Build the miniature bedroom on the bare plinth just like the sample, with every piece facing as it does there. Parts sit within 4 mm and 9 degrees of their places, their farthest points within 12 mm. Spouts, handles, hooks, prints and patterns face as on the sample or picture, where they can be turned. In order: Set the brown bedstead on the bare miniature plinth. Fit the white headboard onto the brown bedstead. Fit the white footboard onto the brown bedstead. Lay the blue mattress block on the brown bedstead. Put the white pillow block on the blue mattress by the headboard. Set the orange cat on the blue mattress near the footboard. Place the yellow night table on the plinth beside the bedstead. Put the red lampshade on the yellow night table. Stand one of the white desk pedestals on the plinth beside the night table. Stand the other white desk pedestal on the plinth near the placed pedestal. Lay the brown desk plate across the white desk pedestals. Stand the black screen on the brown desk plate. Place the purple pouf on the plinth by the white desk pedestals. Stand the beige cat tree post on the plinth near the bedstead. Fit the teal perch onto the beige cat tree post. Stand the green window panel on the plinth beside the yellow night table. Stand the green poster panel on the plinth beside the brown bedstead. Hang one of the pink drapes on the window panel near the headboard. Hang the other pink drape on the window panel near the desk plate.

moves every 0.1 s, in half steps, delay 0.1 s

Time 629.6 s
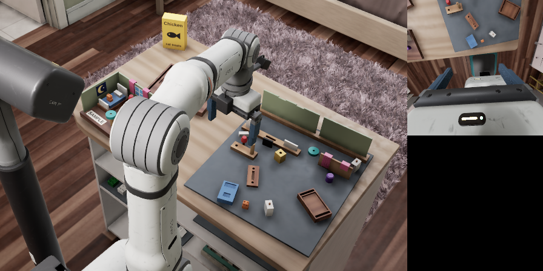C546 R520714458499600499575500434110e483634375

hold
B499500503
B496500511
B491500525
B487500541
R496498500 B483500557
B479499572
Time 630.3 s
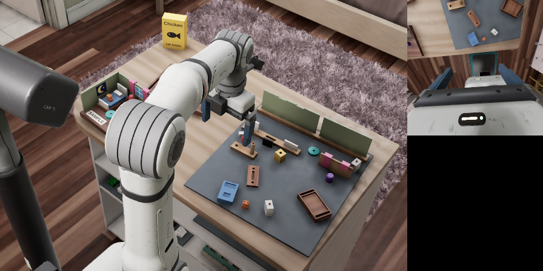C546 R513714456499600499578500437110e479634372

R498500500 B476499586
R498500498 B473499598
B472499608
R498500502500498500500 B470498618
B469498624
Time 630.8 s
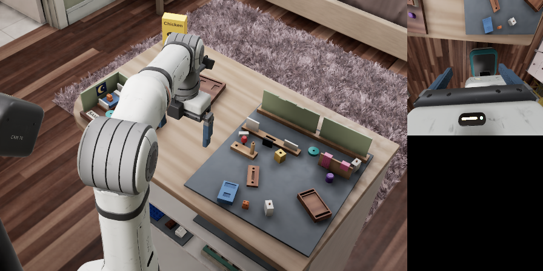C546 R485714452500600499589500455110e470634361

B470498625
R498502502 B470497628
B471496625
B475498619
B477496608
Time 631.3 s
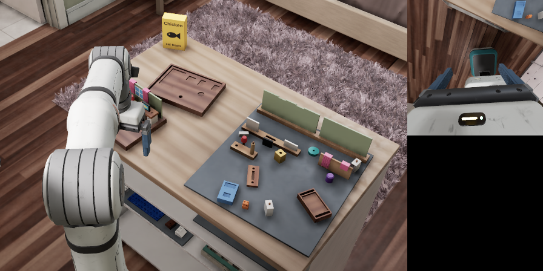C546 R449714439500600500599500483110e460634349

B477493592
R508496496 B482496576
B486495560
R502502504 B489493540
B494494523
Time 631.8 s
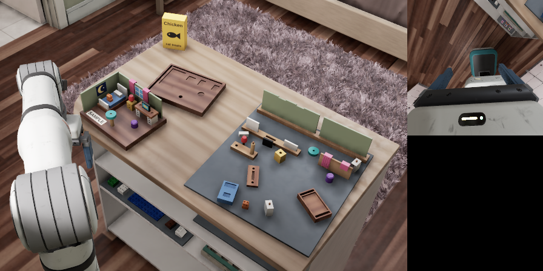C546 R425714427500600499600500505110e456634341

R500502502500502500500 B502494516
B510494517
B520494526
B529495540
B538497555
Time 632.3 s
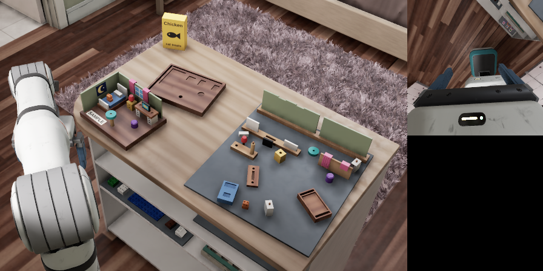C546 R423714430500600500600500506110e455634347

B544498571
R498500500 B550500581
B554502588
B556504591
B556505591
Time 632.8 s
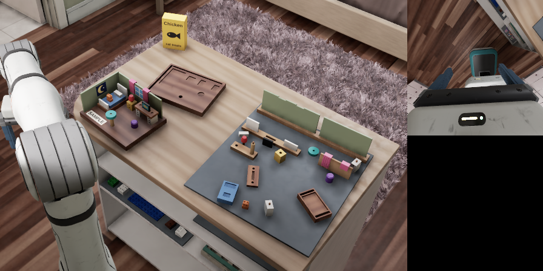C546 R408714448500600499598500518110e450634371

B554506587
B550508579
B544508570
B537509557
B528510537
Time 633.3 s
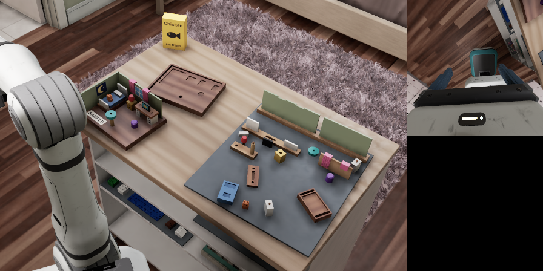C546 R384714460500600499593500538110e441634392

B518511519
R502498500 B508512501
R504498500
hold
hold
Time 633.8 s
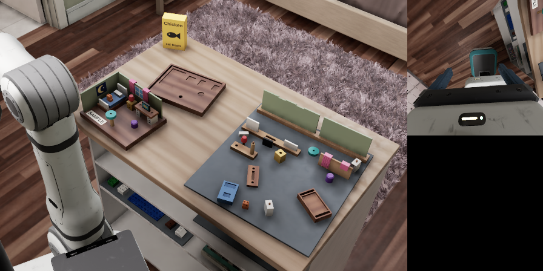C546 R377714463500600499590500544110e439634397

hold
hold
hold
hold
B500500499
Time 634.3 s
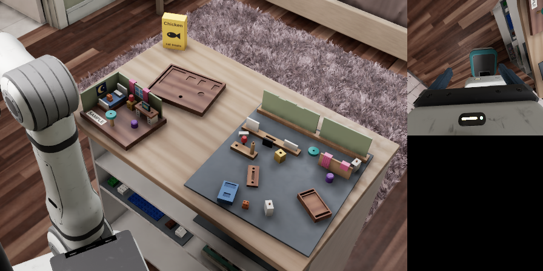C546 R377714463500600499590500543110e439634397

B501500495
B501500487
B501500475
R502498498 B504499462
B506499447
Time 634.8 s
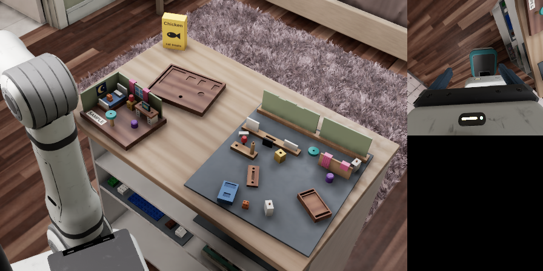C546 R379714467500600500592500540110e438634399

B508499434
R502500500 B510499422
B512498409
B514498398
B515498391
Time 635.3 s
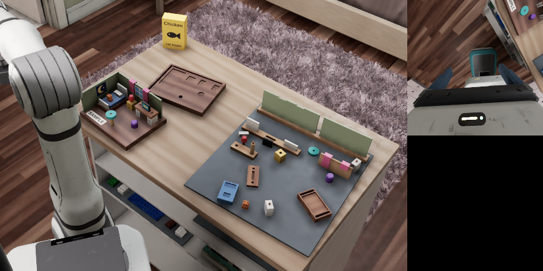C546 R396714485500600499598500520110e440634405

R500500500 B516496385
R504500504500502500500 B516496380
R500500500 B516496374
B518493375
B518493377
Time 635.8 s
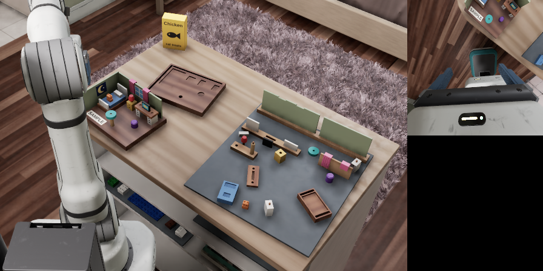C546 R428714505500600499599500489110e444634415

B514496382
B517490394
B517489406
B513494418
B512490427
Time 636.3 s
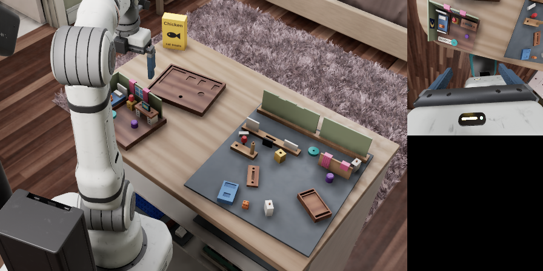C546 R461714511500600500590499457110e450634422

B511487441
R506502502 B506490448
B505488454
R500500500500498500500 B503486465
B501486472
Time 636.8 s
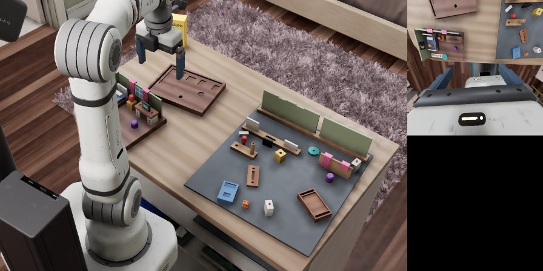C546 R480714513499600499584500446110e455634426

B499486480
R498498498
R500500500
hold
hold
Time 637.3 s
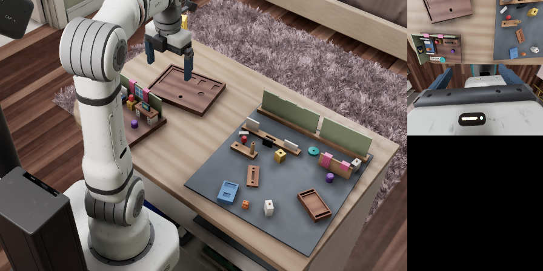C546 R480714512500600499583500444110e455634426

R502500500
hold
hold
R510504494500498500460 B500500500
R524512488500496500460
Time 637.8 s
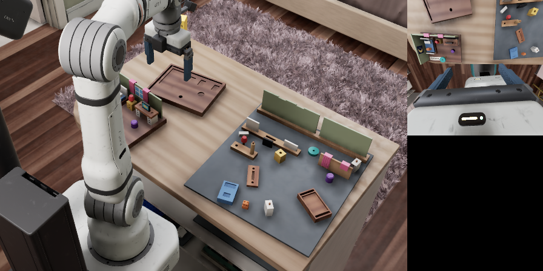C546 R481714512500600499583500445110e455634426

R548524476500492500460
R568536461500488500500
R587546449500480500500
R599552447500476498461
R603554445500472498500
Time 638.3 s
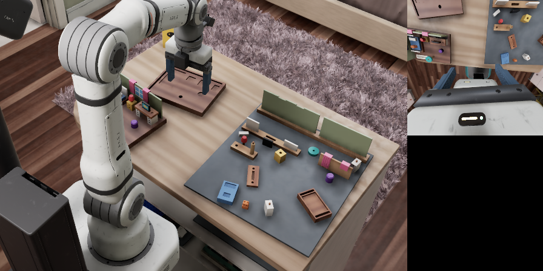C546 R499724503499600500590501456085e456634426

R603554443500470498500
R605556441498466498500
R605556443498464498500
R605558443500464498500
R603558443500464498500
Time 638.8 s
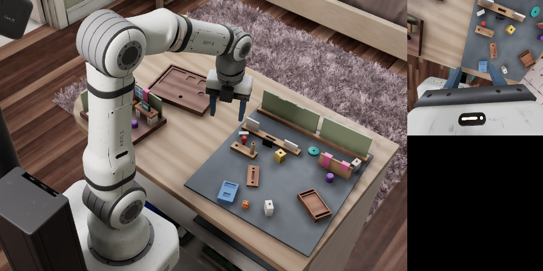C546 R527739487499600500599501486064e464635433

R603558443500464498500
R603558445498462498500
R605560445498464498500
R603560445498466498500
R603562443500468498500
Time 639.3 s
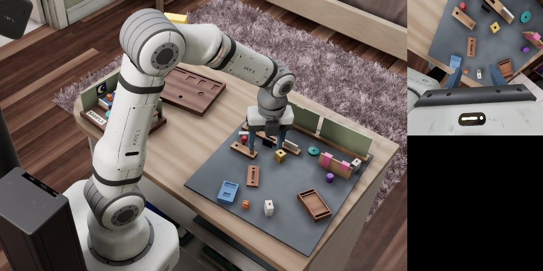C546 R550752475499600500599501513064e483640439

R601564445500468498500
R601566445500472498500
R597568449500476498500
R588568453500480498500
R576566459498484498500
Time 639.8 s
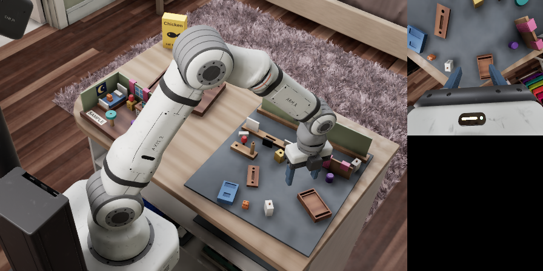C546 R574769462499600501594501535064e506650440

R554554471498490498500
R532542486
R512526494500498500500
R504514498
R502506500
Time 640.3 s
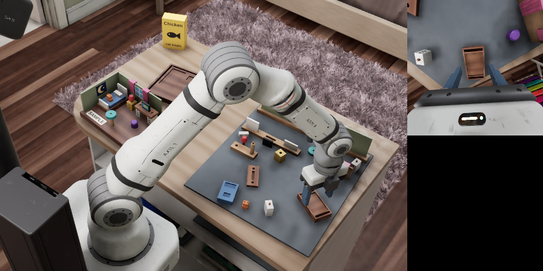C546 R582779457499600500592501540064e516657440

hold
hold
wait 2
R498504500
R498510502
R496520502
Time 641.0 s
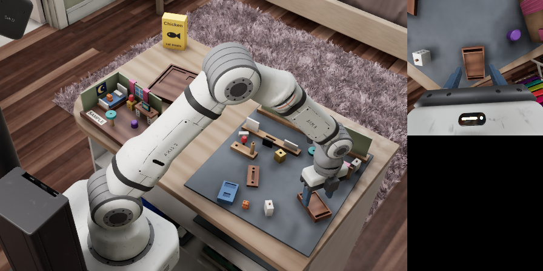C546 R581780458499600500592501540064e516657440

R496524502
R496526502
R500522502
R500516500
R500508498
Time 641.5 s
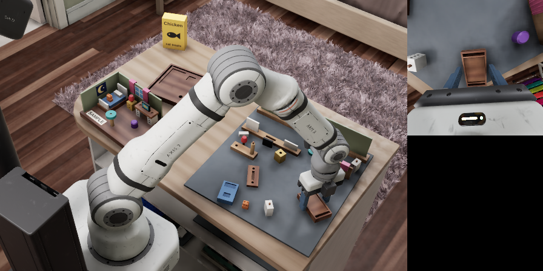C546 R581785458499600500592501540064e519659441

R500504498
hold
R500500500500500500460
R500500500500500500460
R500500500500500500460
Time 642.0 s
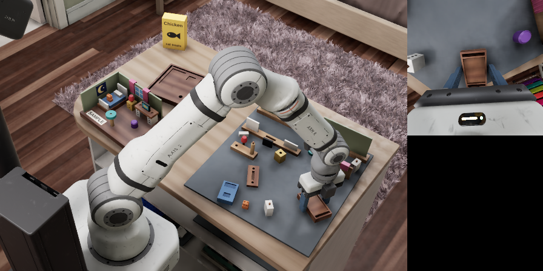C546 R581786458499600500592501540053e519660441

R500500500500500500460
R500500500500500500490
R500500500500500500490
R500500500500500500490
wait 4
R500486500
R496468504
R484446520500502498500
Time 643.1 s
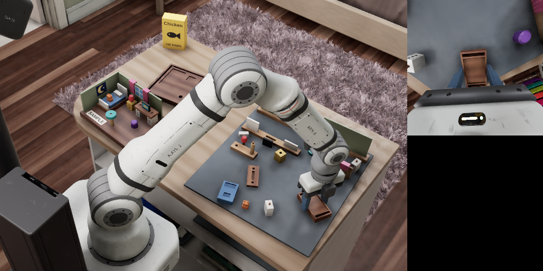C546 R581784458499600500592501540051e518658441

R466432542500504500500
R447434571500508500500
R431444589500512500500
R423460601500516500500
R421468605502518502500
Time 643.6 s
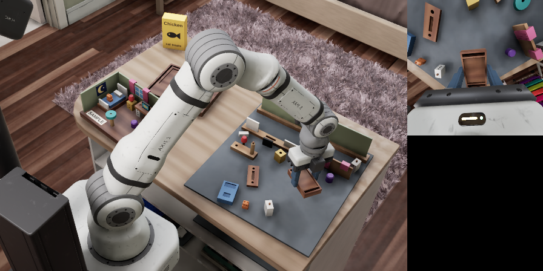C546 R568769476500600499595500532051e503650446

R419478605502520502500
R417484607502520502500
R417490607500522500500
R419492607500524500500
R419496607500526500500
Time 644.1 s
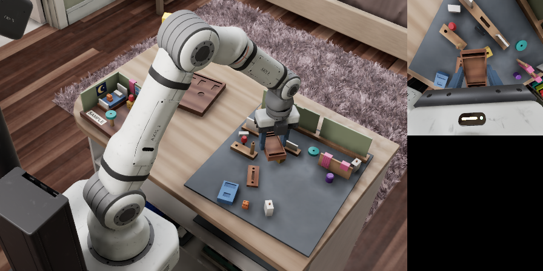C546 R547765502500600499599500514051e492647456

R417498607502526502500
R417504607502524502500
R419506607502524502500
R419508609502526500500
R417510609502526500500
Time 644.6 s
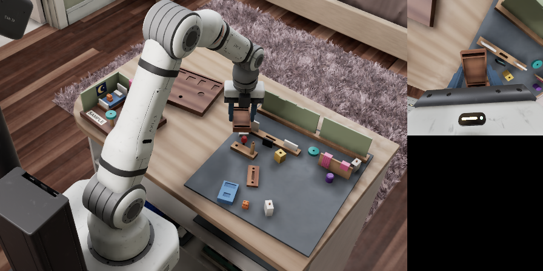C546 R529766526500600499600500495051e485650468

R417512607500526500500
R419514607500526502500
R419514607502524502500
R419514607502524500500
R419512607502522500500
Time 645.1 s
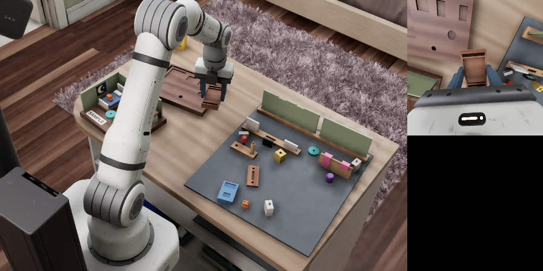C546 R508769552500600499596500473051e478658484

R419514605500520500500
R419516605502518502500
R419520605502518500500
R425522599502516500500
R433526587500512500500
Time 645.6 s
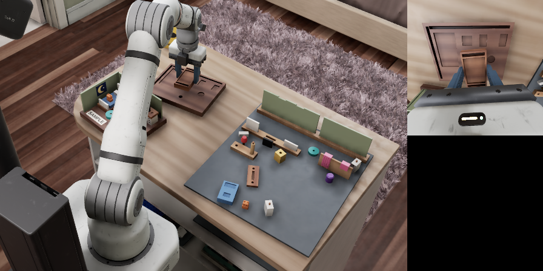C546 R488773579500600499590499457051e470672500

R453528560
R472528536502504500500
R490522514
R498514504
hold
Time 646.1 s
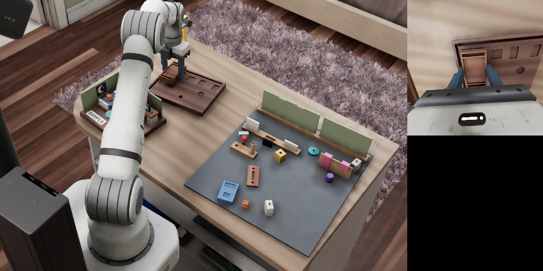C546 R479780590500600499588499452051e467680507

hold
hold
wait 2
R498502498
R498506498
R498508498
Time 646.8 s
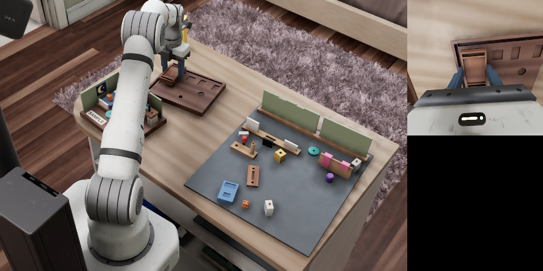C546 R479781590500600499588499452051e467680507

R500508500
R500506500
R500504500
R498502498
hold
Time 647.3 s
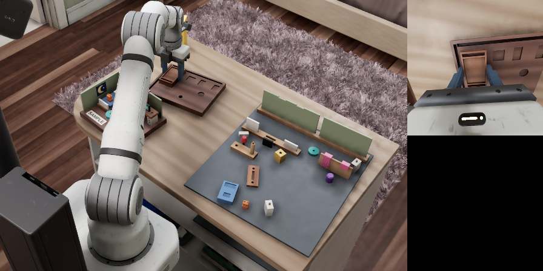C546 R478782590500600499588499452051e467681508

R500500500
hold
R502500500
R500500498
hold
R498500500
hold
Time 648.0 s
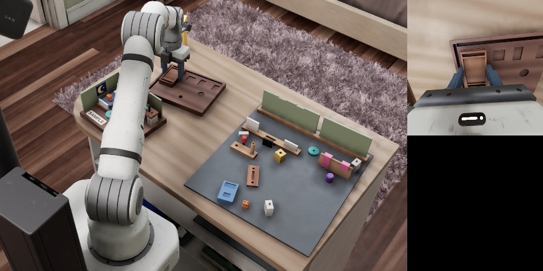C546 R478783590500600499588499452051e467681508

R500502500
R500504500
R500506500
hold
hold
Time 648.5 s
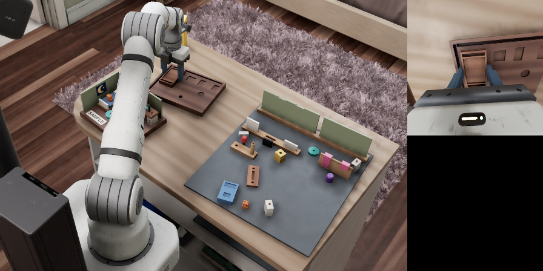C546 R478784590500600499588500452051e467682508

hold
R500500498500500500510
R500500498500500500507
hold
hold
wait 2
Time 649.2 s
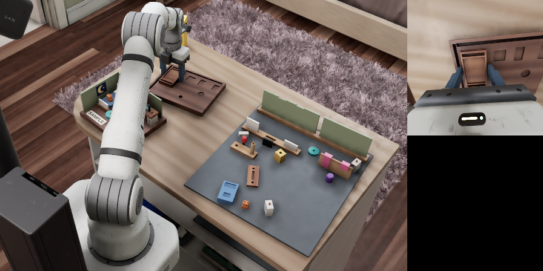C546 R478784590500600499588500452058e467682508

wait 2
R500486500
R504472498
R516458486500494500500
R536456468500486500500
R561462443500470500500
R581468425500456500460
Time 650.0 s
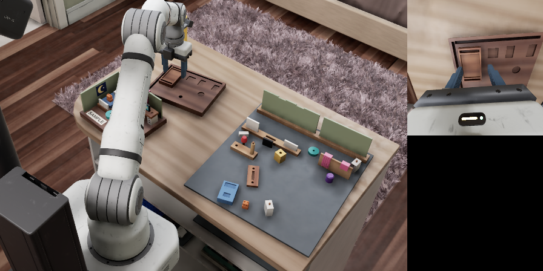C546 R483776586500600499591500458058e469674502

R595476411500442500460
R599480409500434500460
R599484407498426500461
R597486409498422500500
R597486409498422500500
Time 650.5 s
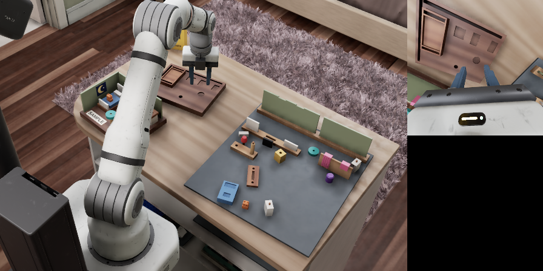C546 R509770562499600500598501518028e480662488

R599488409500422498500
R599490407500424498500
R599492407498428498500
R593496413498440500500
R585502421498452500500
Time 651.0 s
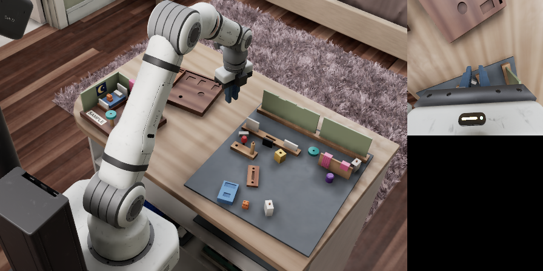C546 R531768541500600500573500569016e490656476

R563512441500468500500
R542518462500482498500
R518518484500492498500
R506512494
R500506500
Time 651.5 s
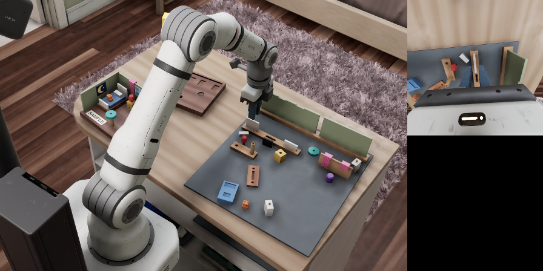C546 R543771530500600500557500582016e495657472

hold
hold
hold
R498506500
R498512500
R498524500498502502500
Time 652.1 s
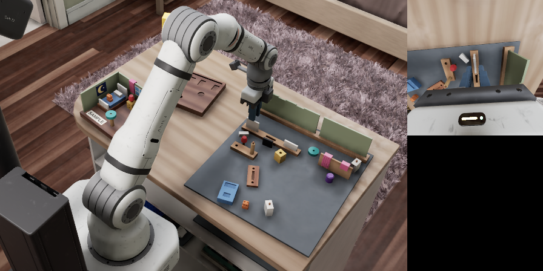C546 R543773530500600500557500582016e496658473

R500530502
R500532502500502500500
R500526500
R498520498
R500514500
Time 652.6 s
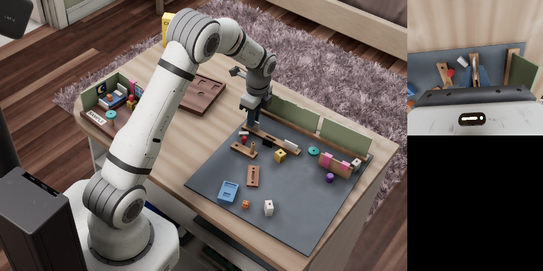C546 R543780530499600499558501581016e498660476

hold
hold
R500498500500500500484
hold
hold
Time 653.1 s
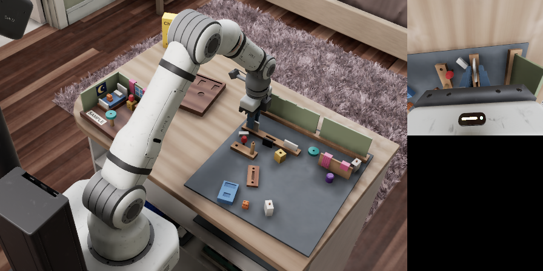C546 R543781530499600499558501581010e498661476

hold
hold
hold
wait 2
R500486500
R498474502
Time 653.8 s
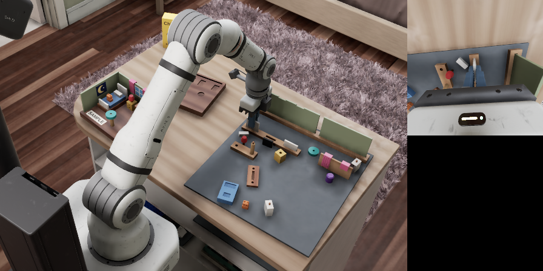C546 R543779530499600499558501581004e498661476

R490460510
R478458524
R456462548500498500500
R437472571500496500500
R423480587500496500500
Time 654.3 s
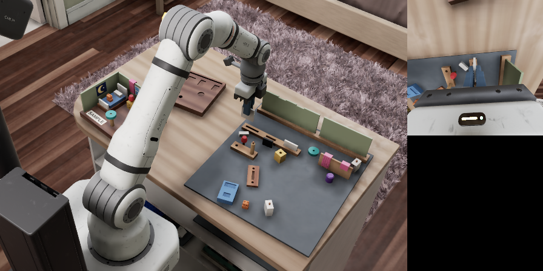C546 R535771539500600499557501582004e492658477

R417486593500496502500
R415488595500494502500
R415490597500494500500
R415492597502494500500
R417494595502494500500
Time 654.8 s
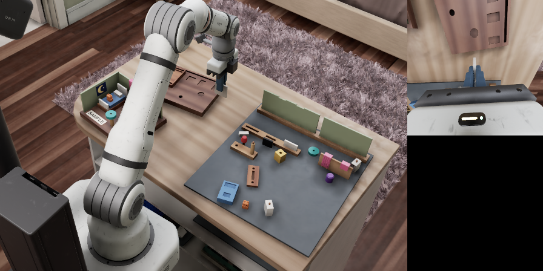C546 R512768565500600499553501585004e482663489

R417494595502494502500
R417496595500494502500
R415496595500494500500
R417500593500494500500
R423506587502496500500
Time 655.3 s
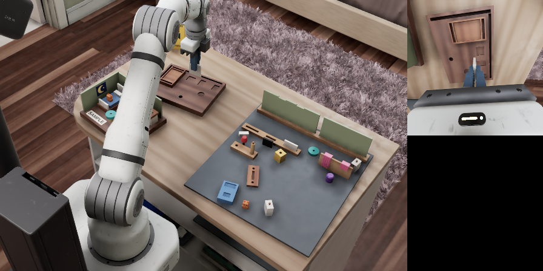C546 R493767587500600498549501587004e473675502

R435512575
R455516552502498500500
R472520530
R490518512
R498512504
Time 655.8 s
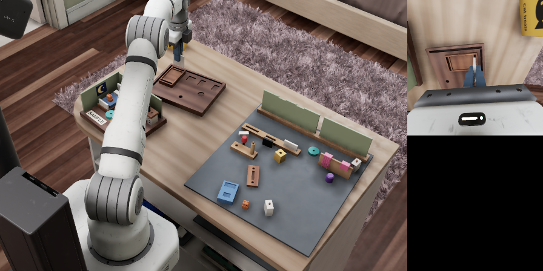C546 R483772599500600499548501588004e469686510

R500504500
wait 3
R500500500
hold
hold
R500504498
R498508498
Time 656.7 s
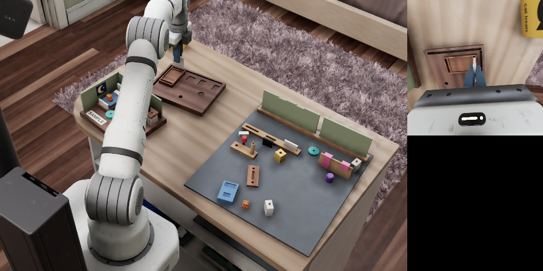C546 R483773598500600499548501588004e469687511

R498508500
R500508500
R500506500
hold
R500502500
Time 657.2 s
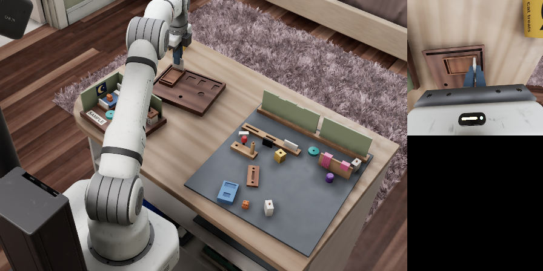C546 R483774598500600499548501588004e469687511

R500502498
R500502500
hold
R500500502
hold
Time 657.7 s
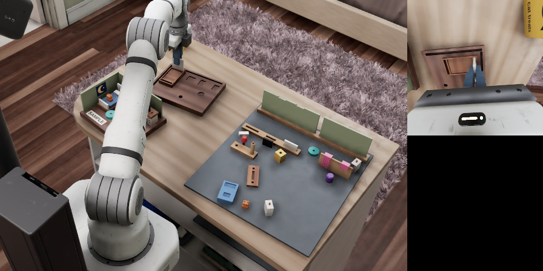C546 R483775599500600499548501588004e469687511

R500500500
R498500498
R498502498
hold
R500504500
R500506500
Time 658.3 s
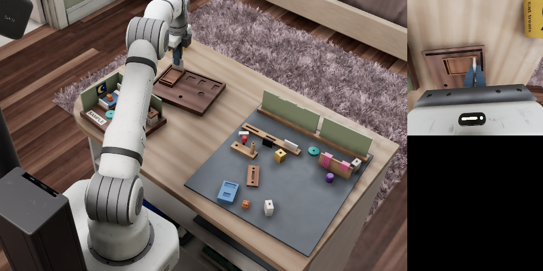C546 R483775598500600499548501588004e469687511

hold
hold
hold
R500506500
R500510500
R500514500
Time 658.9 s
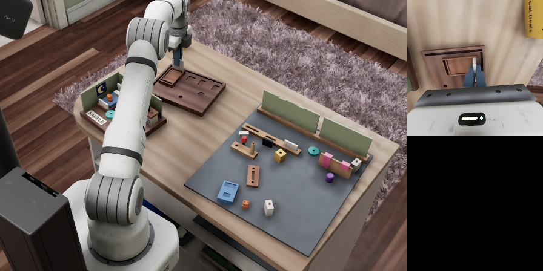C546 R483776598500600499548501588004e469688511

R500514500
R500514500
R500512500
hold
R500514500
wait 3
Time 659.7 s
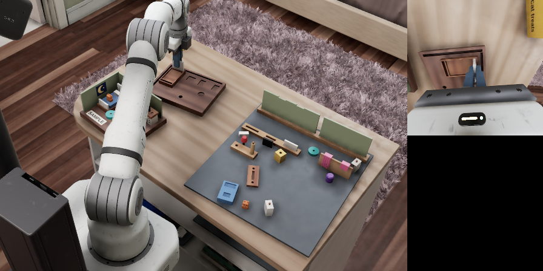C546 R483777598500600500548500588004e469688512

R500508500
R500502500500500502510
R500500500500500502509
hold
R500498500500500500500
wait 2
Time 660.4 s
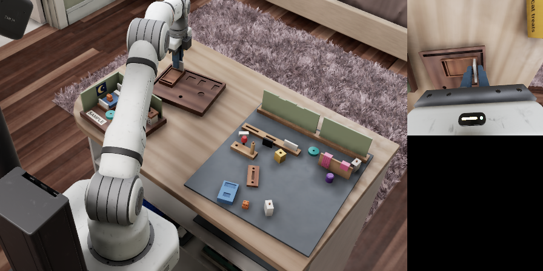C546 R483777598499600499548501588013e469688512

R500484500
R500468498
R506446494
R516436482
R542440460
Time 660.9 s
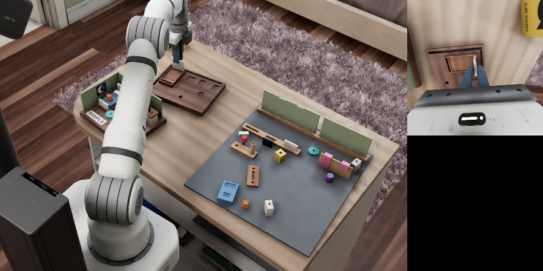C546 R484768597499600499548501588013e469684509

R565456433500502500503
R585474415
R591488405500504500500
R595500403498504500500
R595506403498504500500
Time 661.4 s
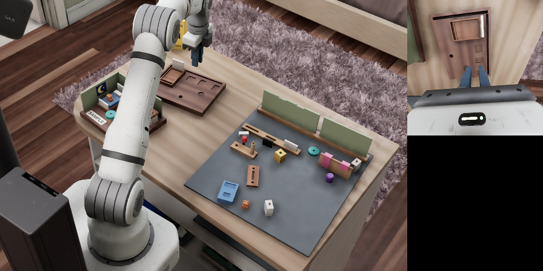C546 R506762575499600499550501587016e478668495

R595510405498504500500
R595510405500506498500
R595510405500506498500
R595510405
R595512403498504500500
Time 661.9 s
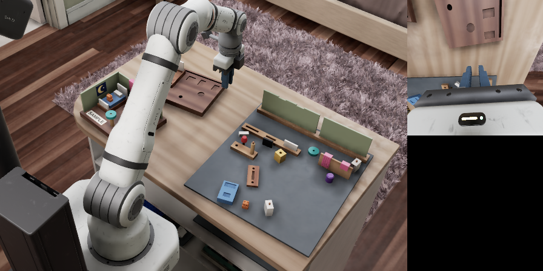C546 R530765551499600500553501585016e488660482

R595512403500506500500
R595512405500506500500
R593512405
R595514405498504498500
R593518405
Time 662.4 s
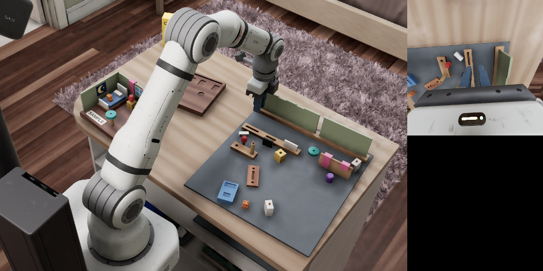C546 R552768530499600500556501583016e499659472

R587520411498504500500
R577524421
R557526443
R536526464500500498500
R516520486
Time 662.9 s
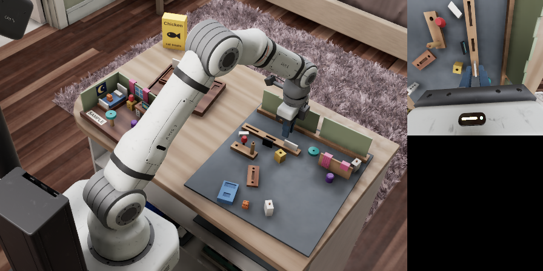C546 R569774513499600500558501582016e509661466

R504514496
hold
hold
hold
R500506500
R500512500
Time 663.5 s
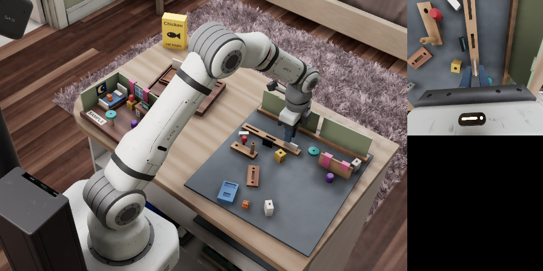C546 R569776512499600500558501582016e510662466

R498520500
R498524500
R498526502
R500524502
R500516500
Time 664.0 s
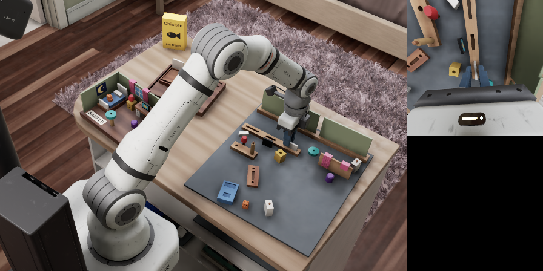C546 R569782512499600499558501582016e512665468

R500510500
hold
hold
R500498500500500500484
hold
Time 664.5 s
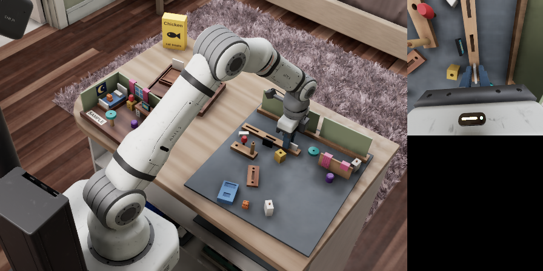C546 R569783512499600499558501582016e512665468

hold
hold
hold
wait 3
R500488500
R498474500
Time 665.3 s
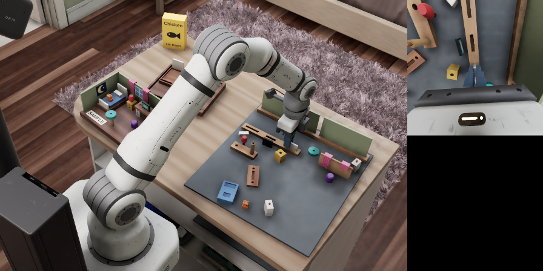C546 R569783512499600499558501582004e512665468

R488460508
R470456520
R442462541500498500500
R419472559
R401482571500496500500
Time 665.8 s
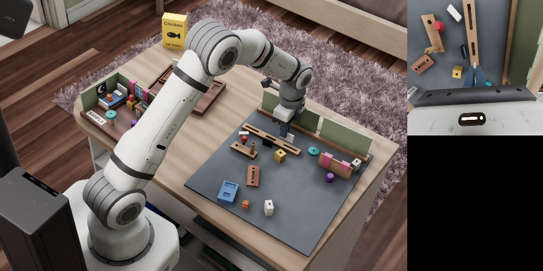C546 R559773520500600499557501582004e504660469

R395488575
R395492575500496502500
R395492575500496502500
R395494575500496502500
R393494575502496500500
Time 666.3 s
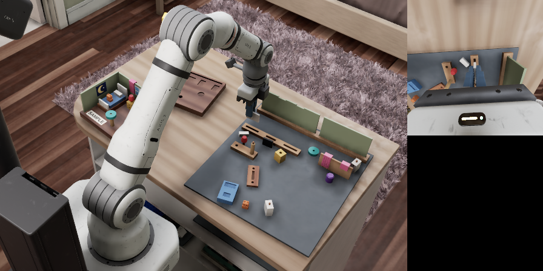C546 R535771536500600499555501584004e491657477

R395494577502496500500
R395494577500494500500
R395494575500494502500
R393494575
R395494575500496502500
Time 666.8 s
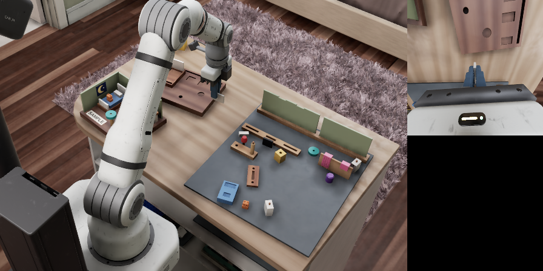C546 R509770555500600499551501586004e478659485

R395496577500496500500
R395500577500496500500
R395502575
R403506569502498502500
R417510561502498502500
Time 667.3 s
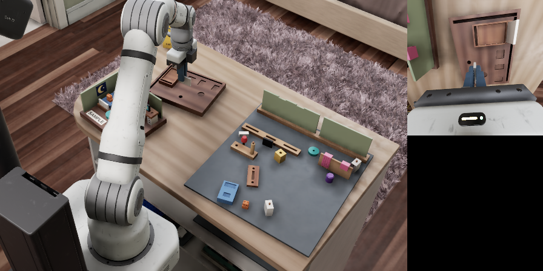C546 R480770576500600499549501587004e467666496

R440518543
R464522524500498500500
R484520510
R496512502
R500506500
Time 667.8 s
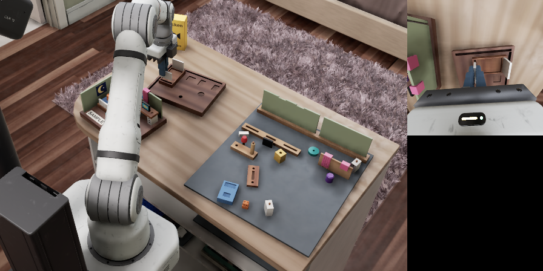C546 R471774582500600499547501588004e463671501

hold
hold
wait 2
R502502500
R502506500
R502508500
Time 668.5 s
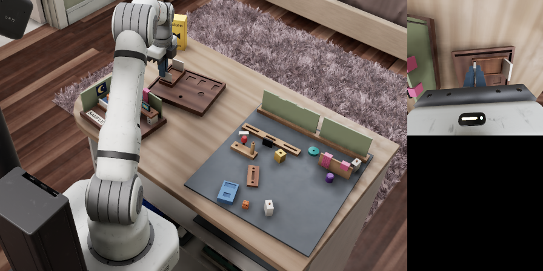C546 R471775582500600499548501588004e463671501

R500508498
R500506498
hold
R500502500
hold
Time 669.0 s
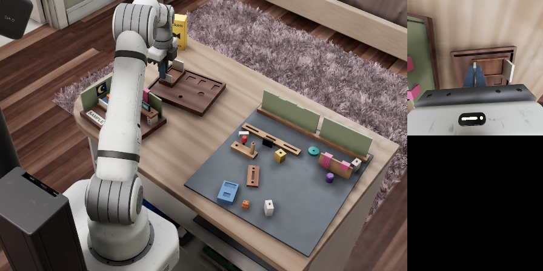C546 R471777582500600499548501588004e463672502

R500502500
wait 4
R498500500
R498502500
hold
R500504500
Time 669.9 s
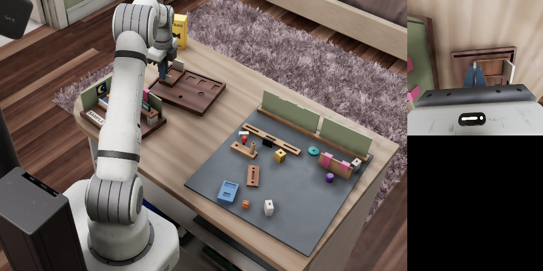C546 R471777582500600499548501588004e463672502

R502504500
R500504500
R500502500
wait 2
R500506500
R500508500
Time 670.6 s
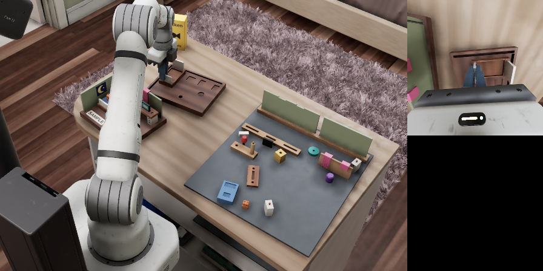C546 R471778582500600499548501588004e463673502

R500512500
R500510500
R500510500
R500510500
R500510500
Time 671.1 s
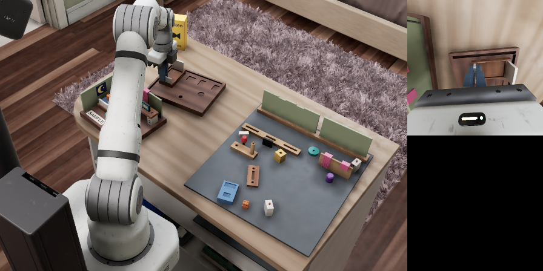C546 R471779582500600499548501588004e463673503

R500512500
R500514500
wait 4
R500508500
R500502500500500500510
R500500500500500500509
hold
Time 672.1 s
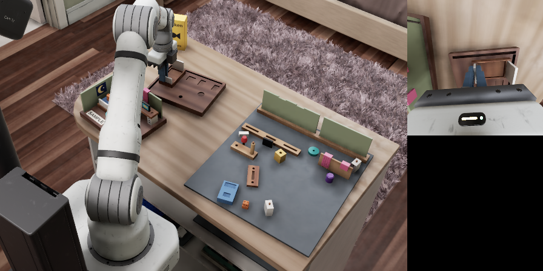C546 R471780582500600499548501588014e463673503

hold
hold
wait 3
R500486500
R500470498
R506448488500502500500
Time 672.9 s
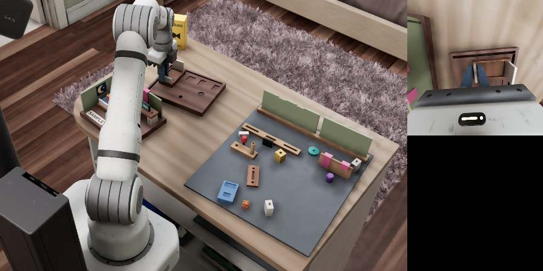C546 R471777582500600499548501588013e463672502

R514440470500506500500
R529446436500516500500
R541462404500524500540
R549480383500532500540
R553492377500538500540
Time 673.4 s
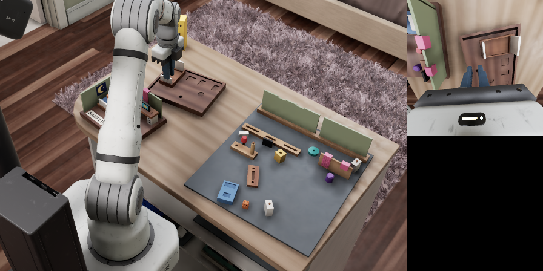C546 R479766565500600500560500580018e466657487

R555502375498544500537
R555506375498546500500
R555510375498550500500
R555512375500552500500
R555512375500552500500
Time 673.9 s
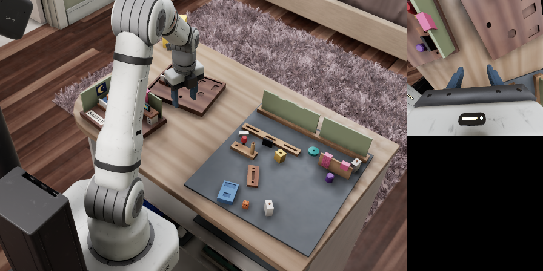C546 R493767534499600500587501549055e470646468

R555510375498552500500
R555510375498554500500
R555512375498554500500
R557512375500550500500
R557512377498548498500
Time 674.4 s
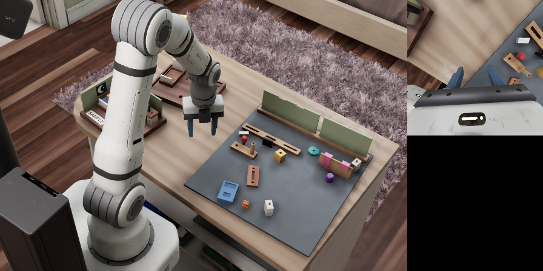C546 R508771499499600500600501501055e474640452

R557514377498544498500
R555518377498540500500
R553522383498534500500
R547524396498526498500
R535526426498518498500
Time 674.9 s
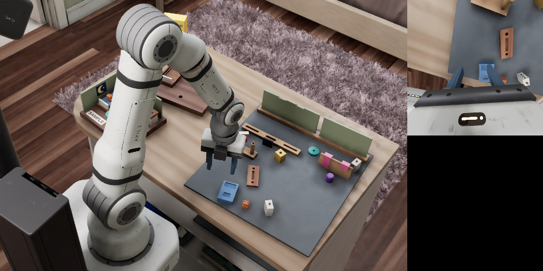C546 R520776471499600500596501471055e478639442

R524526452498510500500
R514522478
R506514492
R500506500
R500502502500500498500
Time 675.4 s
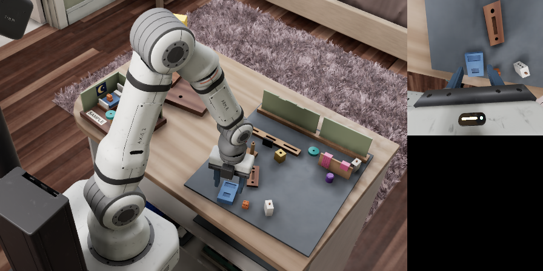C546 R522779467499600499595501468055e483640442

hold
hold
hold
R500506500
R500514500
R500524502
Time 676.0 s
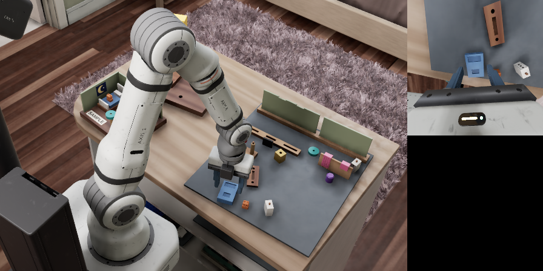C546 R522781467500600500595500468055e484640443

R500528502
R500522500
R500514500
R502506500
hold
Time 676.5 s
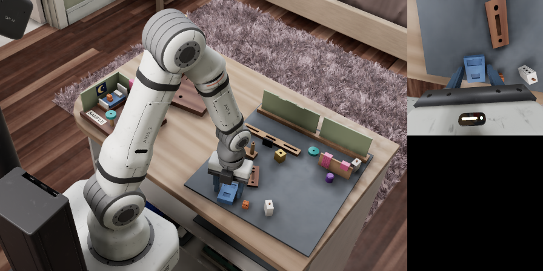C546 R522786467500600499595500468055e489643446

R500500500
R498500500500500500460
R500500500500500500460
R500500500500500500460
R500500500500500500460
R500500500500500500460
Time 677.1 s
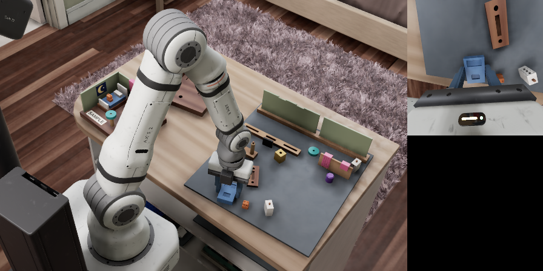C546 R522786467500600500595500468044e489643446

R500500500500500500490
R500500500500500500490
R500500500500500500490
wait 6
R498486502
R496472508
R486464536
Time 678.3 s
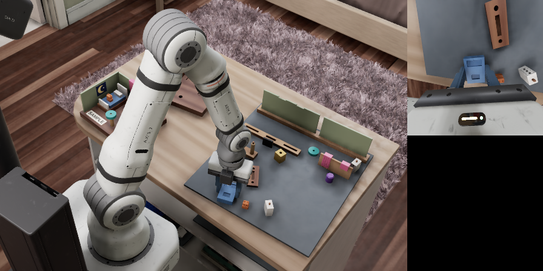C546 R522783468500600500595500468043e486642444

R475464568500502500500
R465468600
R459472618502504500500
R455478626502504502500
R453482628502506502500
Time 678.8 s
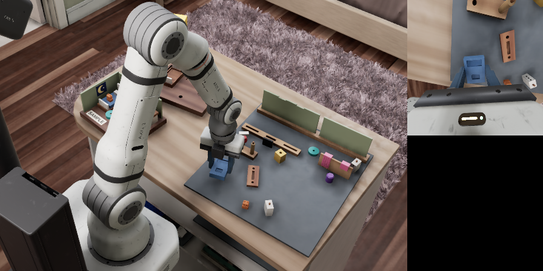C546 R515776488501600499594499466044e478641451

R453484628500506502500
R453484630502506502500
R453484630502506502500
R453486628502506500500
R453486628500506500500
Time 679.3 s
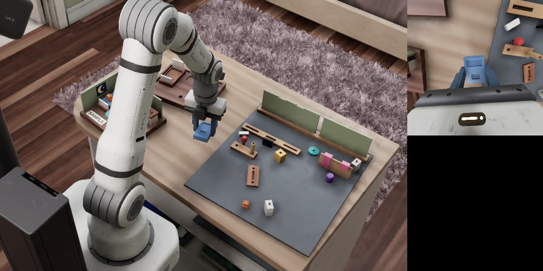C546 R503772520500600499592500461043e474645466

R453486628500506500500
R455484628502506502500
R455484628502506502500
R455486628502506500500
R453490628502506500500
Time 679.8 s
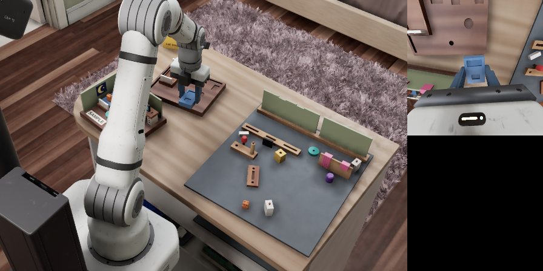C546 R492768552500600499590500457043e471655483

R453496628502506500500
R455502626
R459516616500504500500
R465530600
R477540566
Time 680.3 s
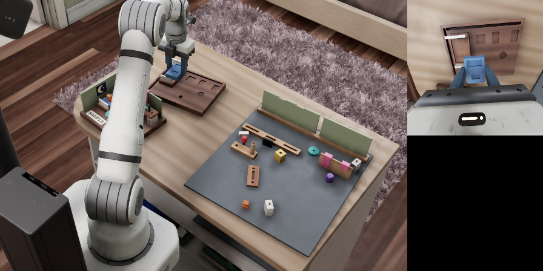C546 R481769583500600498588499453043e467673502

R488540534
R498528510
R500516502
hold
hold
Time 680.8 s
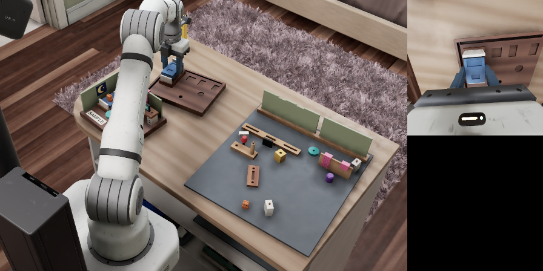C546 R478777590500600499588500453043e466679506

R502500498
hold
hold
hold
R500504500
R502508500
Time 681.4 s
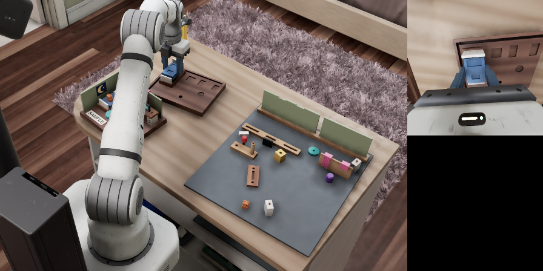C546 R478777590500600499588500453043e466679506

R502510500
R500508500
hold
R500504500
R500502498
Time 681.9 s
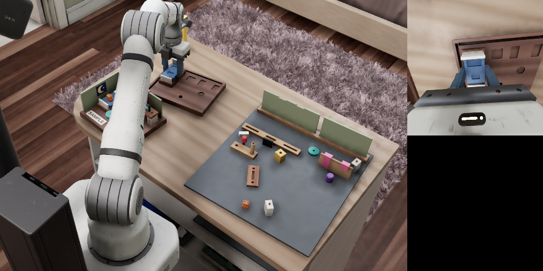C546 R478779590500600499588500453043e467680507

hold
R500500500
hold
hold
R500500498
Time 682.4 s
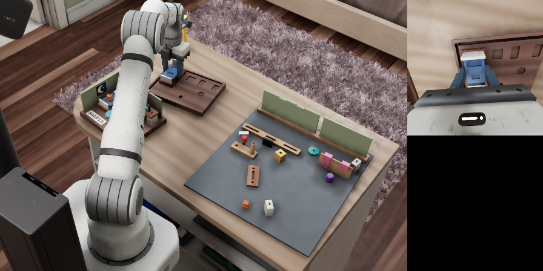C546 R479780590500600499588500453043e467680507

hold
R500500500
R500500502
R500502500
R500504500
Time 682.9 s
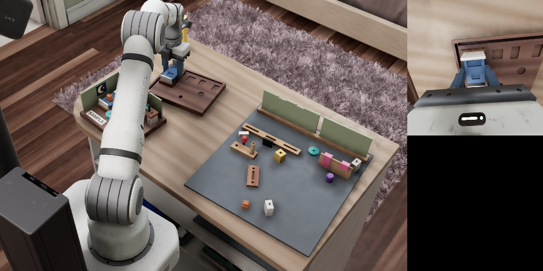C546 R479780590500600499588500453043e467680507

R500506498
R500504500
hold
hold
R500502500500500500510
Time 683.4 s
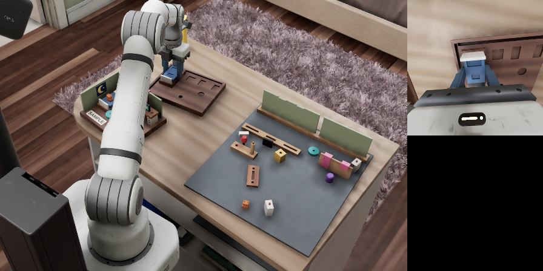C546 R479780590500600499588500453043e467680507

R500502500500500500507
hold
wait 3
R500488500
R502472498
R512452486500504500500
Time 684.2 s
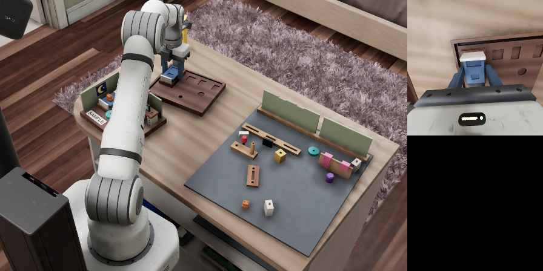C546 R479779590500600499588500453050e467679507

R526444468500510500500
R551452441500520500500
R571468417500530500469
R585486403500540500500
R587496399500548500500
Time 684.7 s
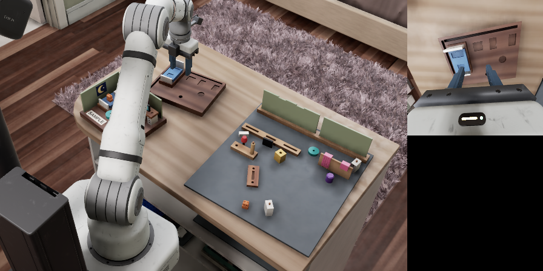C546 R492769574500600500577500436048e472666495

R587506397500552500500
R589510397500556500500
R589514397498556500500
R589516399498554500500
R589518399498552500500
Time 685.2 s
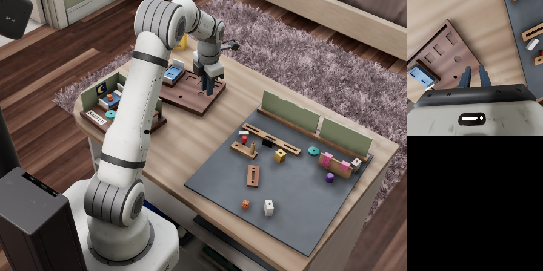C546 R512771551499600500544500410019e482657481

R587518401500548500500
R581522407500540500500
R571526417500532498500
R553528437498522498500
R534526462498512498500
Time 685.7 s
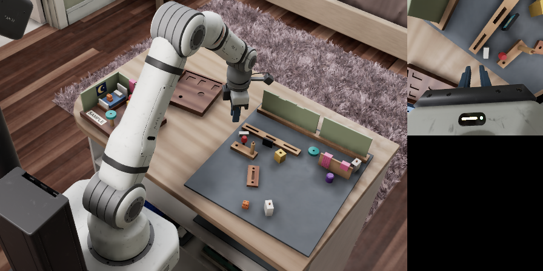C546 R532777529499600500509500400019e492655473

R516522484
R504514494
R500506498500500500500
hold
hold
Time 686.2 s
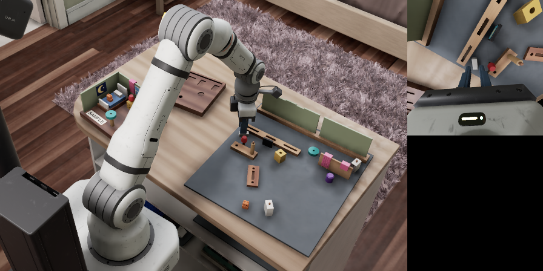C546 R535781525499600500506500400019e494656473

hold
R500506500
R498514500
R498522500
R498522500
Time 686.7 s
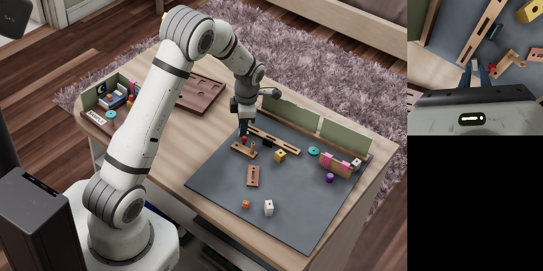C546 R535783525500600500506500400019e495658474

R500518500
R500512500
R500506500
hold
hold
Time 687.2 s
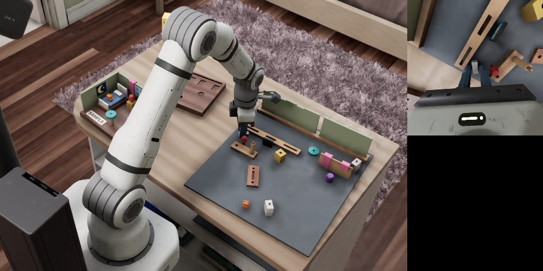C546 R535786525500600500506500400019e496659475

hold
R500500500500500500481
hold
hold
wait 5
R500484498
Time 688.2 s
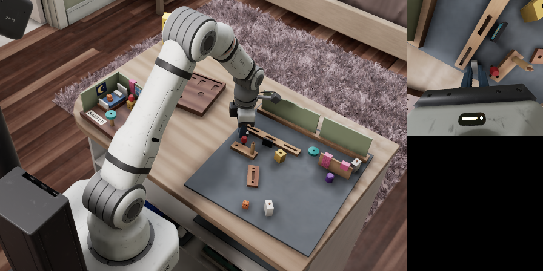C546 R535786525500600499506500400012e496659475

R498466498
R494438492500502500500
R488422486500506500500
R478426470500516500500
R466448452500528500500
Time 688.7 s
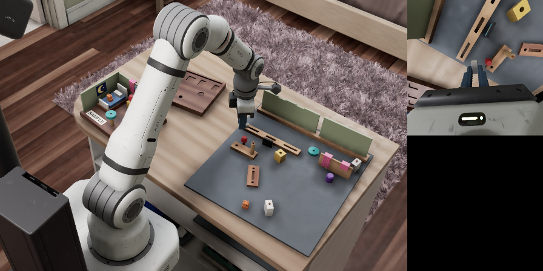C546 R533772522500600500501500400012e489651467

R449486431500548502500
R439518417500560502500
R437544415500560502500
R443556427498548500500
R464556452498530500500
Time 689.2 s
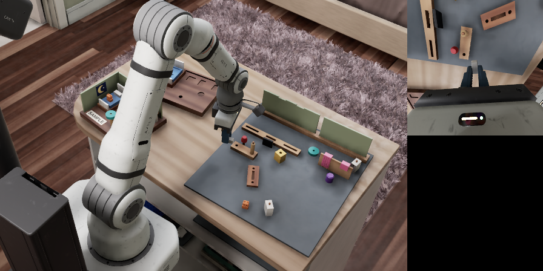C546 R519776503499600500458500409012e483645458

R482548476500514500500
R496532492500504500500
R498518498
R500506502
R500502502
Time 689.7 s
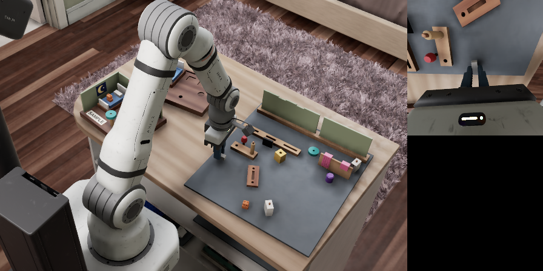C546 R516784500499600499452499412012e485647461

hold
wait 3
R500502500
R500504500
R500506500
R500506498
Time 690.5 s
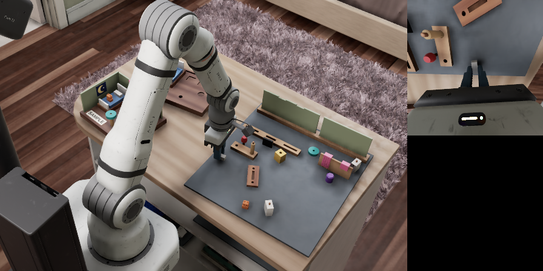C546 R516784501499600499452499412012e485647462

R500508498
hold
R500504500
R500502500
R500502500500500500511
hold
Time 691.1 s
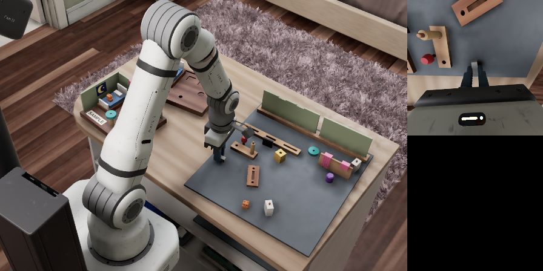C546 R516786500499600499452499412012e486648463

hold
hold
R500498500
R500496500
R500492500
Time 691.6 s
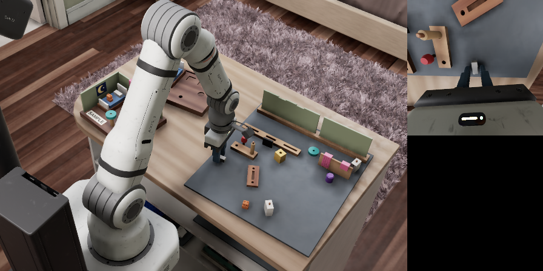C546 R516786500499600499452499412023e486647463

R500486500
R500480500
R500478500
R500478500
R500482500
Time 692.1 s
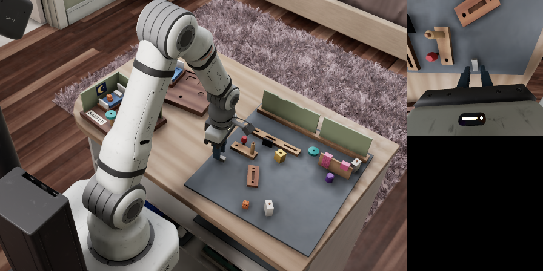C546 R517781500499600500452499412023e484645460

R500488500
R500494500
hold
hold
R500498500500488500519
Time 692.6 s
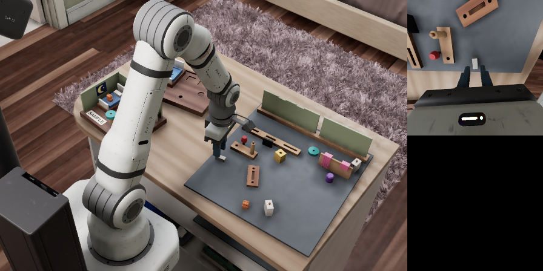C546 R516780500499600499452499412023e483645459

R502498500500476500500
R502496498500464500500
R502496498500456500500
R502496498500444500500
R502498498500434500500
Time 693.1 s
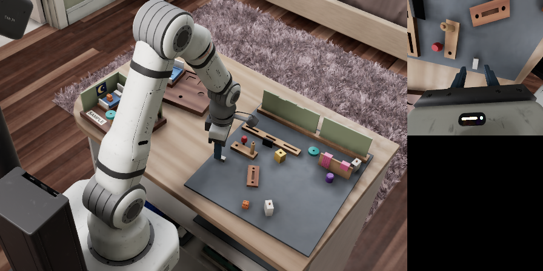C546 R517779500499600499483499401042e483644458

R504498498500426500500
R504498498500424500500
R502500498500424500500
R502502498500424500500
R500504498500426500500
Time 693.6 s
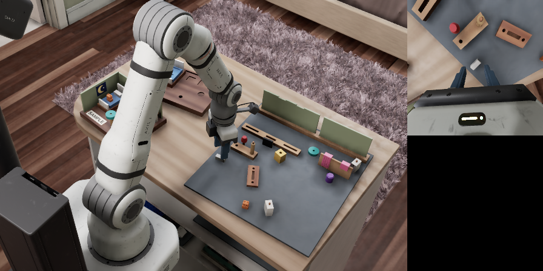C546 R518779500499600500552500415042e483644458

R502504500500428500500
R500504500500438500500
R500504500500448500500
R500502500500458500500
R500502500500466500500
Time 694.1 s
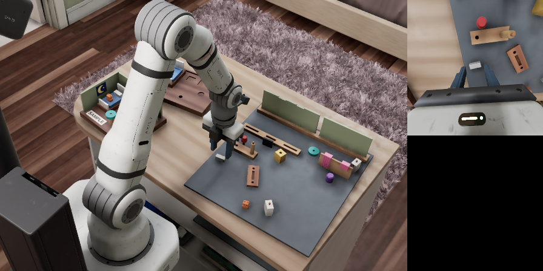C546 R518780500499600500585500448042e484645458

hold
R500500500500494500500
R500500500
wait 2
R500506500
R500514500500498500500
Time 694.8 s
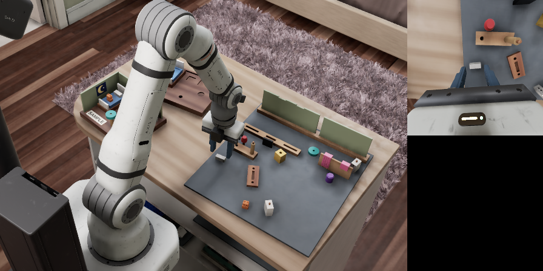C546 R518780500499600500588501452042e484645459

R500522500
R500524500
R500520500
R500514500
hold
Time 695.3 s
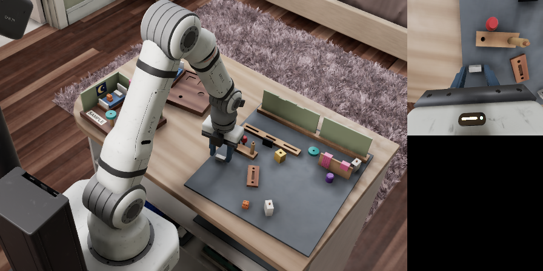C546 R518785500499600500588501453042e487647462

hold
hold
R500500500500500500460
R500500500500500500460
R500500500500500500460
R500500500500500500461
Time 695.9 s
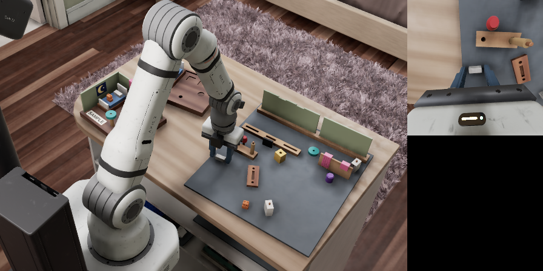C546 R518786500499600499588501453034e487648462

hold
hold
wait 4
R500486502
R498474508
R486464532
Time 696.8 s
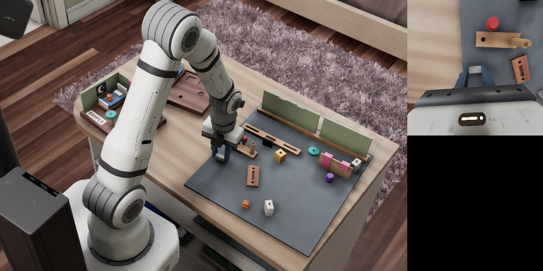C546 R518783500499600499588501453029e486647461

R475466562
R463468594
R457474612
R453478620
R451482623
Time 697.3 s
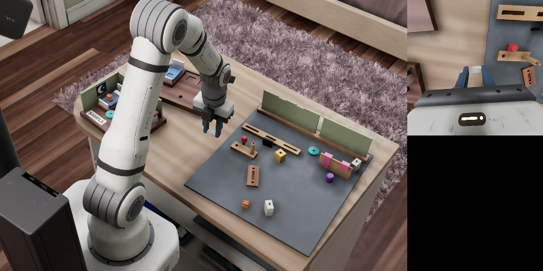C546 R508776526500600499588500453029e479648469

R451484623
R451486623
R451486623
R451486623
R453486622
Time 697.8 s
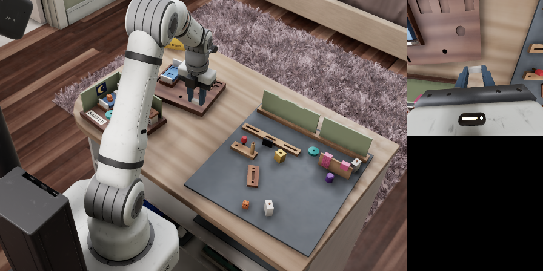C546 R497772554499600499588500453029e474657484

R453488622500502500500
R453490622
R453492620
R455498612
R461504598
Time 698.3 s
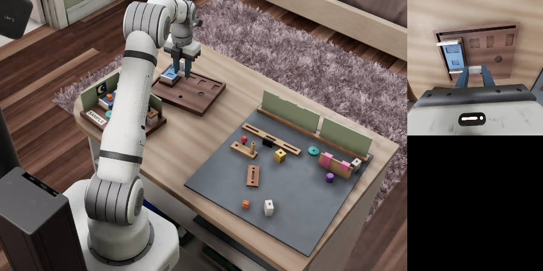C546 R485770584500600498588499452029e469673501

R473514572
R484518544
R492518518
R496512506
R500506500502500500500
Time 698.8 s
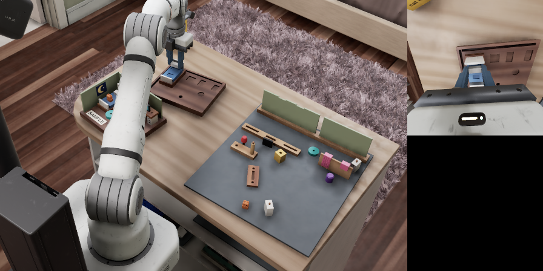C546 R481774594500600499588500452029e468683509

hold
hold
hold
hold
R500502500
R500506500
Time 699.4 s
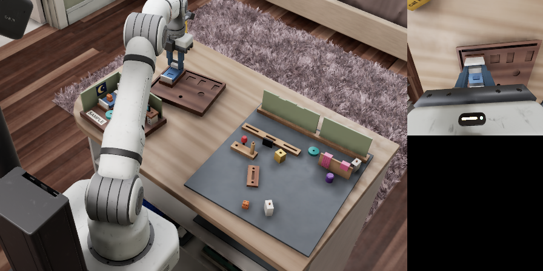C546 R481775594500600499588500452029e468683508

R500508500
R500508498
R500506498
R500504500
R500502500
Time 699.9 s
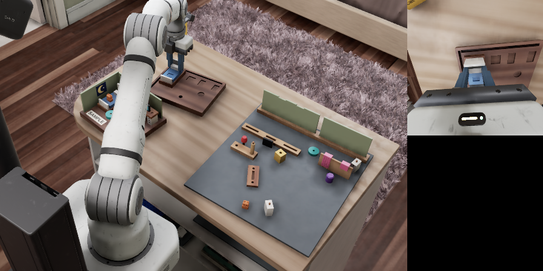C546 R481776594500600499588500452029e468683509

hold
hold
R502500500
hold
R500500498
R498500500
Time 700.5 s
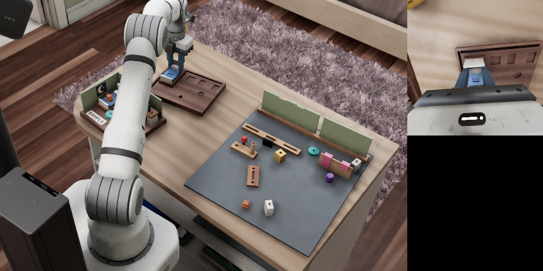C546 R481777594500600499588500452029e468683509

hold
hold
R500502500
R500504498
hold
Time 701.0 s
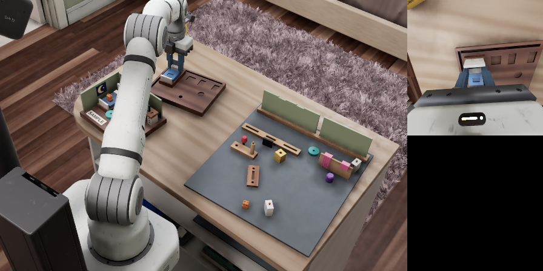C546 R481777594500600499588500452029e468684509

R500502500
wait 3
R500500500500500500510
R500500500500500500507
hold
hold
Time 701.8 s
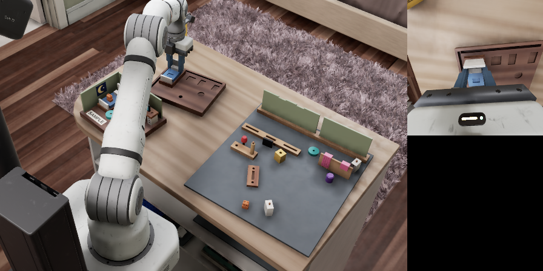C546 R481778594500600499588500452036e468684509

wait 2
R500488498
R500472496
R506454482
R516446462
R527450428500498500500
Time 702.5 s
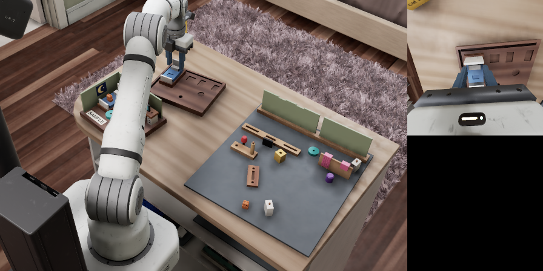C546 R482770591500600499588500452036e468678505

R537464402500498500493
R545480384500496500500
R547492380
R547500378498496500500
R547504378498496500500
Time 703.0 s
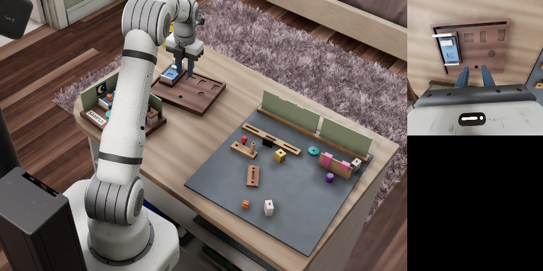C546 R493765563499600500589501455029e472658486

R547506378498496500500
R547506378498496500500
R547506378500494500500
R547508380500494500500
R547508380498494500500
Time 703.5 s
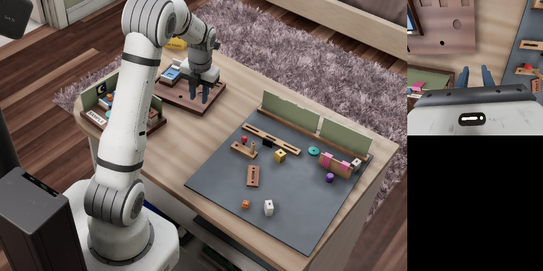C546 R503767536499600500591501458029e475647469

R547508380498496498500
R547508378498496498500
R545508378500494498500
R547508380500494500500
R547508380498496500500
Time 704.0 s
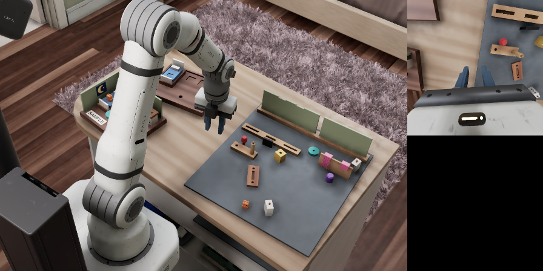C546 R515769506499600500593501463029e478641453

R549508377498496500500
R547508378
R549510377498496498500
R547514380498496498500
R545520390498496500500
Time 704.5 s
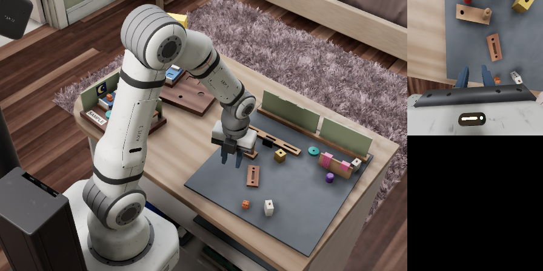C546 R526771475499600500594501466029e480639441

R539522404
R529524432
R518524458
R510520480
R506512494
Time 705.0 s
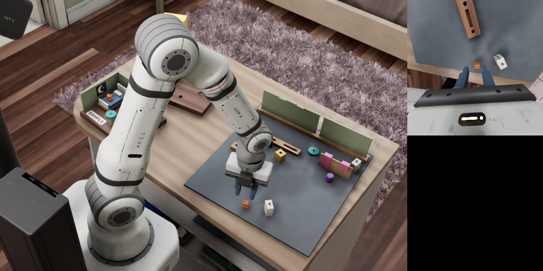C546 R533777457499600500594501467029e487640437

R502506500
hold
R500500500
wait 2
R500506500
R500512500500498500500
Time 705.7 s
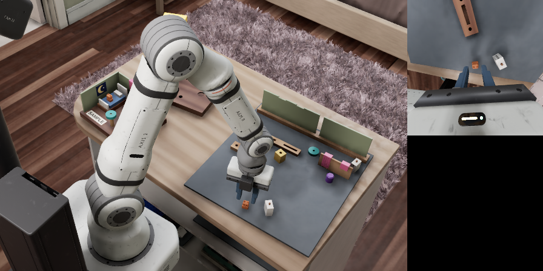C546 R534778456499600500594501467029e488641437

R500520500
R500524500
R498526500
R500524500
R500518500
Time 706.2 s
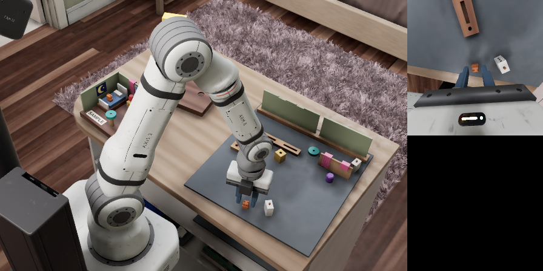C546 R534784456499600500595501468029e493643440

R500512500
hold
hold
hold
R500500500500500498471
hold
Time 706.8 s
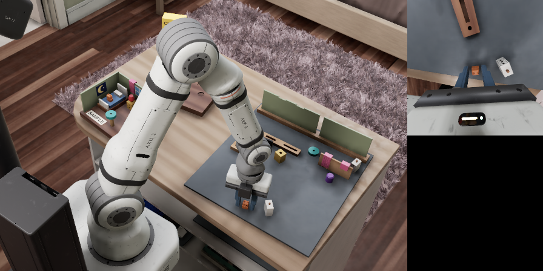C546 R534786456499600500595501468029e494644440

hold
hold
hold
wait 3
R500486502
R496472508
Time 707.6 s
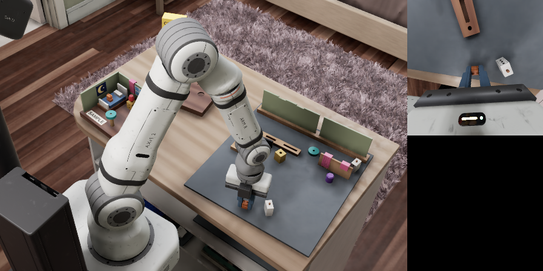C546 R534786456500600500595500468016e494644440

R484464534
R471464566500502502500
R459468596
R451472613502504500500
R447476621502504500500
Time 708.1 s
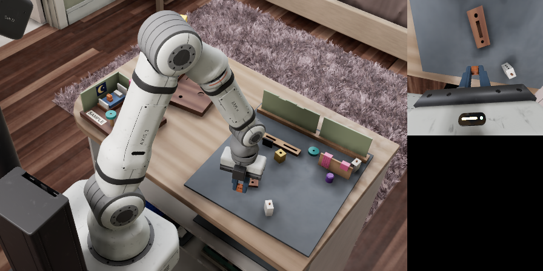C546 R526777474500600499594500466016e484641444

R445478625502504502500
R445482627502504502500
R445484625502506502500
R445484625500506500500
R445486625500506500500
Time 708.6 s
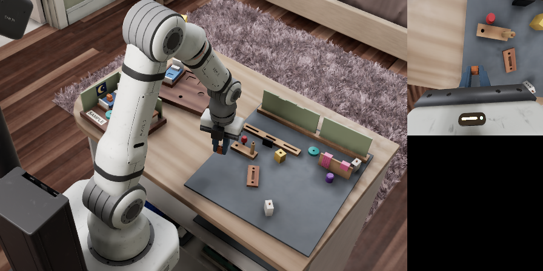C546 R514772501500600499593500463016e477642456

R445486625502506502500
R445484625502506502500
R445484625502506502500
R445484625500506500500
R445484623
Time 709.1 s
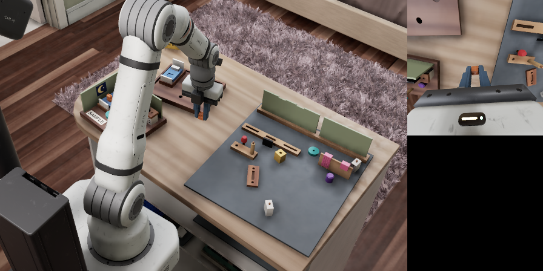C546 R500768532500600499591500458016e473648471

R445484623502504500500
R445488623502506502500
R447490625
R447494625500504500500
R447500623502504500500
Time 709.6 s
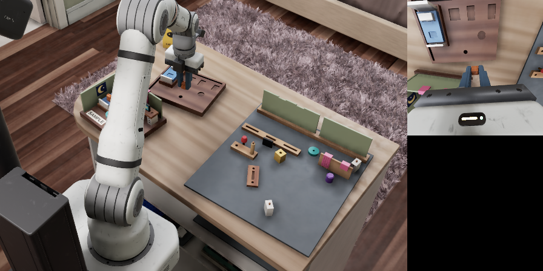C546 R486765566500600498589500454016e469659488

R451516611502504500500
R459530594
R473538562
R486538534
R496528510
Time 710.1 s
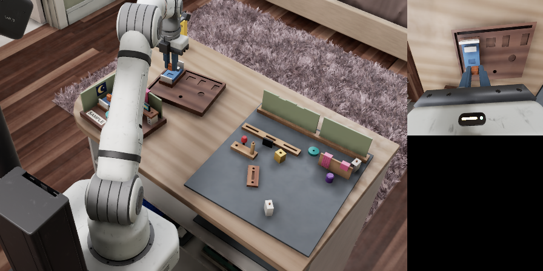C546 R477771586500600499588499453016e465674503

R500518502
hold
hold
hold
hold
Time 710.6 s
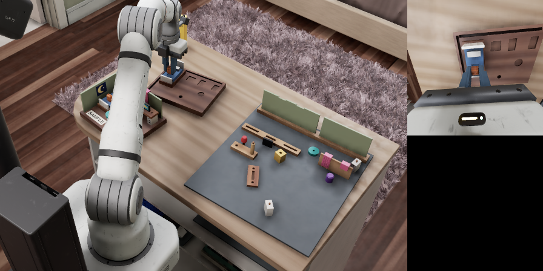C546 R477774586500600499588500453016e465675504

hold
R500502500500502500500
R500506500
R500508500500502500500
R500506498
R500504498
R500504500
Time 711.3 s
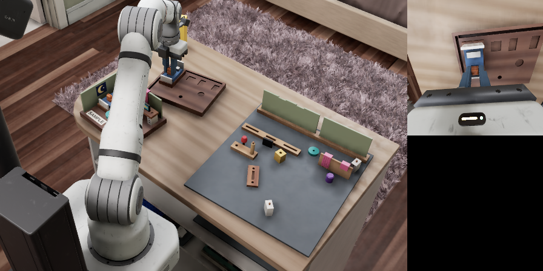C546 R477776586500600499588500452016e466675504

hold
R500502500
R500500500
R502500500
hold
R500500498
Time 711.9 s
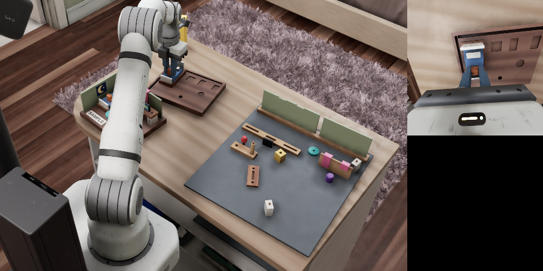C546 R477776586500600499588500452016e466676504

R498500500
hold
R500502500
hold
R500504498
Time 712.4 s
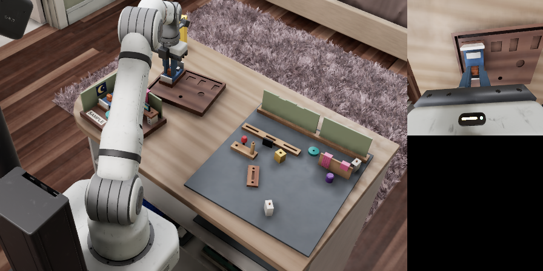C546 R477777586500600499588500452016e466676504

R500504500
R500504500
hold
hold
R500502500500500500510
R500502500500500500507
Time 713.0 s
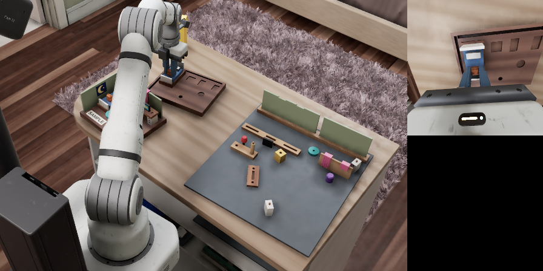C546 R477777586500600499588500452017e466676504

hold
hold
hold
hold
R500486498
R502470496
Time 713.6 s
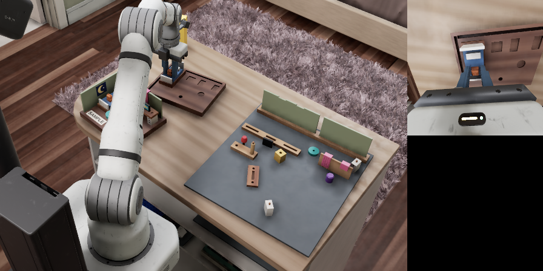C546 R477777586500600499588500452023e466676504

R512444486500498500500
R526430474500494500500
R550432451500488500500
R567446431500480500511
R583466417500474500500
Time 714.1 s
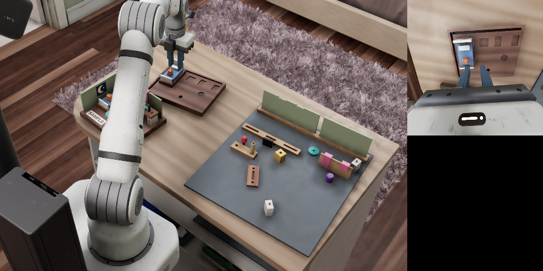C546 R488762576500600500592500461023e469665495

R589482409500468500500
R591498407498464500500
R593506407498462500500
R593512407500458500500
R593514405500456498500
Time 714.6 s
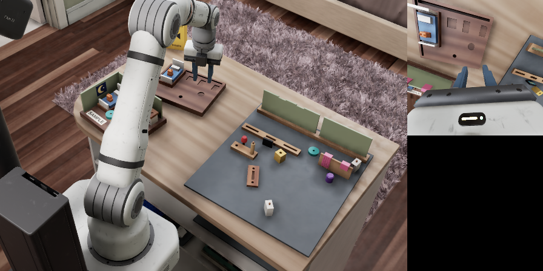C546 R508762555499600500599501489034e478655481

R591514405500456498500
R591514407498456498500
R593514409498456500500
R593514407498456500500
R591516407500458500500
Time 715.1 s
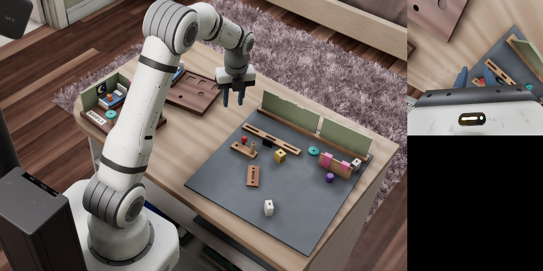C546 R532765532499600500596501527034e488652470

R591518407500460498500
R591518407500462498500
R591520409500466498500
R583524415498472500500
R573528425498478500500
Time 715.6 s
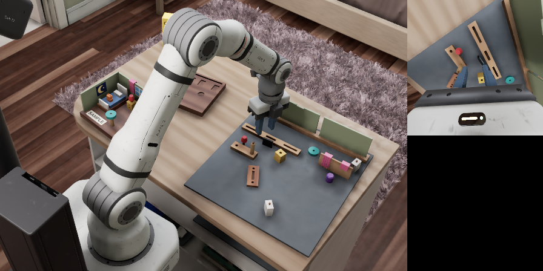C546 R554770509499600500584501555034e499653462

R553528447498486498500
R534526468500492498500
R514520486
R504512496
R500506500
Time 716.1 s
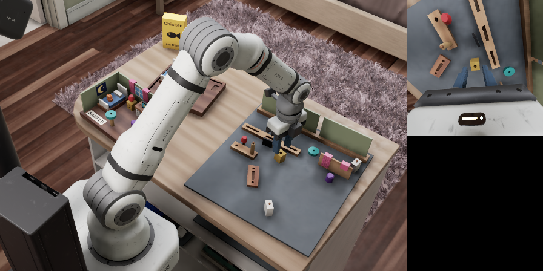C546 R562776501499600500580501561034e505656460

hold
hold
hold
R500504500
R500510500
R500520500
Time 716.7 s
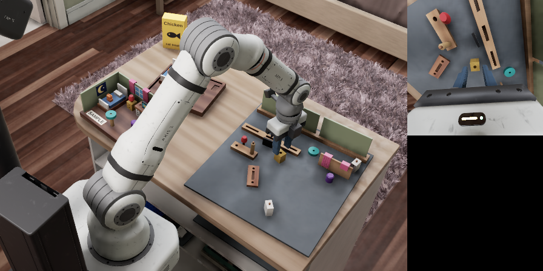C546 R562777501499600500580501560034e506656460

R498524500
R498524500
R500522500
R500516500
R500510500
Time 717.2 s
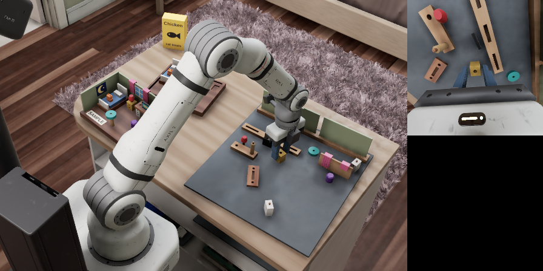C546 R562783501499600500580501560034e508659462

R500504500
hold
hold
R500498500500500500465
hold
hold
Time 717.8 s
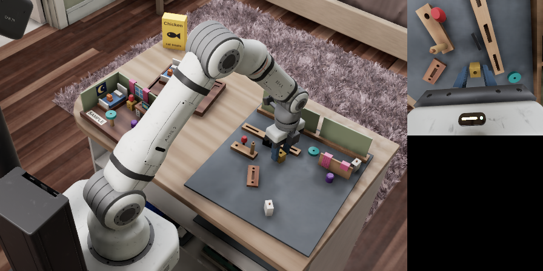C546 R562783501499600500580501560033e508659462

R500500500
hold
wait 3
R500486500
R498470502
R486446518500508500500
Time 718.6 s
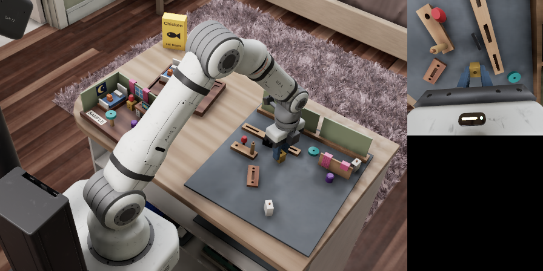C546 R562781501499600500580501560023e507658461

R468434538500520500500
R449434567500540500500
R435446585500558500500
R429462593500572502500
R431472591500576502500
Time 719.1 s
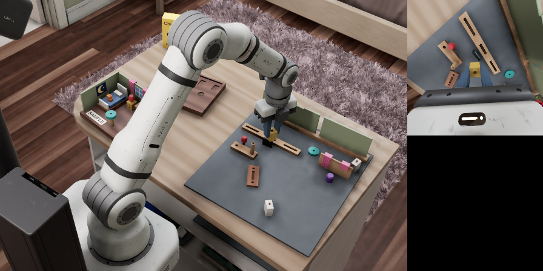C546 R551768515500600499594500533023e496653465

R435480583502578500500
R439486579502578500500
R443490575500580500500
R445494575500580502500
R445496573502580500500
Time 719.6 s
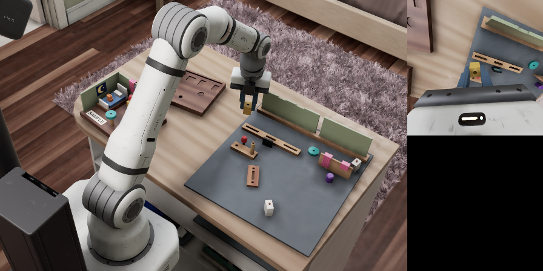C546 R534763537500600499592500460023e489654473

R445498571502578500500
R447500571502578500500
R447504571500578502500
R445508571500580502500
R443508573500580500500
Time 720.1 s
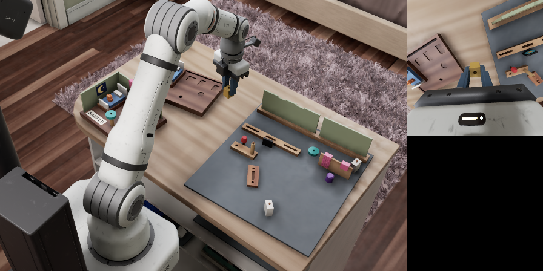C546 R520764555499600499546499411023e484659483

R441512577502578500500
R439516581502578500500
R435522587502578500500
R431526591500578500500
R431532591500568500500
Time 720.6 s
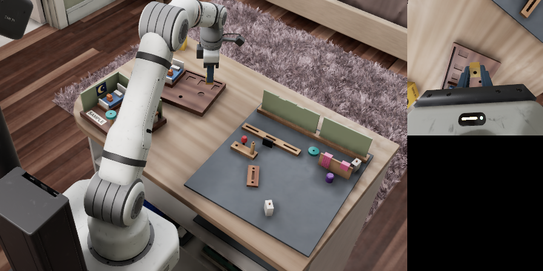C546 R506768573500600499487499401023e478670496

R437536583500558500500
R455536558502538500500
R474534534502520500500
R490524514502508502500
R498516504
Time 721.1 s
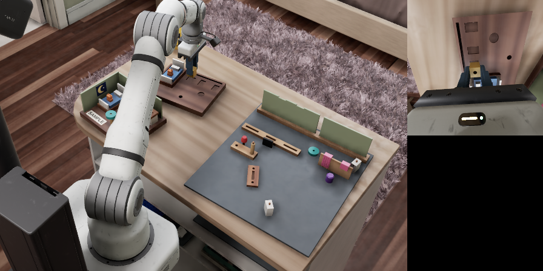C546 R494777589500600499453499412023e475681506

hold
hold
hold
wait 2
R500504498
R500506498
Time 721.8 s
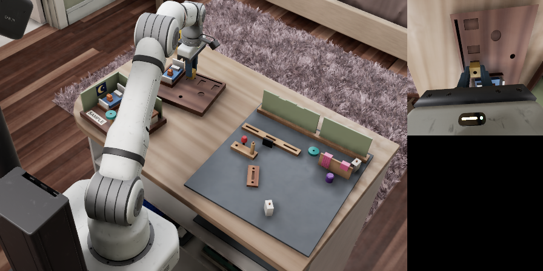C546 R494778589499600499452499412023e475681506

R500508500
R500506500
R500506500
R500504500
R500504500
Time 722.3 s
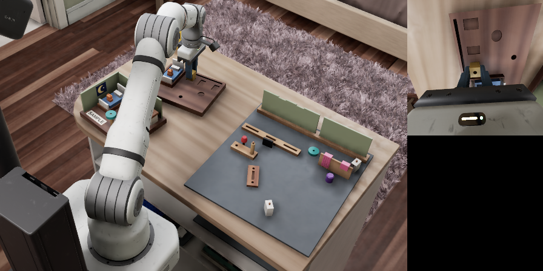C546 R494780589499600499452499412023e475682507

hold
hold
R500500498
R498500498
hold
R500500500
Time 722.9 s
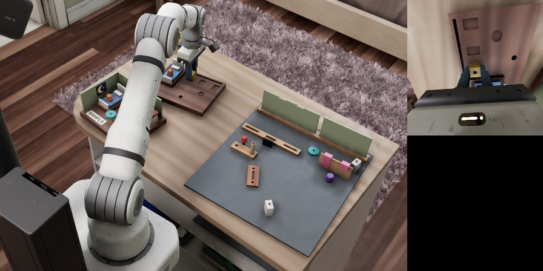C546 R494780589499600499452499412023e475682507

hold
hold
R500502500
R500504500
R500506500
hold
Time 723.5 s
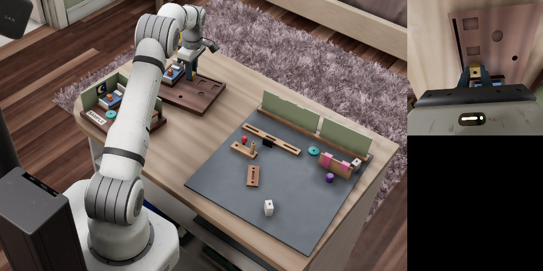C546 R494781589499600499452499412023e475683507

hold
hold
R500502500500500500510
R500502500500500500507
hold
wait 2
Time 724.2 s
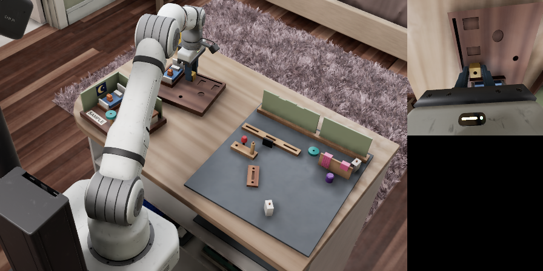C546 R494782589499600499452499412030e475683507

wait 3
R498486500
R500470498
R506448488
R516438470
R533442440500504500500
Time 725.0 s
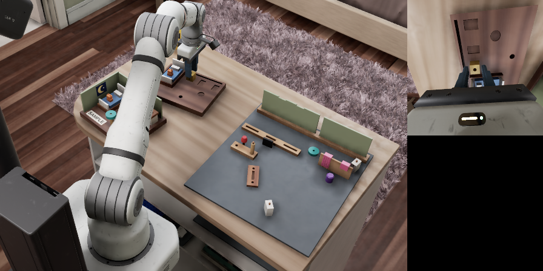C546 R495775588499600499452499412030e475677504

R549458411500508500500
R563476389500510500500
R565486383500510500500
R565496381498512500500
R565502381498512500500
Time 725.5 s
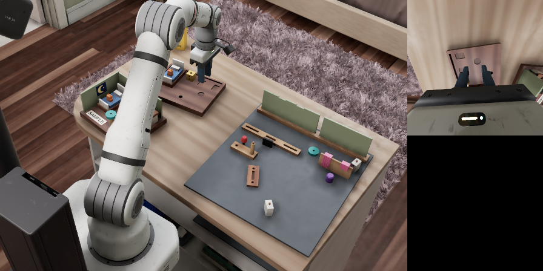C546 R510767561499600500445499416030e480660486

R567506381498512500500
R567506381500512498500
R567508383500512498500
R565512385498512500500
R561516391498510500500
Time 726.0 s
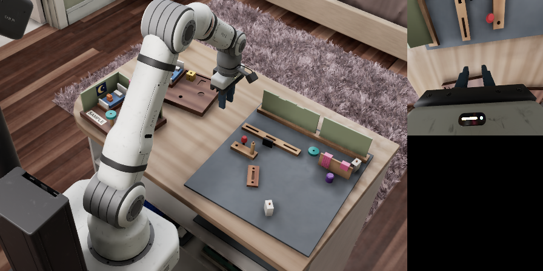C546 R525768534499600500438500422030e486652471

R555520401498508500500
R539522428
R526524454
R512522480
R504514494500502498500
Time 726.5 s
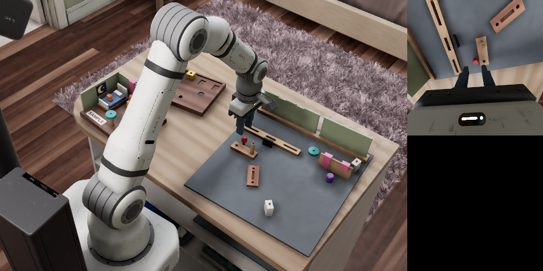C546 R536774515499600500434499425030e492651465

R500506500
hold
hold
R500506500
R500512500
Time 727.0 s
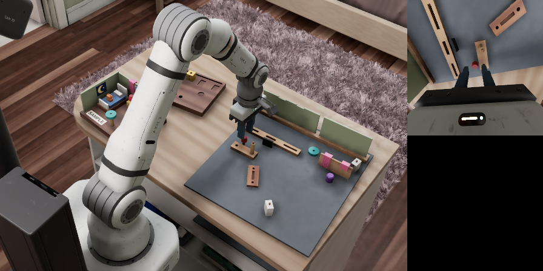C546 R536775515500600500433500425030e492651465

R498522500
R498526500
R498528500
R500526500
R500520500
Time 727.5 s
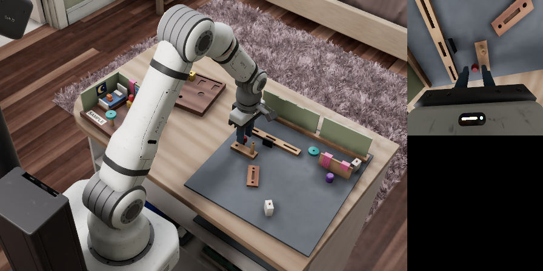C546 R536782515500600500433499425030e494654468

R500512500
hold
hold
R500500500500500500470
hold
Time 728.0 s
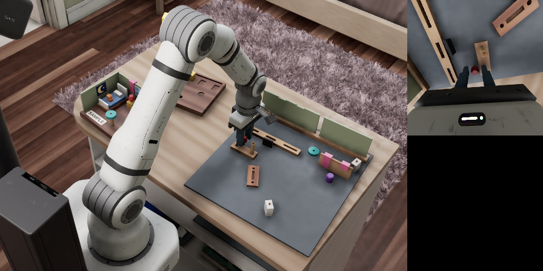C546 R536783515500600500433500425027e495654469

hold
hold
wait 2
R498486500
R496474506
R482464528
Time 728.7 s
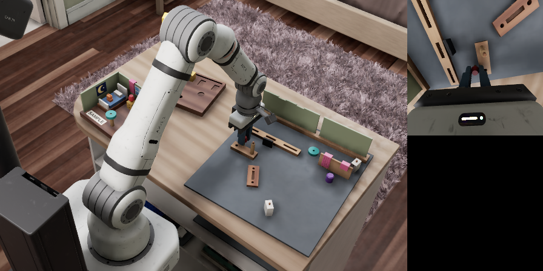C546 R536782515500600500433499425017e494653468

R469464556
R453466584500502500500
R443470601
R439476609
R439478611
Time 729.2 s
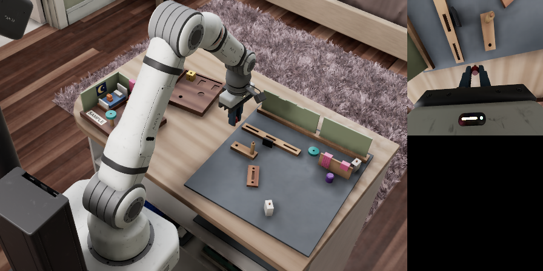C546 R526774533500600499433499426017e486654475

R437482611500502500500
R437482613
R437484613
R437484611502502502500
R437488611
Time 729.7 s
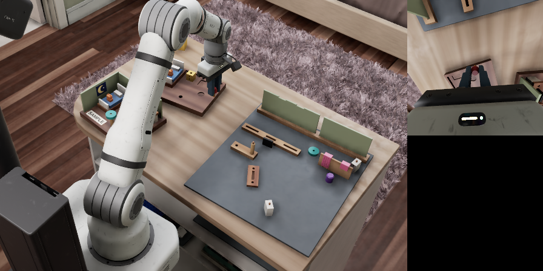C546 R510769561500600499432499427017e480663489

R439490609
R443496603500500500500
R449502589
R465512562
R480518536
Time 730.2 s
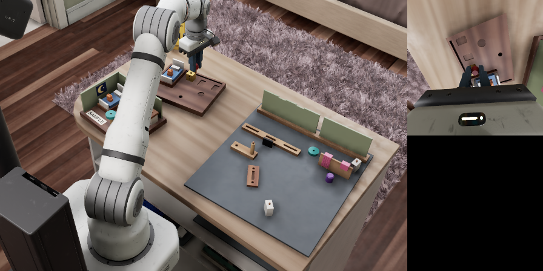C546 R496768586500600498431499427017e474676503

R492516516
R498512504
R500506500
hold
hold
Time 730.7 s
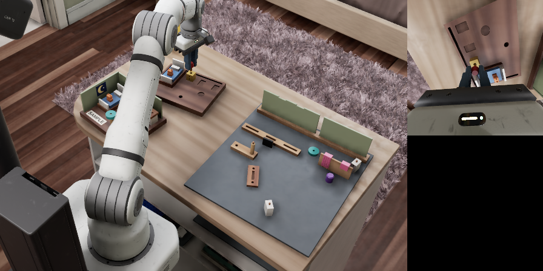C546 R494771589500600499431499427017e474679505

R500500498500502500500
hold
hold
hold
R500504500
R500506500
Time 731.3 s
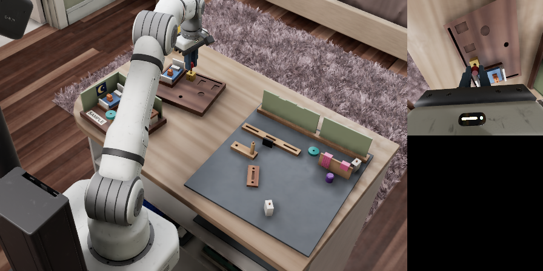C546 R494772589500600499431499428017e474679505

R500508500
R500508500
R500506498
R500504498
R500502500
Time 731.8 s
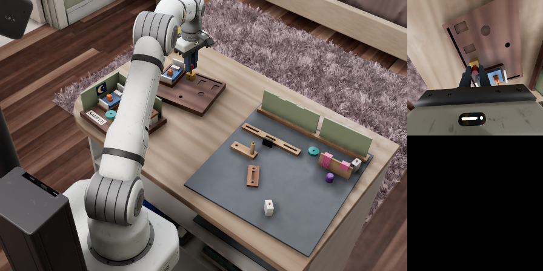C546 R494773589500600499431499428017e474680505

hold
hold
R500500498
R498500498
hold
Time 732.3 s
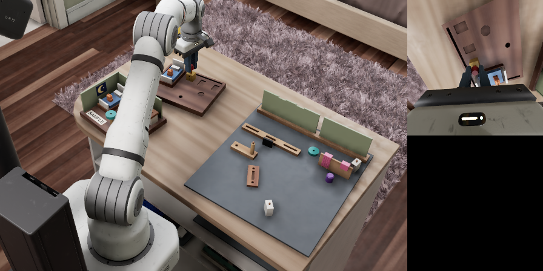C546 R494774589500600499431499428017e474680505

R500500500
R502500500
hold
R500502500
R498504500
R500504500
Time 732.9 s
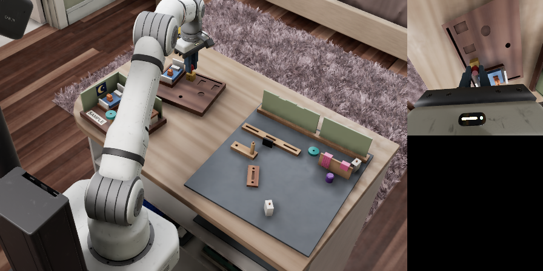C546 R494774589500600499431499428017e474680506

R500502500
hold
hold
R500502500
R500506500
R500508500
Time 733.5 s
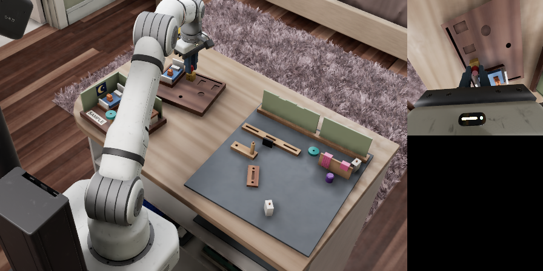C546 R494775589500600499431499428017e474680506

R500506500
R500504500
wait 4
R500504500500500500510
R500504500500500500508
hold
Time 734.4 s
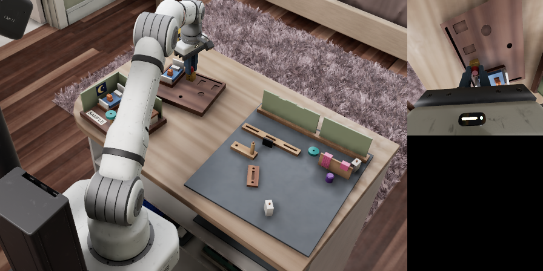C546 R494776589500600499431499428017e474681506

R500502500
hold
hold
hold
hold
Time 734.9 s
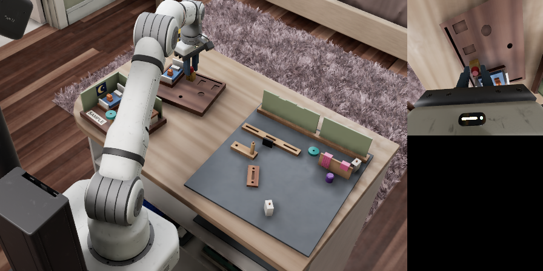C546 R494777589500600499431499428025e474681506

hold
R500486498
R500470498
R506448494500498500500
R516436486500496500500
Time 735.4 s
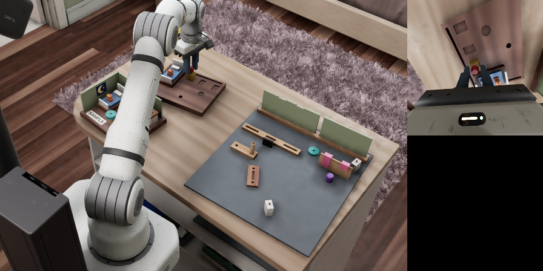C546 R494773589500600499431499428025e474679505

R544438466500490500500
R569450443500484500504
R591466427500476500500
R599480421500472500500
R601490419500468500500
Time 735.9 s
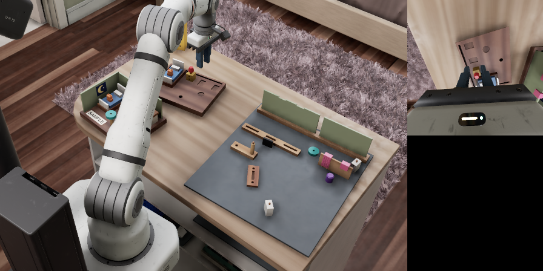C546 R509761577500600500441499419029e481668494

R603496419500464500500
R603498417498462500500
R603500417498460498500
R601502417500458498500
R601502419500456500500
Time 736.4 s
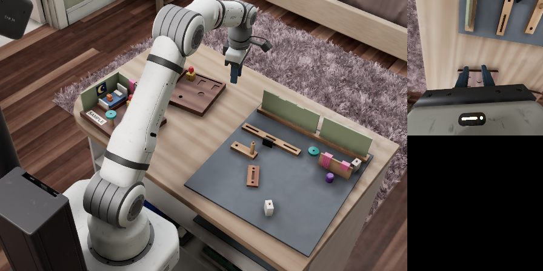C546 R538760555500600500473500404029e492663483

R603502419500454500500
R603504419498454500500
R603502417498454500500
R603502417500454500500
R603502419500454498500
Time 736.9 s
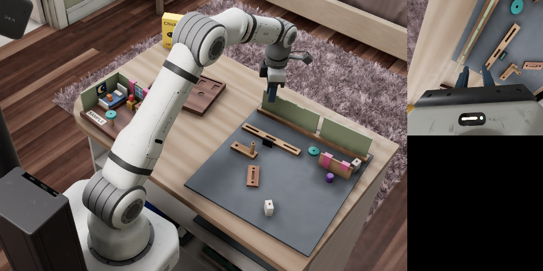C546 R561760536499600500509500400029e504663474

R603502419500454498500
R601502419500456498500
R603502417500458500500
R603504417498460500500
R603508417498464500500
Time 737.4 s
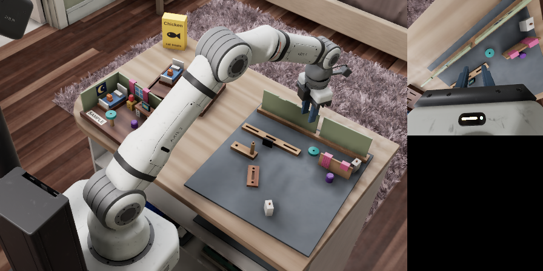C546 R587761516499600500545501411029e518669465

R601514419500466498500
R599520421500470498500
R589530429500476498500
R575542439500482500500
R550544459500490500500
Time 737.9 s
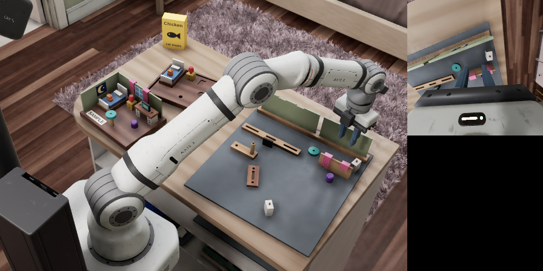C546 R611766497499600500566501425029e532681458

R526540480500494498500
R508526496
R500516500
hold
R498502500
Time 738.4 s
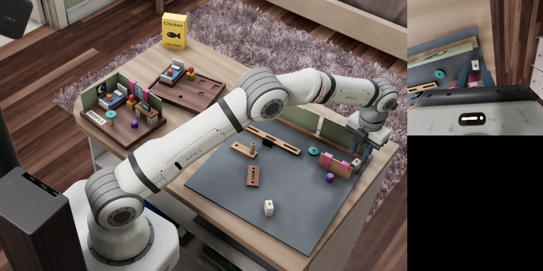C546 R616774493499600500569501428029e535686458

hold
hold
hold
R500506500
R500514500500498500500
R500524498
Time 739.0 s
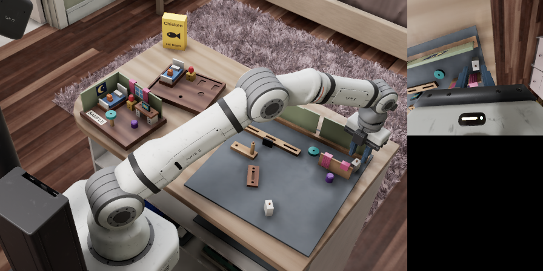C546 R616775493500600500570501428029e535686458

R502530498500498500500
R500532498
R500530500
R500522500
R500514500
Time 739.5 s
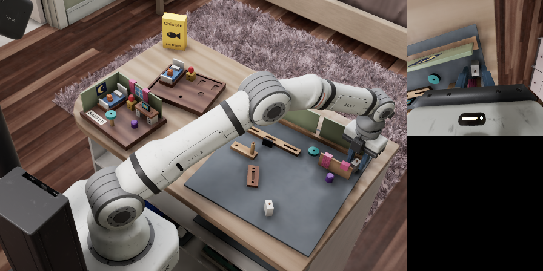C546 R616783493500600500570501429029e537689458

hold
hold
R500500500500500500471
hold
hold
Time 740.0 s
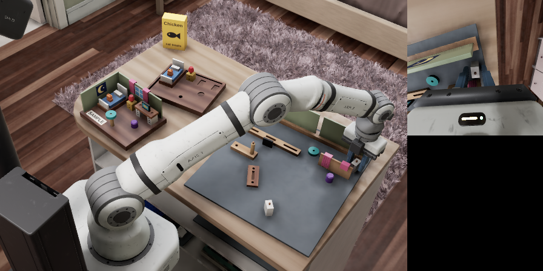C546 R616783493499600500570501429022e537689458

hold
hold
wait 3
R498486500
R494472504
R474458522500498500500
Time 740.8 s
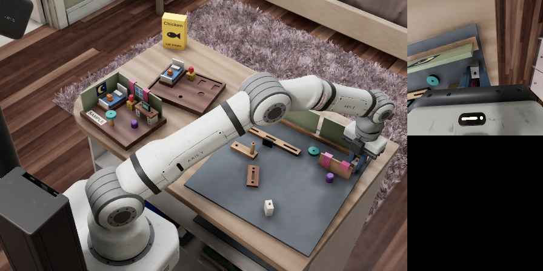C546 R616781493500600500570501429016e536688458

R448454543
R425454561498496500500
R411454571498494500500
R405458577500494502500
R403460579502494502500
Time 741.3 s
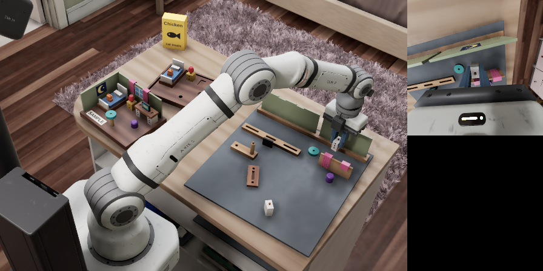C546 R595769510500600500573500432016e524675464

R403464579500492502500
R403464579500492500500
R403466579500492500500
R403466579500492500500
R401468579500490502500
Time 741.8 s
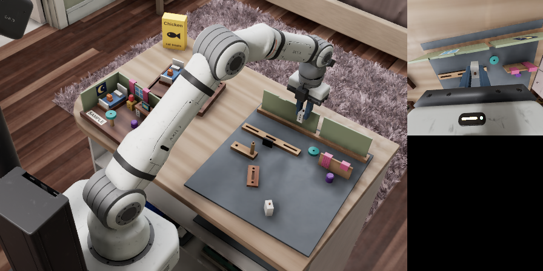C546 R573761527500600499577500437016e509665471

R401472581500490502500
R401476579502492502500
R401482581502492500500
R399490581500490500500
R399498583500490500500
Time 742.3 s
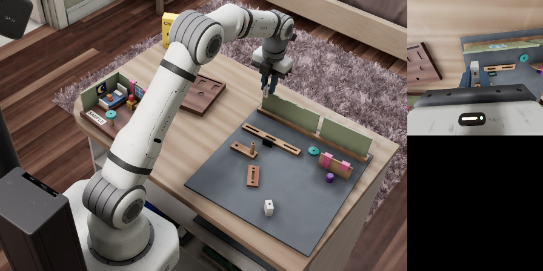C546 R546756549500600499583500444016e496662479

R401506583500492502500
R401516581502492502500
R403528579500492500500
R403536577500492500500
R405546577500494500500
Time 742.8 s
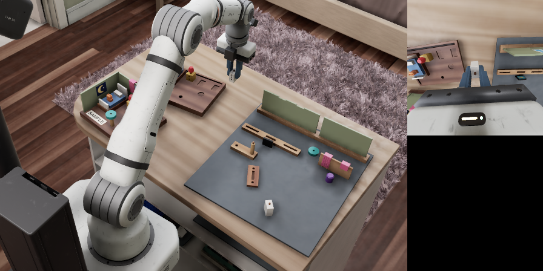C546 R521762569500600499586500450016e486667490

R409552575502494500500
R419554567
R431552557502496502500
R454548538
R474538522
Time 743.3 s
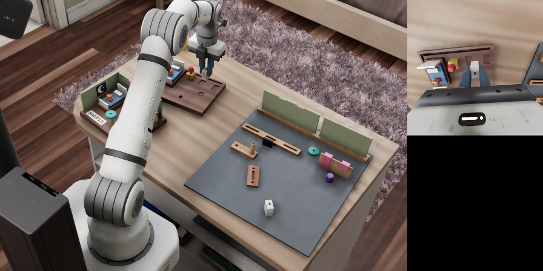C546 R505774583499600499588500452016e479677502

R490526508
R498512502
R500506498
hold
hold
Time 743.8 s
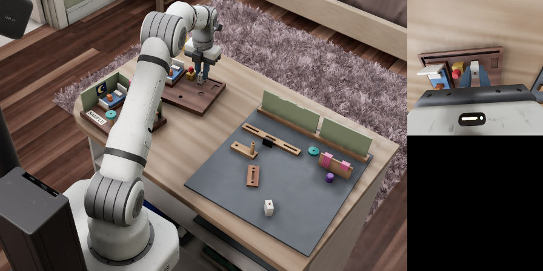C546 R503778584499600500588501452016e479679503

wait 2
R500502500
R500506500
R500508500
R500506500
R500504500
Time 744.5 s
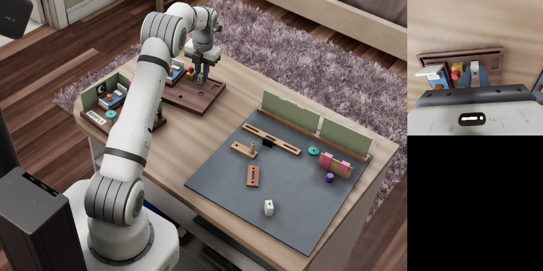C546 R503779584499600500588501452016e479679504

R500504500
R500504498
hold
R500500500
R502500500
hold
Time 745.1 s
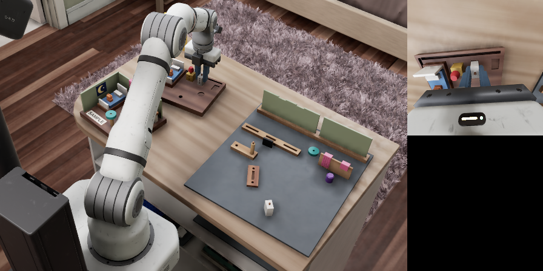C546 R503780584499600500588501452016e479680504

R500500498
R498500500
hold
hold
R500502500
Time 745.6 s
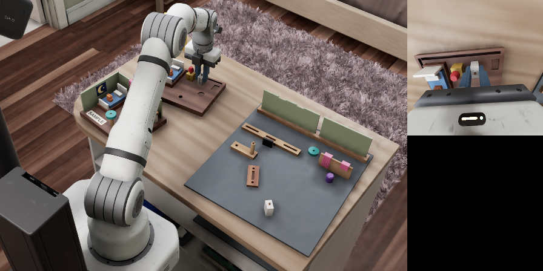C546 R503780584499600500588501452016e479680504

R500504500
R500506500
R500504500
hold
hold
R500502498500500500510
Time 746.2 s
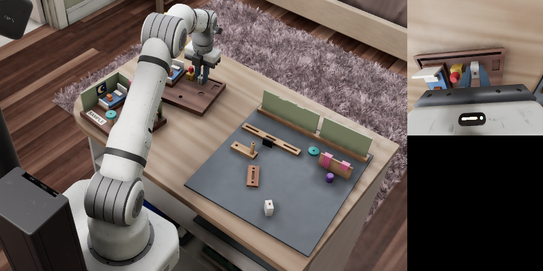C546 R503781584499600500588501452016e479680504

R500502498500500500507
hold
hold
R500498500
hold
hold
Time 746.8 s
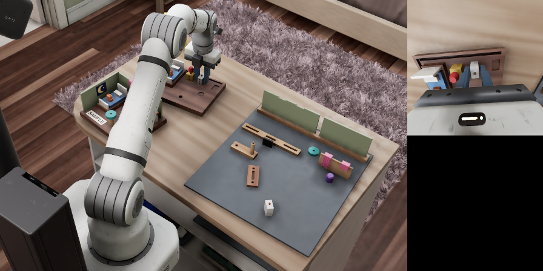C546 R503781584499600500588501452023e479680504

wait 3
R500486500
R500468498
R504446488
R510436472500504500500
R521440440500508500500
R533452408500514500516
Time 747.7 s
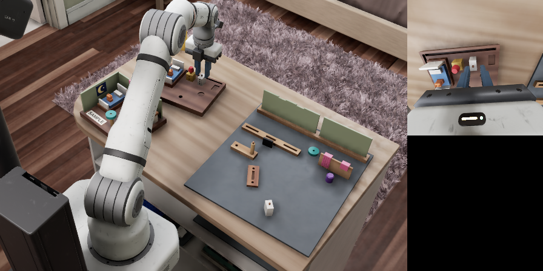C546 R505769578499600500587501450023e479671498

R541470382500518500500
R545482374498522500500
R545494372498526500500
R545498374498528500500
R545502372500530500500
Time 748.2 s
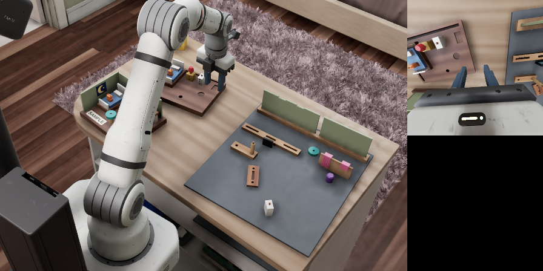C546 R515765551499600500577501436039e482655478

R547502372500532500500
R547504372498534500500
R547502372498534500500
R545504374498534500500
R545502372498534498500
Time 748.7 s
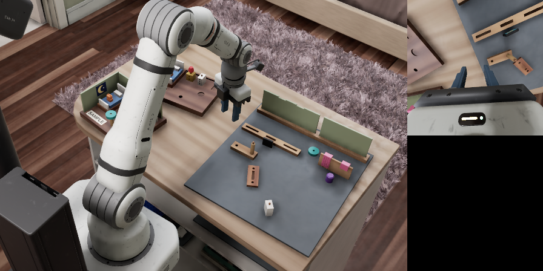C546 R527766519499600500556501417039e484646460

R547504372498532498500
R547504372500532500500
R547504372500530500500
R547504374498530500500
R545506374498528500500
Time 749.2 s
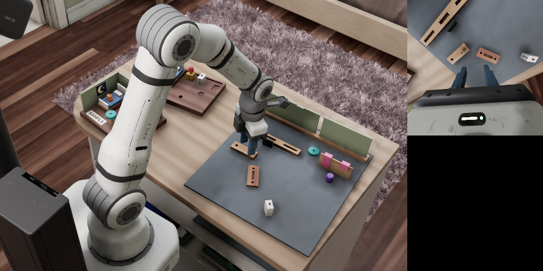C546 R538767487499600501531501405039e486642446

R547510374498524500500
R545514380498520500500
R539516392498516498500
R529522422498512498500
R519524450
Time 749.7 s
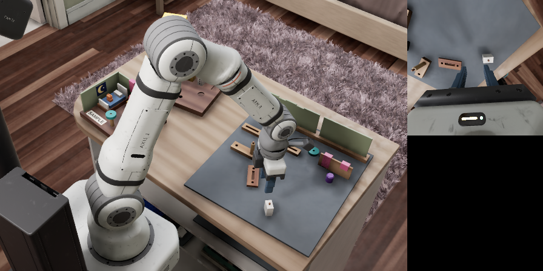C546 R548770458499600501512501401039e491642436

R512520478498502500500
R506514492
hold
hold
hold
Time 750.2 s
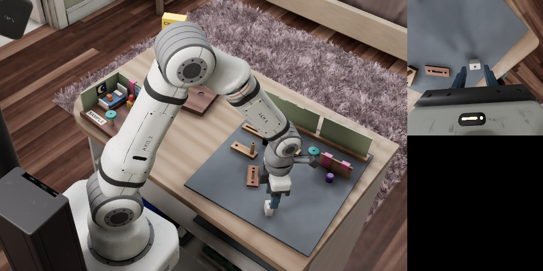C546 R550774453499600500511500401039e494643436

R500506502
R500516500
R500526500500498500500
R500532500
R498532500
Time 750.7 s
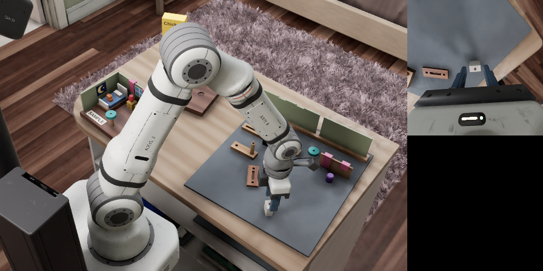C546 R550778453499600500511500401039e497644437

R500530500
R500522500
R500514500
R500506500
hold
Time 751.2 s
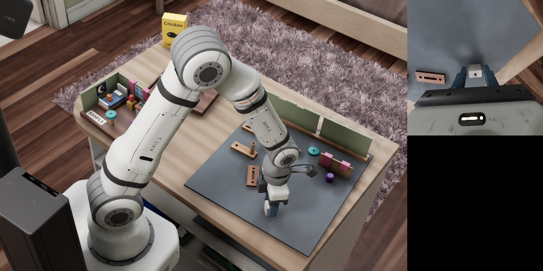C546 R550783453499600500511500401039e501647438

hold
R500500500500500500460
hold
hold
hold
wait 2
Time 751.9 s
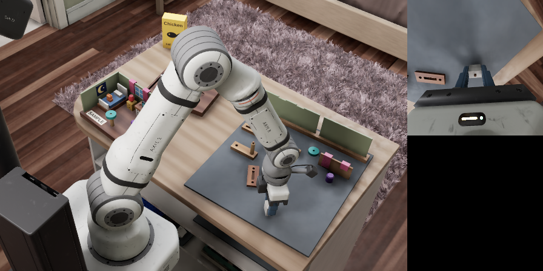C546 R550783453499600500511500401027e501647438

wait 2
R500486500
R498468504500498500500
R492444520500494500500
R486430544500486500500
R479430578500470500500
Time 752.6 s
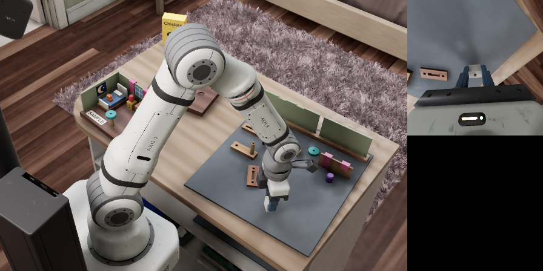C546 R549774457500600500516500401027e493643437

R471442604500454500500
R465458622500442502500
R463470626500434502500
R465480626502426502500
R465488622502422500500
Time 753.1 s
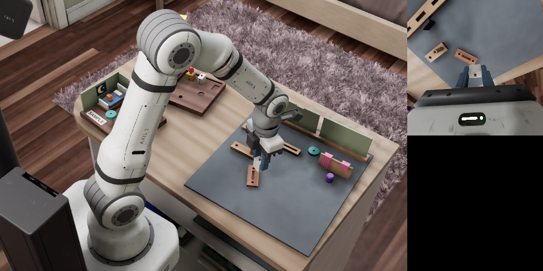C546 R541763486499600499561500421027e485641446

R467496618502422500500
R467500614500422500500
R469504610500422502500
R469506608500422502500
R469508608502422500500
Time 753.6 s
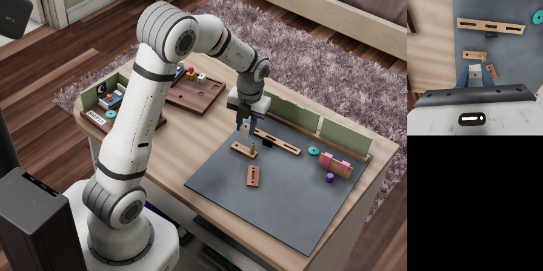C546 R532763514499600499597500477027e485646460

R469510608502422500500
R469512610502422500500
R469514612500422500500
R467516618500422500500
R465518622500424500500
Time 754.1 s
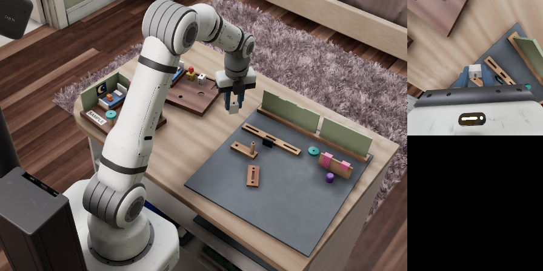C546 R525766539500600499593501538027e486655476

R465520624502426500500
R465522624502432500500
R465526618502442500500
R469530606500454500500
R479532576500470500500
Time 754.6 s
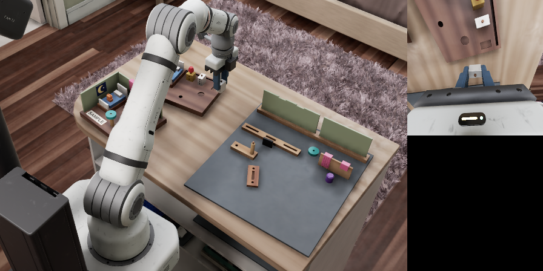C546 R516772569500600499557501582027e484671496

R488530544502484500500
R496522518
R498512506
R500506500
hold
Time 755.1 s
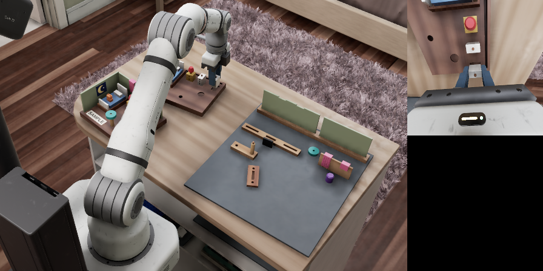C546 R514778578500600499548501588027e484677500

hold
hold
R500500500
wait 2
R500502500
R500506500
R500508500
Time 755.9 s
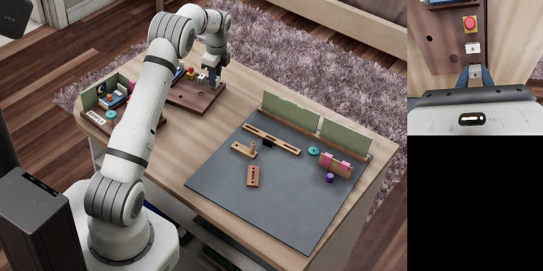C546 R514778578500600499548500588027e484677501

R500508500
R500506500
R500504498
R500502498
hold
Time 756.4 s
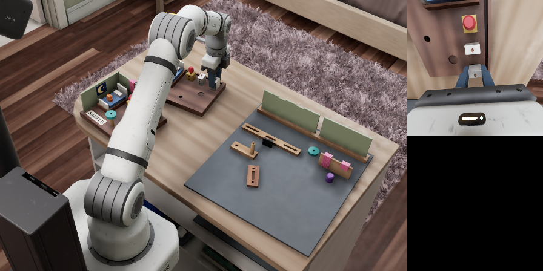C546 R514780578500600499548500588027e484678501

R500500500
R500500502
hold
R500500500
hold
R498502498
hold
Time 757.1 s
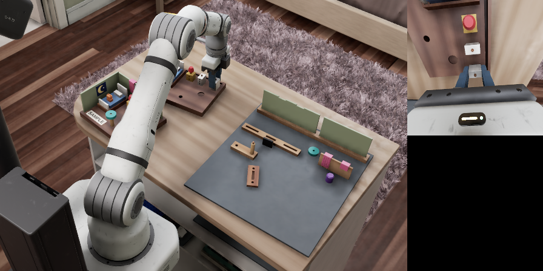C546 R514780578500600499548501588027e485678501

R500502500
R502502500
R500506500
hold
hold
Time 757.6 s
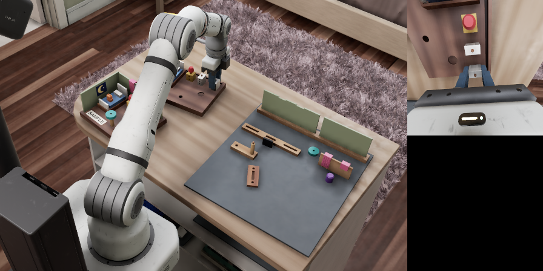C546 R514781578500600499548500588027e485679501

hold
R500502500500500500510
R500502500500500500507
hold
hold
hold
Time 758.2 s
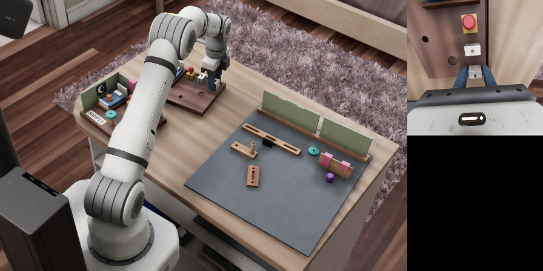C546 R514781578500600499548501588034e485679502

hold
R500484500
R502468496
R504454484500498500500
R510452464
R519456430500494500500
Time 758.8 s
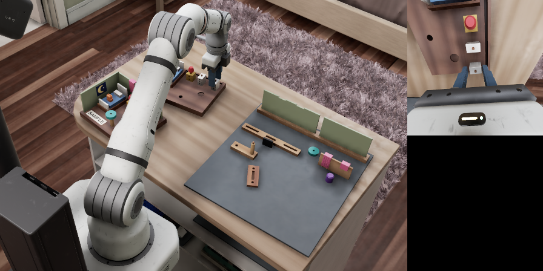C546 R515775576500600499547501588034e484674498

R529464400500492500540
R535472378500488500540
R535478372500486500540
R535484368498484500540
R537484368498482500534
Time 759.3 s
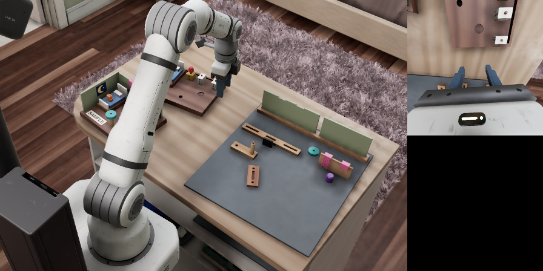C546 R522768550500600500539500592058e485656479

R537486368498482500500
R537486368500482500500
R537488368498482500500
R537490368498482500500
R537496370498482500500
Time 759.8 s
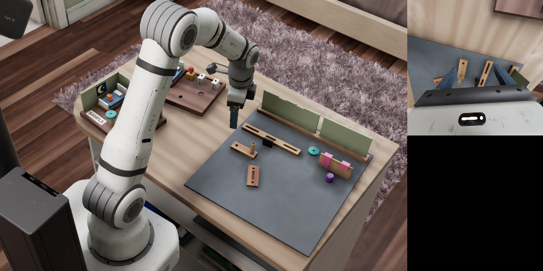C546 R531764516500600500524500597087e485646459

R537502370500484500500
R535514378498488500500
R531530392498490500500
R521554426
R514570460
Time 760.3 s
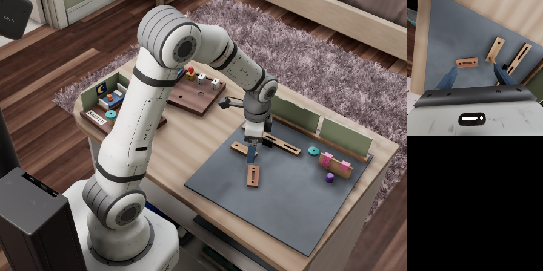C546 R540768487499600500512500599087e488643448

R506568486
R502554496
R500534500
R500518500
R500508500
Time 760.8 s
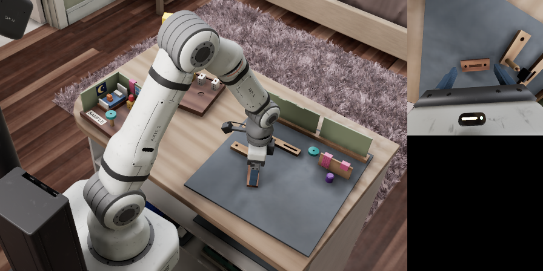C546 R541781483499600500512500599087e496648452

R500502500
hold
hold
hold
R500504500
R500512500
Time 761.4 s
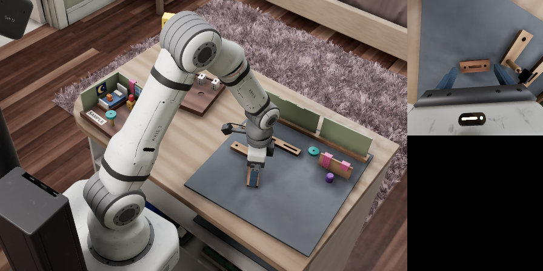C546 R541782484500600500512500599087e496648452

R498518500
R498522500
R500518500
R500512500
hold
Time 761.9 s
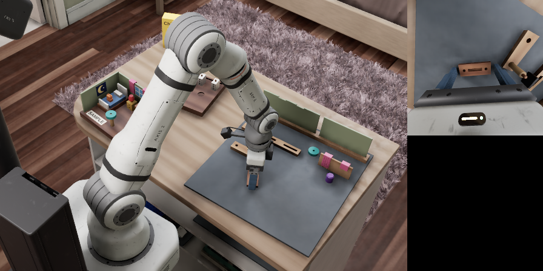C546 R541786484499600499512501599087e499650454

R500502500
R500500500500500500460
R500500500500500500460
R500498500500500500460
R500500500500500500460
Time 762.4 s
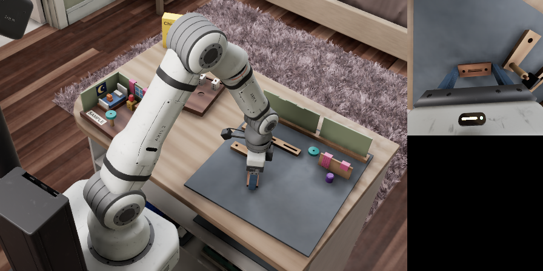C546 R541787484499600499512501599075e499650454

R500500500500500500490
R500500500500500500490
R500500500500500500490
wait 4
R500486500
R500470500
R498442504
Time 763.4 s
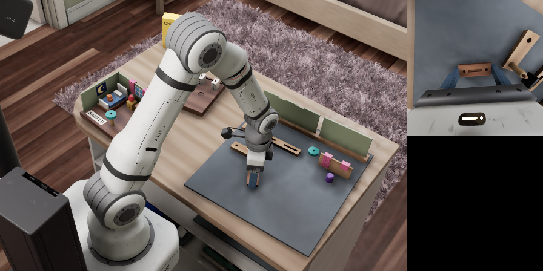C546 R541784484499600500512501599074e497649453

R494420514500504500500
R488404534500512500500
R481404556500522500500
R473420582500534502500
R467442602500548502500
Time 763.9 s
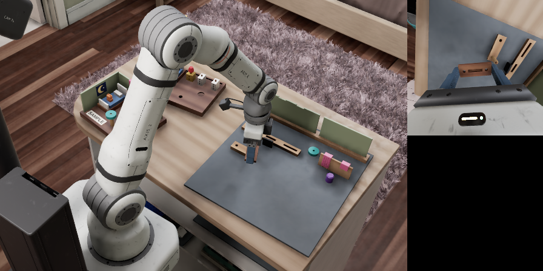C546 R537763494500600499526501596074e484642449

R465464614500560500500
R463478616500568500500
R463490614502572500500
R463498610502574500500
R465504606502574500500
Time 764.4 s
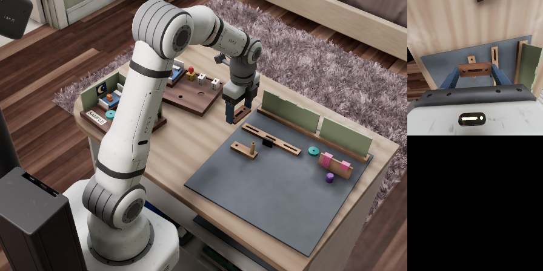C546 R528758522500600499575501567074e482646461

R465506604502576502500
R467510604502576500500
R467514606500574500500
R465518610500574500500
R463520612502574500500
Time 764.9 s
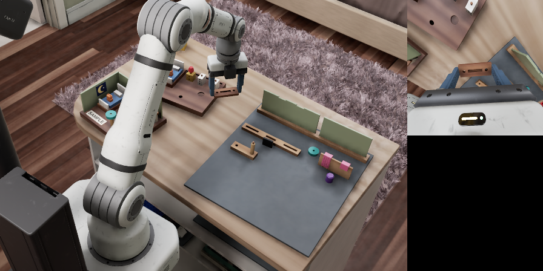C546 R519760549500600498600501508074e483655478

R463522616502570500500
R463526616502564500500
R465530606502554500500
R469532590502542500500
R479532562502526500500
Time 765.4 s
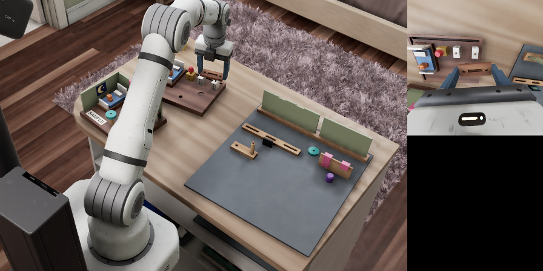C546 R510768578500600499590500456074e481671496

R490530536500512500500
R496522514500504500500
R500512504
R500504500
hold
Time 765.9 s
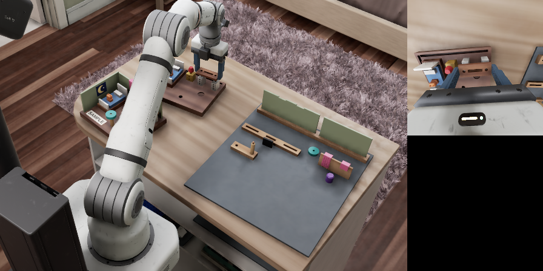C546 R509772581500600499588500453074e481676501

R500500498
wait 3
R500502500
R502506498
R502508498
R500508498
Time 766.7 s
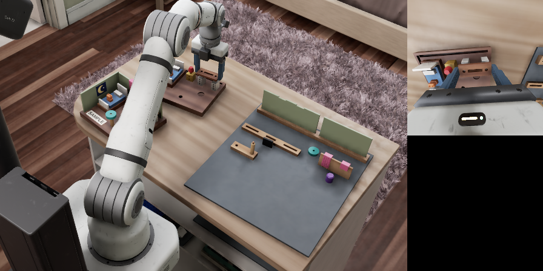C546 R509773581500600499588500453074e482676501

R498506500
R498506500
hold
hold
R500500500
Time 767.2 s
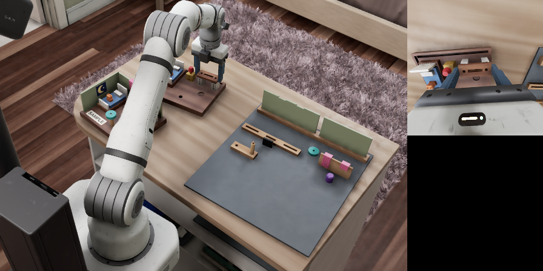C546 R509775581500600499588500453074e482677501

R502500500
hold
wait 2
R498502500
hold
R500504500
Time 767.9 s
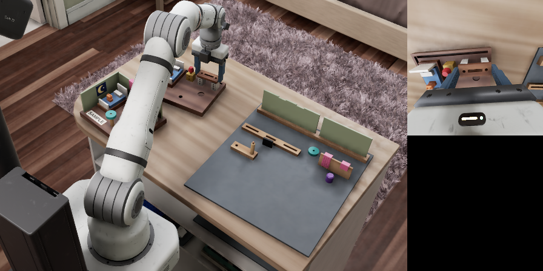C546 R509775581500600499588500453074e482677501

R500508500
R500512500
hold
hold
hold
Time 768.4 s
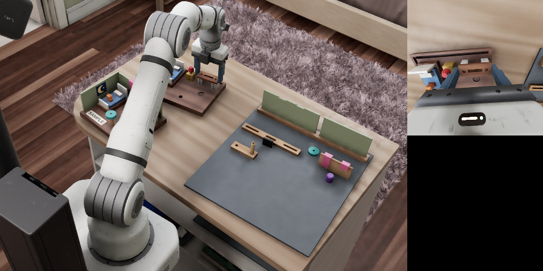C546 R509776581500600499588500453074e482678502

R500504498
R500506498500500500500
R500508498
hold
R500510500
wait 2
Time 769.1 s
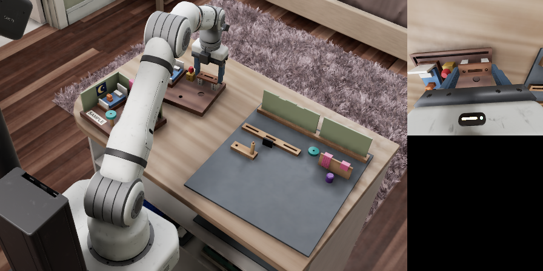C546 R509776581500600499588500453074e482678502

hold
hold
R500506498
R500502498500500500510
R500500498500500500507
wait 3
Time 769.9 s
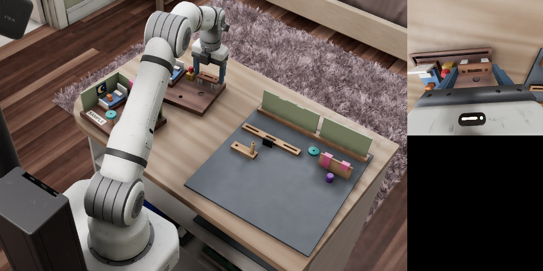C546 R509776581500600499588500453081e482677501

hold
R500488500
R502474496
R514460480500492500500
R528456458500482500460
R545454432500466500460
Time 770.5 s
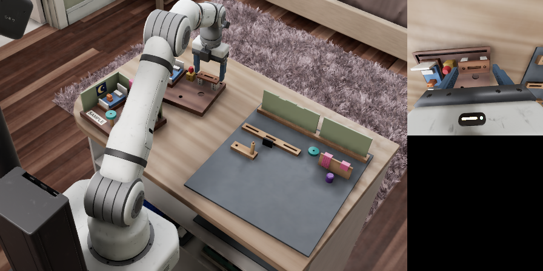C546 R511771578500600499590500456081e482672497

R557458413500452500460
R565464403500438500460
R565468401500432500460
R563474405498428500460
R561478409498426500500
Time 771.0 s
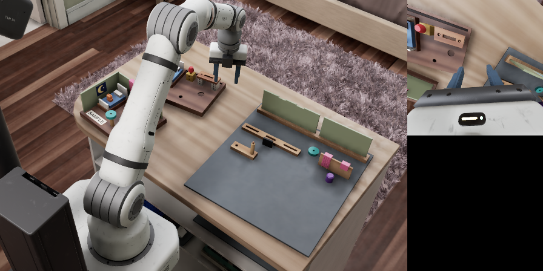C546 R526761557499600500600501502044e487659482

R561486411498426500500
R561490409500426500500
R563498405500426498500
R565508403500428498500
R565526405500436500500
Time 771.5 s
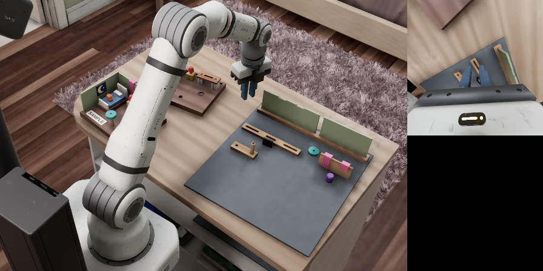C546 R543759531499600500575501566017e492653469

R561542409500446500500
R549558427498460500500
R533566448498474498500
R518560474
R508546488500496500500
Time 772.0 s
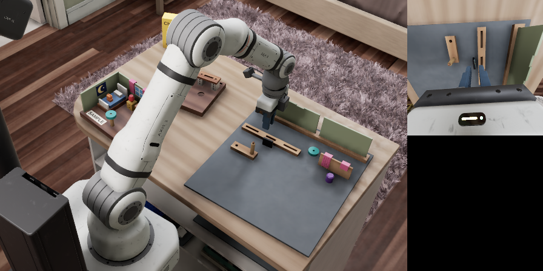C546 R553772515499600500552501586017e500656466

R502526498500498500500
R500516500
hold
hold
hold
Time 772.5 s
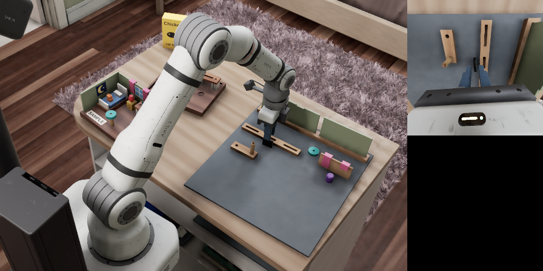C546 R554777515499600500550501586017e502658467

R500506500
R498512498
R498520498
R498522500
R498524500500498500500
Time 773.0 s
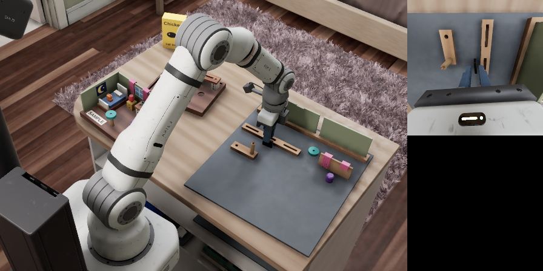C546 R554781515499600500550501586017e503659468

R500522500
R500516500
R500510500
R500504500
R500502500
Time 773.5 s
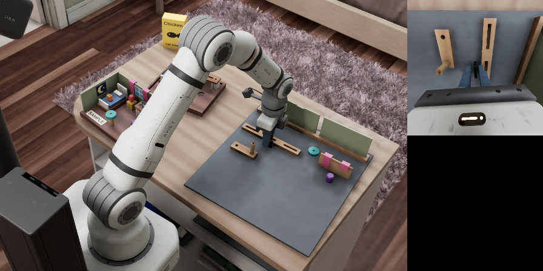C546 R554784515499600500550501587017e505660469

R500500500500500500483
hold
hold
hold
hold
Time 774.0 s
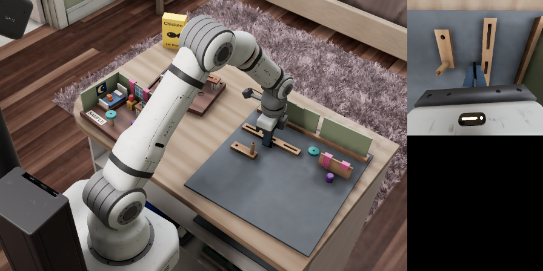C546 R554784515499600500550501587005e505661469

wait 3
R500486500
R498470504500504498500
R488452518500516498500
R474446536500532500500
R463450554500550502500
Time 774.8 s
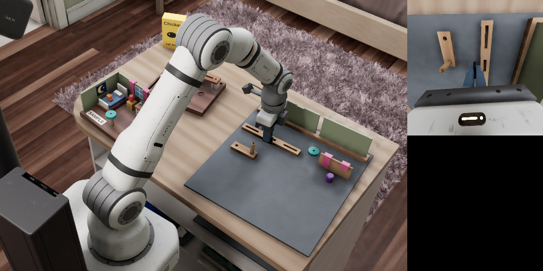C546 R552777517500600500556500583005e500657468

R457462562500566502500
R459472564500574500500
R461480558500576500500
R463484554502578500500
R465488550502578500500
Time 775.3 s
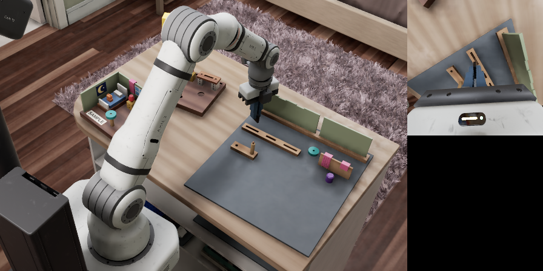C546 R542769532500600499592501539005e494657473

R467490550502578500500
R468492548500578502500
R470492546500578502500
R470492546500578500500
R468494546502576500500
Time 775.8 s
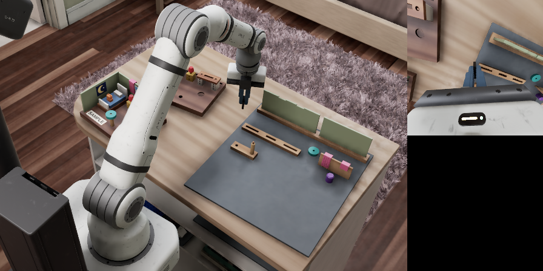C546 R534767544499600499596501472005e491659479

R468494546502576500500
R468494544502578500500
R470494546500578500500
R468496546500578500500
R468496548500576500500
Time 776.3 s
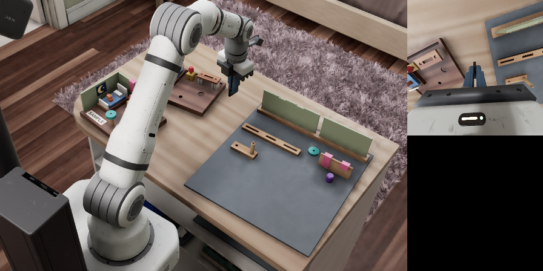C546 R526766556500600500558500419005e487662485

R466496548500578500500
R465496552502578500500
R463496554502578500500
R461498558500576500500
R461502560500572500500
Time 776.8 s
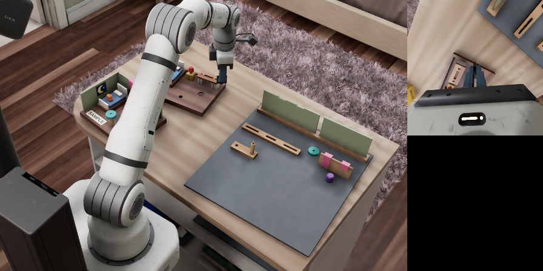C546 R518765569500600500495500400005e483667492

R461508560500564500500
R466512548500548500500
R476518534500530500500
R488518516502514500500
R496514506
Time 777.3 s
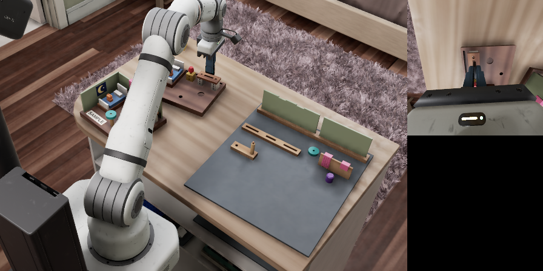C546 R510768581500600498454499411005e481675500

hold
hold
hold
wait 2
R500502498
R500506498
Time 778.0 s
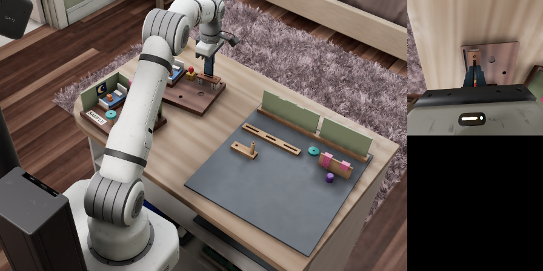C546 R509769581500600499453499411005e481675500

R500508500
R500508500
R500506500
R500504498
R500502500
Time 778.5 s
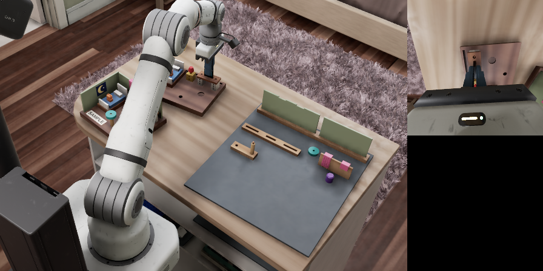C546 R509771581500600499453500411005e481675500

R500502500
hold
R500500498
R500500498
hold
R500500500
hold
R500502500
hold
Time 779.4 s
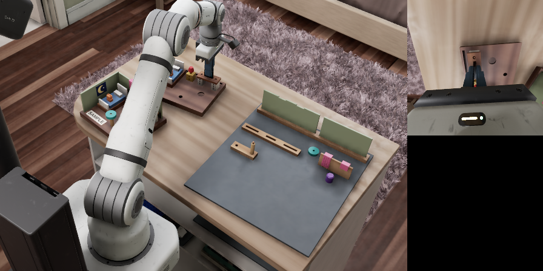C546 R509771581500600499453500411005e481675500

R500506500
R500508500
R500508500
hold
hold
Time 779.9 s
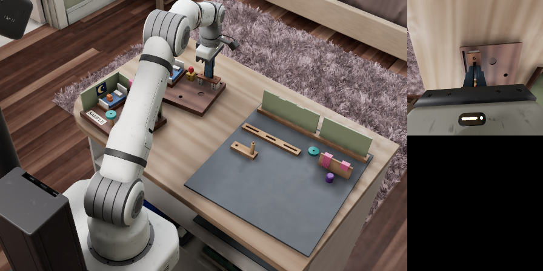C546 R510773581500600499454500411005e481676500

R500506500
hold
R500508500
R500510500
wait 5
R500506500
R500502500498500500510
R500500500498500500508
hold
hold
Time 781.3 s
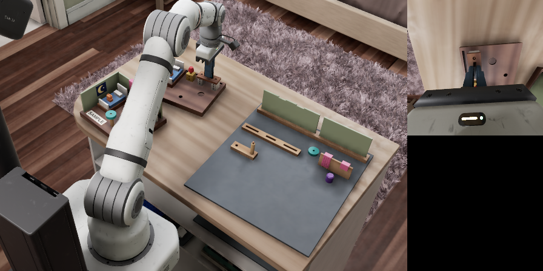C546 R510773581500600499454499411013e481676501

hold
hold
R500486500
R500472498
R508452492
R518440478500502500500
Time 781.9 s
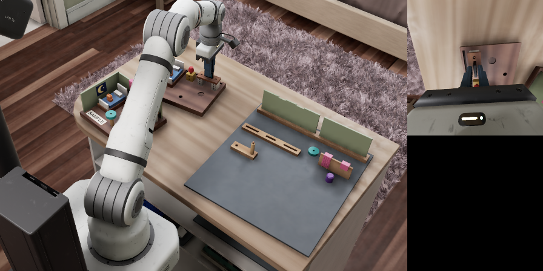C546 R510769580500600499454499411013e481674499

R542444454500504500500
R561458427500508500520
R577476409500510500500
R583488403500512500500
R583498401500514500500
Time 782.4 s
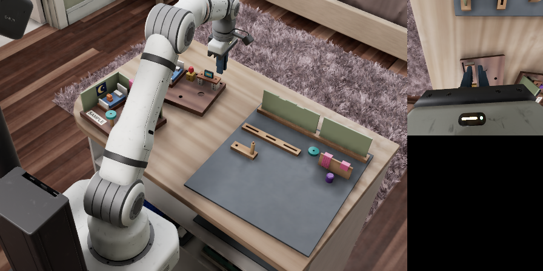C546 R523759565500600499449499414021e486663487

R585504401500516500500
R585506401500516500500
R585508401498516500500
R583510403498516500500
R583510403500518500500
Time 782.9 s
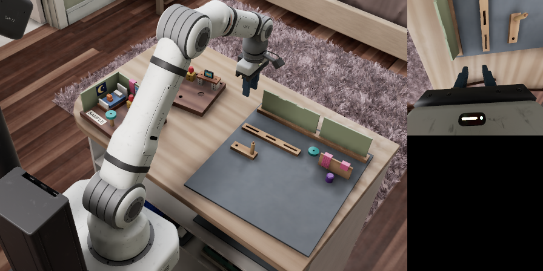C546 R544760541500600499438499422033e495658474

R583508401500518500500
R585508401500518500500
R585508401500516500500
R585510403500516498500
R585510401498516498500
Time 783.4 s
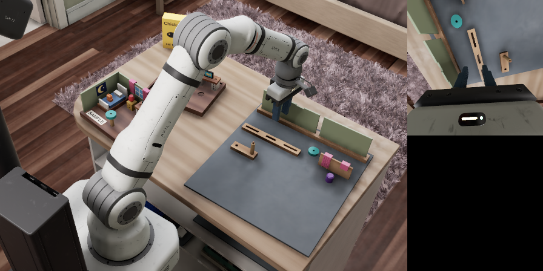C546 R565762516499600500427499432033e505657463

R583510403498516500500
R583512403500514500500
R583516403500512500500
R577518409500510498500
R567522421500508500500
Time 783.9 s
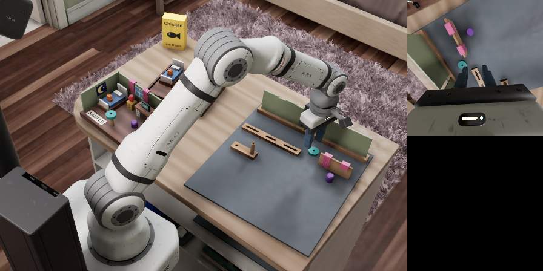C546 R588766490499600500418499442033e516661454

R547524446500506500500
R528524466
R512520486
R504512494
R502506500
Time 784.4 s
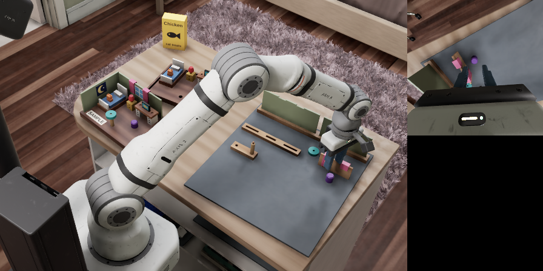C546 R595771482499600500417499445033e522665451

hold
hold
hold
R500506500
R500514500
R500526500
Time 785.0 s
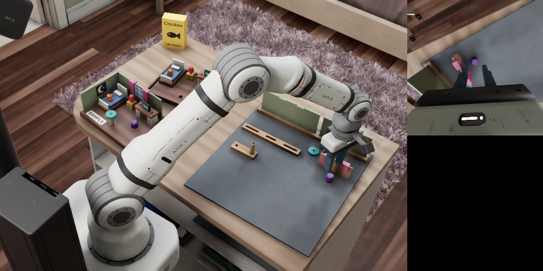C546 R595772482499600500417499445033e522666451

R500534500
R500540500
R500540500
R500534500
R500530500
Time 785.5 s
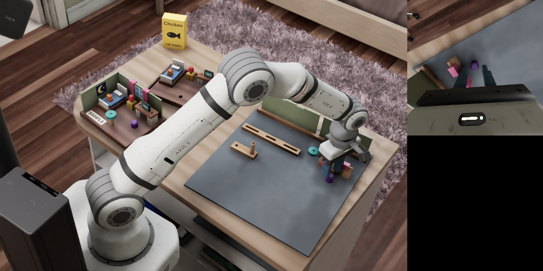C546 R595782482499600500417499445033e525670452

R500520500
R502512500
hold
hold
hold
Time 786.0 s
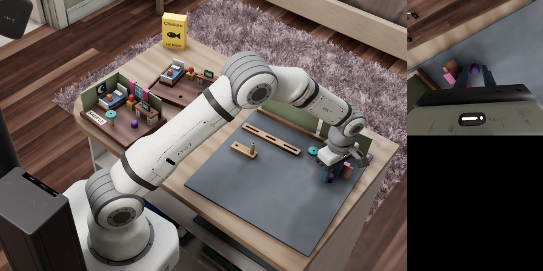C546 R596785482499600500417499445033e527671453

R498500500500500500467
hold
R500500500
hold
hold
hold
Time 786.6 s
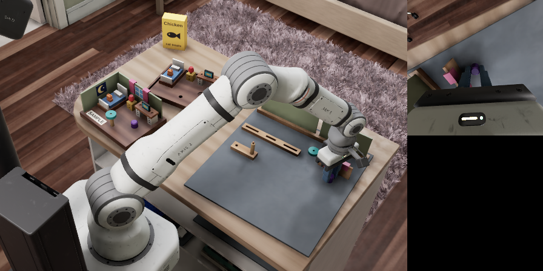C546 R596785482499600500417499445020e527671453

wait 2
R500486500
R500468500
R498442500
R494424504
R478424520
R456436540
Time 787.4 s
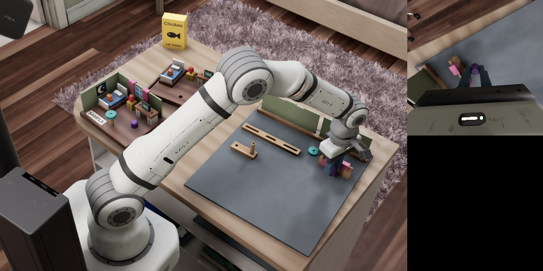C546 R595773482499600500417499445020e521665452

R431458567
R413474583500502500500
R405490591
R403500591
R403506593
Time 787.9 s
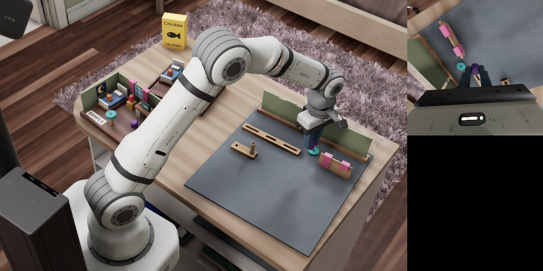C546 R574765503500600500416499445020e508657459

R403508593
R403510591
R403510591500502502500
R403512591
R403510591
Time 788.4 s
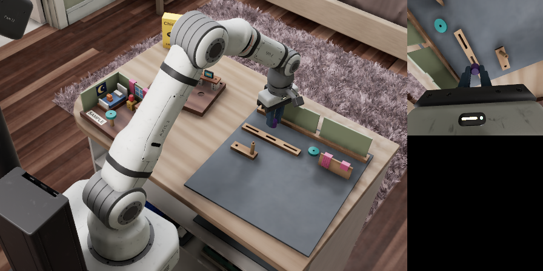C546 R552767523499600499416499446020e497656470

R405510591502502500500
R405510591
R403510591
R403512591
R403514591
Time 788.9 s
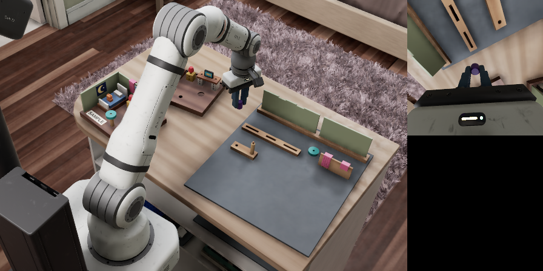C546 R527770546500600499415499447020e487659481

R405516591
R413520585
R423524575
R445528553
R466526530
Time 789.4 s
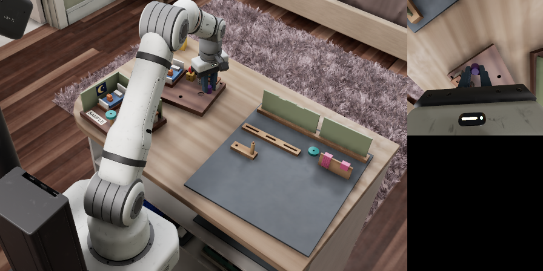C546 R506775567500600499415499447020e479667494

R486520512
R496514504500502500500
hold
hold
hold
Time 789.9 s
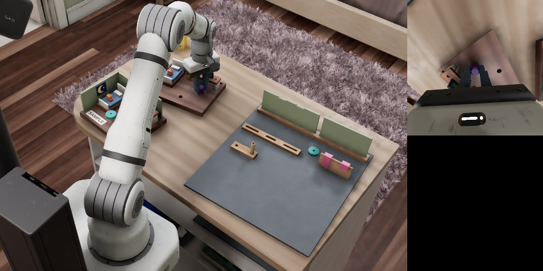C546 R503779569500600499415499448020e479669496

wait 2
R502502498
R502506498
R500508500
R500508500
hold
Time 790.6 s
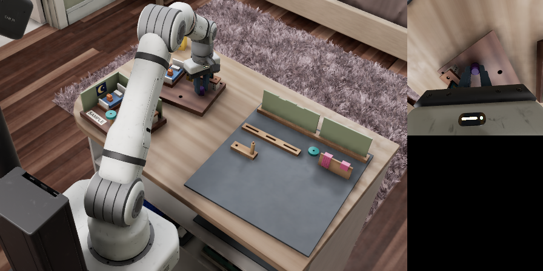C546 R503781569500600499415499448020e479670496

R500504500
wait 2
R500500500
R500500498
hold
R498500500
R500500500
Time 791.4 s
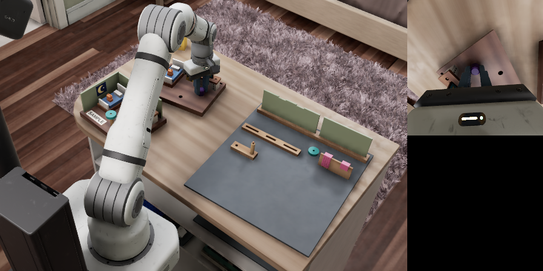C546 R503782569500600499415499448020e479670497

hold
hold
R500502500
R500504500
R500508500
hold
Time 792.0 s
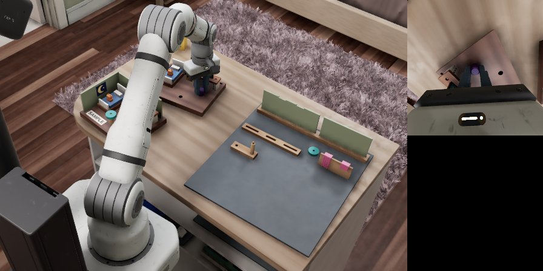C546 R503782569499600499415499448020e479670497

hold
hold
R500500500500500500510
R500500500500500500508
hold
hold
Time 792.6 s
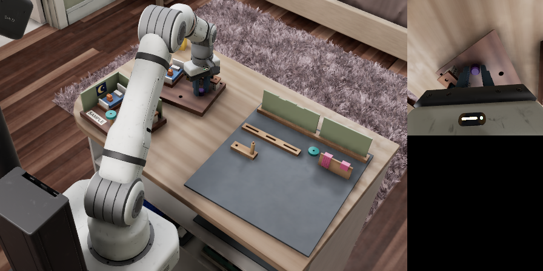C546 R503783569499600499415499448029e479671497

hold
hold
hold
R500500498
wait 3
R500488500
R500474498
R506460488500496500500
R516456472500492500500
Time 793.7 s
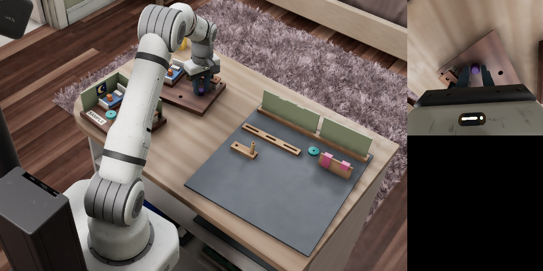C546 R503780569500600499415499447028e479668495

R533458446500484500500
R547464420500474500495
R557470401500464500500
R559476395500458500500
R561478395500452500500
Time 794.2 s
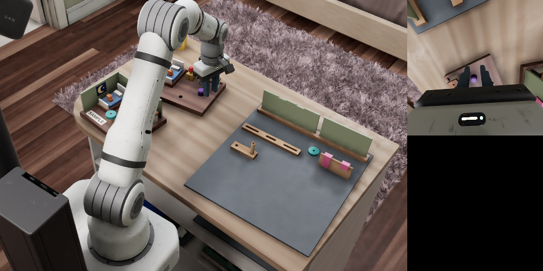C546 R513771552499600500428499431023e482657481

R561480393498448500500
R563482393498446500500
R563486393498446500500
R563488393500450500500
R561490393500454498500
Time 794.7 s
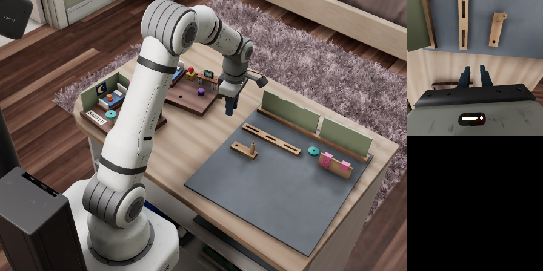C546 R530766523499600500469500405023e487649465

R555494403498462498500
R547500418498470498500
R533510442498482500500
R522516464500490500500
R510516486
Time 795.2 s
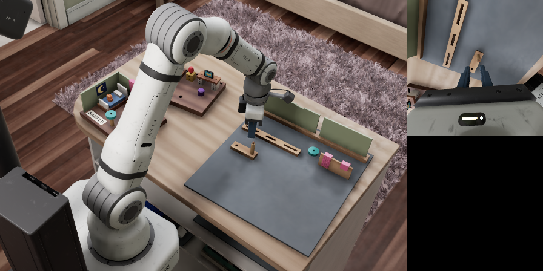C546 R541767504499600500491500400023e490646457

R504512496
hold
hold
hold
R498506500
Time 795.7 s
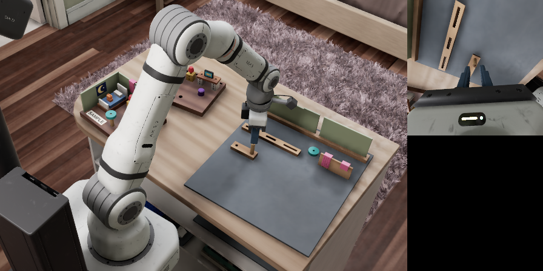C546 R541768504499600500491500400023e491647457

R498512500
R500522500
R500528500
R500532500
R500532500
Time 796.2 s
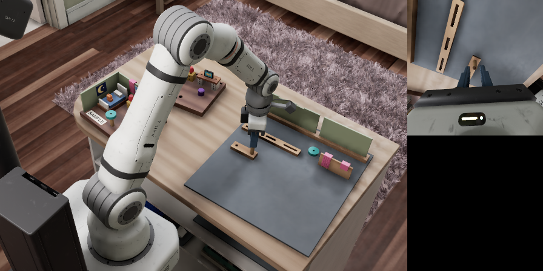C546 R541774504499600500491500400023e493649459

R500530500
R500524500
R500516500
R500510500
hold
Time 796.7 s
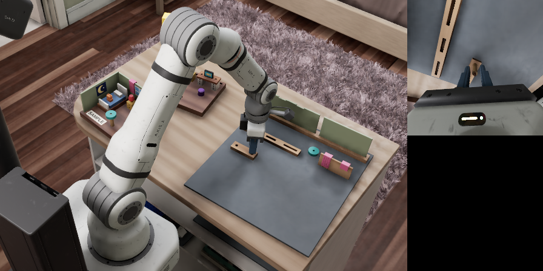C546 R541779504499600500491500400023e496651462

hold
R500500500500500500477
hold
hold
hold
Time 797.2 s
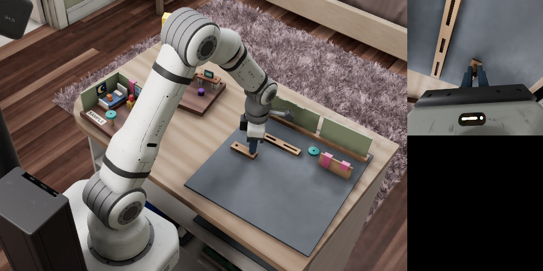C546 R541780504499600500491500400010e496651462

R500498498
hold
hold
R500500500
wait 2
R500486500
R498472502
R488460512
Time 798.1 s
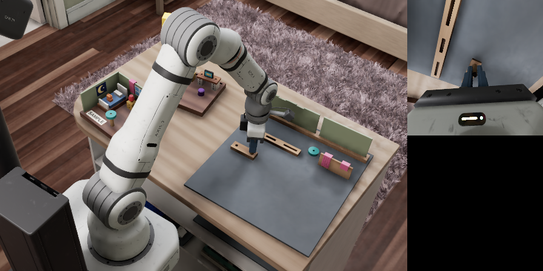C546 R541778504499600500491500400010e495650461

R474458526498496500500
R453464554498488500500
R433476577500480500500
R417486591500474500500
R413490597500470500500
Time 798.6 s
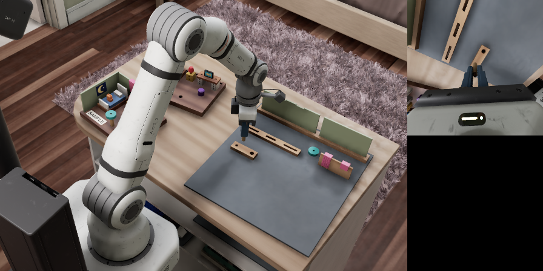C546 R528770518500600499503499400010e486648464

R411494599500466502500
R413496599502464502500
R413498599502464502500
R411498599502466502500
R411502599500466502500
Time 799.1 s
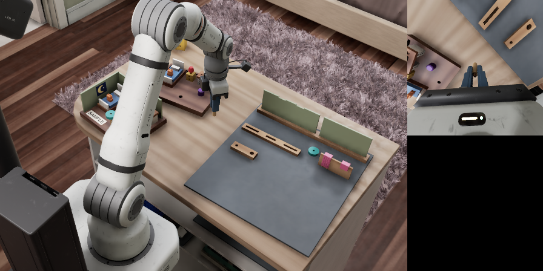C546 R509769540500600499530499405010e477652476

R413504597500468500500
R419510591500474500500
R429514579502480500500
R451520557502488502500
R470522534502494502500
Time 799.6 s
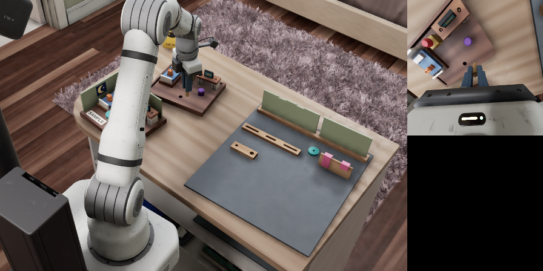C546 R488771563500600499552499414010e470660489

R488520514
R496514504
R500506498
hold
hold
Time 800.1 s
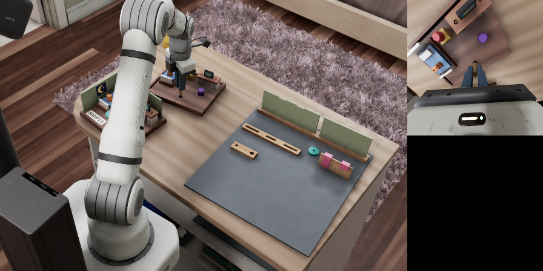C546 R486775565499600499552500415010e470662491

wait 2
R500502500
R500506500
R500508500
R500508500
R500506500
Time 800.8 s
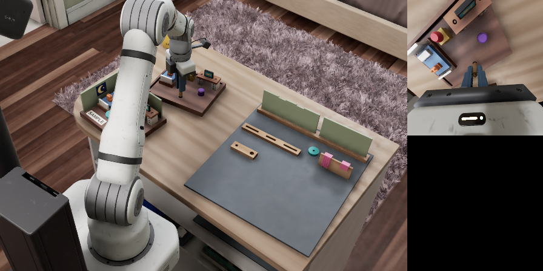C546 R486776565499600499552500415010e470662492

R498504500
R498502500
hold
R500502498
R502502498
hold
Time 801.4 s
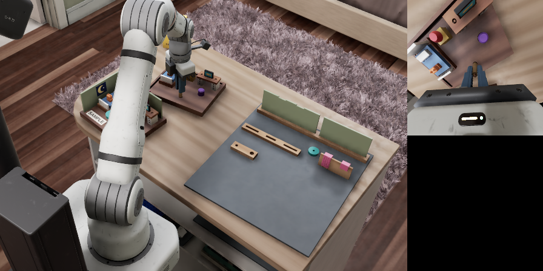C546 R486777565499600499552500415010e470663492

hold
hold
R500500502
hold
R498502500
R498504498
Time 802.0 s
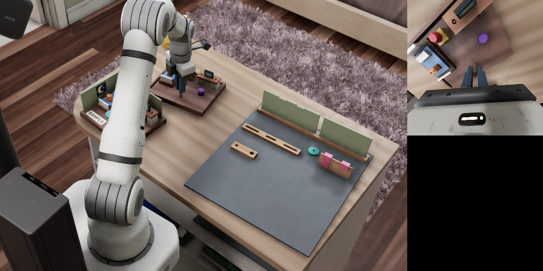C546 R486777565499600499552500415010e470663492

R500504498
hold
R500502500
hold
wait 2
R500504500
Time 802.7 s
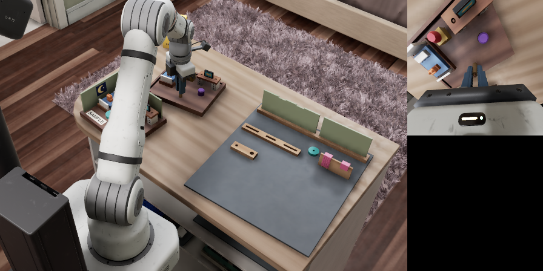C546 R486778565499600499552500415010e470663493

R500508500
R500510500
R500510498
R500508498
R500508500
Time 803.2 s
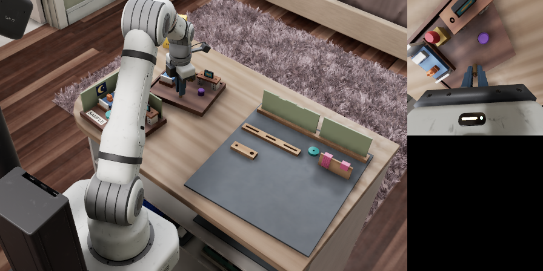C546 R486780565499600500552500415010e470664493

R500506500
R500506500
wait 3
R500504500
R500502500500500500510
R500500500500500500508
hold
hold
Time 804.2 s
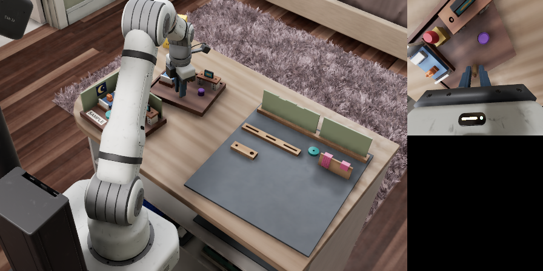C546 R486780565499600499552500415018e470664494

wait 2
R500486500
R500468500
R502444498
R508428494
R532432482500498500500
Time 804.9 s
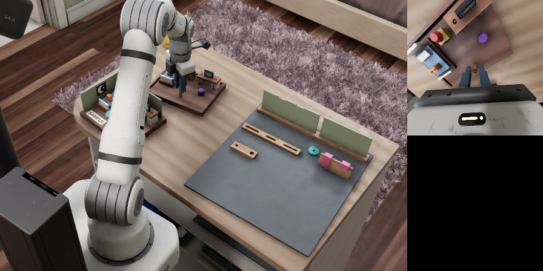C546 R486773565499600500552500415018e470660489

R560446465500496500525
R591470449498494500500
R607486439498492500500
R617502435500492500500
R617510433500490498500
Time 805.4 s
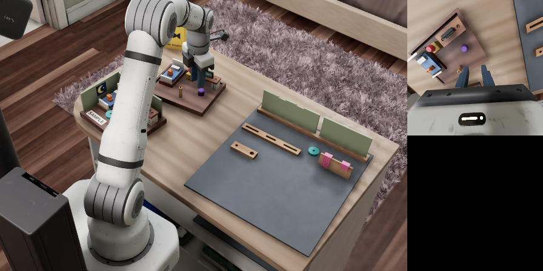C546 R508763553499600499557500418042e478655480

R617514435500490498500
R617516435500488498500
R617520435500488500500
R617520435500488500500
R615520435500490500500
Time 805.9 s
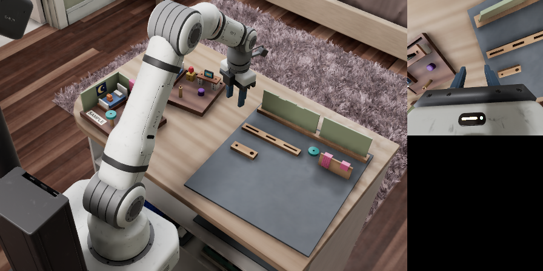C546 R535767538499600500564501423043e492657474

R617518435500490498500
R617518435498488498500
R615520435498488498500
R615522437500490498500
R615524437500492498500
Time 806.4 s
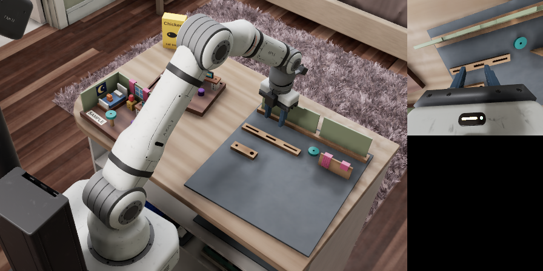C546 R564772522499600500571500430043e508663469

R607528439500492500500
R595530447500494500500
R568530461
R542528476
R518522490
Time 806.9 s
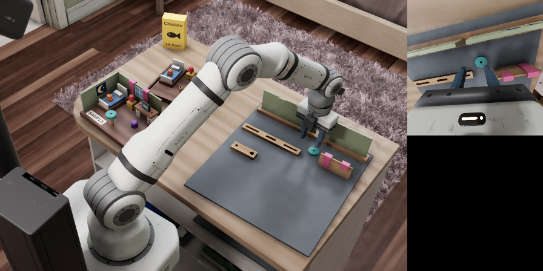C546 R587779510499600500575501433043e521673466

R506514496
hold
hold
hold
R500506500
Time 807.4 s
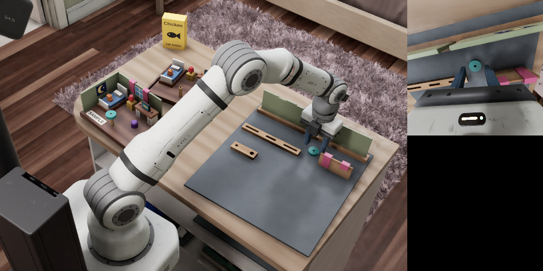C546 R588782509499600500574501433043e522674466

R500512500500498500500
R500520500
R500522500
R498518500
R500512500
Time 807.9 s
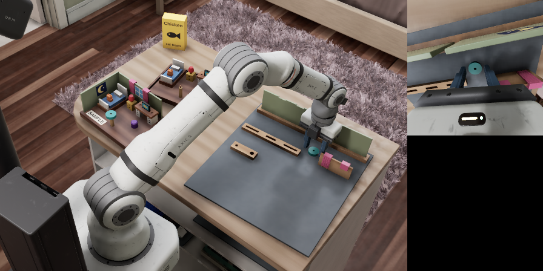C546 R588786509499600500575501434043e523676467

hold
hold
hold
R500500500500500500460
R500500500500500500460
R498500500500500500460
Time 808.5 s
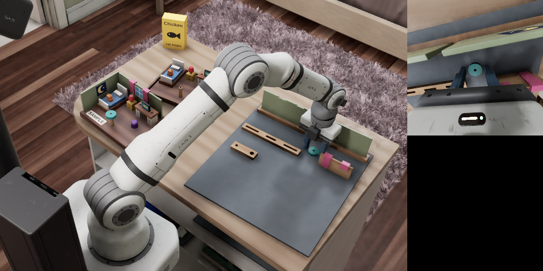C546 R588787509499600500575501434036e524676467

hold
hold
hold
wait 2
R500486500
R496470502
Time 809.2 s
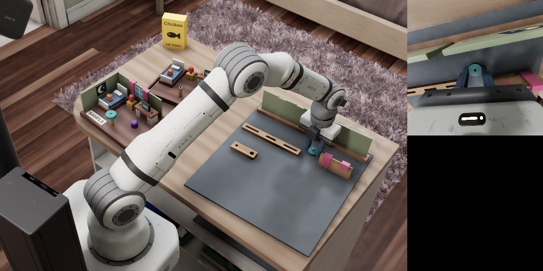C546 R588786509499600500575501434029e523676467

R474448514
R448438529
R418442545
R397454557500502500500
R385468563
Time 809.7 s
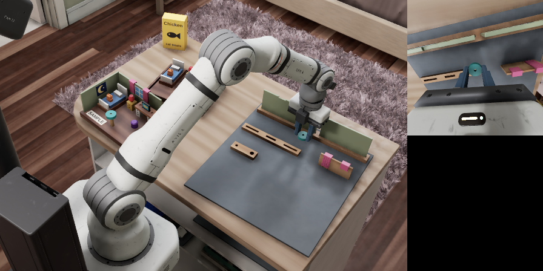C546 R571773519500600500575500433029e512665468

R383476565
R383482565
R381486565500502502500
R381486567
R381486565
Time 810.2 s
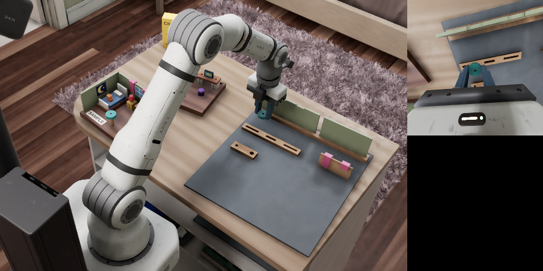C546 R541768535500600499574500433029e495658474

R383488565
R381488565
R381488567500502500500
R381488567
R383490567
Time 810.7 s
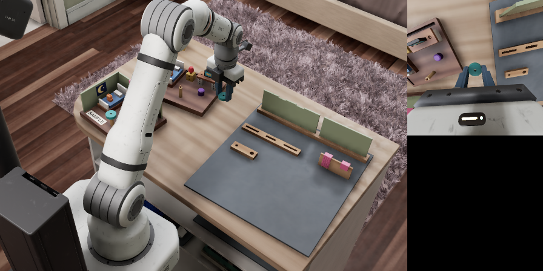C546 R514766550500600499573499432029e481656480

R385494565
R389500561500502502500
R399504555
R426512541
R456520524
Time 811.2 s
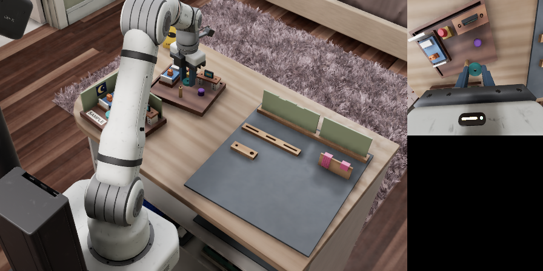C546 R488766564500600499573499431029e470658487

R482520510
R494514504
hold
hold
hold
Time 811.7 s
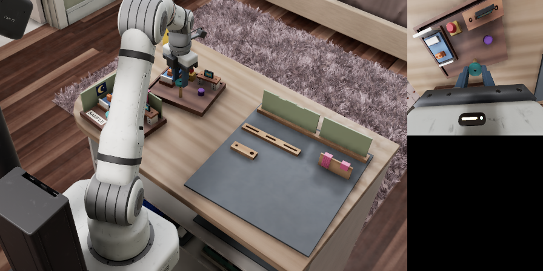C546 R486769565500600499573500431029e469660489

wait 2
R500504500
R500506500
R500508500
R500506500
R500506500
R500504500
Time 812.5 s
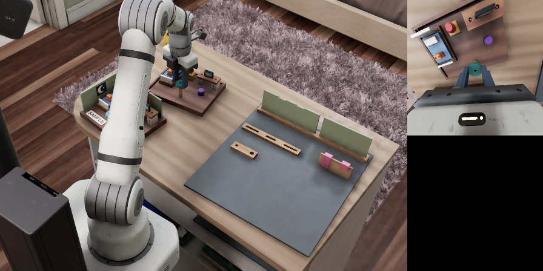C546 R486771565500600499573500431029e469661490

R498504500
hold
R500500500
R502500500
R502500498
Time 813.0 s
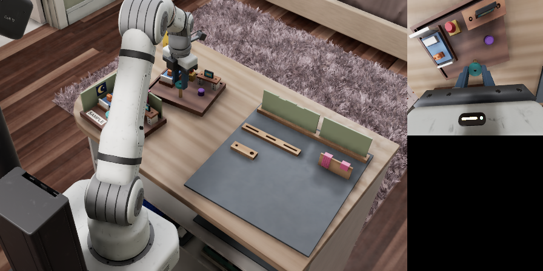C546 R486772565500600499573500431029e469661490

hold
R500500500
R498500502
hold
R500502500
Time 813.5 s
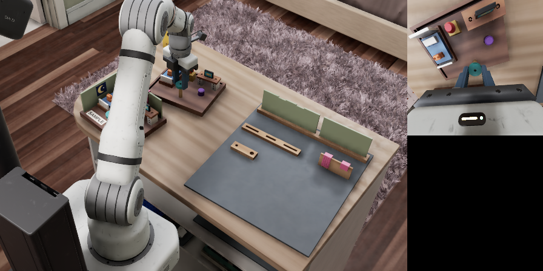C546 R486772565500600499573499431029e469661490

R500506498
R500510498
R500510500
hold
hold
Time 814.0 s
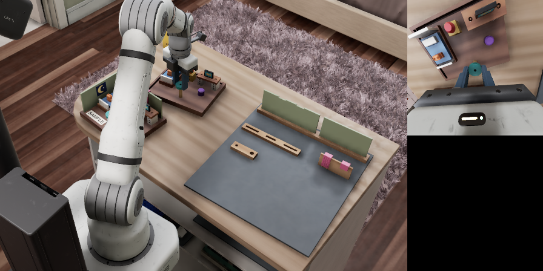C546 R486772565500600499573500431029e470661491

hold
R500506498
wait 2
R500508500
hold
R500510500
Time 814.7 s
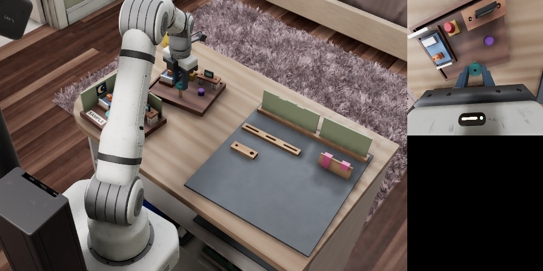C546 R486773565500600499573500431029e470661491

hold
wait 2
R500508498
R500512498
hold
R500512500
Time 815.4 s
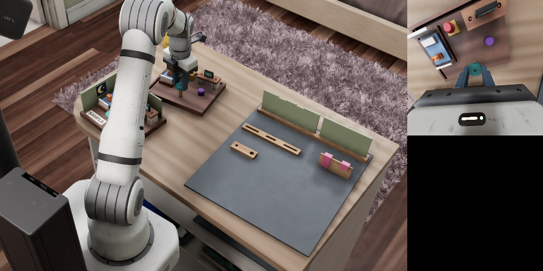C546 R486773565500600499573500431029e470662491

R500514500
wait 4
R500508498
R500502498500500500510
R500500498
hold
hold
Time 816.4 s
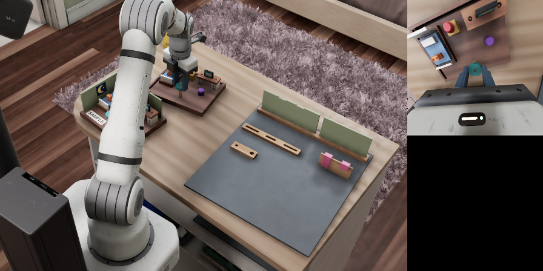C546 R486774565500600499573500431038e470661491

hold
hold
R500488500
R502472500500498500500
R518452494500494500500
R540442488500486500500
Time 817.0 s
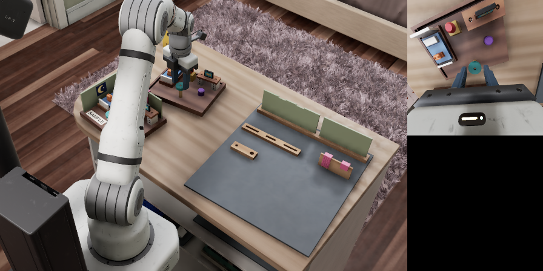C546 R487769565500600499574500432039e470660489

R574446477500470500500
R600454471500454500477
R616468465500440500500
R620478465500432500500
R616488465500428500500
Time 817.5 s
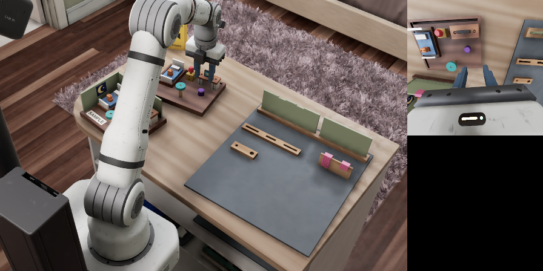C546 R511758558499600500595501467027e479657482

R612492467500426498500
R608494469500424498500
R608494469500424498500
R608496467498424500500
R610496467500424500500
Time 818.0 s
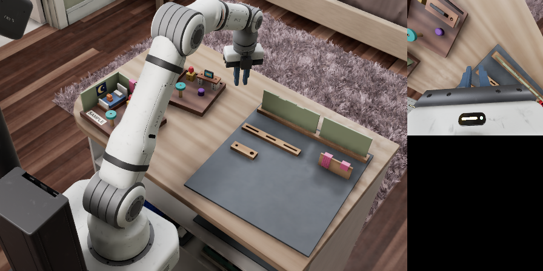C546 R538757550499600499595501531016e492660479

R616498467500426498500
R620500465500428498500
R614506465500438498500
R600510471500452500500
R572516479500470500500
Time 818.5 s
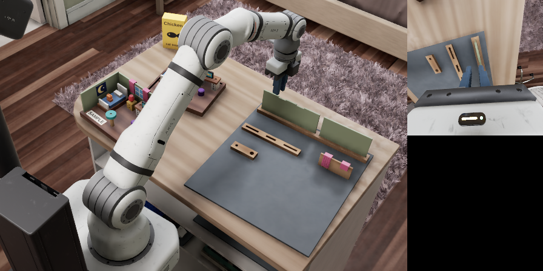C546 R566757542499600500564501577016e506668478

R544518488500482500500
R520516494
R506510498
R500506500500500498500
hold
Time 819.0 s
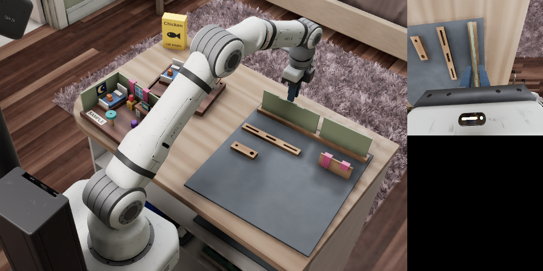C546 R573761540499600499558501582016e510672479

hold
R500500500
hold
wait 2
R500506500
R498516500
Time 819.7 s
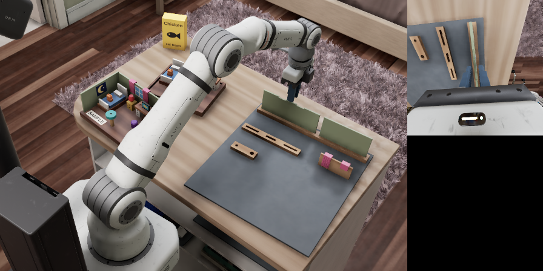C546 R572762540499600499558501582016e510672479

R498526500
R500532500
R500532500
R500530500
R500522500
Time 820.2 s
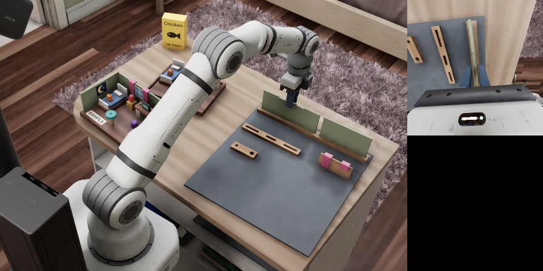C546 R572769540499600499558501582016e512674480

R500514500
hold
hold
R500498498500500500484
hold
hold
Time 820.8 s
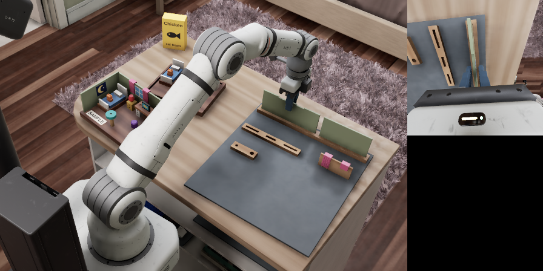C546 R572771540499600499558501582016e512675480

R498500500
hold
hold
R500500500
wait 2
R500488500
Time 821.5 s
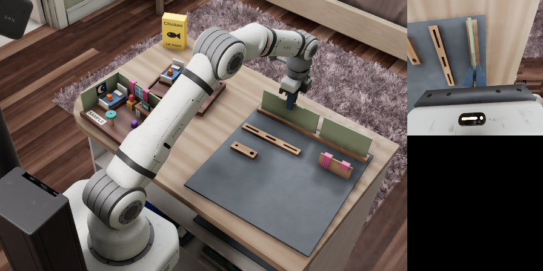C546 R572770540499600499558501582004e512675480

R498472500
R492450506500504500500
R480436514500512500500
R460434530500532500500
R440442545500552500500
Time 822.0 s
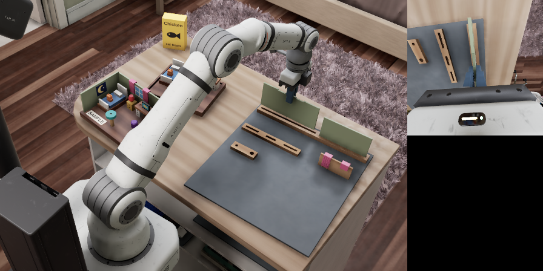C546 R569759543499600499565501576004e508670479

R431458551500566500500
R431468553500572500500
R434478547500574500500
R438480545500574500500
R442484543500574500500
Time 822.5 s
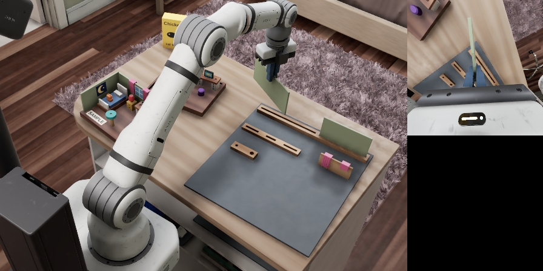C546 R553752554500600499595500531004e499667484

R446486541502576500500
R448490541502576500500
R448490539500576502500
R448490539500574502500
R450492537500574500500
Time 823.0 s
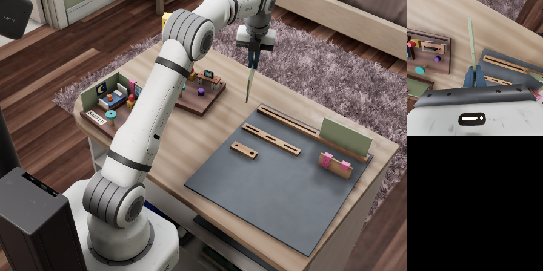C546 R539749566499600499592500461004e493668488

R450490537500576500500
R450490537500576500500
R448492539502574500500
R448492539502574500500
R446492539500576500500
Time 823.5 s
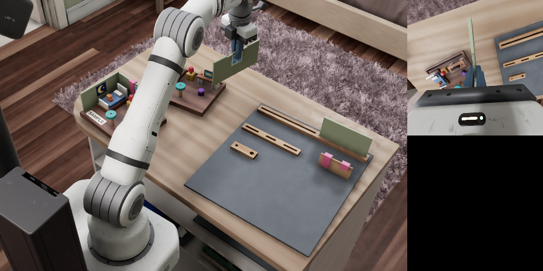C546 R527747574500600499555500417004e487669493

R446494541500576500500
R442496543500576500500
R438496545502574500500
R434502549500574500500
R431508553500572500500
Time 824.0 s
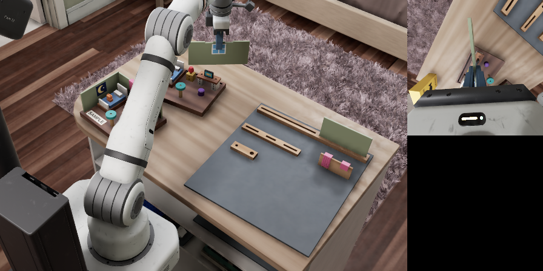C546 R511746586500600499487499401004e481674499

R435520551500562500500
R444532543502548500500
R464552526502528502500
R482566512502512502500
R496562502500504500500
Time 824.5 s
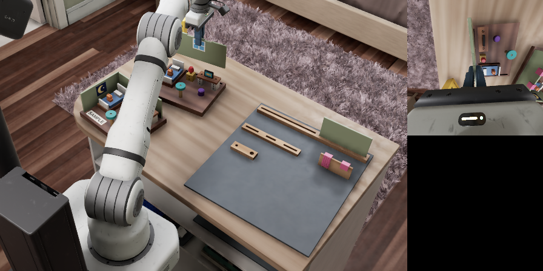C546 R500754595499600499453499412004e477682506

R500548500
R498528500
R500514500
R500504500
hold
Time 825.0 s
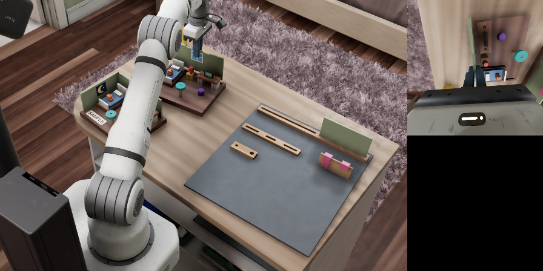C546 R499763595500600499453499412004e477684507

hold
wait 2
R500504498500500502500
R500512498502500504500
R502514498502500504500
R502510498502500504500
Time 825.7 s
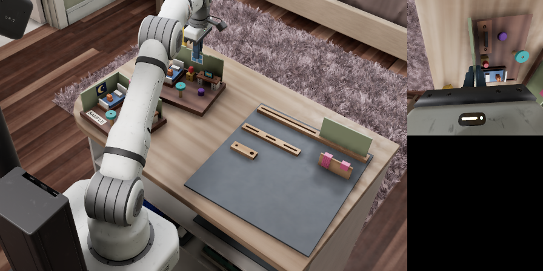C546 R499765595498600500453499412004e477684507

R502506498
R502504498
R500502500
R500502500
hold
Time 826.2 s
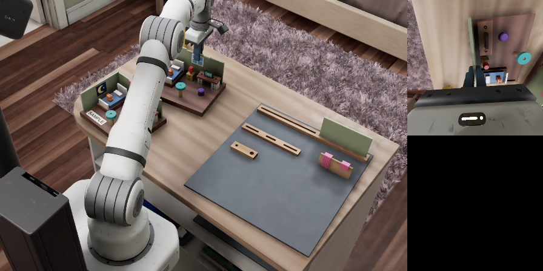C546 R500767595497600500453499412004e478684507

R500500498
R500500498
R502500498
hold
R502502498
hold
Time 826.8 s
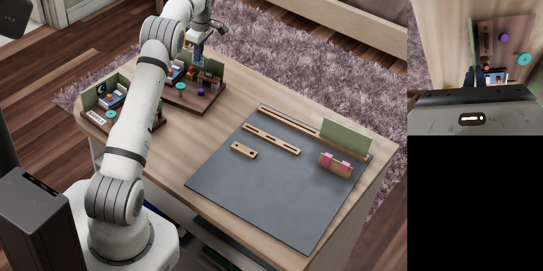C546 R500767594497600501453499412004e478684507

R502504500500500498500
R500504500
R500506500498500496500
R498506500
R498506500498500496500
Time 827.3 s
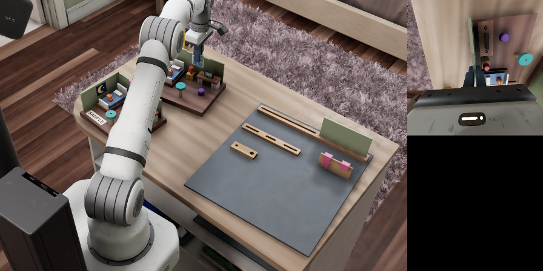C546 R500768595499600500452499412004e477685508

hold
R500504500498500498500
hold
R500502500
hold
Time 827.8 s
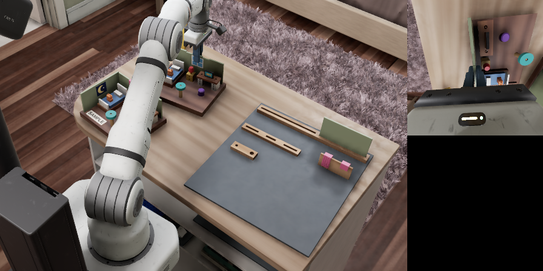C546 R500768595500600499452499412004e477685508

hold
R500506498
R500510500
R500514500
R500516500
R500516500
R500514500
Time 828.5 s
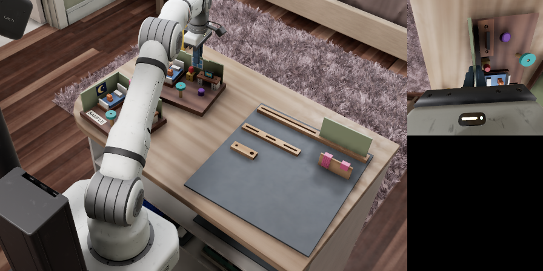C546 R500770595500600499452499412004e477686509

R500514500
R500516500
R498518500
R498520500
hold
R498522500
hold
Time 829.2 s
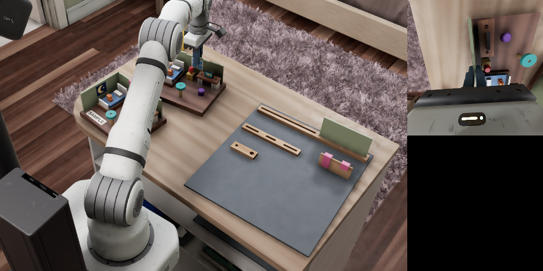C546 R500771595500600500453500412004e477686509

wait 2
R498516500
R498510500
R498504500
R498502500498500500510
R498500500500500500508
hold
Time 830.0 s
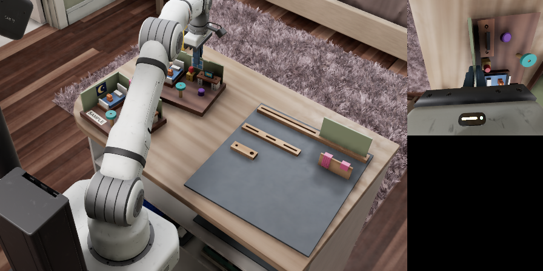C546 R500771595500600499452499412004e477686508

hold
hold
hold
hold
hold
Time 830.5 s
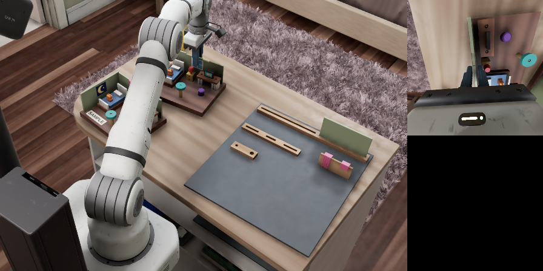C546 R499771595500600500453499412012e477686508

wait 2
R500486500
R502470498
R506446496500498500500
R514434488500494500500
R540436470500480500500
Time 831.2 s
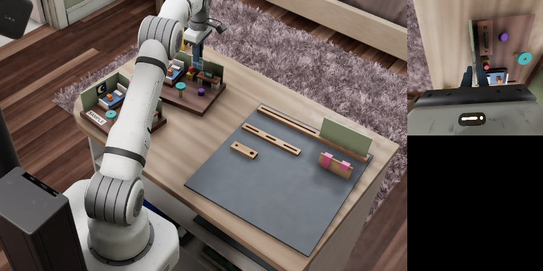C546 R500763594500600499453499412012e477682506

R569448447500466500504
R593464431500448500500
R603478425498436500500
R603488423498428500500
R599496427500424500500
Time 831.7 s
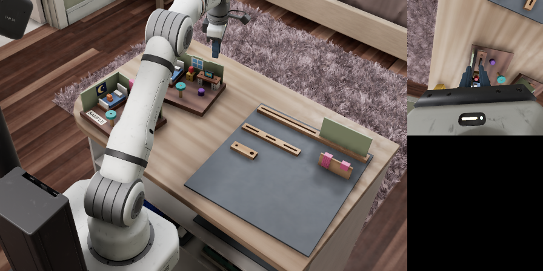C546 R520753580500600499491499400016e486672496

R593498431500422500500
R589502433500422498500
R587502437500422498500
R583502437500422500500
R581502439498422500500
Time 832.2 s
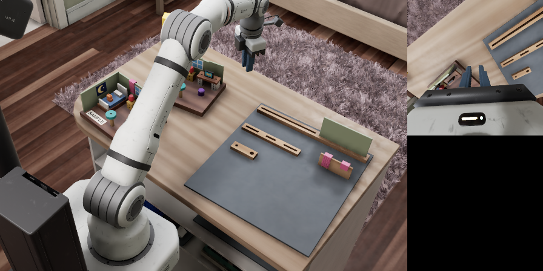C546 R545753562499600500560501420016e496668487

R581502441498422500500
R581502441500422498500
R579500441500422500500
R579500439500422500500
R581502439500422500500
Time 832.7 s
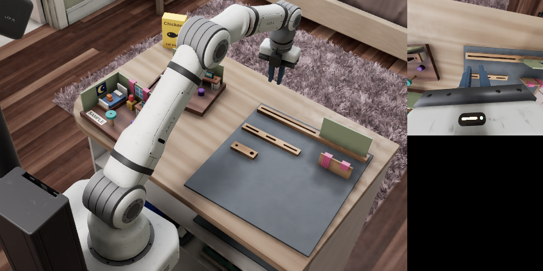C546 R563754548499600500595501469016e506670480

R585504439500422498500
R587502437500422498500
R589502433500422498500
R593504429500422500500
R599504427500422500500
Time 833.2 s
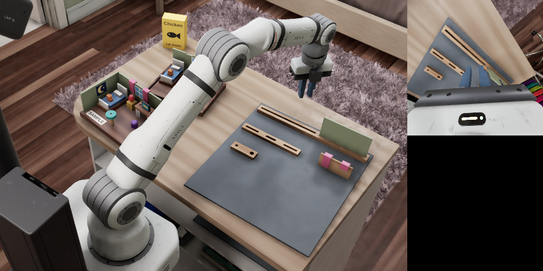C546 R585755533499600500594501535016e517674474

R603508425500426500500
R599514427500436498500
R589518433500450498500
R564520451500466498500
R542522470500480498500
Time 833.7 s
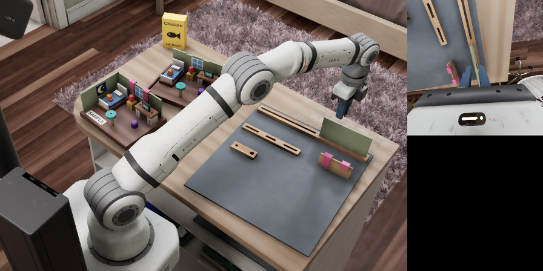C546 R610758514499600500560500580016e531687468

R518518488
R506512496
R500506500500500500500
hold
hold
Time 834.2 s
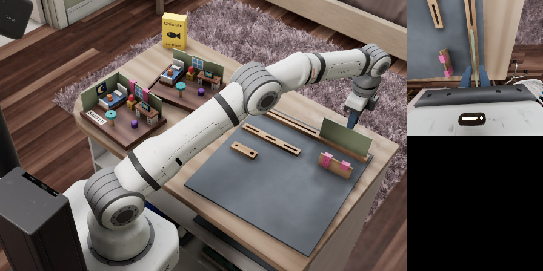C546 R612761512499600500557500582016e533689467

hold
R498506500
R498514500
R498524500
R500530498
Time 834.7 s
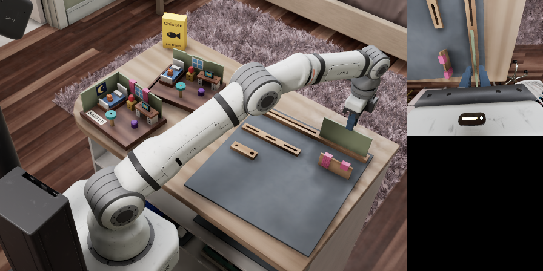C546 R612764513499600500557500582016e533689467

R500534498
R500532500
R498522500
R498512500
R500504500
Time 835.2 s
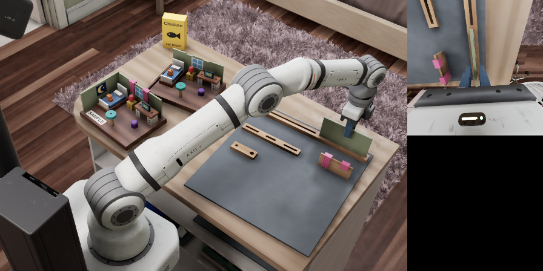C546 R612770512499600500557500582016e533691468

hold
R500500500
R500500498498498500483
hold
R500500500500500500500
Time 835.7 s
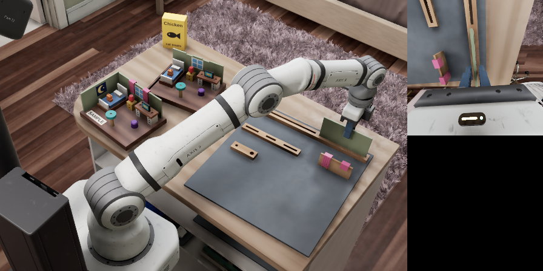C546 R612771512499600499557501582008e534692468

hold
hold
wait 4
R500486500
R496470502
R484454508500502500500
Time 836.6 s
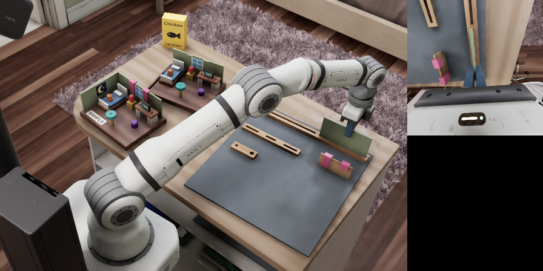C546 R612769512499600500557501582004e533690468

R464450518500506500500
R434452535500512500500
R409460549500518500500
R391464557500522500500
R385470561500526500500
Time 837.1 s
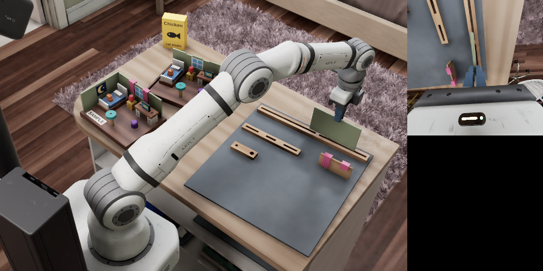C546 R598758520500600500565500576004e521676470

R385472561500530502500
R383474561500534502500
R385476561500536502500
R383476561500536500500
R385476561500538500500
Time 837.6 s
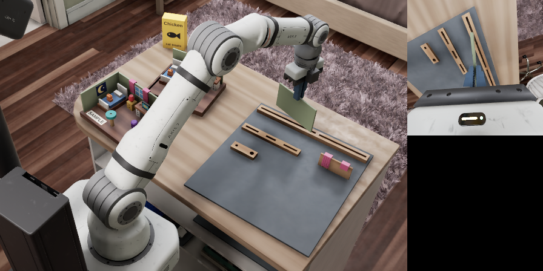C546 R569752535500600499583501555004e504663474

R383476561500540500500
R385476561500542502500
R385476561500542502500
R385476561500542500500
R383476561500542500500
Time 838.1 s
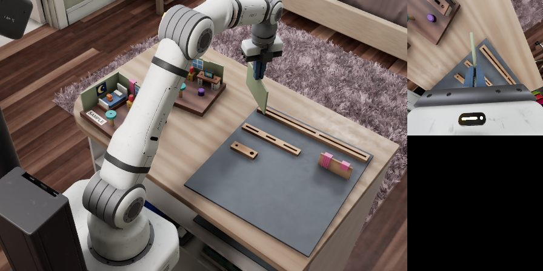C546 R540746551500600499597501523004e489657478

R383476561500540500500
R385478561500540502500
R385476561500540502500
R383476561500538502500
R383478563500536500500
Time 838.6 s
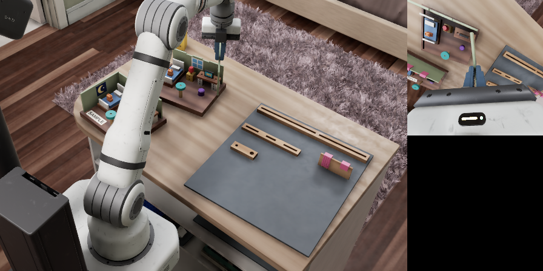C546 R510740566500600498599500488004e477657484

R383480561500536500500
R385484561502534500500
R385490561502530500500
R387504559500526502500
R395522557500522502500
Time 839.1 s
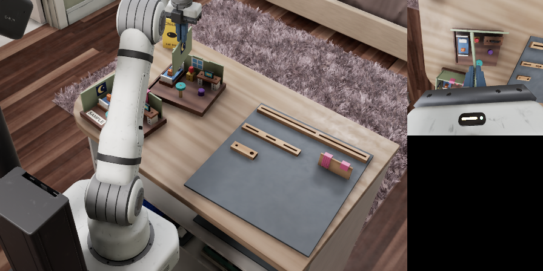C546 R478737583500600498591499459004e465662493

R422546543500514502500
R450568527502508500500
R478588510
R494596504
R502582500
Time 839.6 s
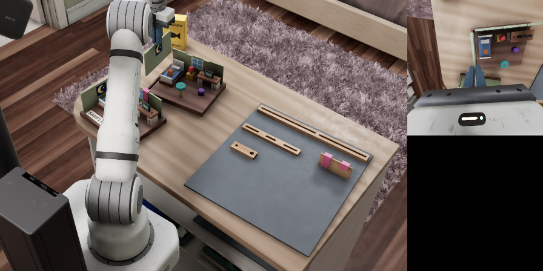C546 R466752589500600499588500452004e460670500

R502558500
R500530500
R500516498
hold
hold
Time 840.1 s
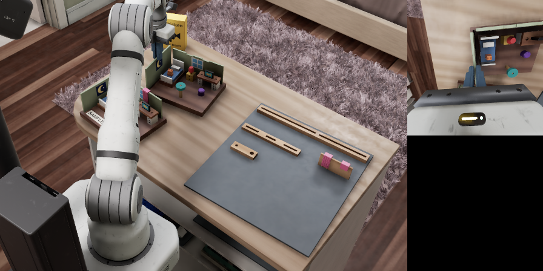C546 R467763589499600499588500452004e460672502

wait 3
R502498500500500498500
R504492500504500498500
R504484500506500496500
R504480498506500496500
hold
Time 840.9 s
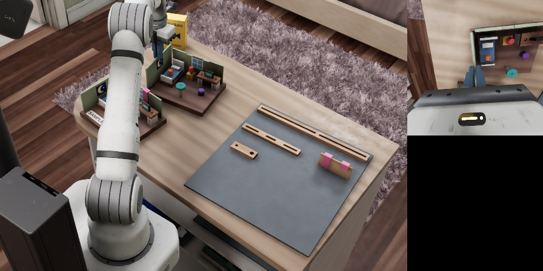C546 R467761589501600502588500452004e460670500

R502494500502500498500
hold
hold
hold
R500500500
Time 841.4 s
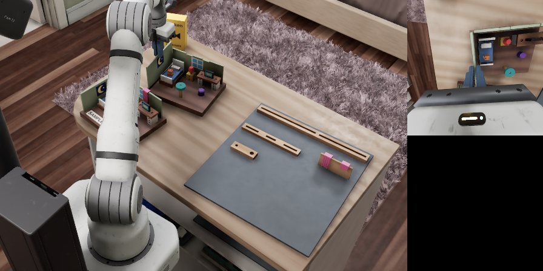C546 R467760589502600503588499452004e460669500

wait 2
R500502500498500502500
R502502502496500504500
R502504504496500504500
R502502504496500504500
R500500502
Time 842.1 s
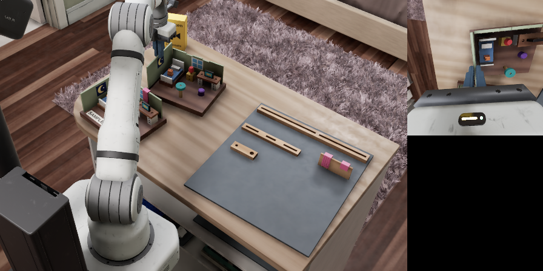C546 R468761590500600500588500452004e461671501

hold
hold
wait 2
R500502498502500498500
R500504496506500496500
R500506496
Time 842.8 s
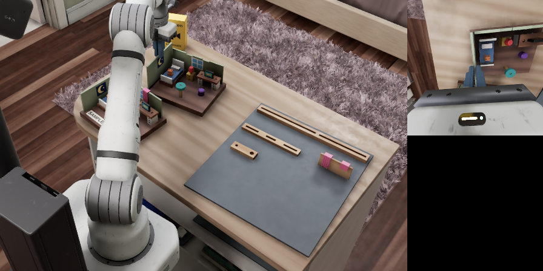C546 R468761590500600501588500452004e461671501

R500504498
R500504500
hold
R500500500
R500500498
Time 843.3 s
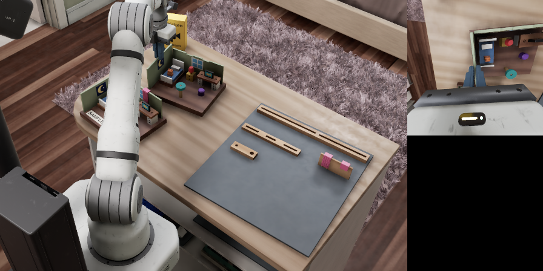C546 R468762589501600502588500452004e460670501

hold
R498502498
R498502498
R498502496
R500502498
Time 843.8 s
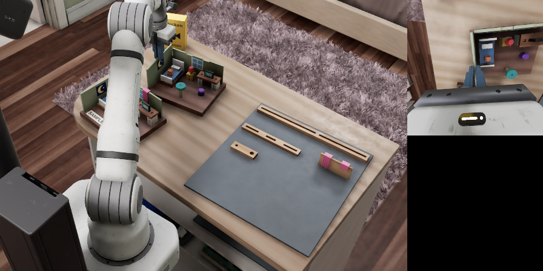C546 R468763589501600503588500452004e460670500

R500504498498500502500
R500506500496500502500
R500506500496500502500
R500506500496500502500
R500506500496500502500
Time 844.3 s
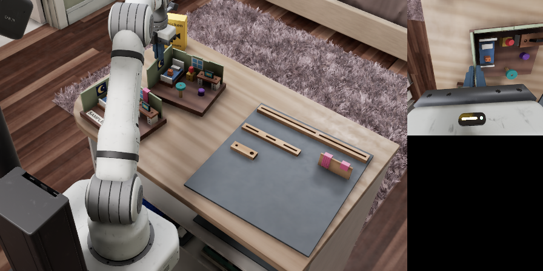C546 R468763589500600502588501452004e461671501

R500506500496500502500
R500506500
hold
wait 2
R500508498
R500514500
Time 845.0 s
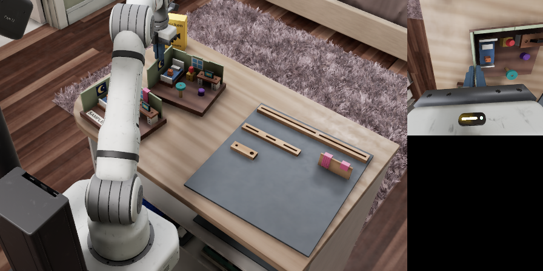C546 R468764590500600500588501452004e461672502

R500516500
R500516500
R500516498
R500518498
R500516500
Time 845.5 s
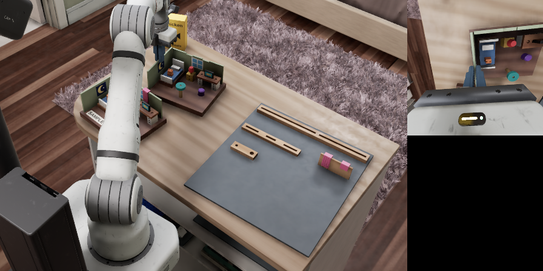C546 R468766590499600500588501452004e461673503

R500520500
R500522500
R500524498
hold
R500526498
hold
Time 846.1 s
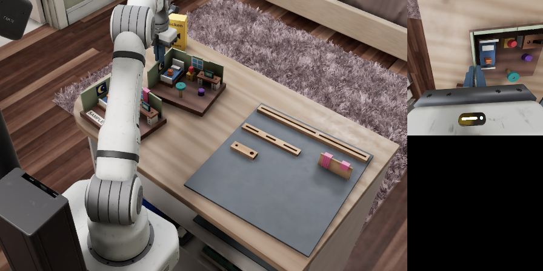C546 R468766590499600501588501452004e461674503

hold
hold
R500518500
R500512498
R500506498
R500502498498500500510
R500502498498500500508
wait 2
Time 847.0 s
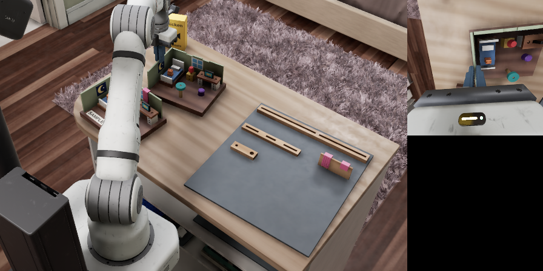C546 R468766590499600500588501452004e461673503

hold
hold
hold
hold
R500486500
R502472498
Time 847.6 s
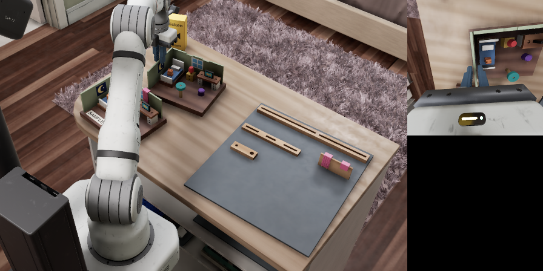C546 R468766590499600499588500452012e461673503

R516456486500496500500
R538450472500492500513
R566456451500486500500
R587470435500482500500
R599486423500476500500
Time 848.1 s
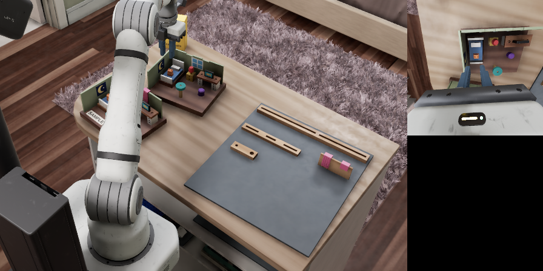C546 R480756581499600500592501460025e466665495

R601494421500472500500
R601502421500468500500
R601506423500466498500
R603508423498464498500
R603508423498462498500
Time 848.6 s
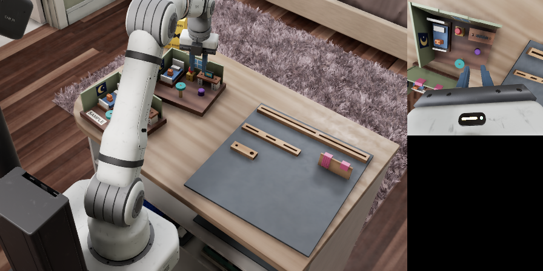C546 R508756560499600500599501490025e477656483

R601510423500460500500
R601510421500460500500
R601508421500458498500
R603508423500458498500
R601510423498458498500
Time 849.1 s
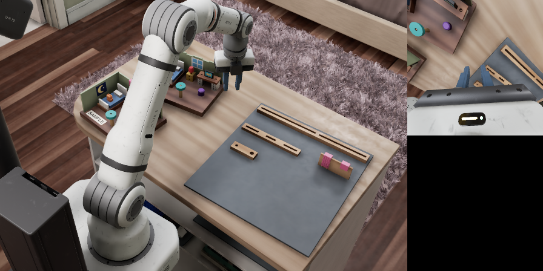C546 R533758540499600500597501525025e487654474

R601510423498458500500
R601510423498458500500
R603510421500460500500
R603510421500462498500
R601508423500462498500
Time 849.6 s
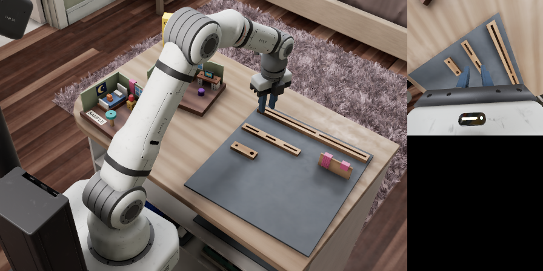C546 R557761523498600500584501554025e499656467

R601510423500464498500
R601512423500466498500
R601514421500470498500
R599514423500472500500
R591518429500476500500
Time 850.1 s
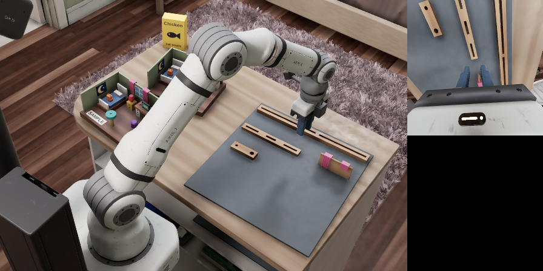C546 R582764504499600500566501576025e513661460

R579522439500482498500
R556526457498488498500
R534524476
R516520490
R504512496
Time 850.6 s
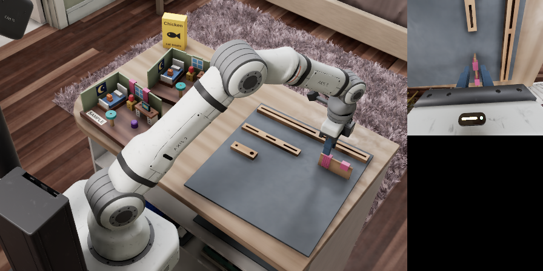C546 R595770494499600499558501581025e521668457

hold
hold
hold
hold
R500506502
R500512502
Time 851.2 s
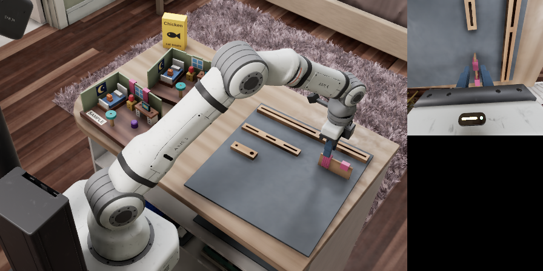C546 R595771494499600499558501581025e522668457

R500520500
R500526500
R500528500
R500526500
R500518500
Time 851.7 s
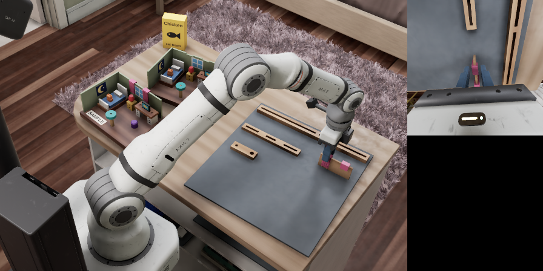C546 R595777494499600499558501581025e523670458

R500510498
hold
hold
R500500500500500500475
hold
hold
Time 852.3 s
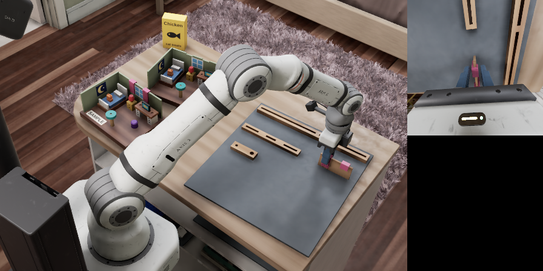C546 R595778494499600499558501581019e524671458

hold
hold
hold
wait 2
R498486500
R498470500
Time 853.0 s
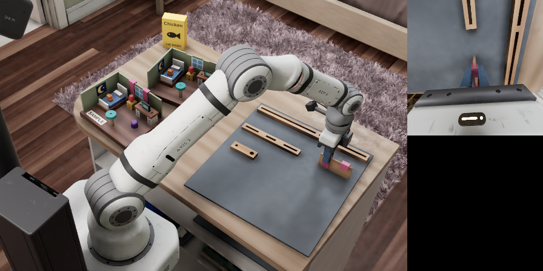C546 R595777494499600499558501581013e524671458

R498442500
R498422502
R482414518
R462420538500498500500
R441426561
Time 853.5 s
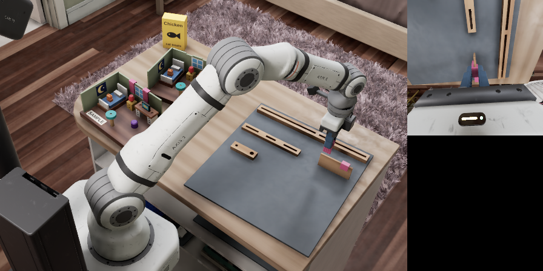C546 R590758499500600499558501582013e517663457

R429426571
R423428579500498502500
R419434581
R417442585502496502500
R415448587502496500500
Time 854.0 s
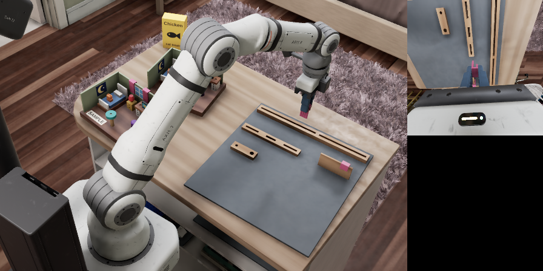C546 R570742519499600500556501583013e503655462

R411458589
R411466591500496500500
R409478593500496502500
R409484595500496502500
R407492595502496502500
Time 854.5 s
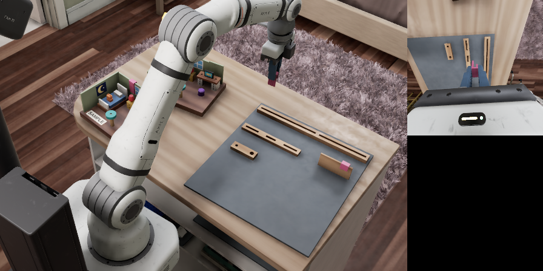C546 R550735540499600499554501584013e493654470

R407498595
R407504593502496500500
R407510593500496500500
R407512593500496502500
R409514595500496502500
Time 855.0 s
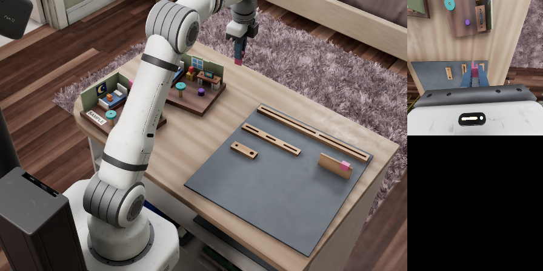C546 R526736563499600499551501586013e485659482

R409516593
R409518593502496500500
R409522593502496500500
R411530591
R417544585500498502500
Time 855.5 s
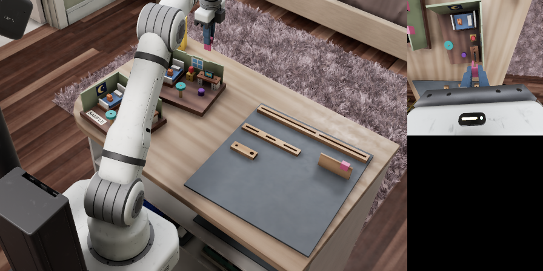C546 R503742587499600499548501588013e477671498

R427554575
R451568551
R474576526
R494568508
R500550502
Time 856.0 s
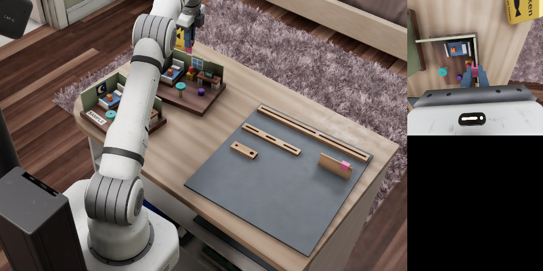C546 R492758598498600499548502588013e474684508

R500530500
R500516498
R500506498
hold
hold
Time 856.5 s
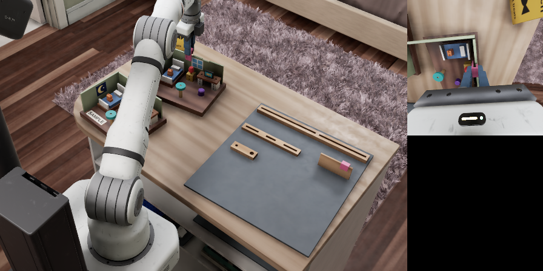C546 R492763598498600499548501588013e474685509

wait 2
R502500504500498500500
R502502506
R502504506500498500500
R502504502
R500504500
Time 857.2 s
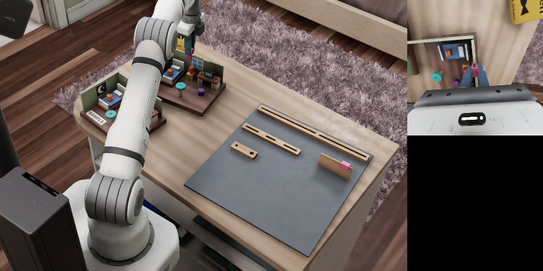C546 R493763599498600499547501588013e474687510

R500506500
R500506500
R500506498
hold
hold
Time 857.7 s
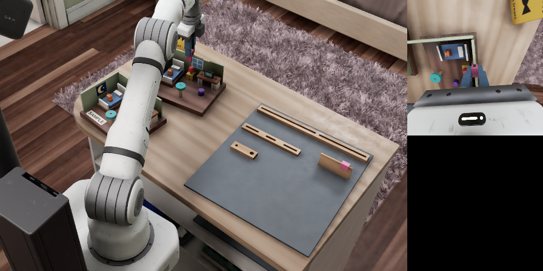C546 R493765599498600499547501588013e474687510

R500500500
R500500502
hold
R500500500
hold
R498500498
R498502498
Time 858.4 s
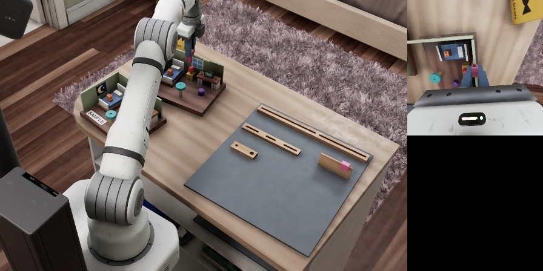C546 R493765599498600499547501588013e474687510

hold
R500504500
R500504500
hold
hold
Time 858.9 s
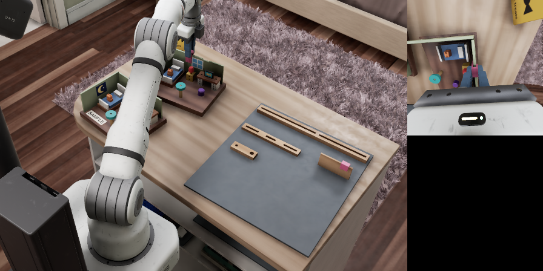C546 R493766599498600499547501588013e474687510

hold
R500504500
R500508500
R500512498
R500510498
R500508500
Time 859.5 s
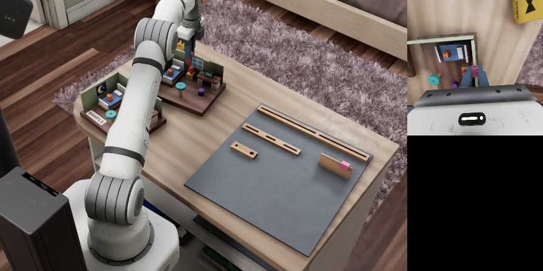C546 R493768598498600499547501588013e474687510

R500508500
R500508500
hold
R500508500
R500510500500500500500
hold
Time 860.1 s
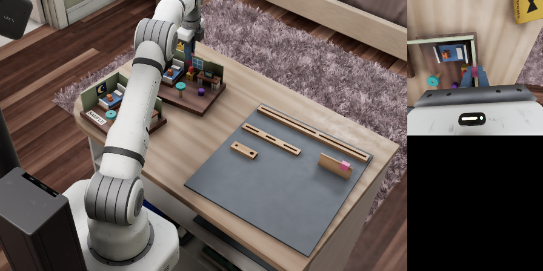C546 R493768599499600500547501589013e474688510

hold
hold
R500506500
R500502500500500500510
R500500500500500500507
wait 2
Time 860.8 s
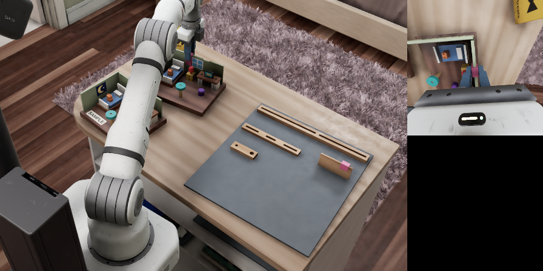C546 R493769599499600500547501589020e474688510

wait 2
R500486498
R502472498
R508450492
R518440480
R542442458
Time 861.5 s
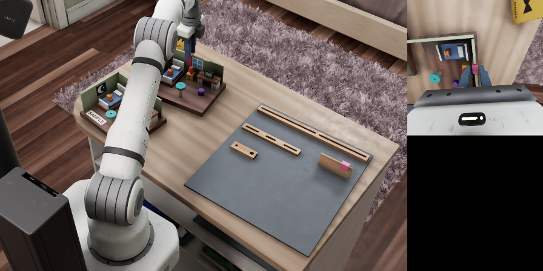C546 R494762598499600500547501589020e474683508

R565456433500502500505
R585474415
R591488409500502500500
R593500407498502500500
R595504407498504500500
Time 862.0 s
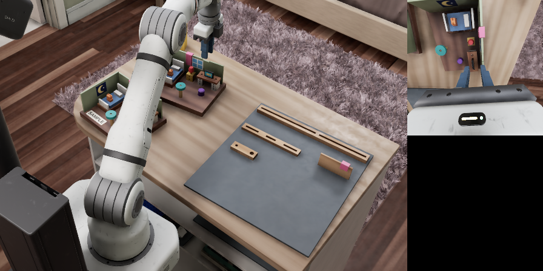C546 R512754580499600500548500588025e482669494

R595508405
R593508405500504498500
R591510407500504498500
R593510409
R593510407498504500500
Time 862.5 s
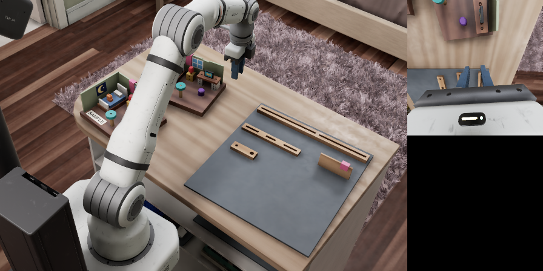C546 R538757554499600500550500586025e492662482

R593510407
R593510407500504500500
R593510407500504498500
R593510407500504498500
R593510407498504498500
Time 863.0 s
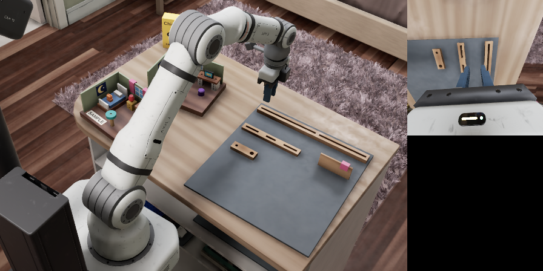C546 R559759533499600500553500585025e502660471

R593510407498504500500
R593510407500504500500
R593510407500504500500
R593510407
R593514407498502498500
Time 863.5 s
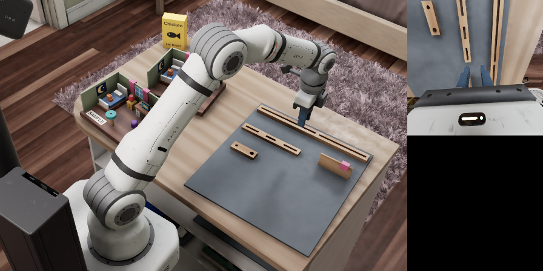C546 R582762510499600500556501583025e514664462

R591516409500502498500
R583520415
R573522425500502500500
R553526445
R534524466
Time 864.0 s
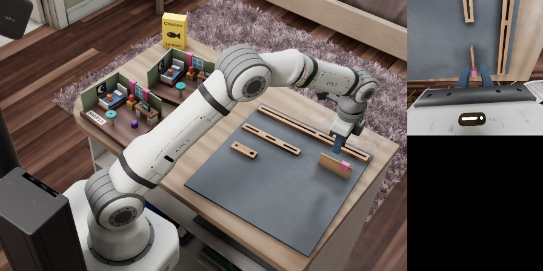C546 R604767488498600500557501582025e526671454

R514518486
R504512496
R500506500
hold
hold
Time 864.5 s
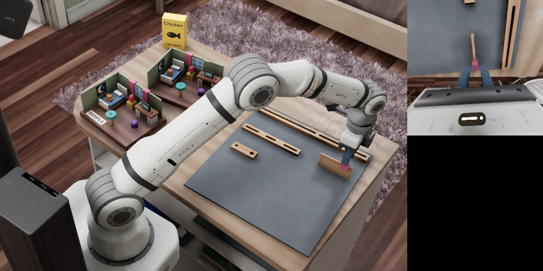C546 R606770486499600500557500582025e528673454

hold
R500506500
R500512500
R500522500
R500526500
R500528500
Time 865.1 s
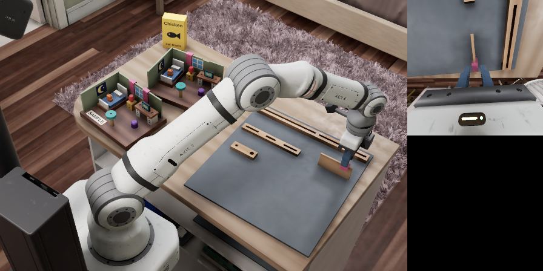C546 R606773486499600500557500582025e529675454

R500524500
R500518500
R500510500
R500504500
hold
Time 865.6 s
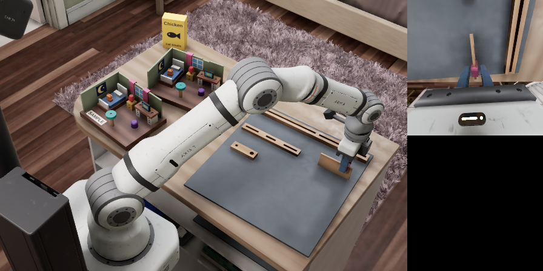C546 R606778486499600500557500582025e530676455

R500500500500502500475
hold
hold
hold
hold
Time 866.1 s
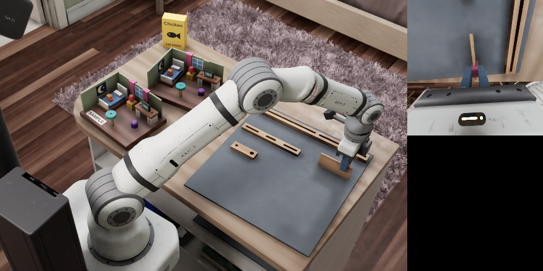C546 R606778486499600500558501581013e530676455

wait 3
R498486500
R498468500
R498438500
R498418500
R482412510500506500500
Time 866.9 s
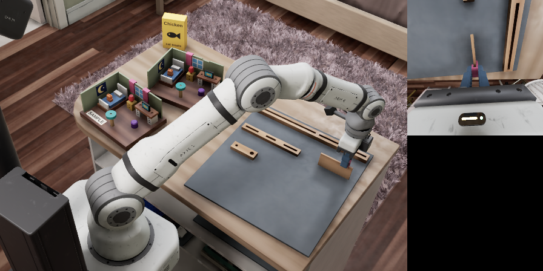C546 R606770487499600500558500581013e527672453

R458420522500516500500
R426438541498532500500
R405452555500546500500
R391468565500560502500
R387478567500568502500
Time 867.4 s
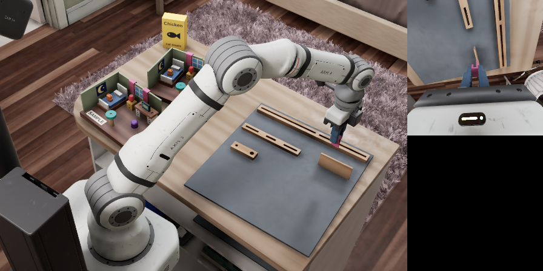C546 R588753497500600500580500560013e512659455

R393488569500574502500
R399490571502576500500
R409490573502576500500
R415488575502578502500
R423490577500578502500
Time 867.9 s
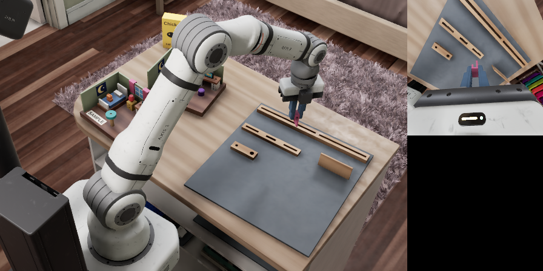C546 R565750513500600500600500506013e498652460

R427490577500578502500
R431490579502578500500
R433490581502578500500
R435490581502578500500
R437490583500576500500
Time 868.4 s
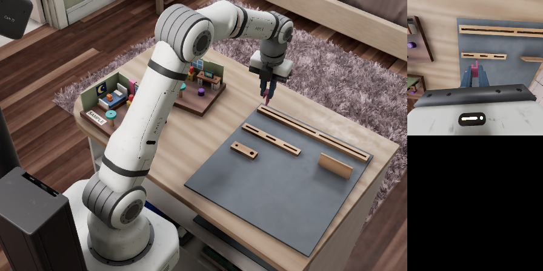C546 R547748532500600500582500443013e491652468

R437490585500576500500
R439490587502578500500
R437490591502578500500
R437490593502578500500
R433492599500578500500
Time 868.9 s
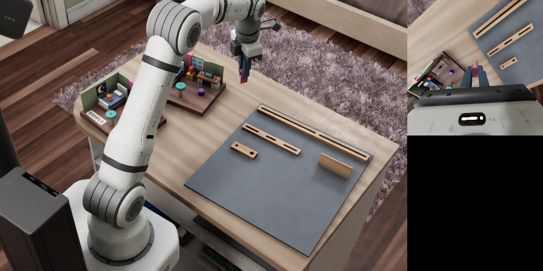C546 R531745554501600499529499404013e486657480

R429494603500576500500
R425498607502572500500
R425506607502568500500
R433518599502556500500
R443534585500542500500
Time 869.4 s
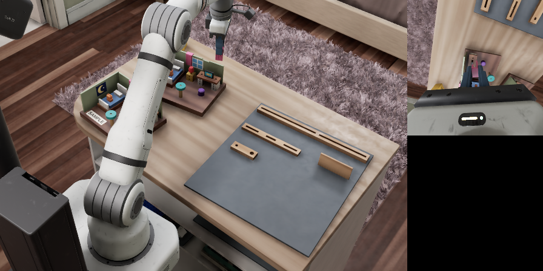C546 R513745580501600498467499405013e480671497

R463554554500526500500
R480568528502514500500
R494564508
R498550502
R500532500
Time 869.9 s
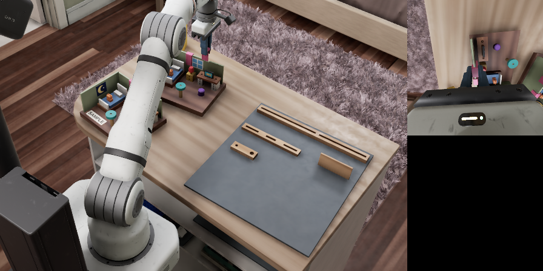C546 R506759590501600499452499412013e479680504

R500518500
R502506500
hold
hold
hold
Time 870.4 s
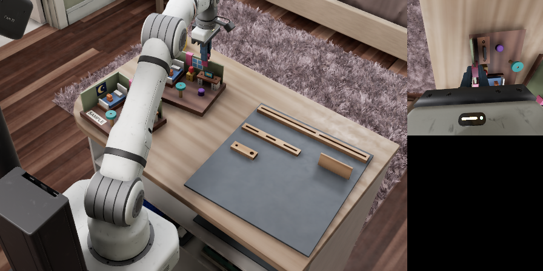C546 R506763590501600499452499412013e479681505

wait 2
R502500502
R504502504
R504504504
R502504502
R500506500
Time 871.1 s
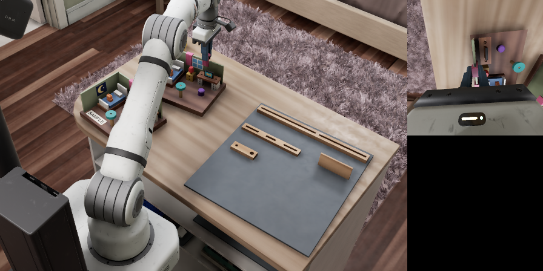C546 R507763591501600499452499412013e480682505

R500506500
R500506500
R500504500
hold
R500502500
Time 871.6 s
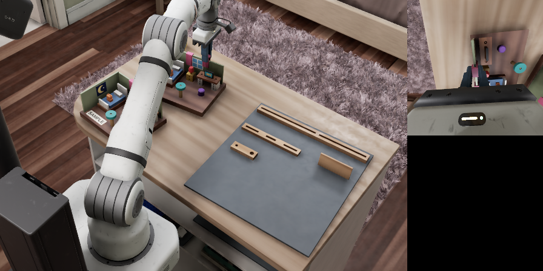C546 R507765591501600499452499412013e480682506

hold
R500500498
R498500498
hold
R500500500
hold
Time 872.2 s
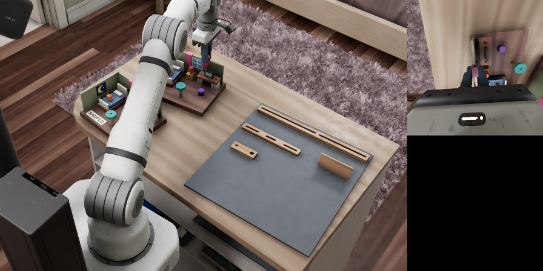C546 R507765591501600499452499412013e480682505

R502502500
R500502500
R498504498
R498504498
hold
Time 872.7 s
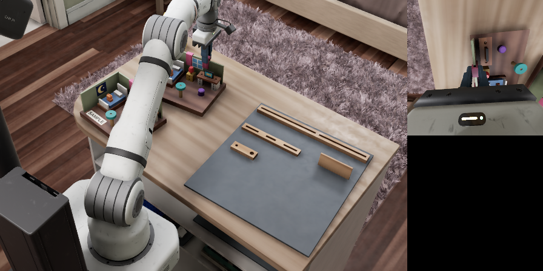C546 R507766591501600499452499412013e480682506

hold
hold
R500504500
R500508500
R500510500
R500510500
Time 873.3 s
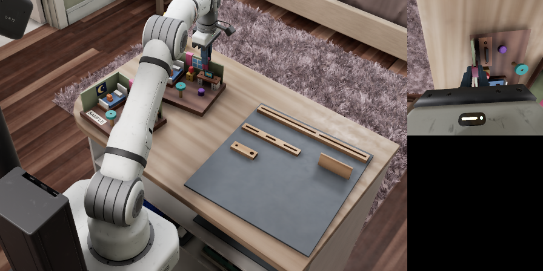C546 R507767591501600499452499412013e480683506

R500508500
R500508500
R500506500
R500506498
R500508498
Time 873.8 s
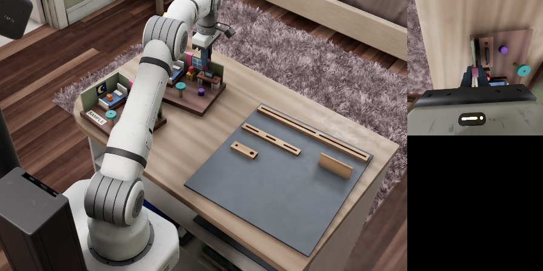C546 R507768591501600499452500412013e480683506

hold
R500510500
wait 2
R500504498
R500500498498500500510
R500500500498500500507
hold
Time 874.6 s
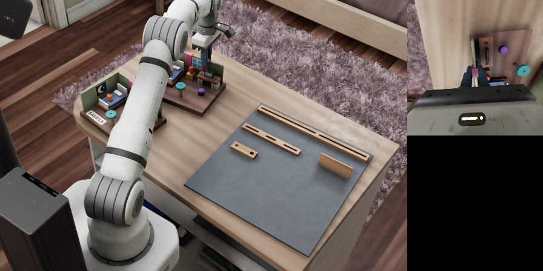C546 R507769591501600498452499412022e480684506

hold
hold
hold
R500484500
R500466498
R500432498
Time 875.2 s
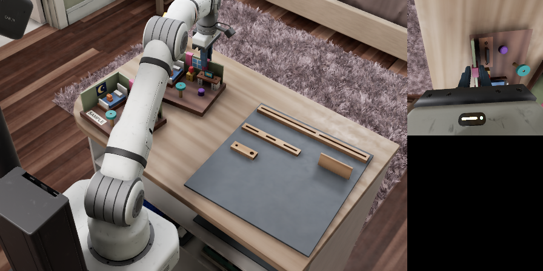C546 R507767591501600498452499412020e480683506

R500408498
R500390500
R500388500500500500540
R500410500500500500540
R498438498500500500540
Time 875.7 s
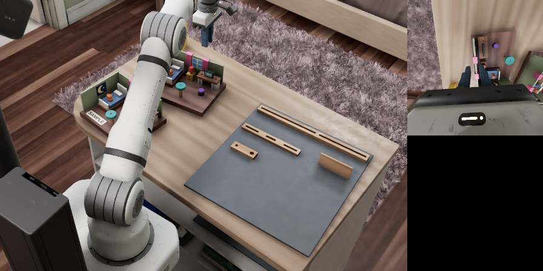C546 R507743591501600499452499412020e479678503

R498466498500500500540
R500480500500500500539
R500492500
hold
hold
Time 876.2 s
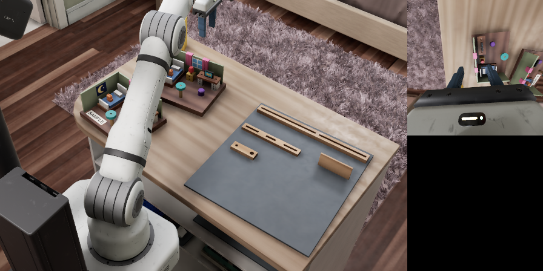C546 R507736591501600498452499412067e479678503

hold
hold
hold
hold
hold
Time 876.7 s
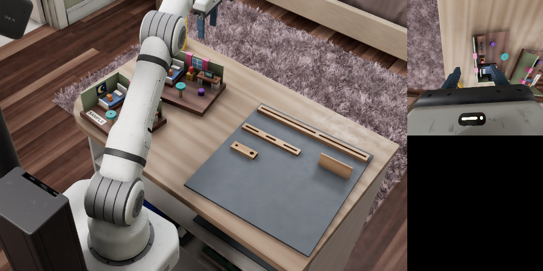C546 R507736591501600499452499412070e479678503

hold
hold
hold
hold
hold
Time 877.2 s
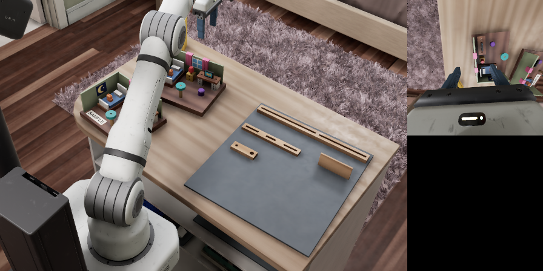C546 R507736591501600499452499412070e479678503

done
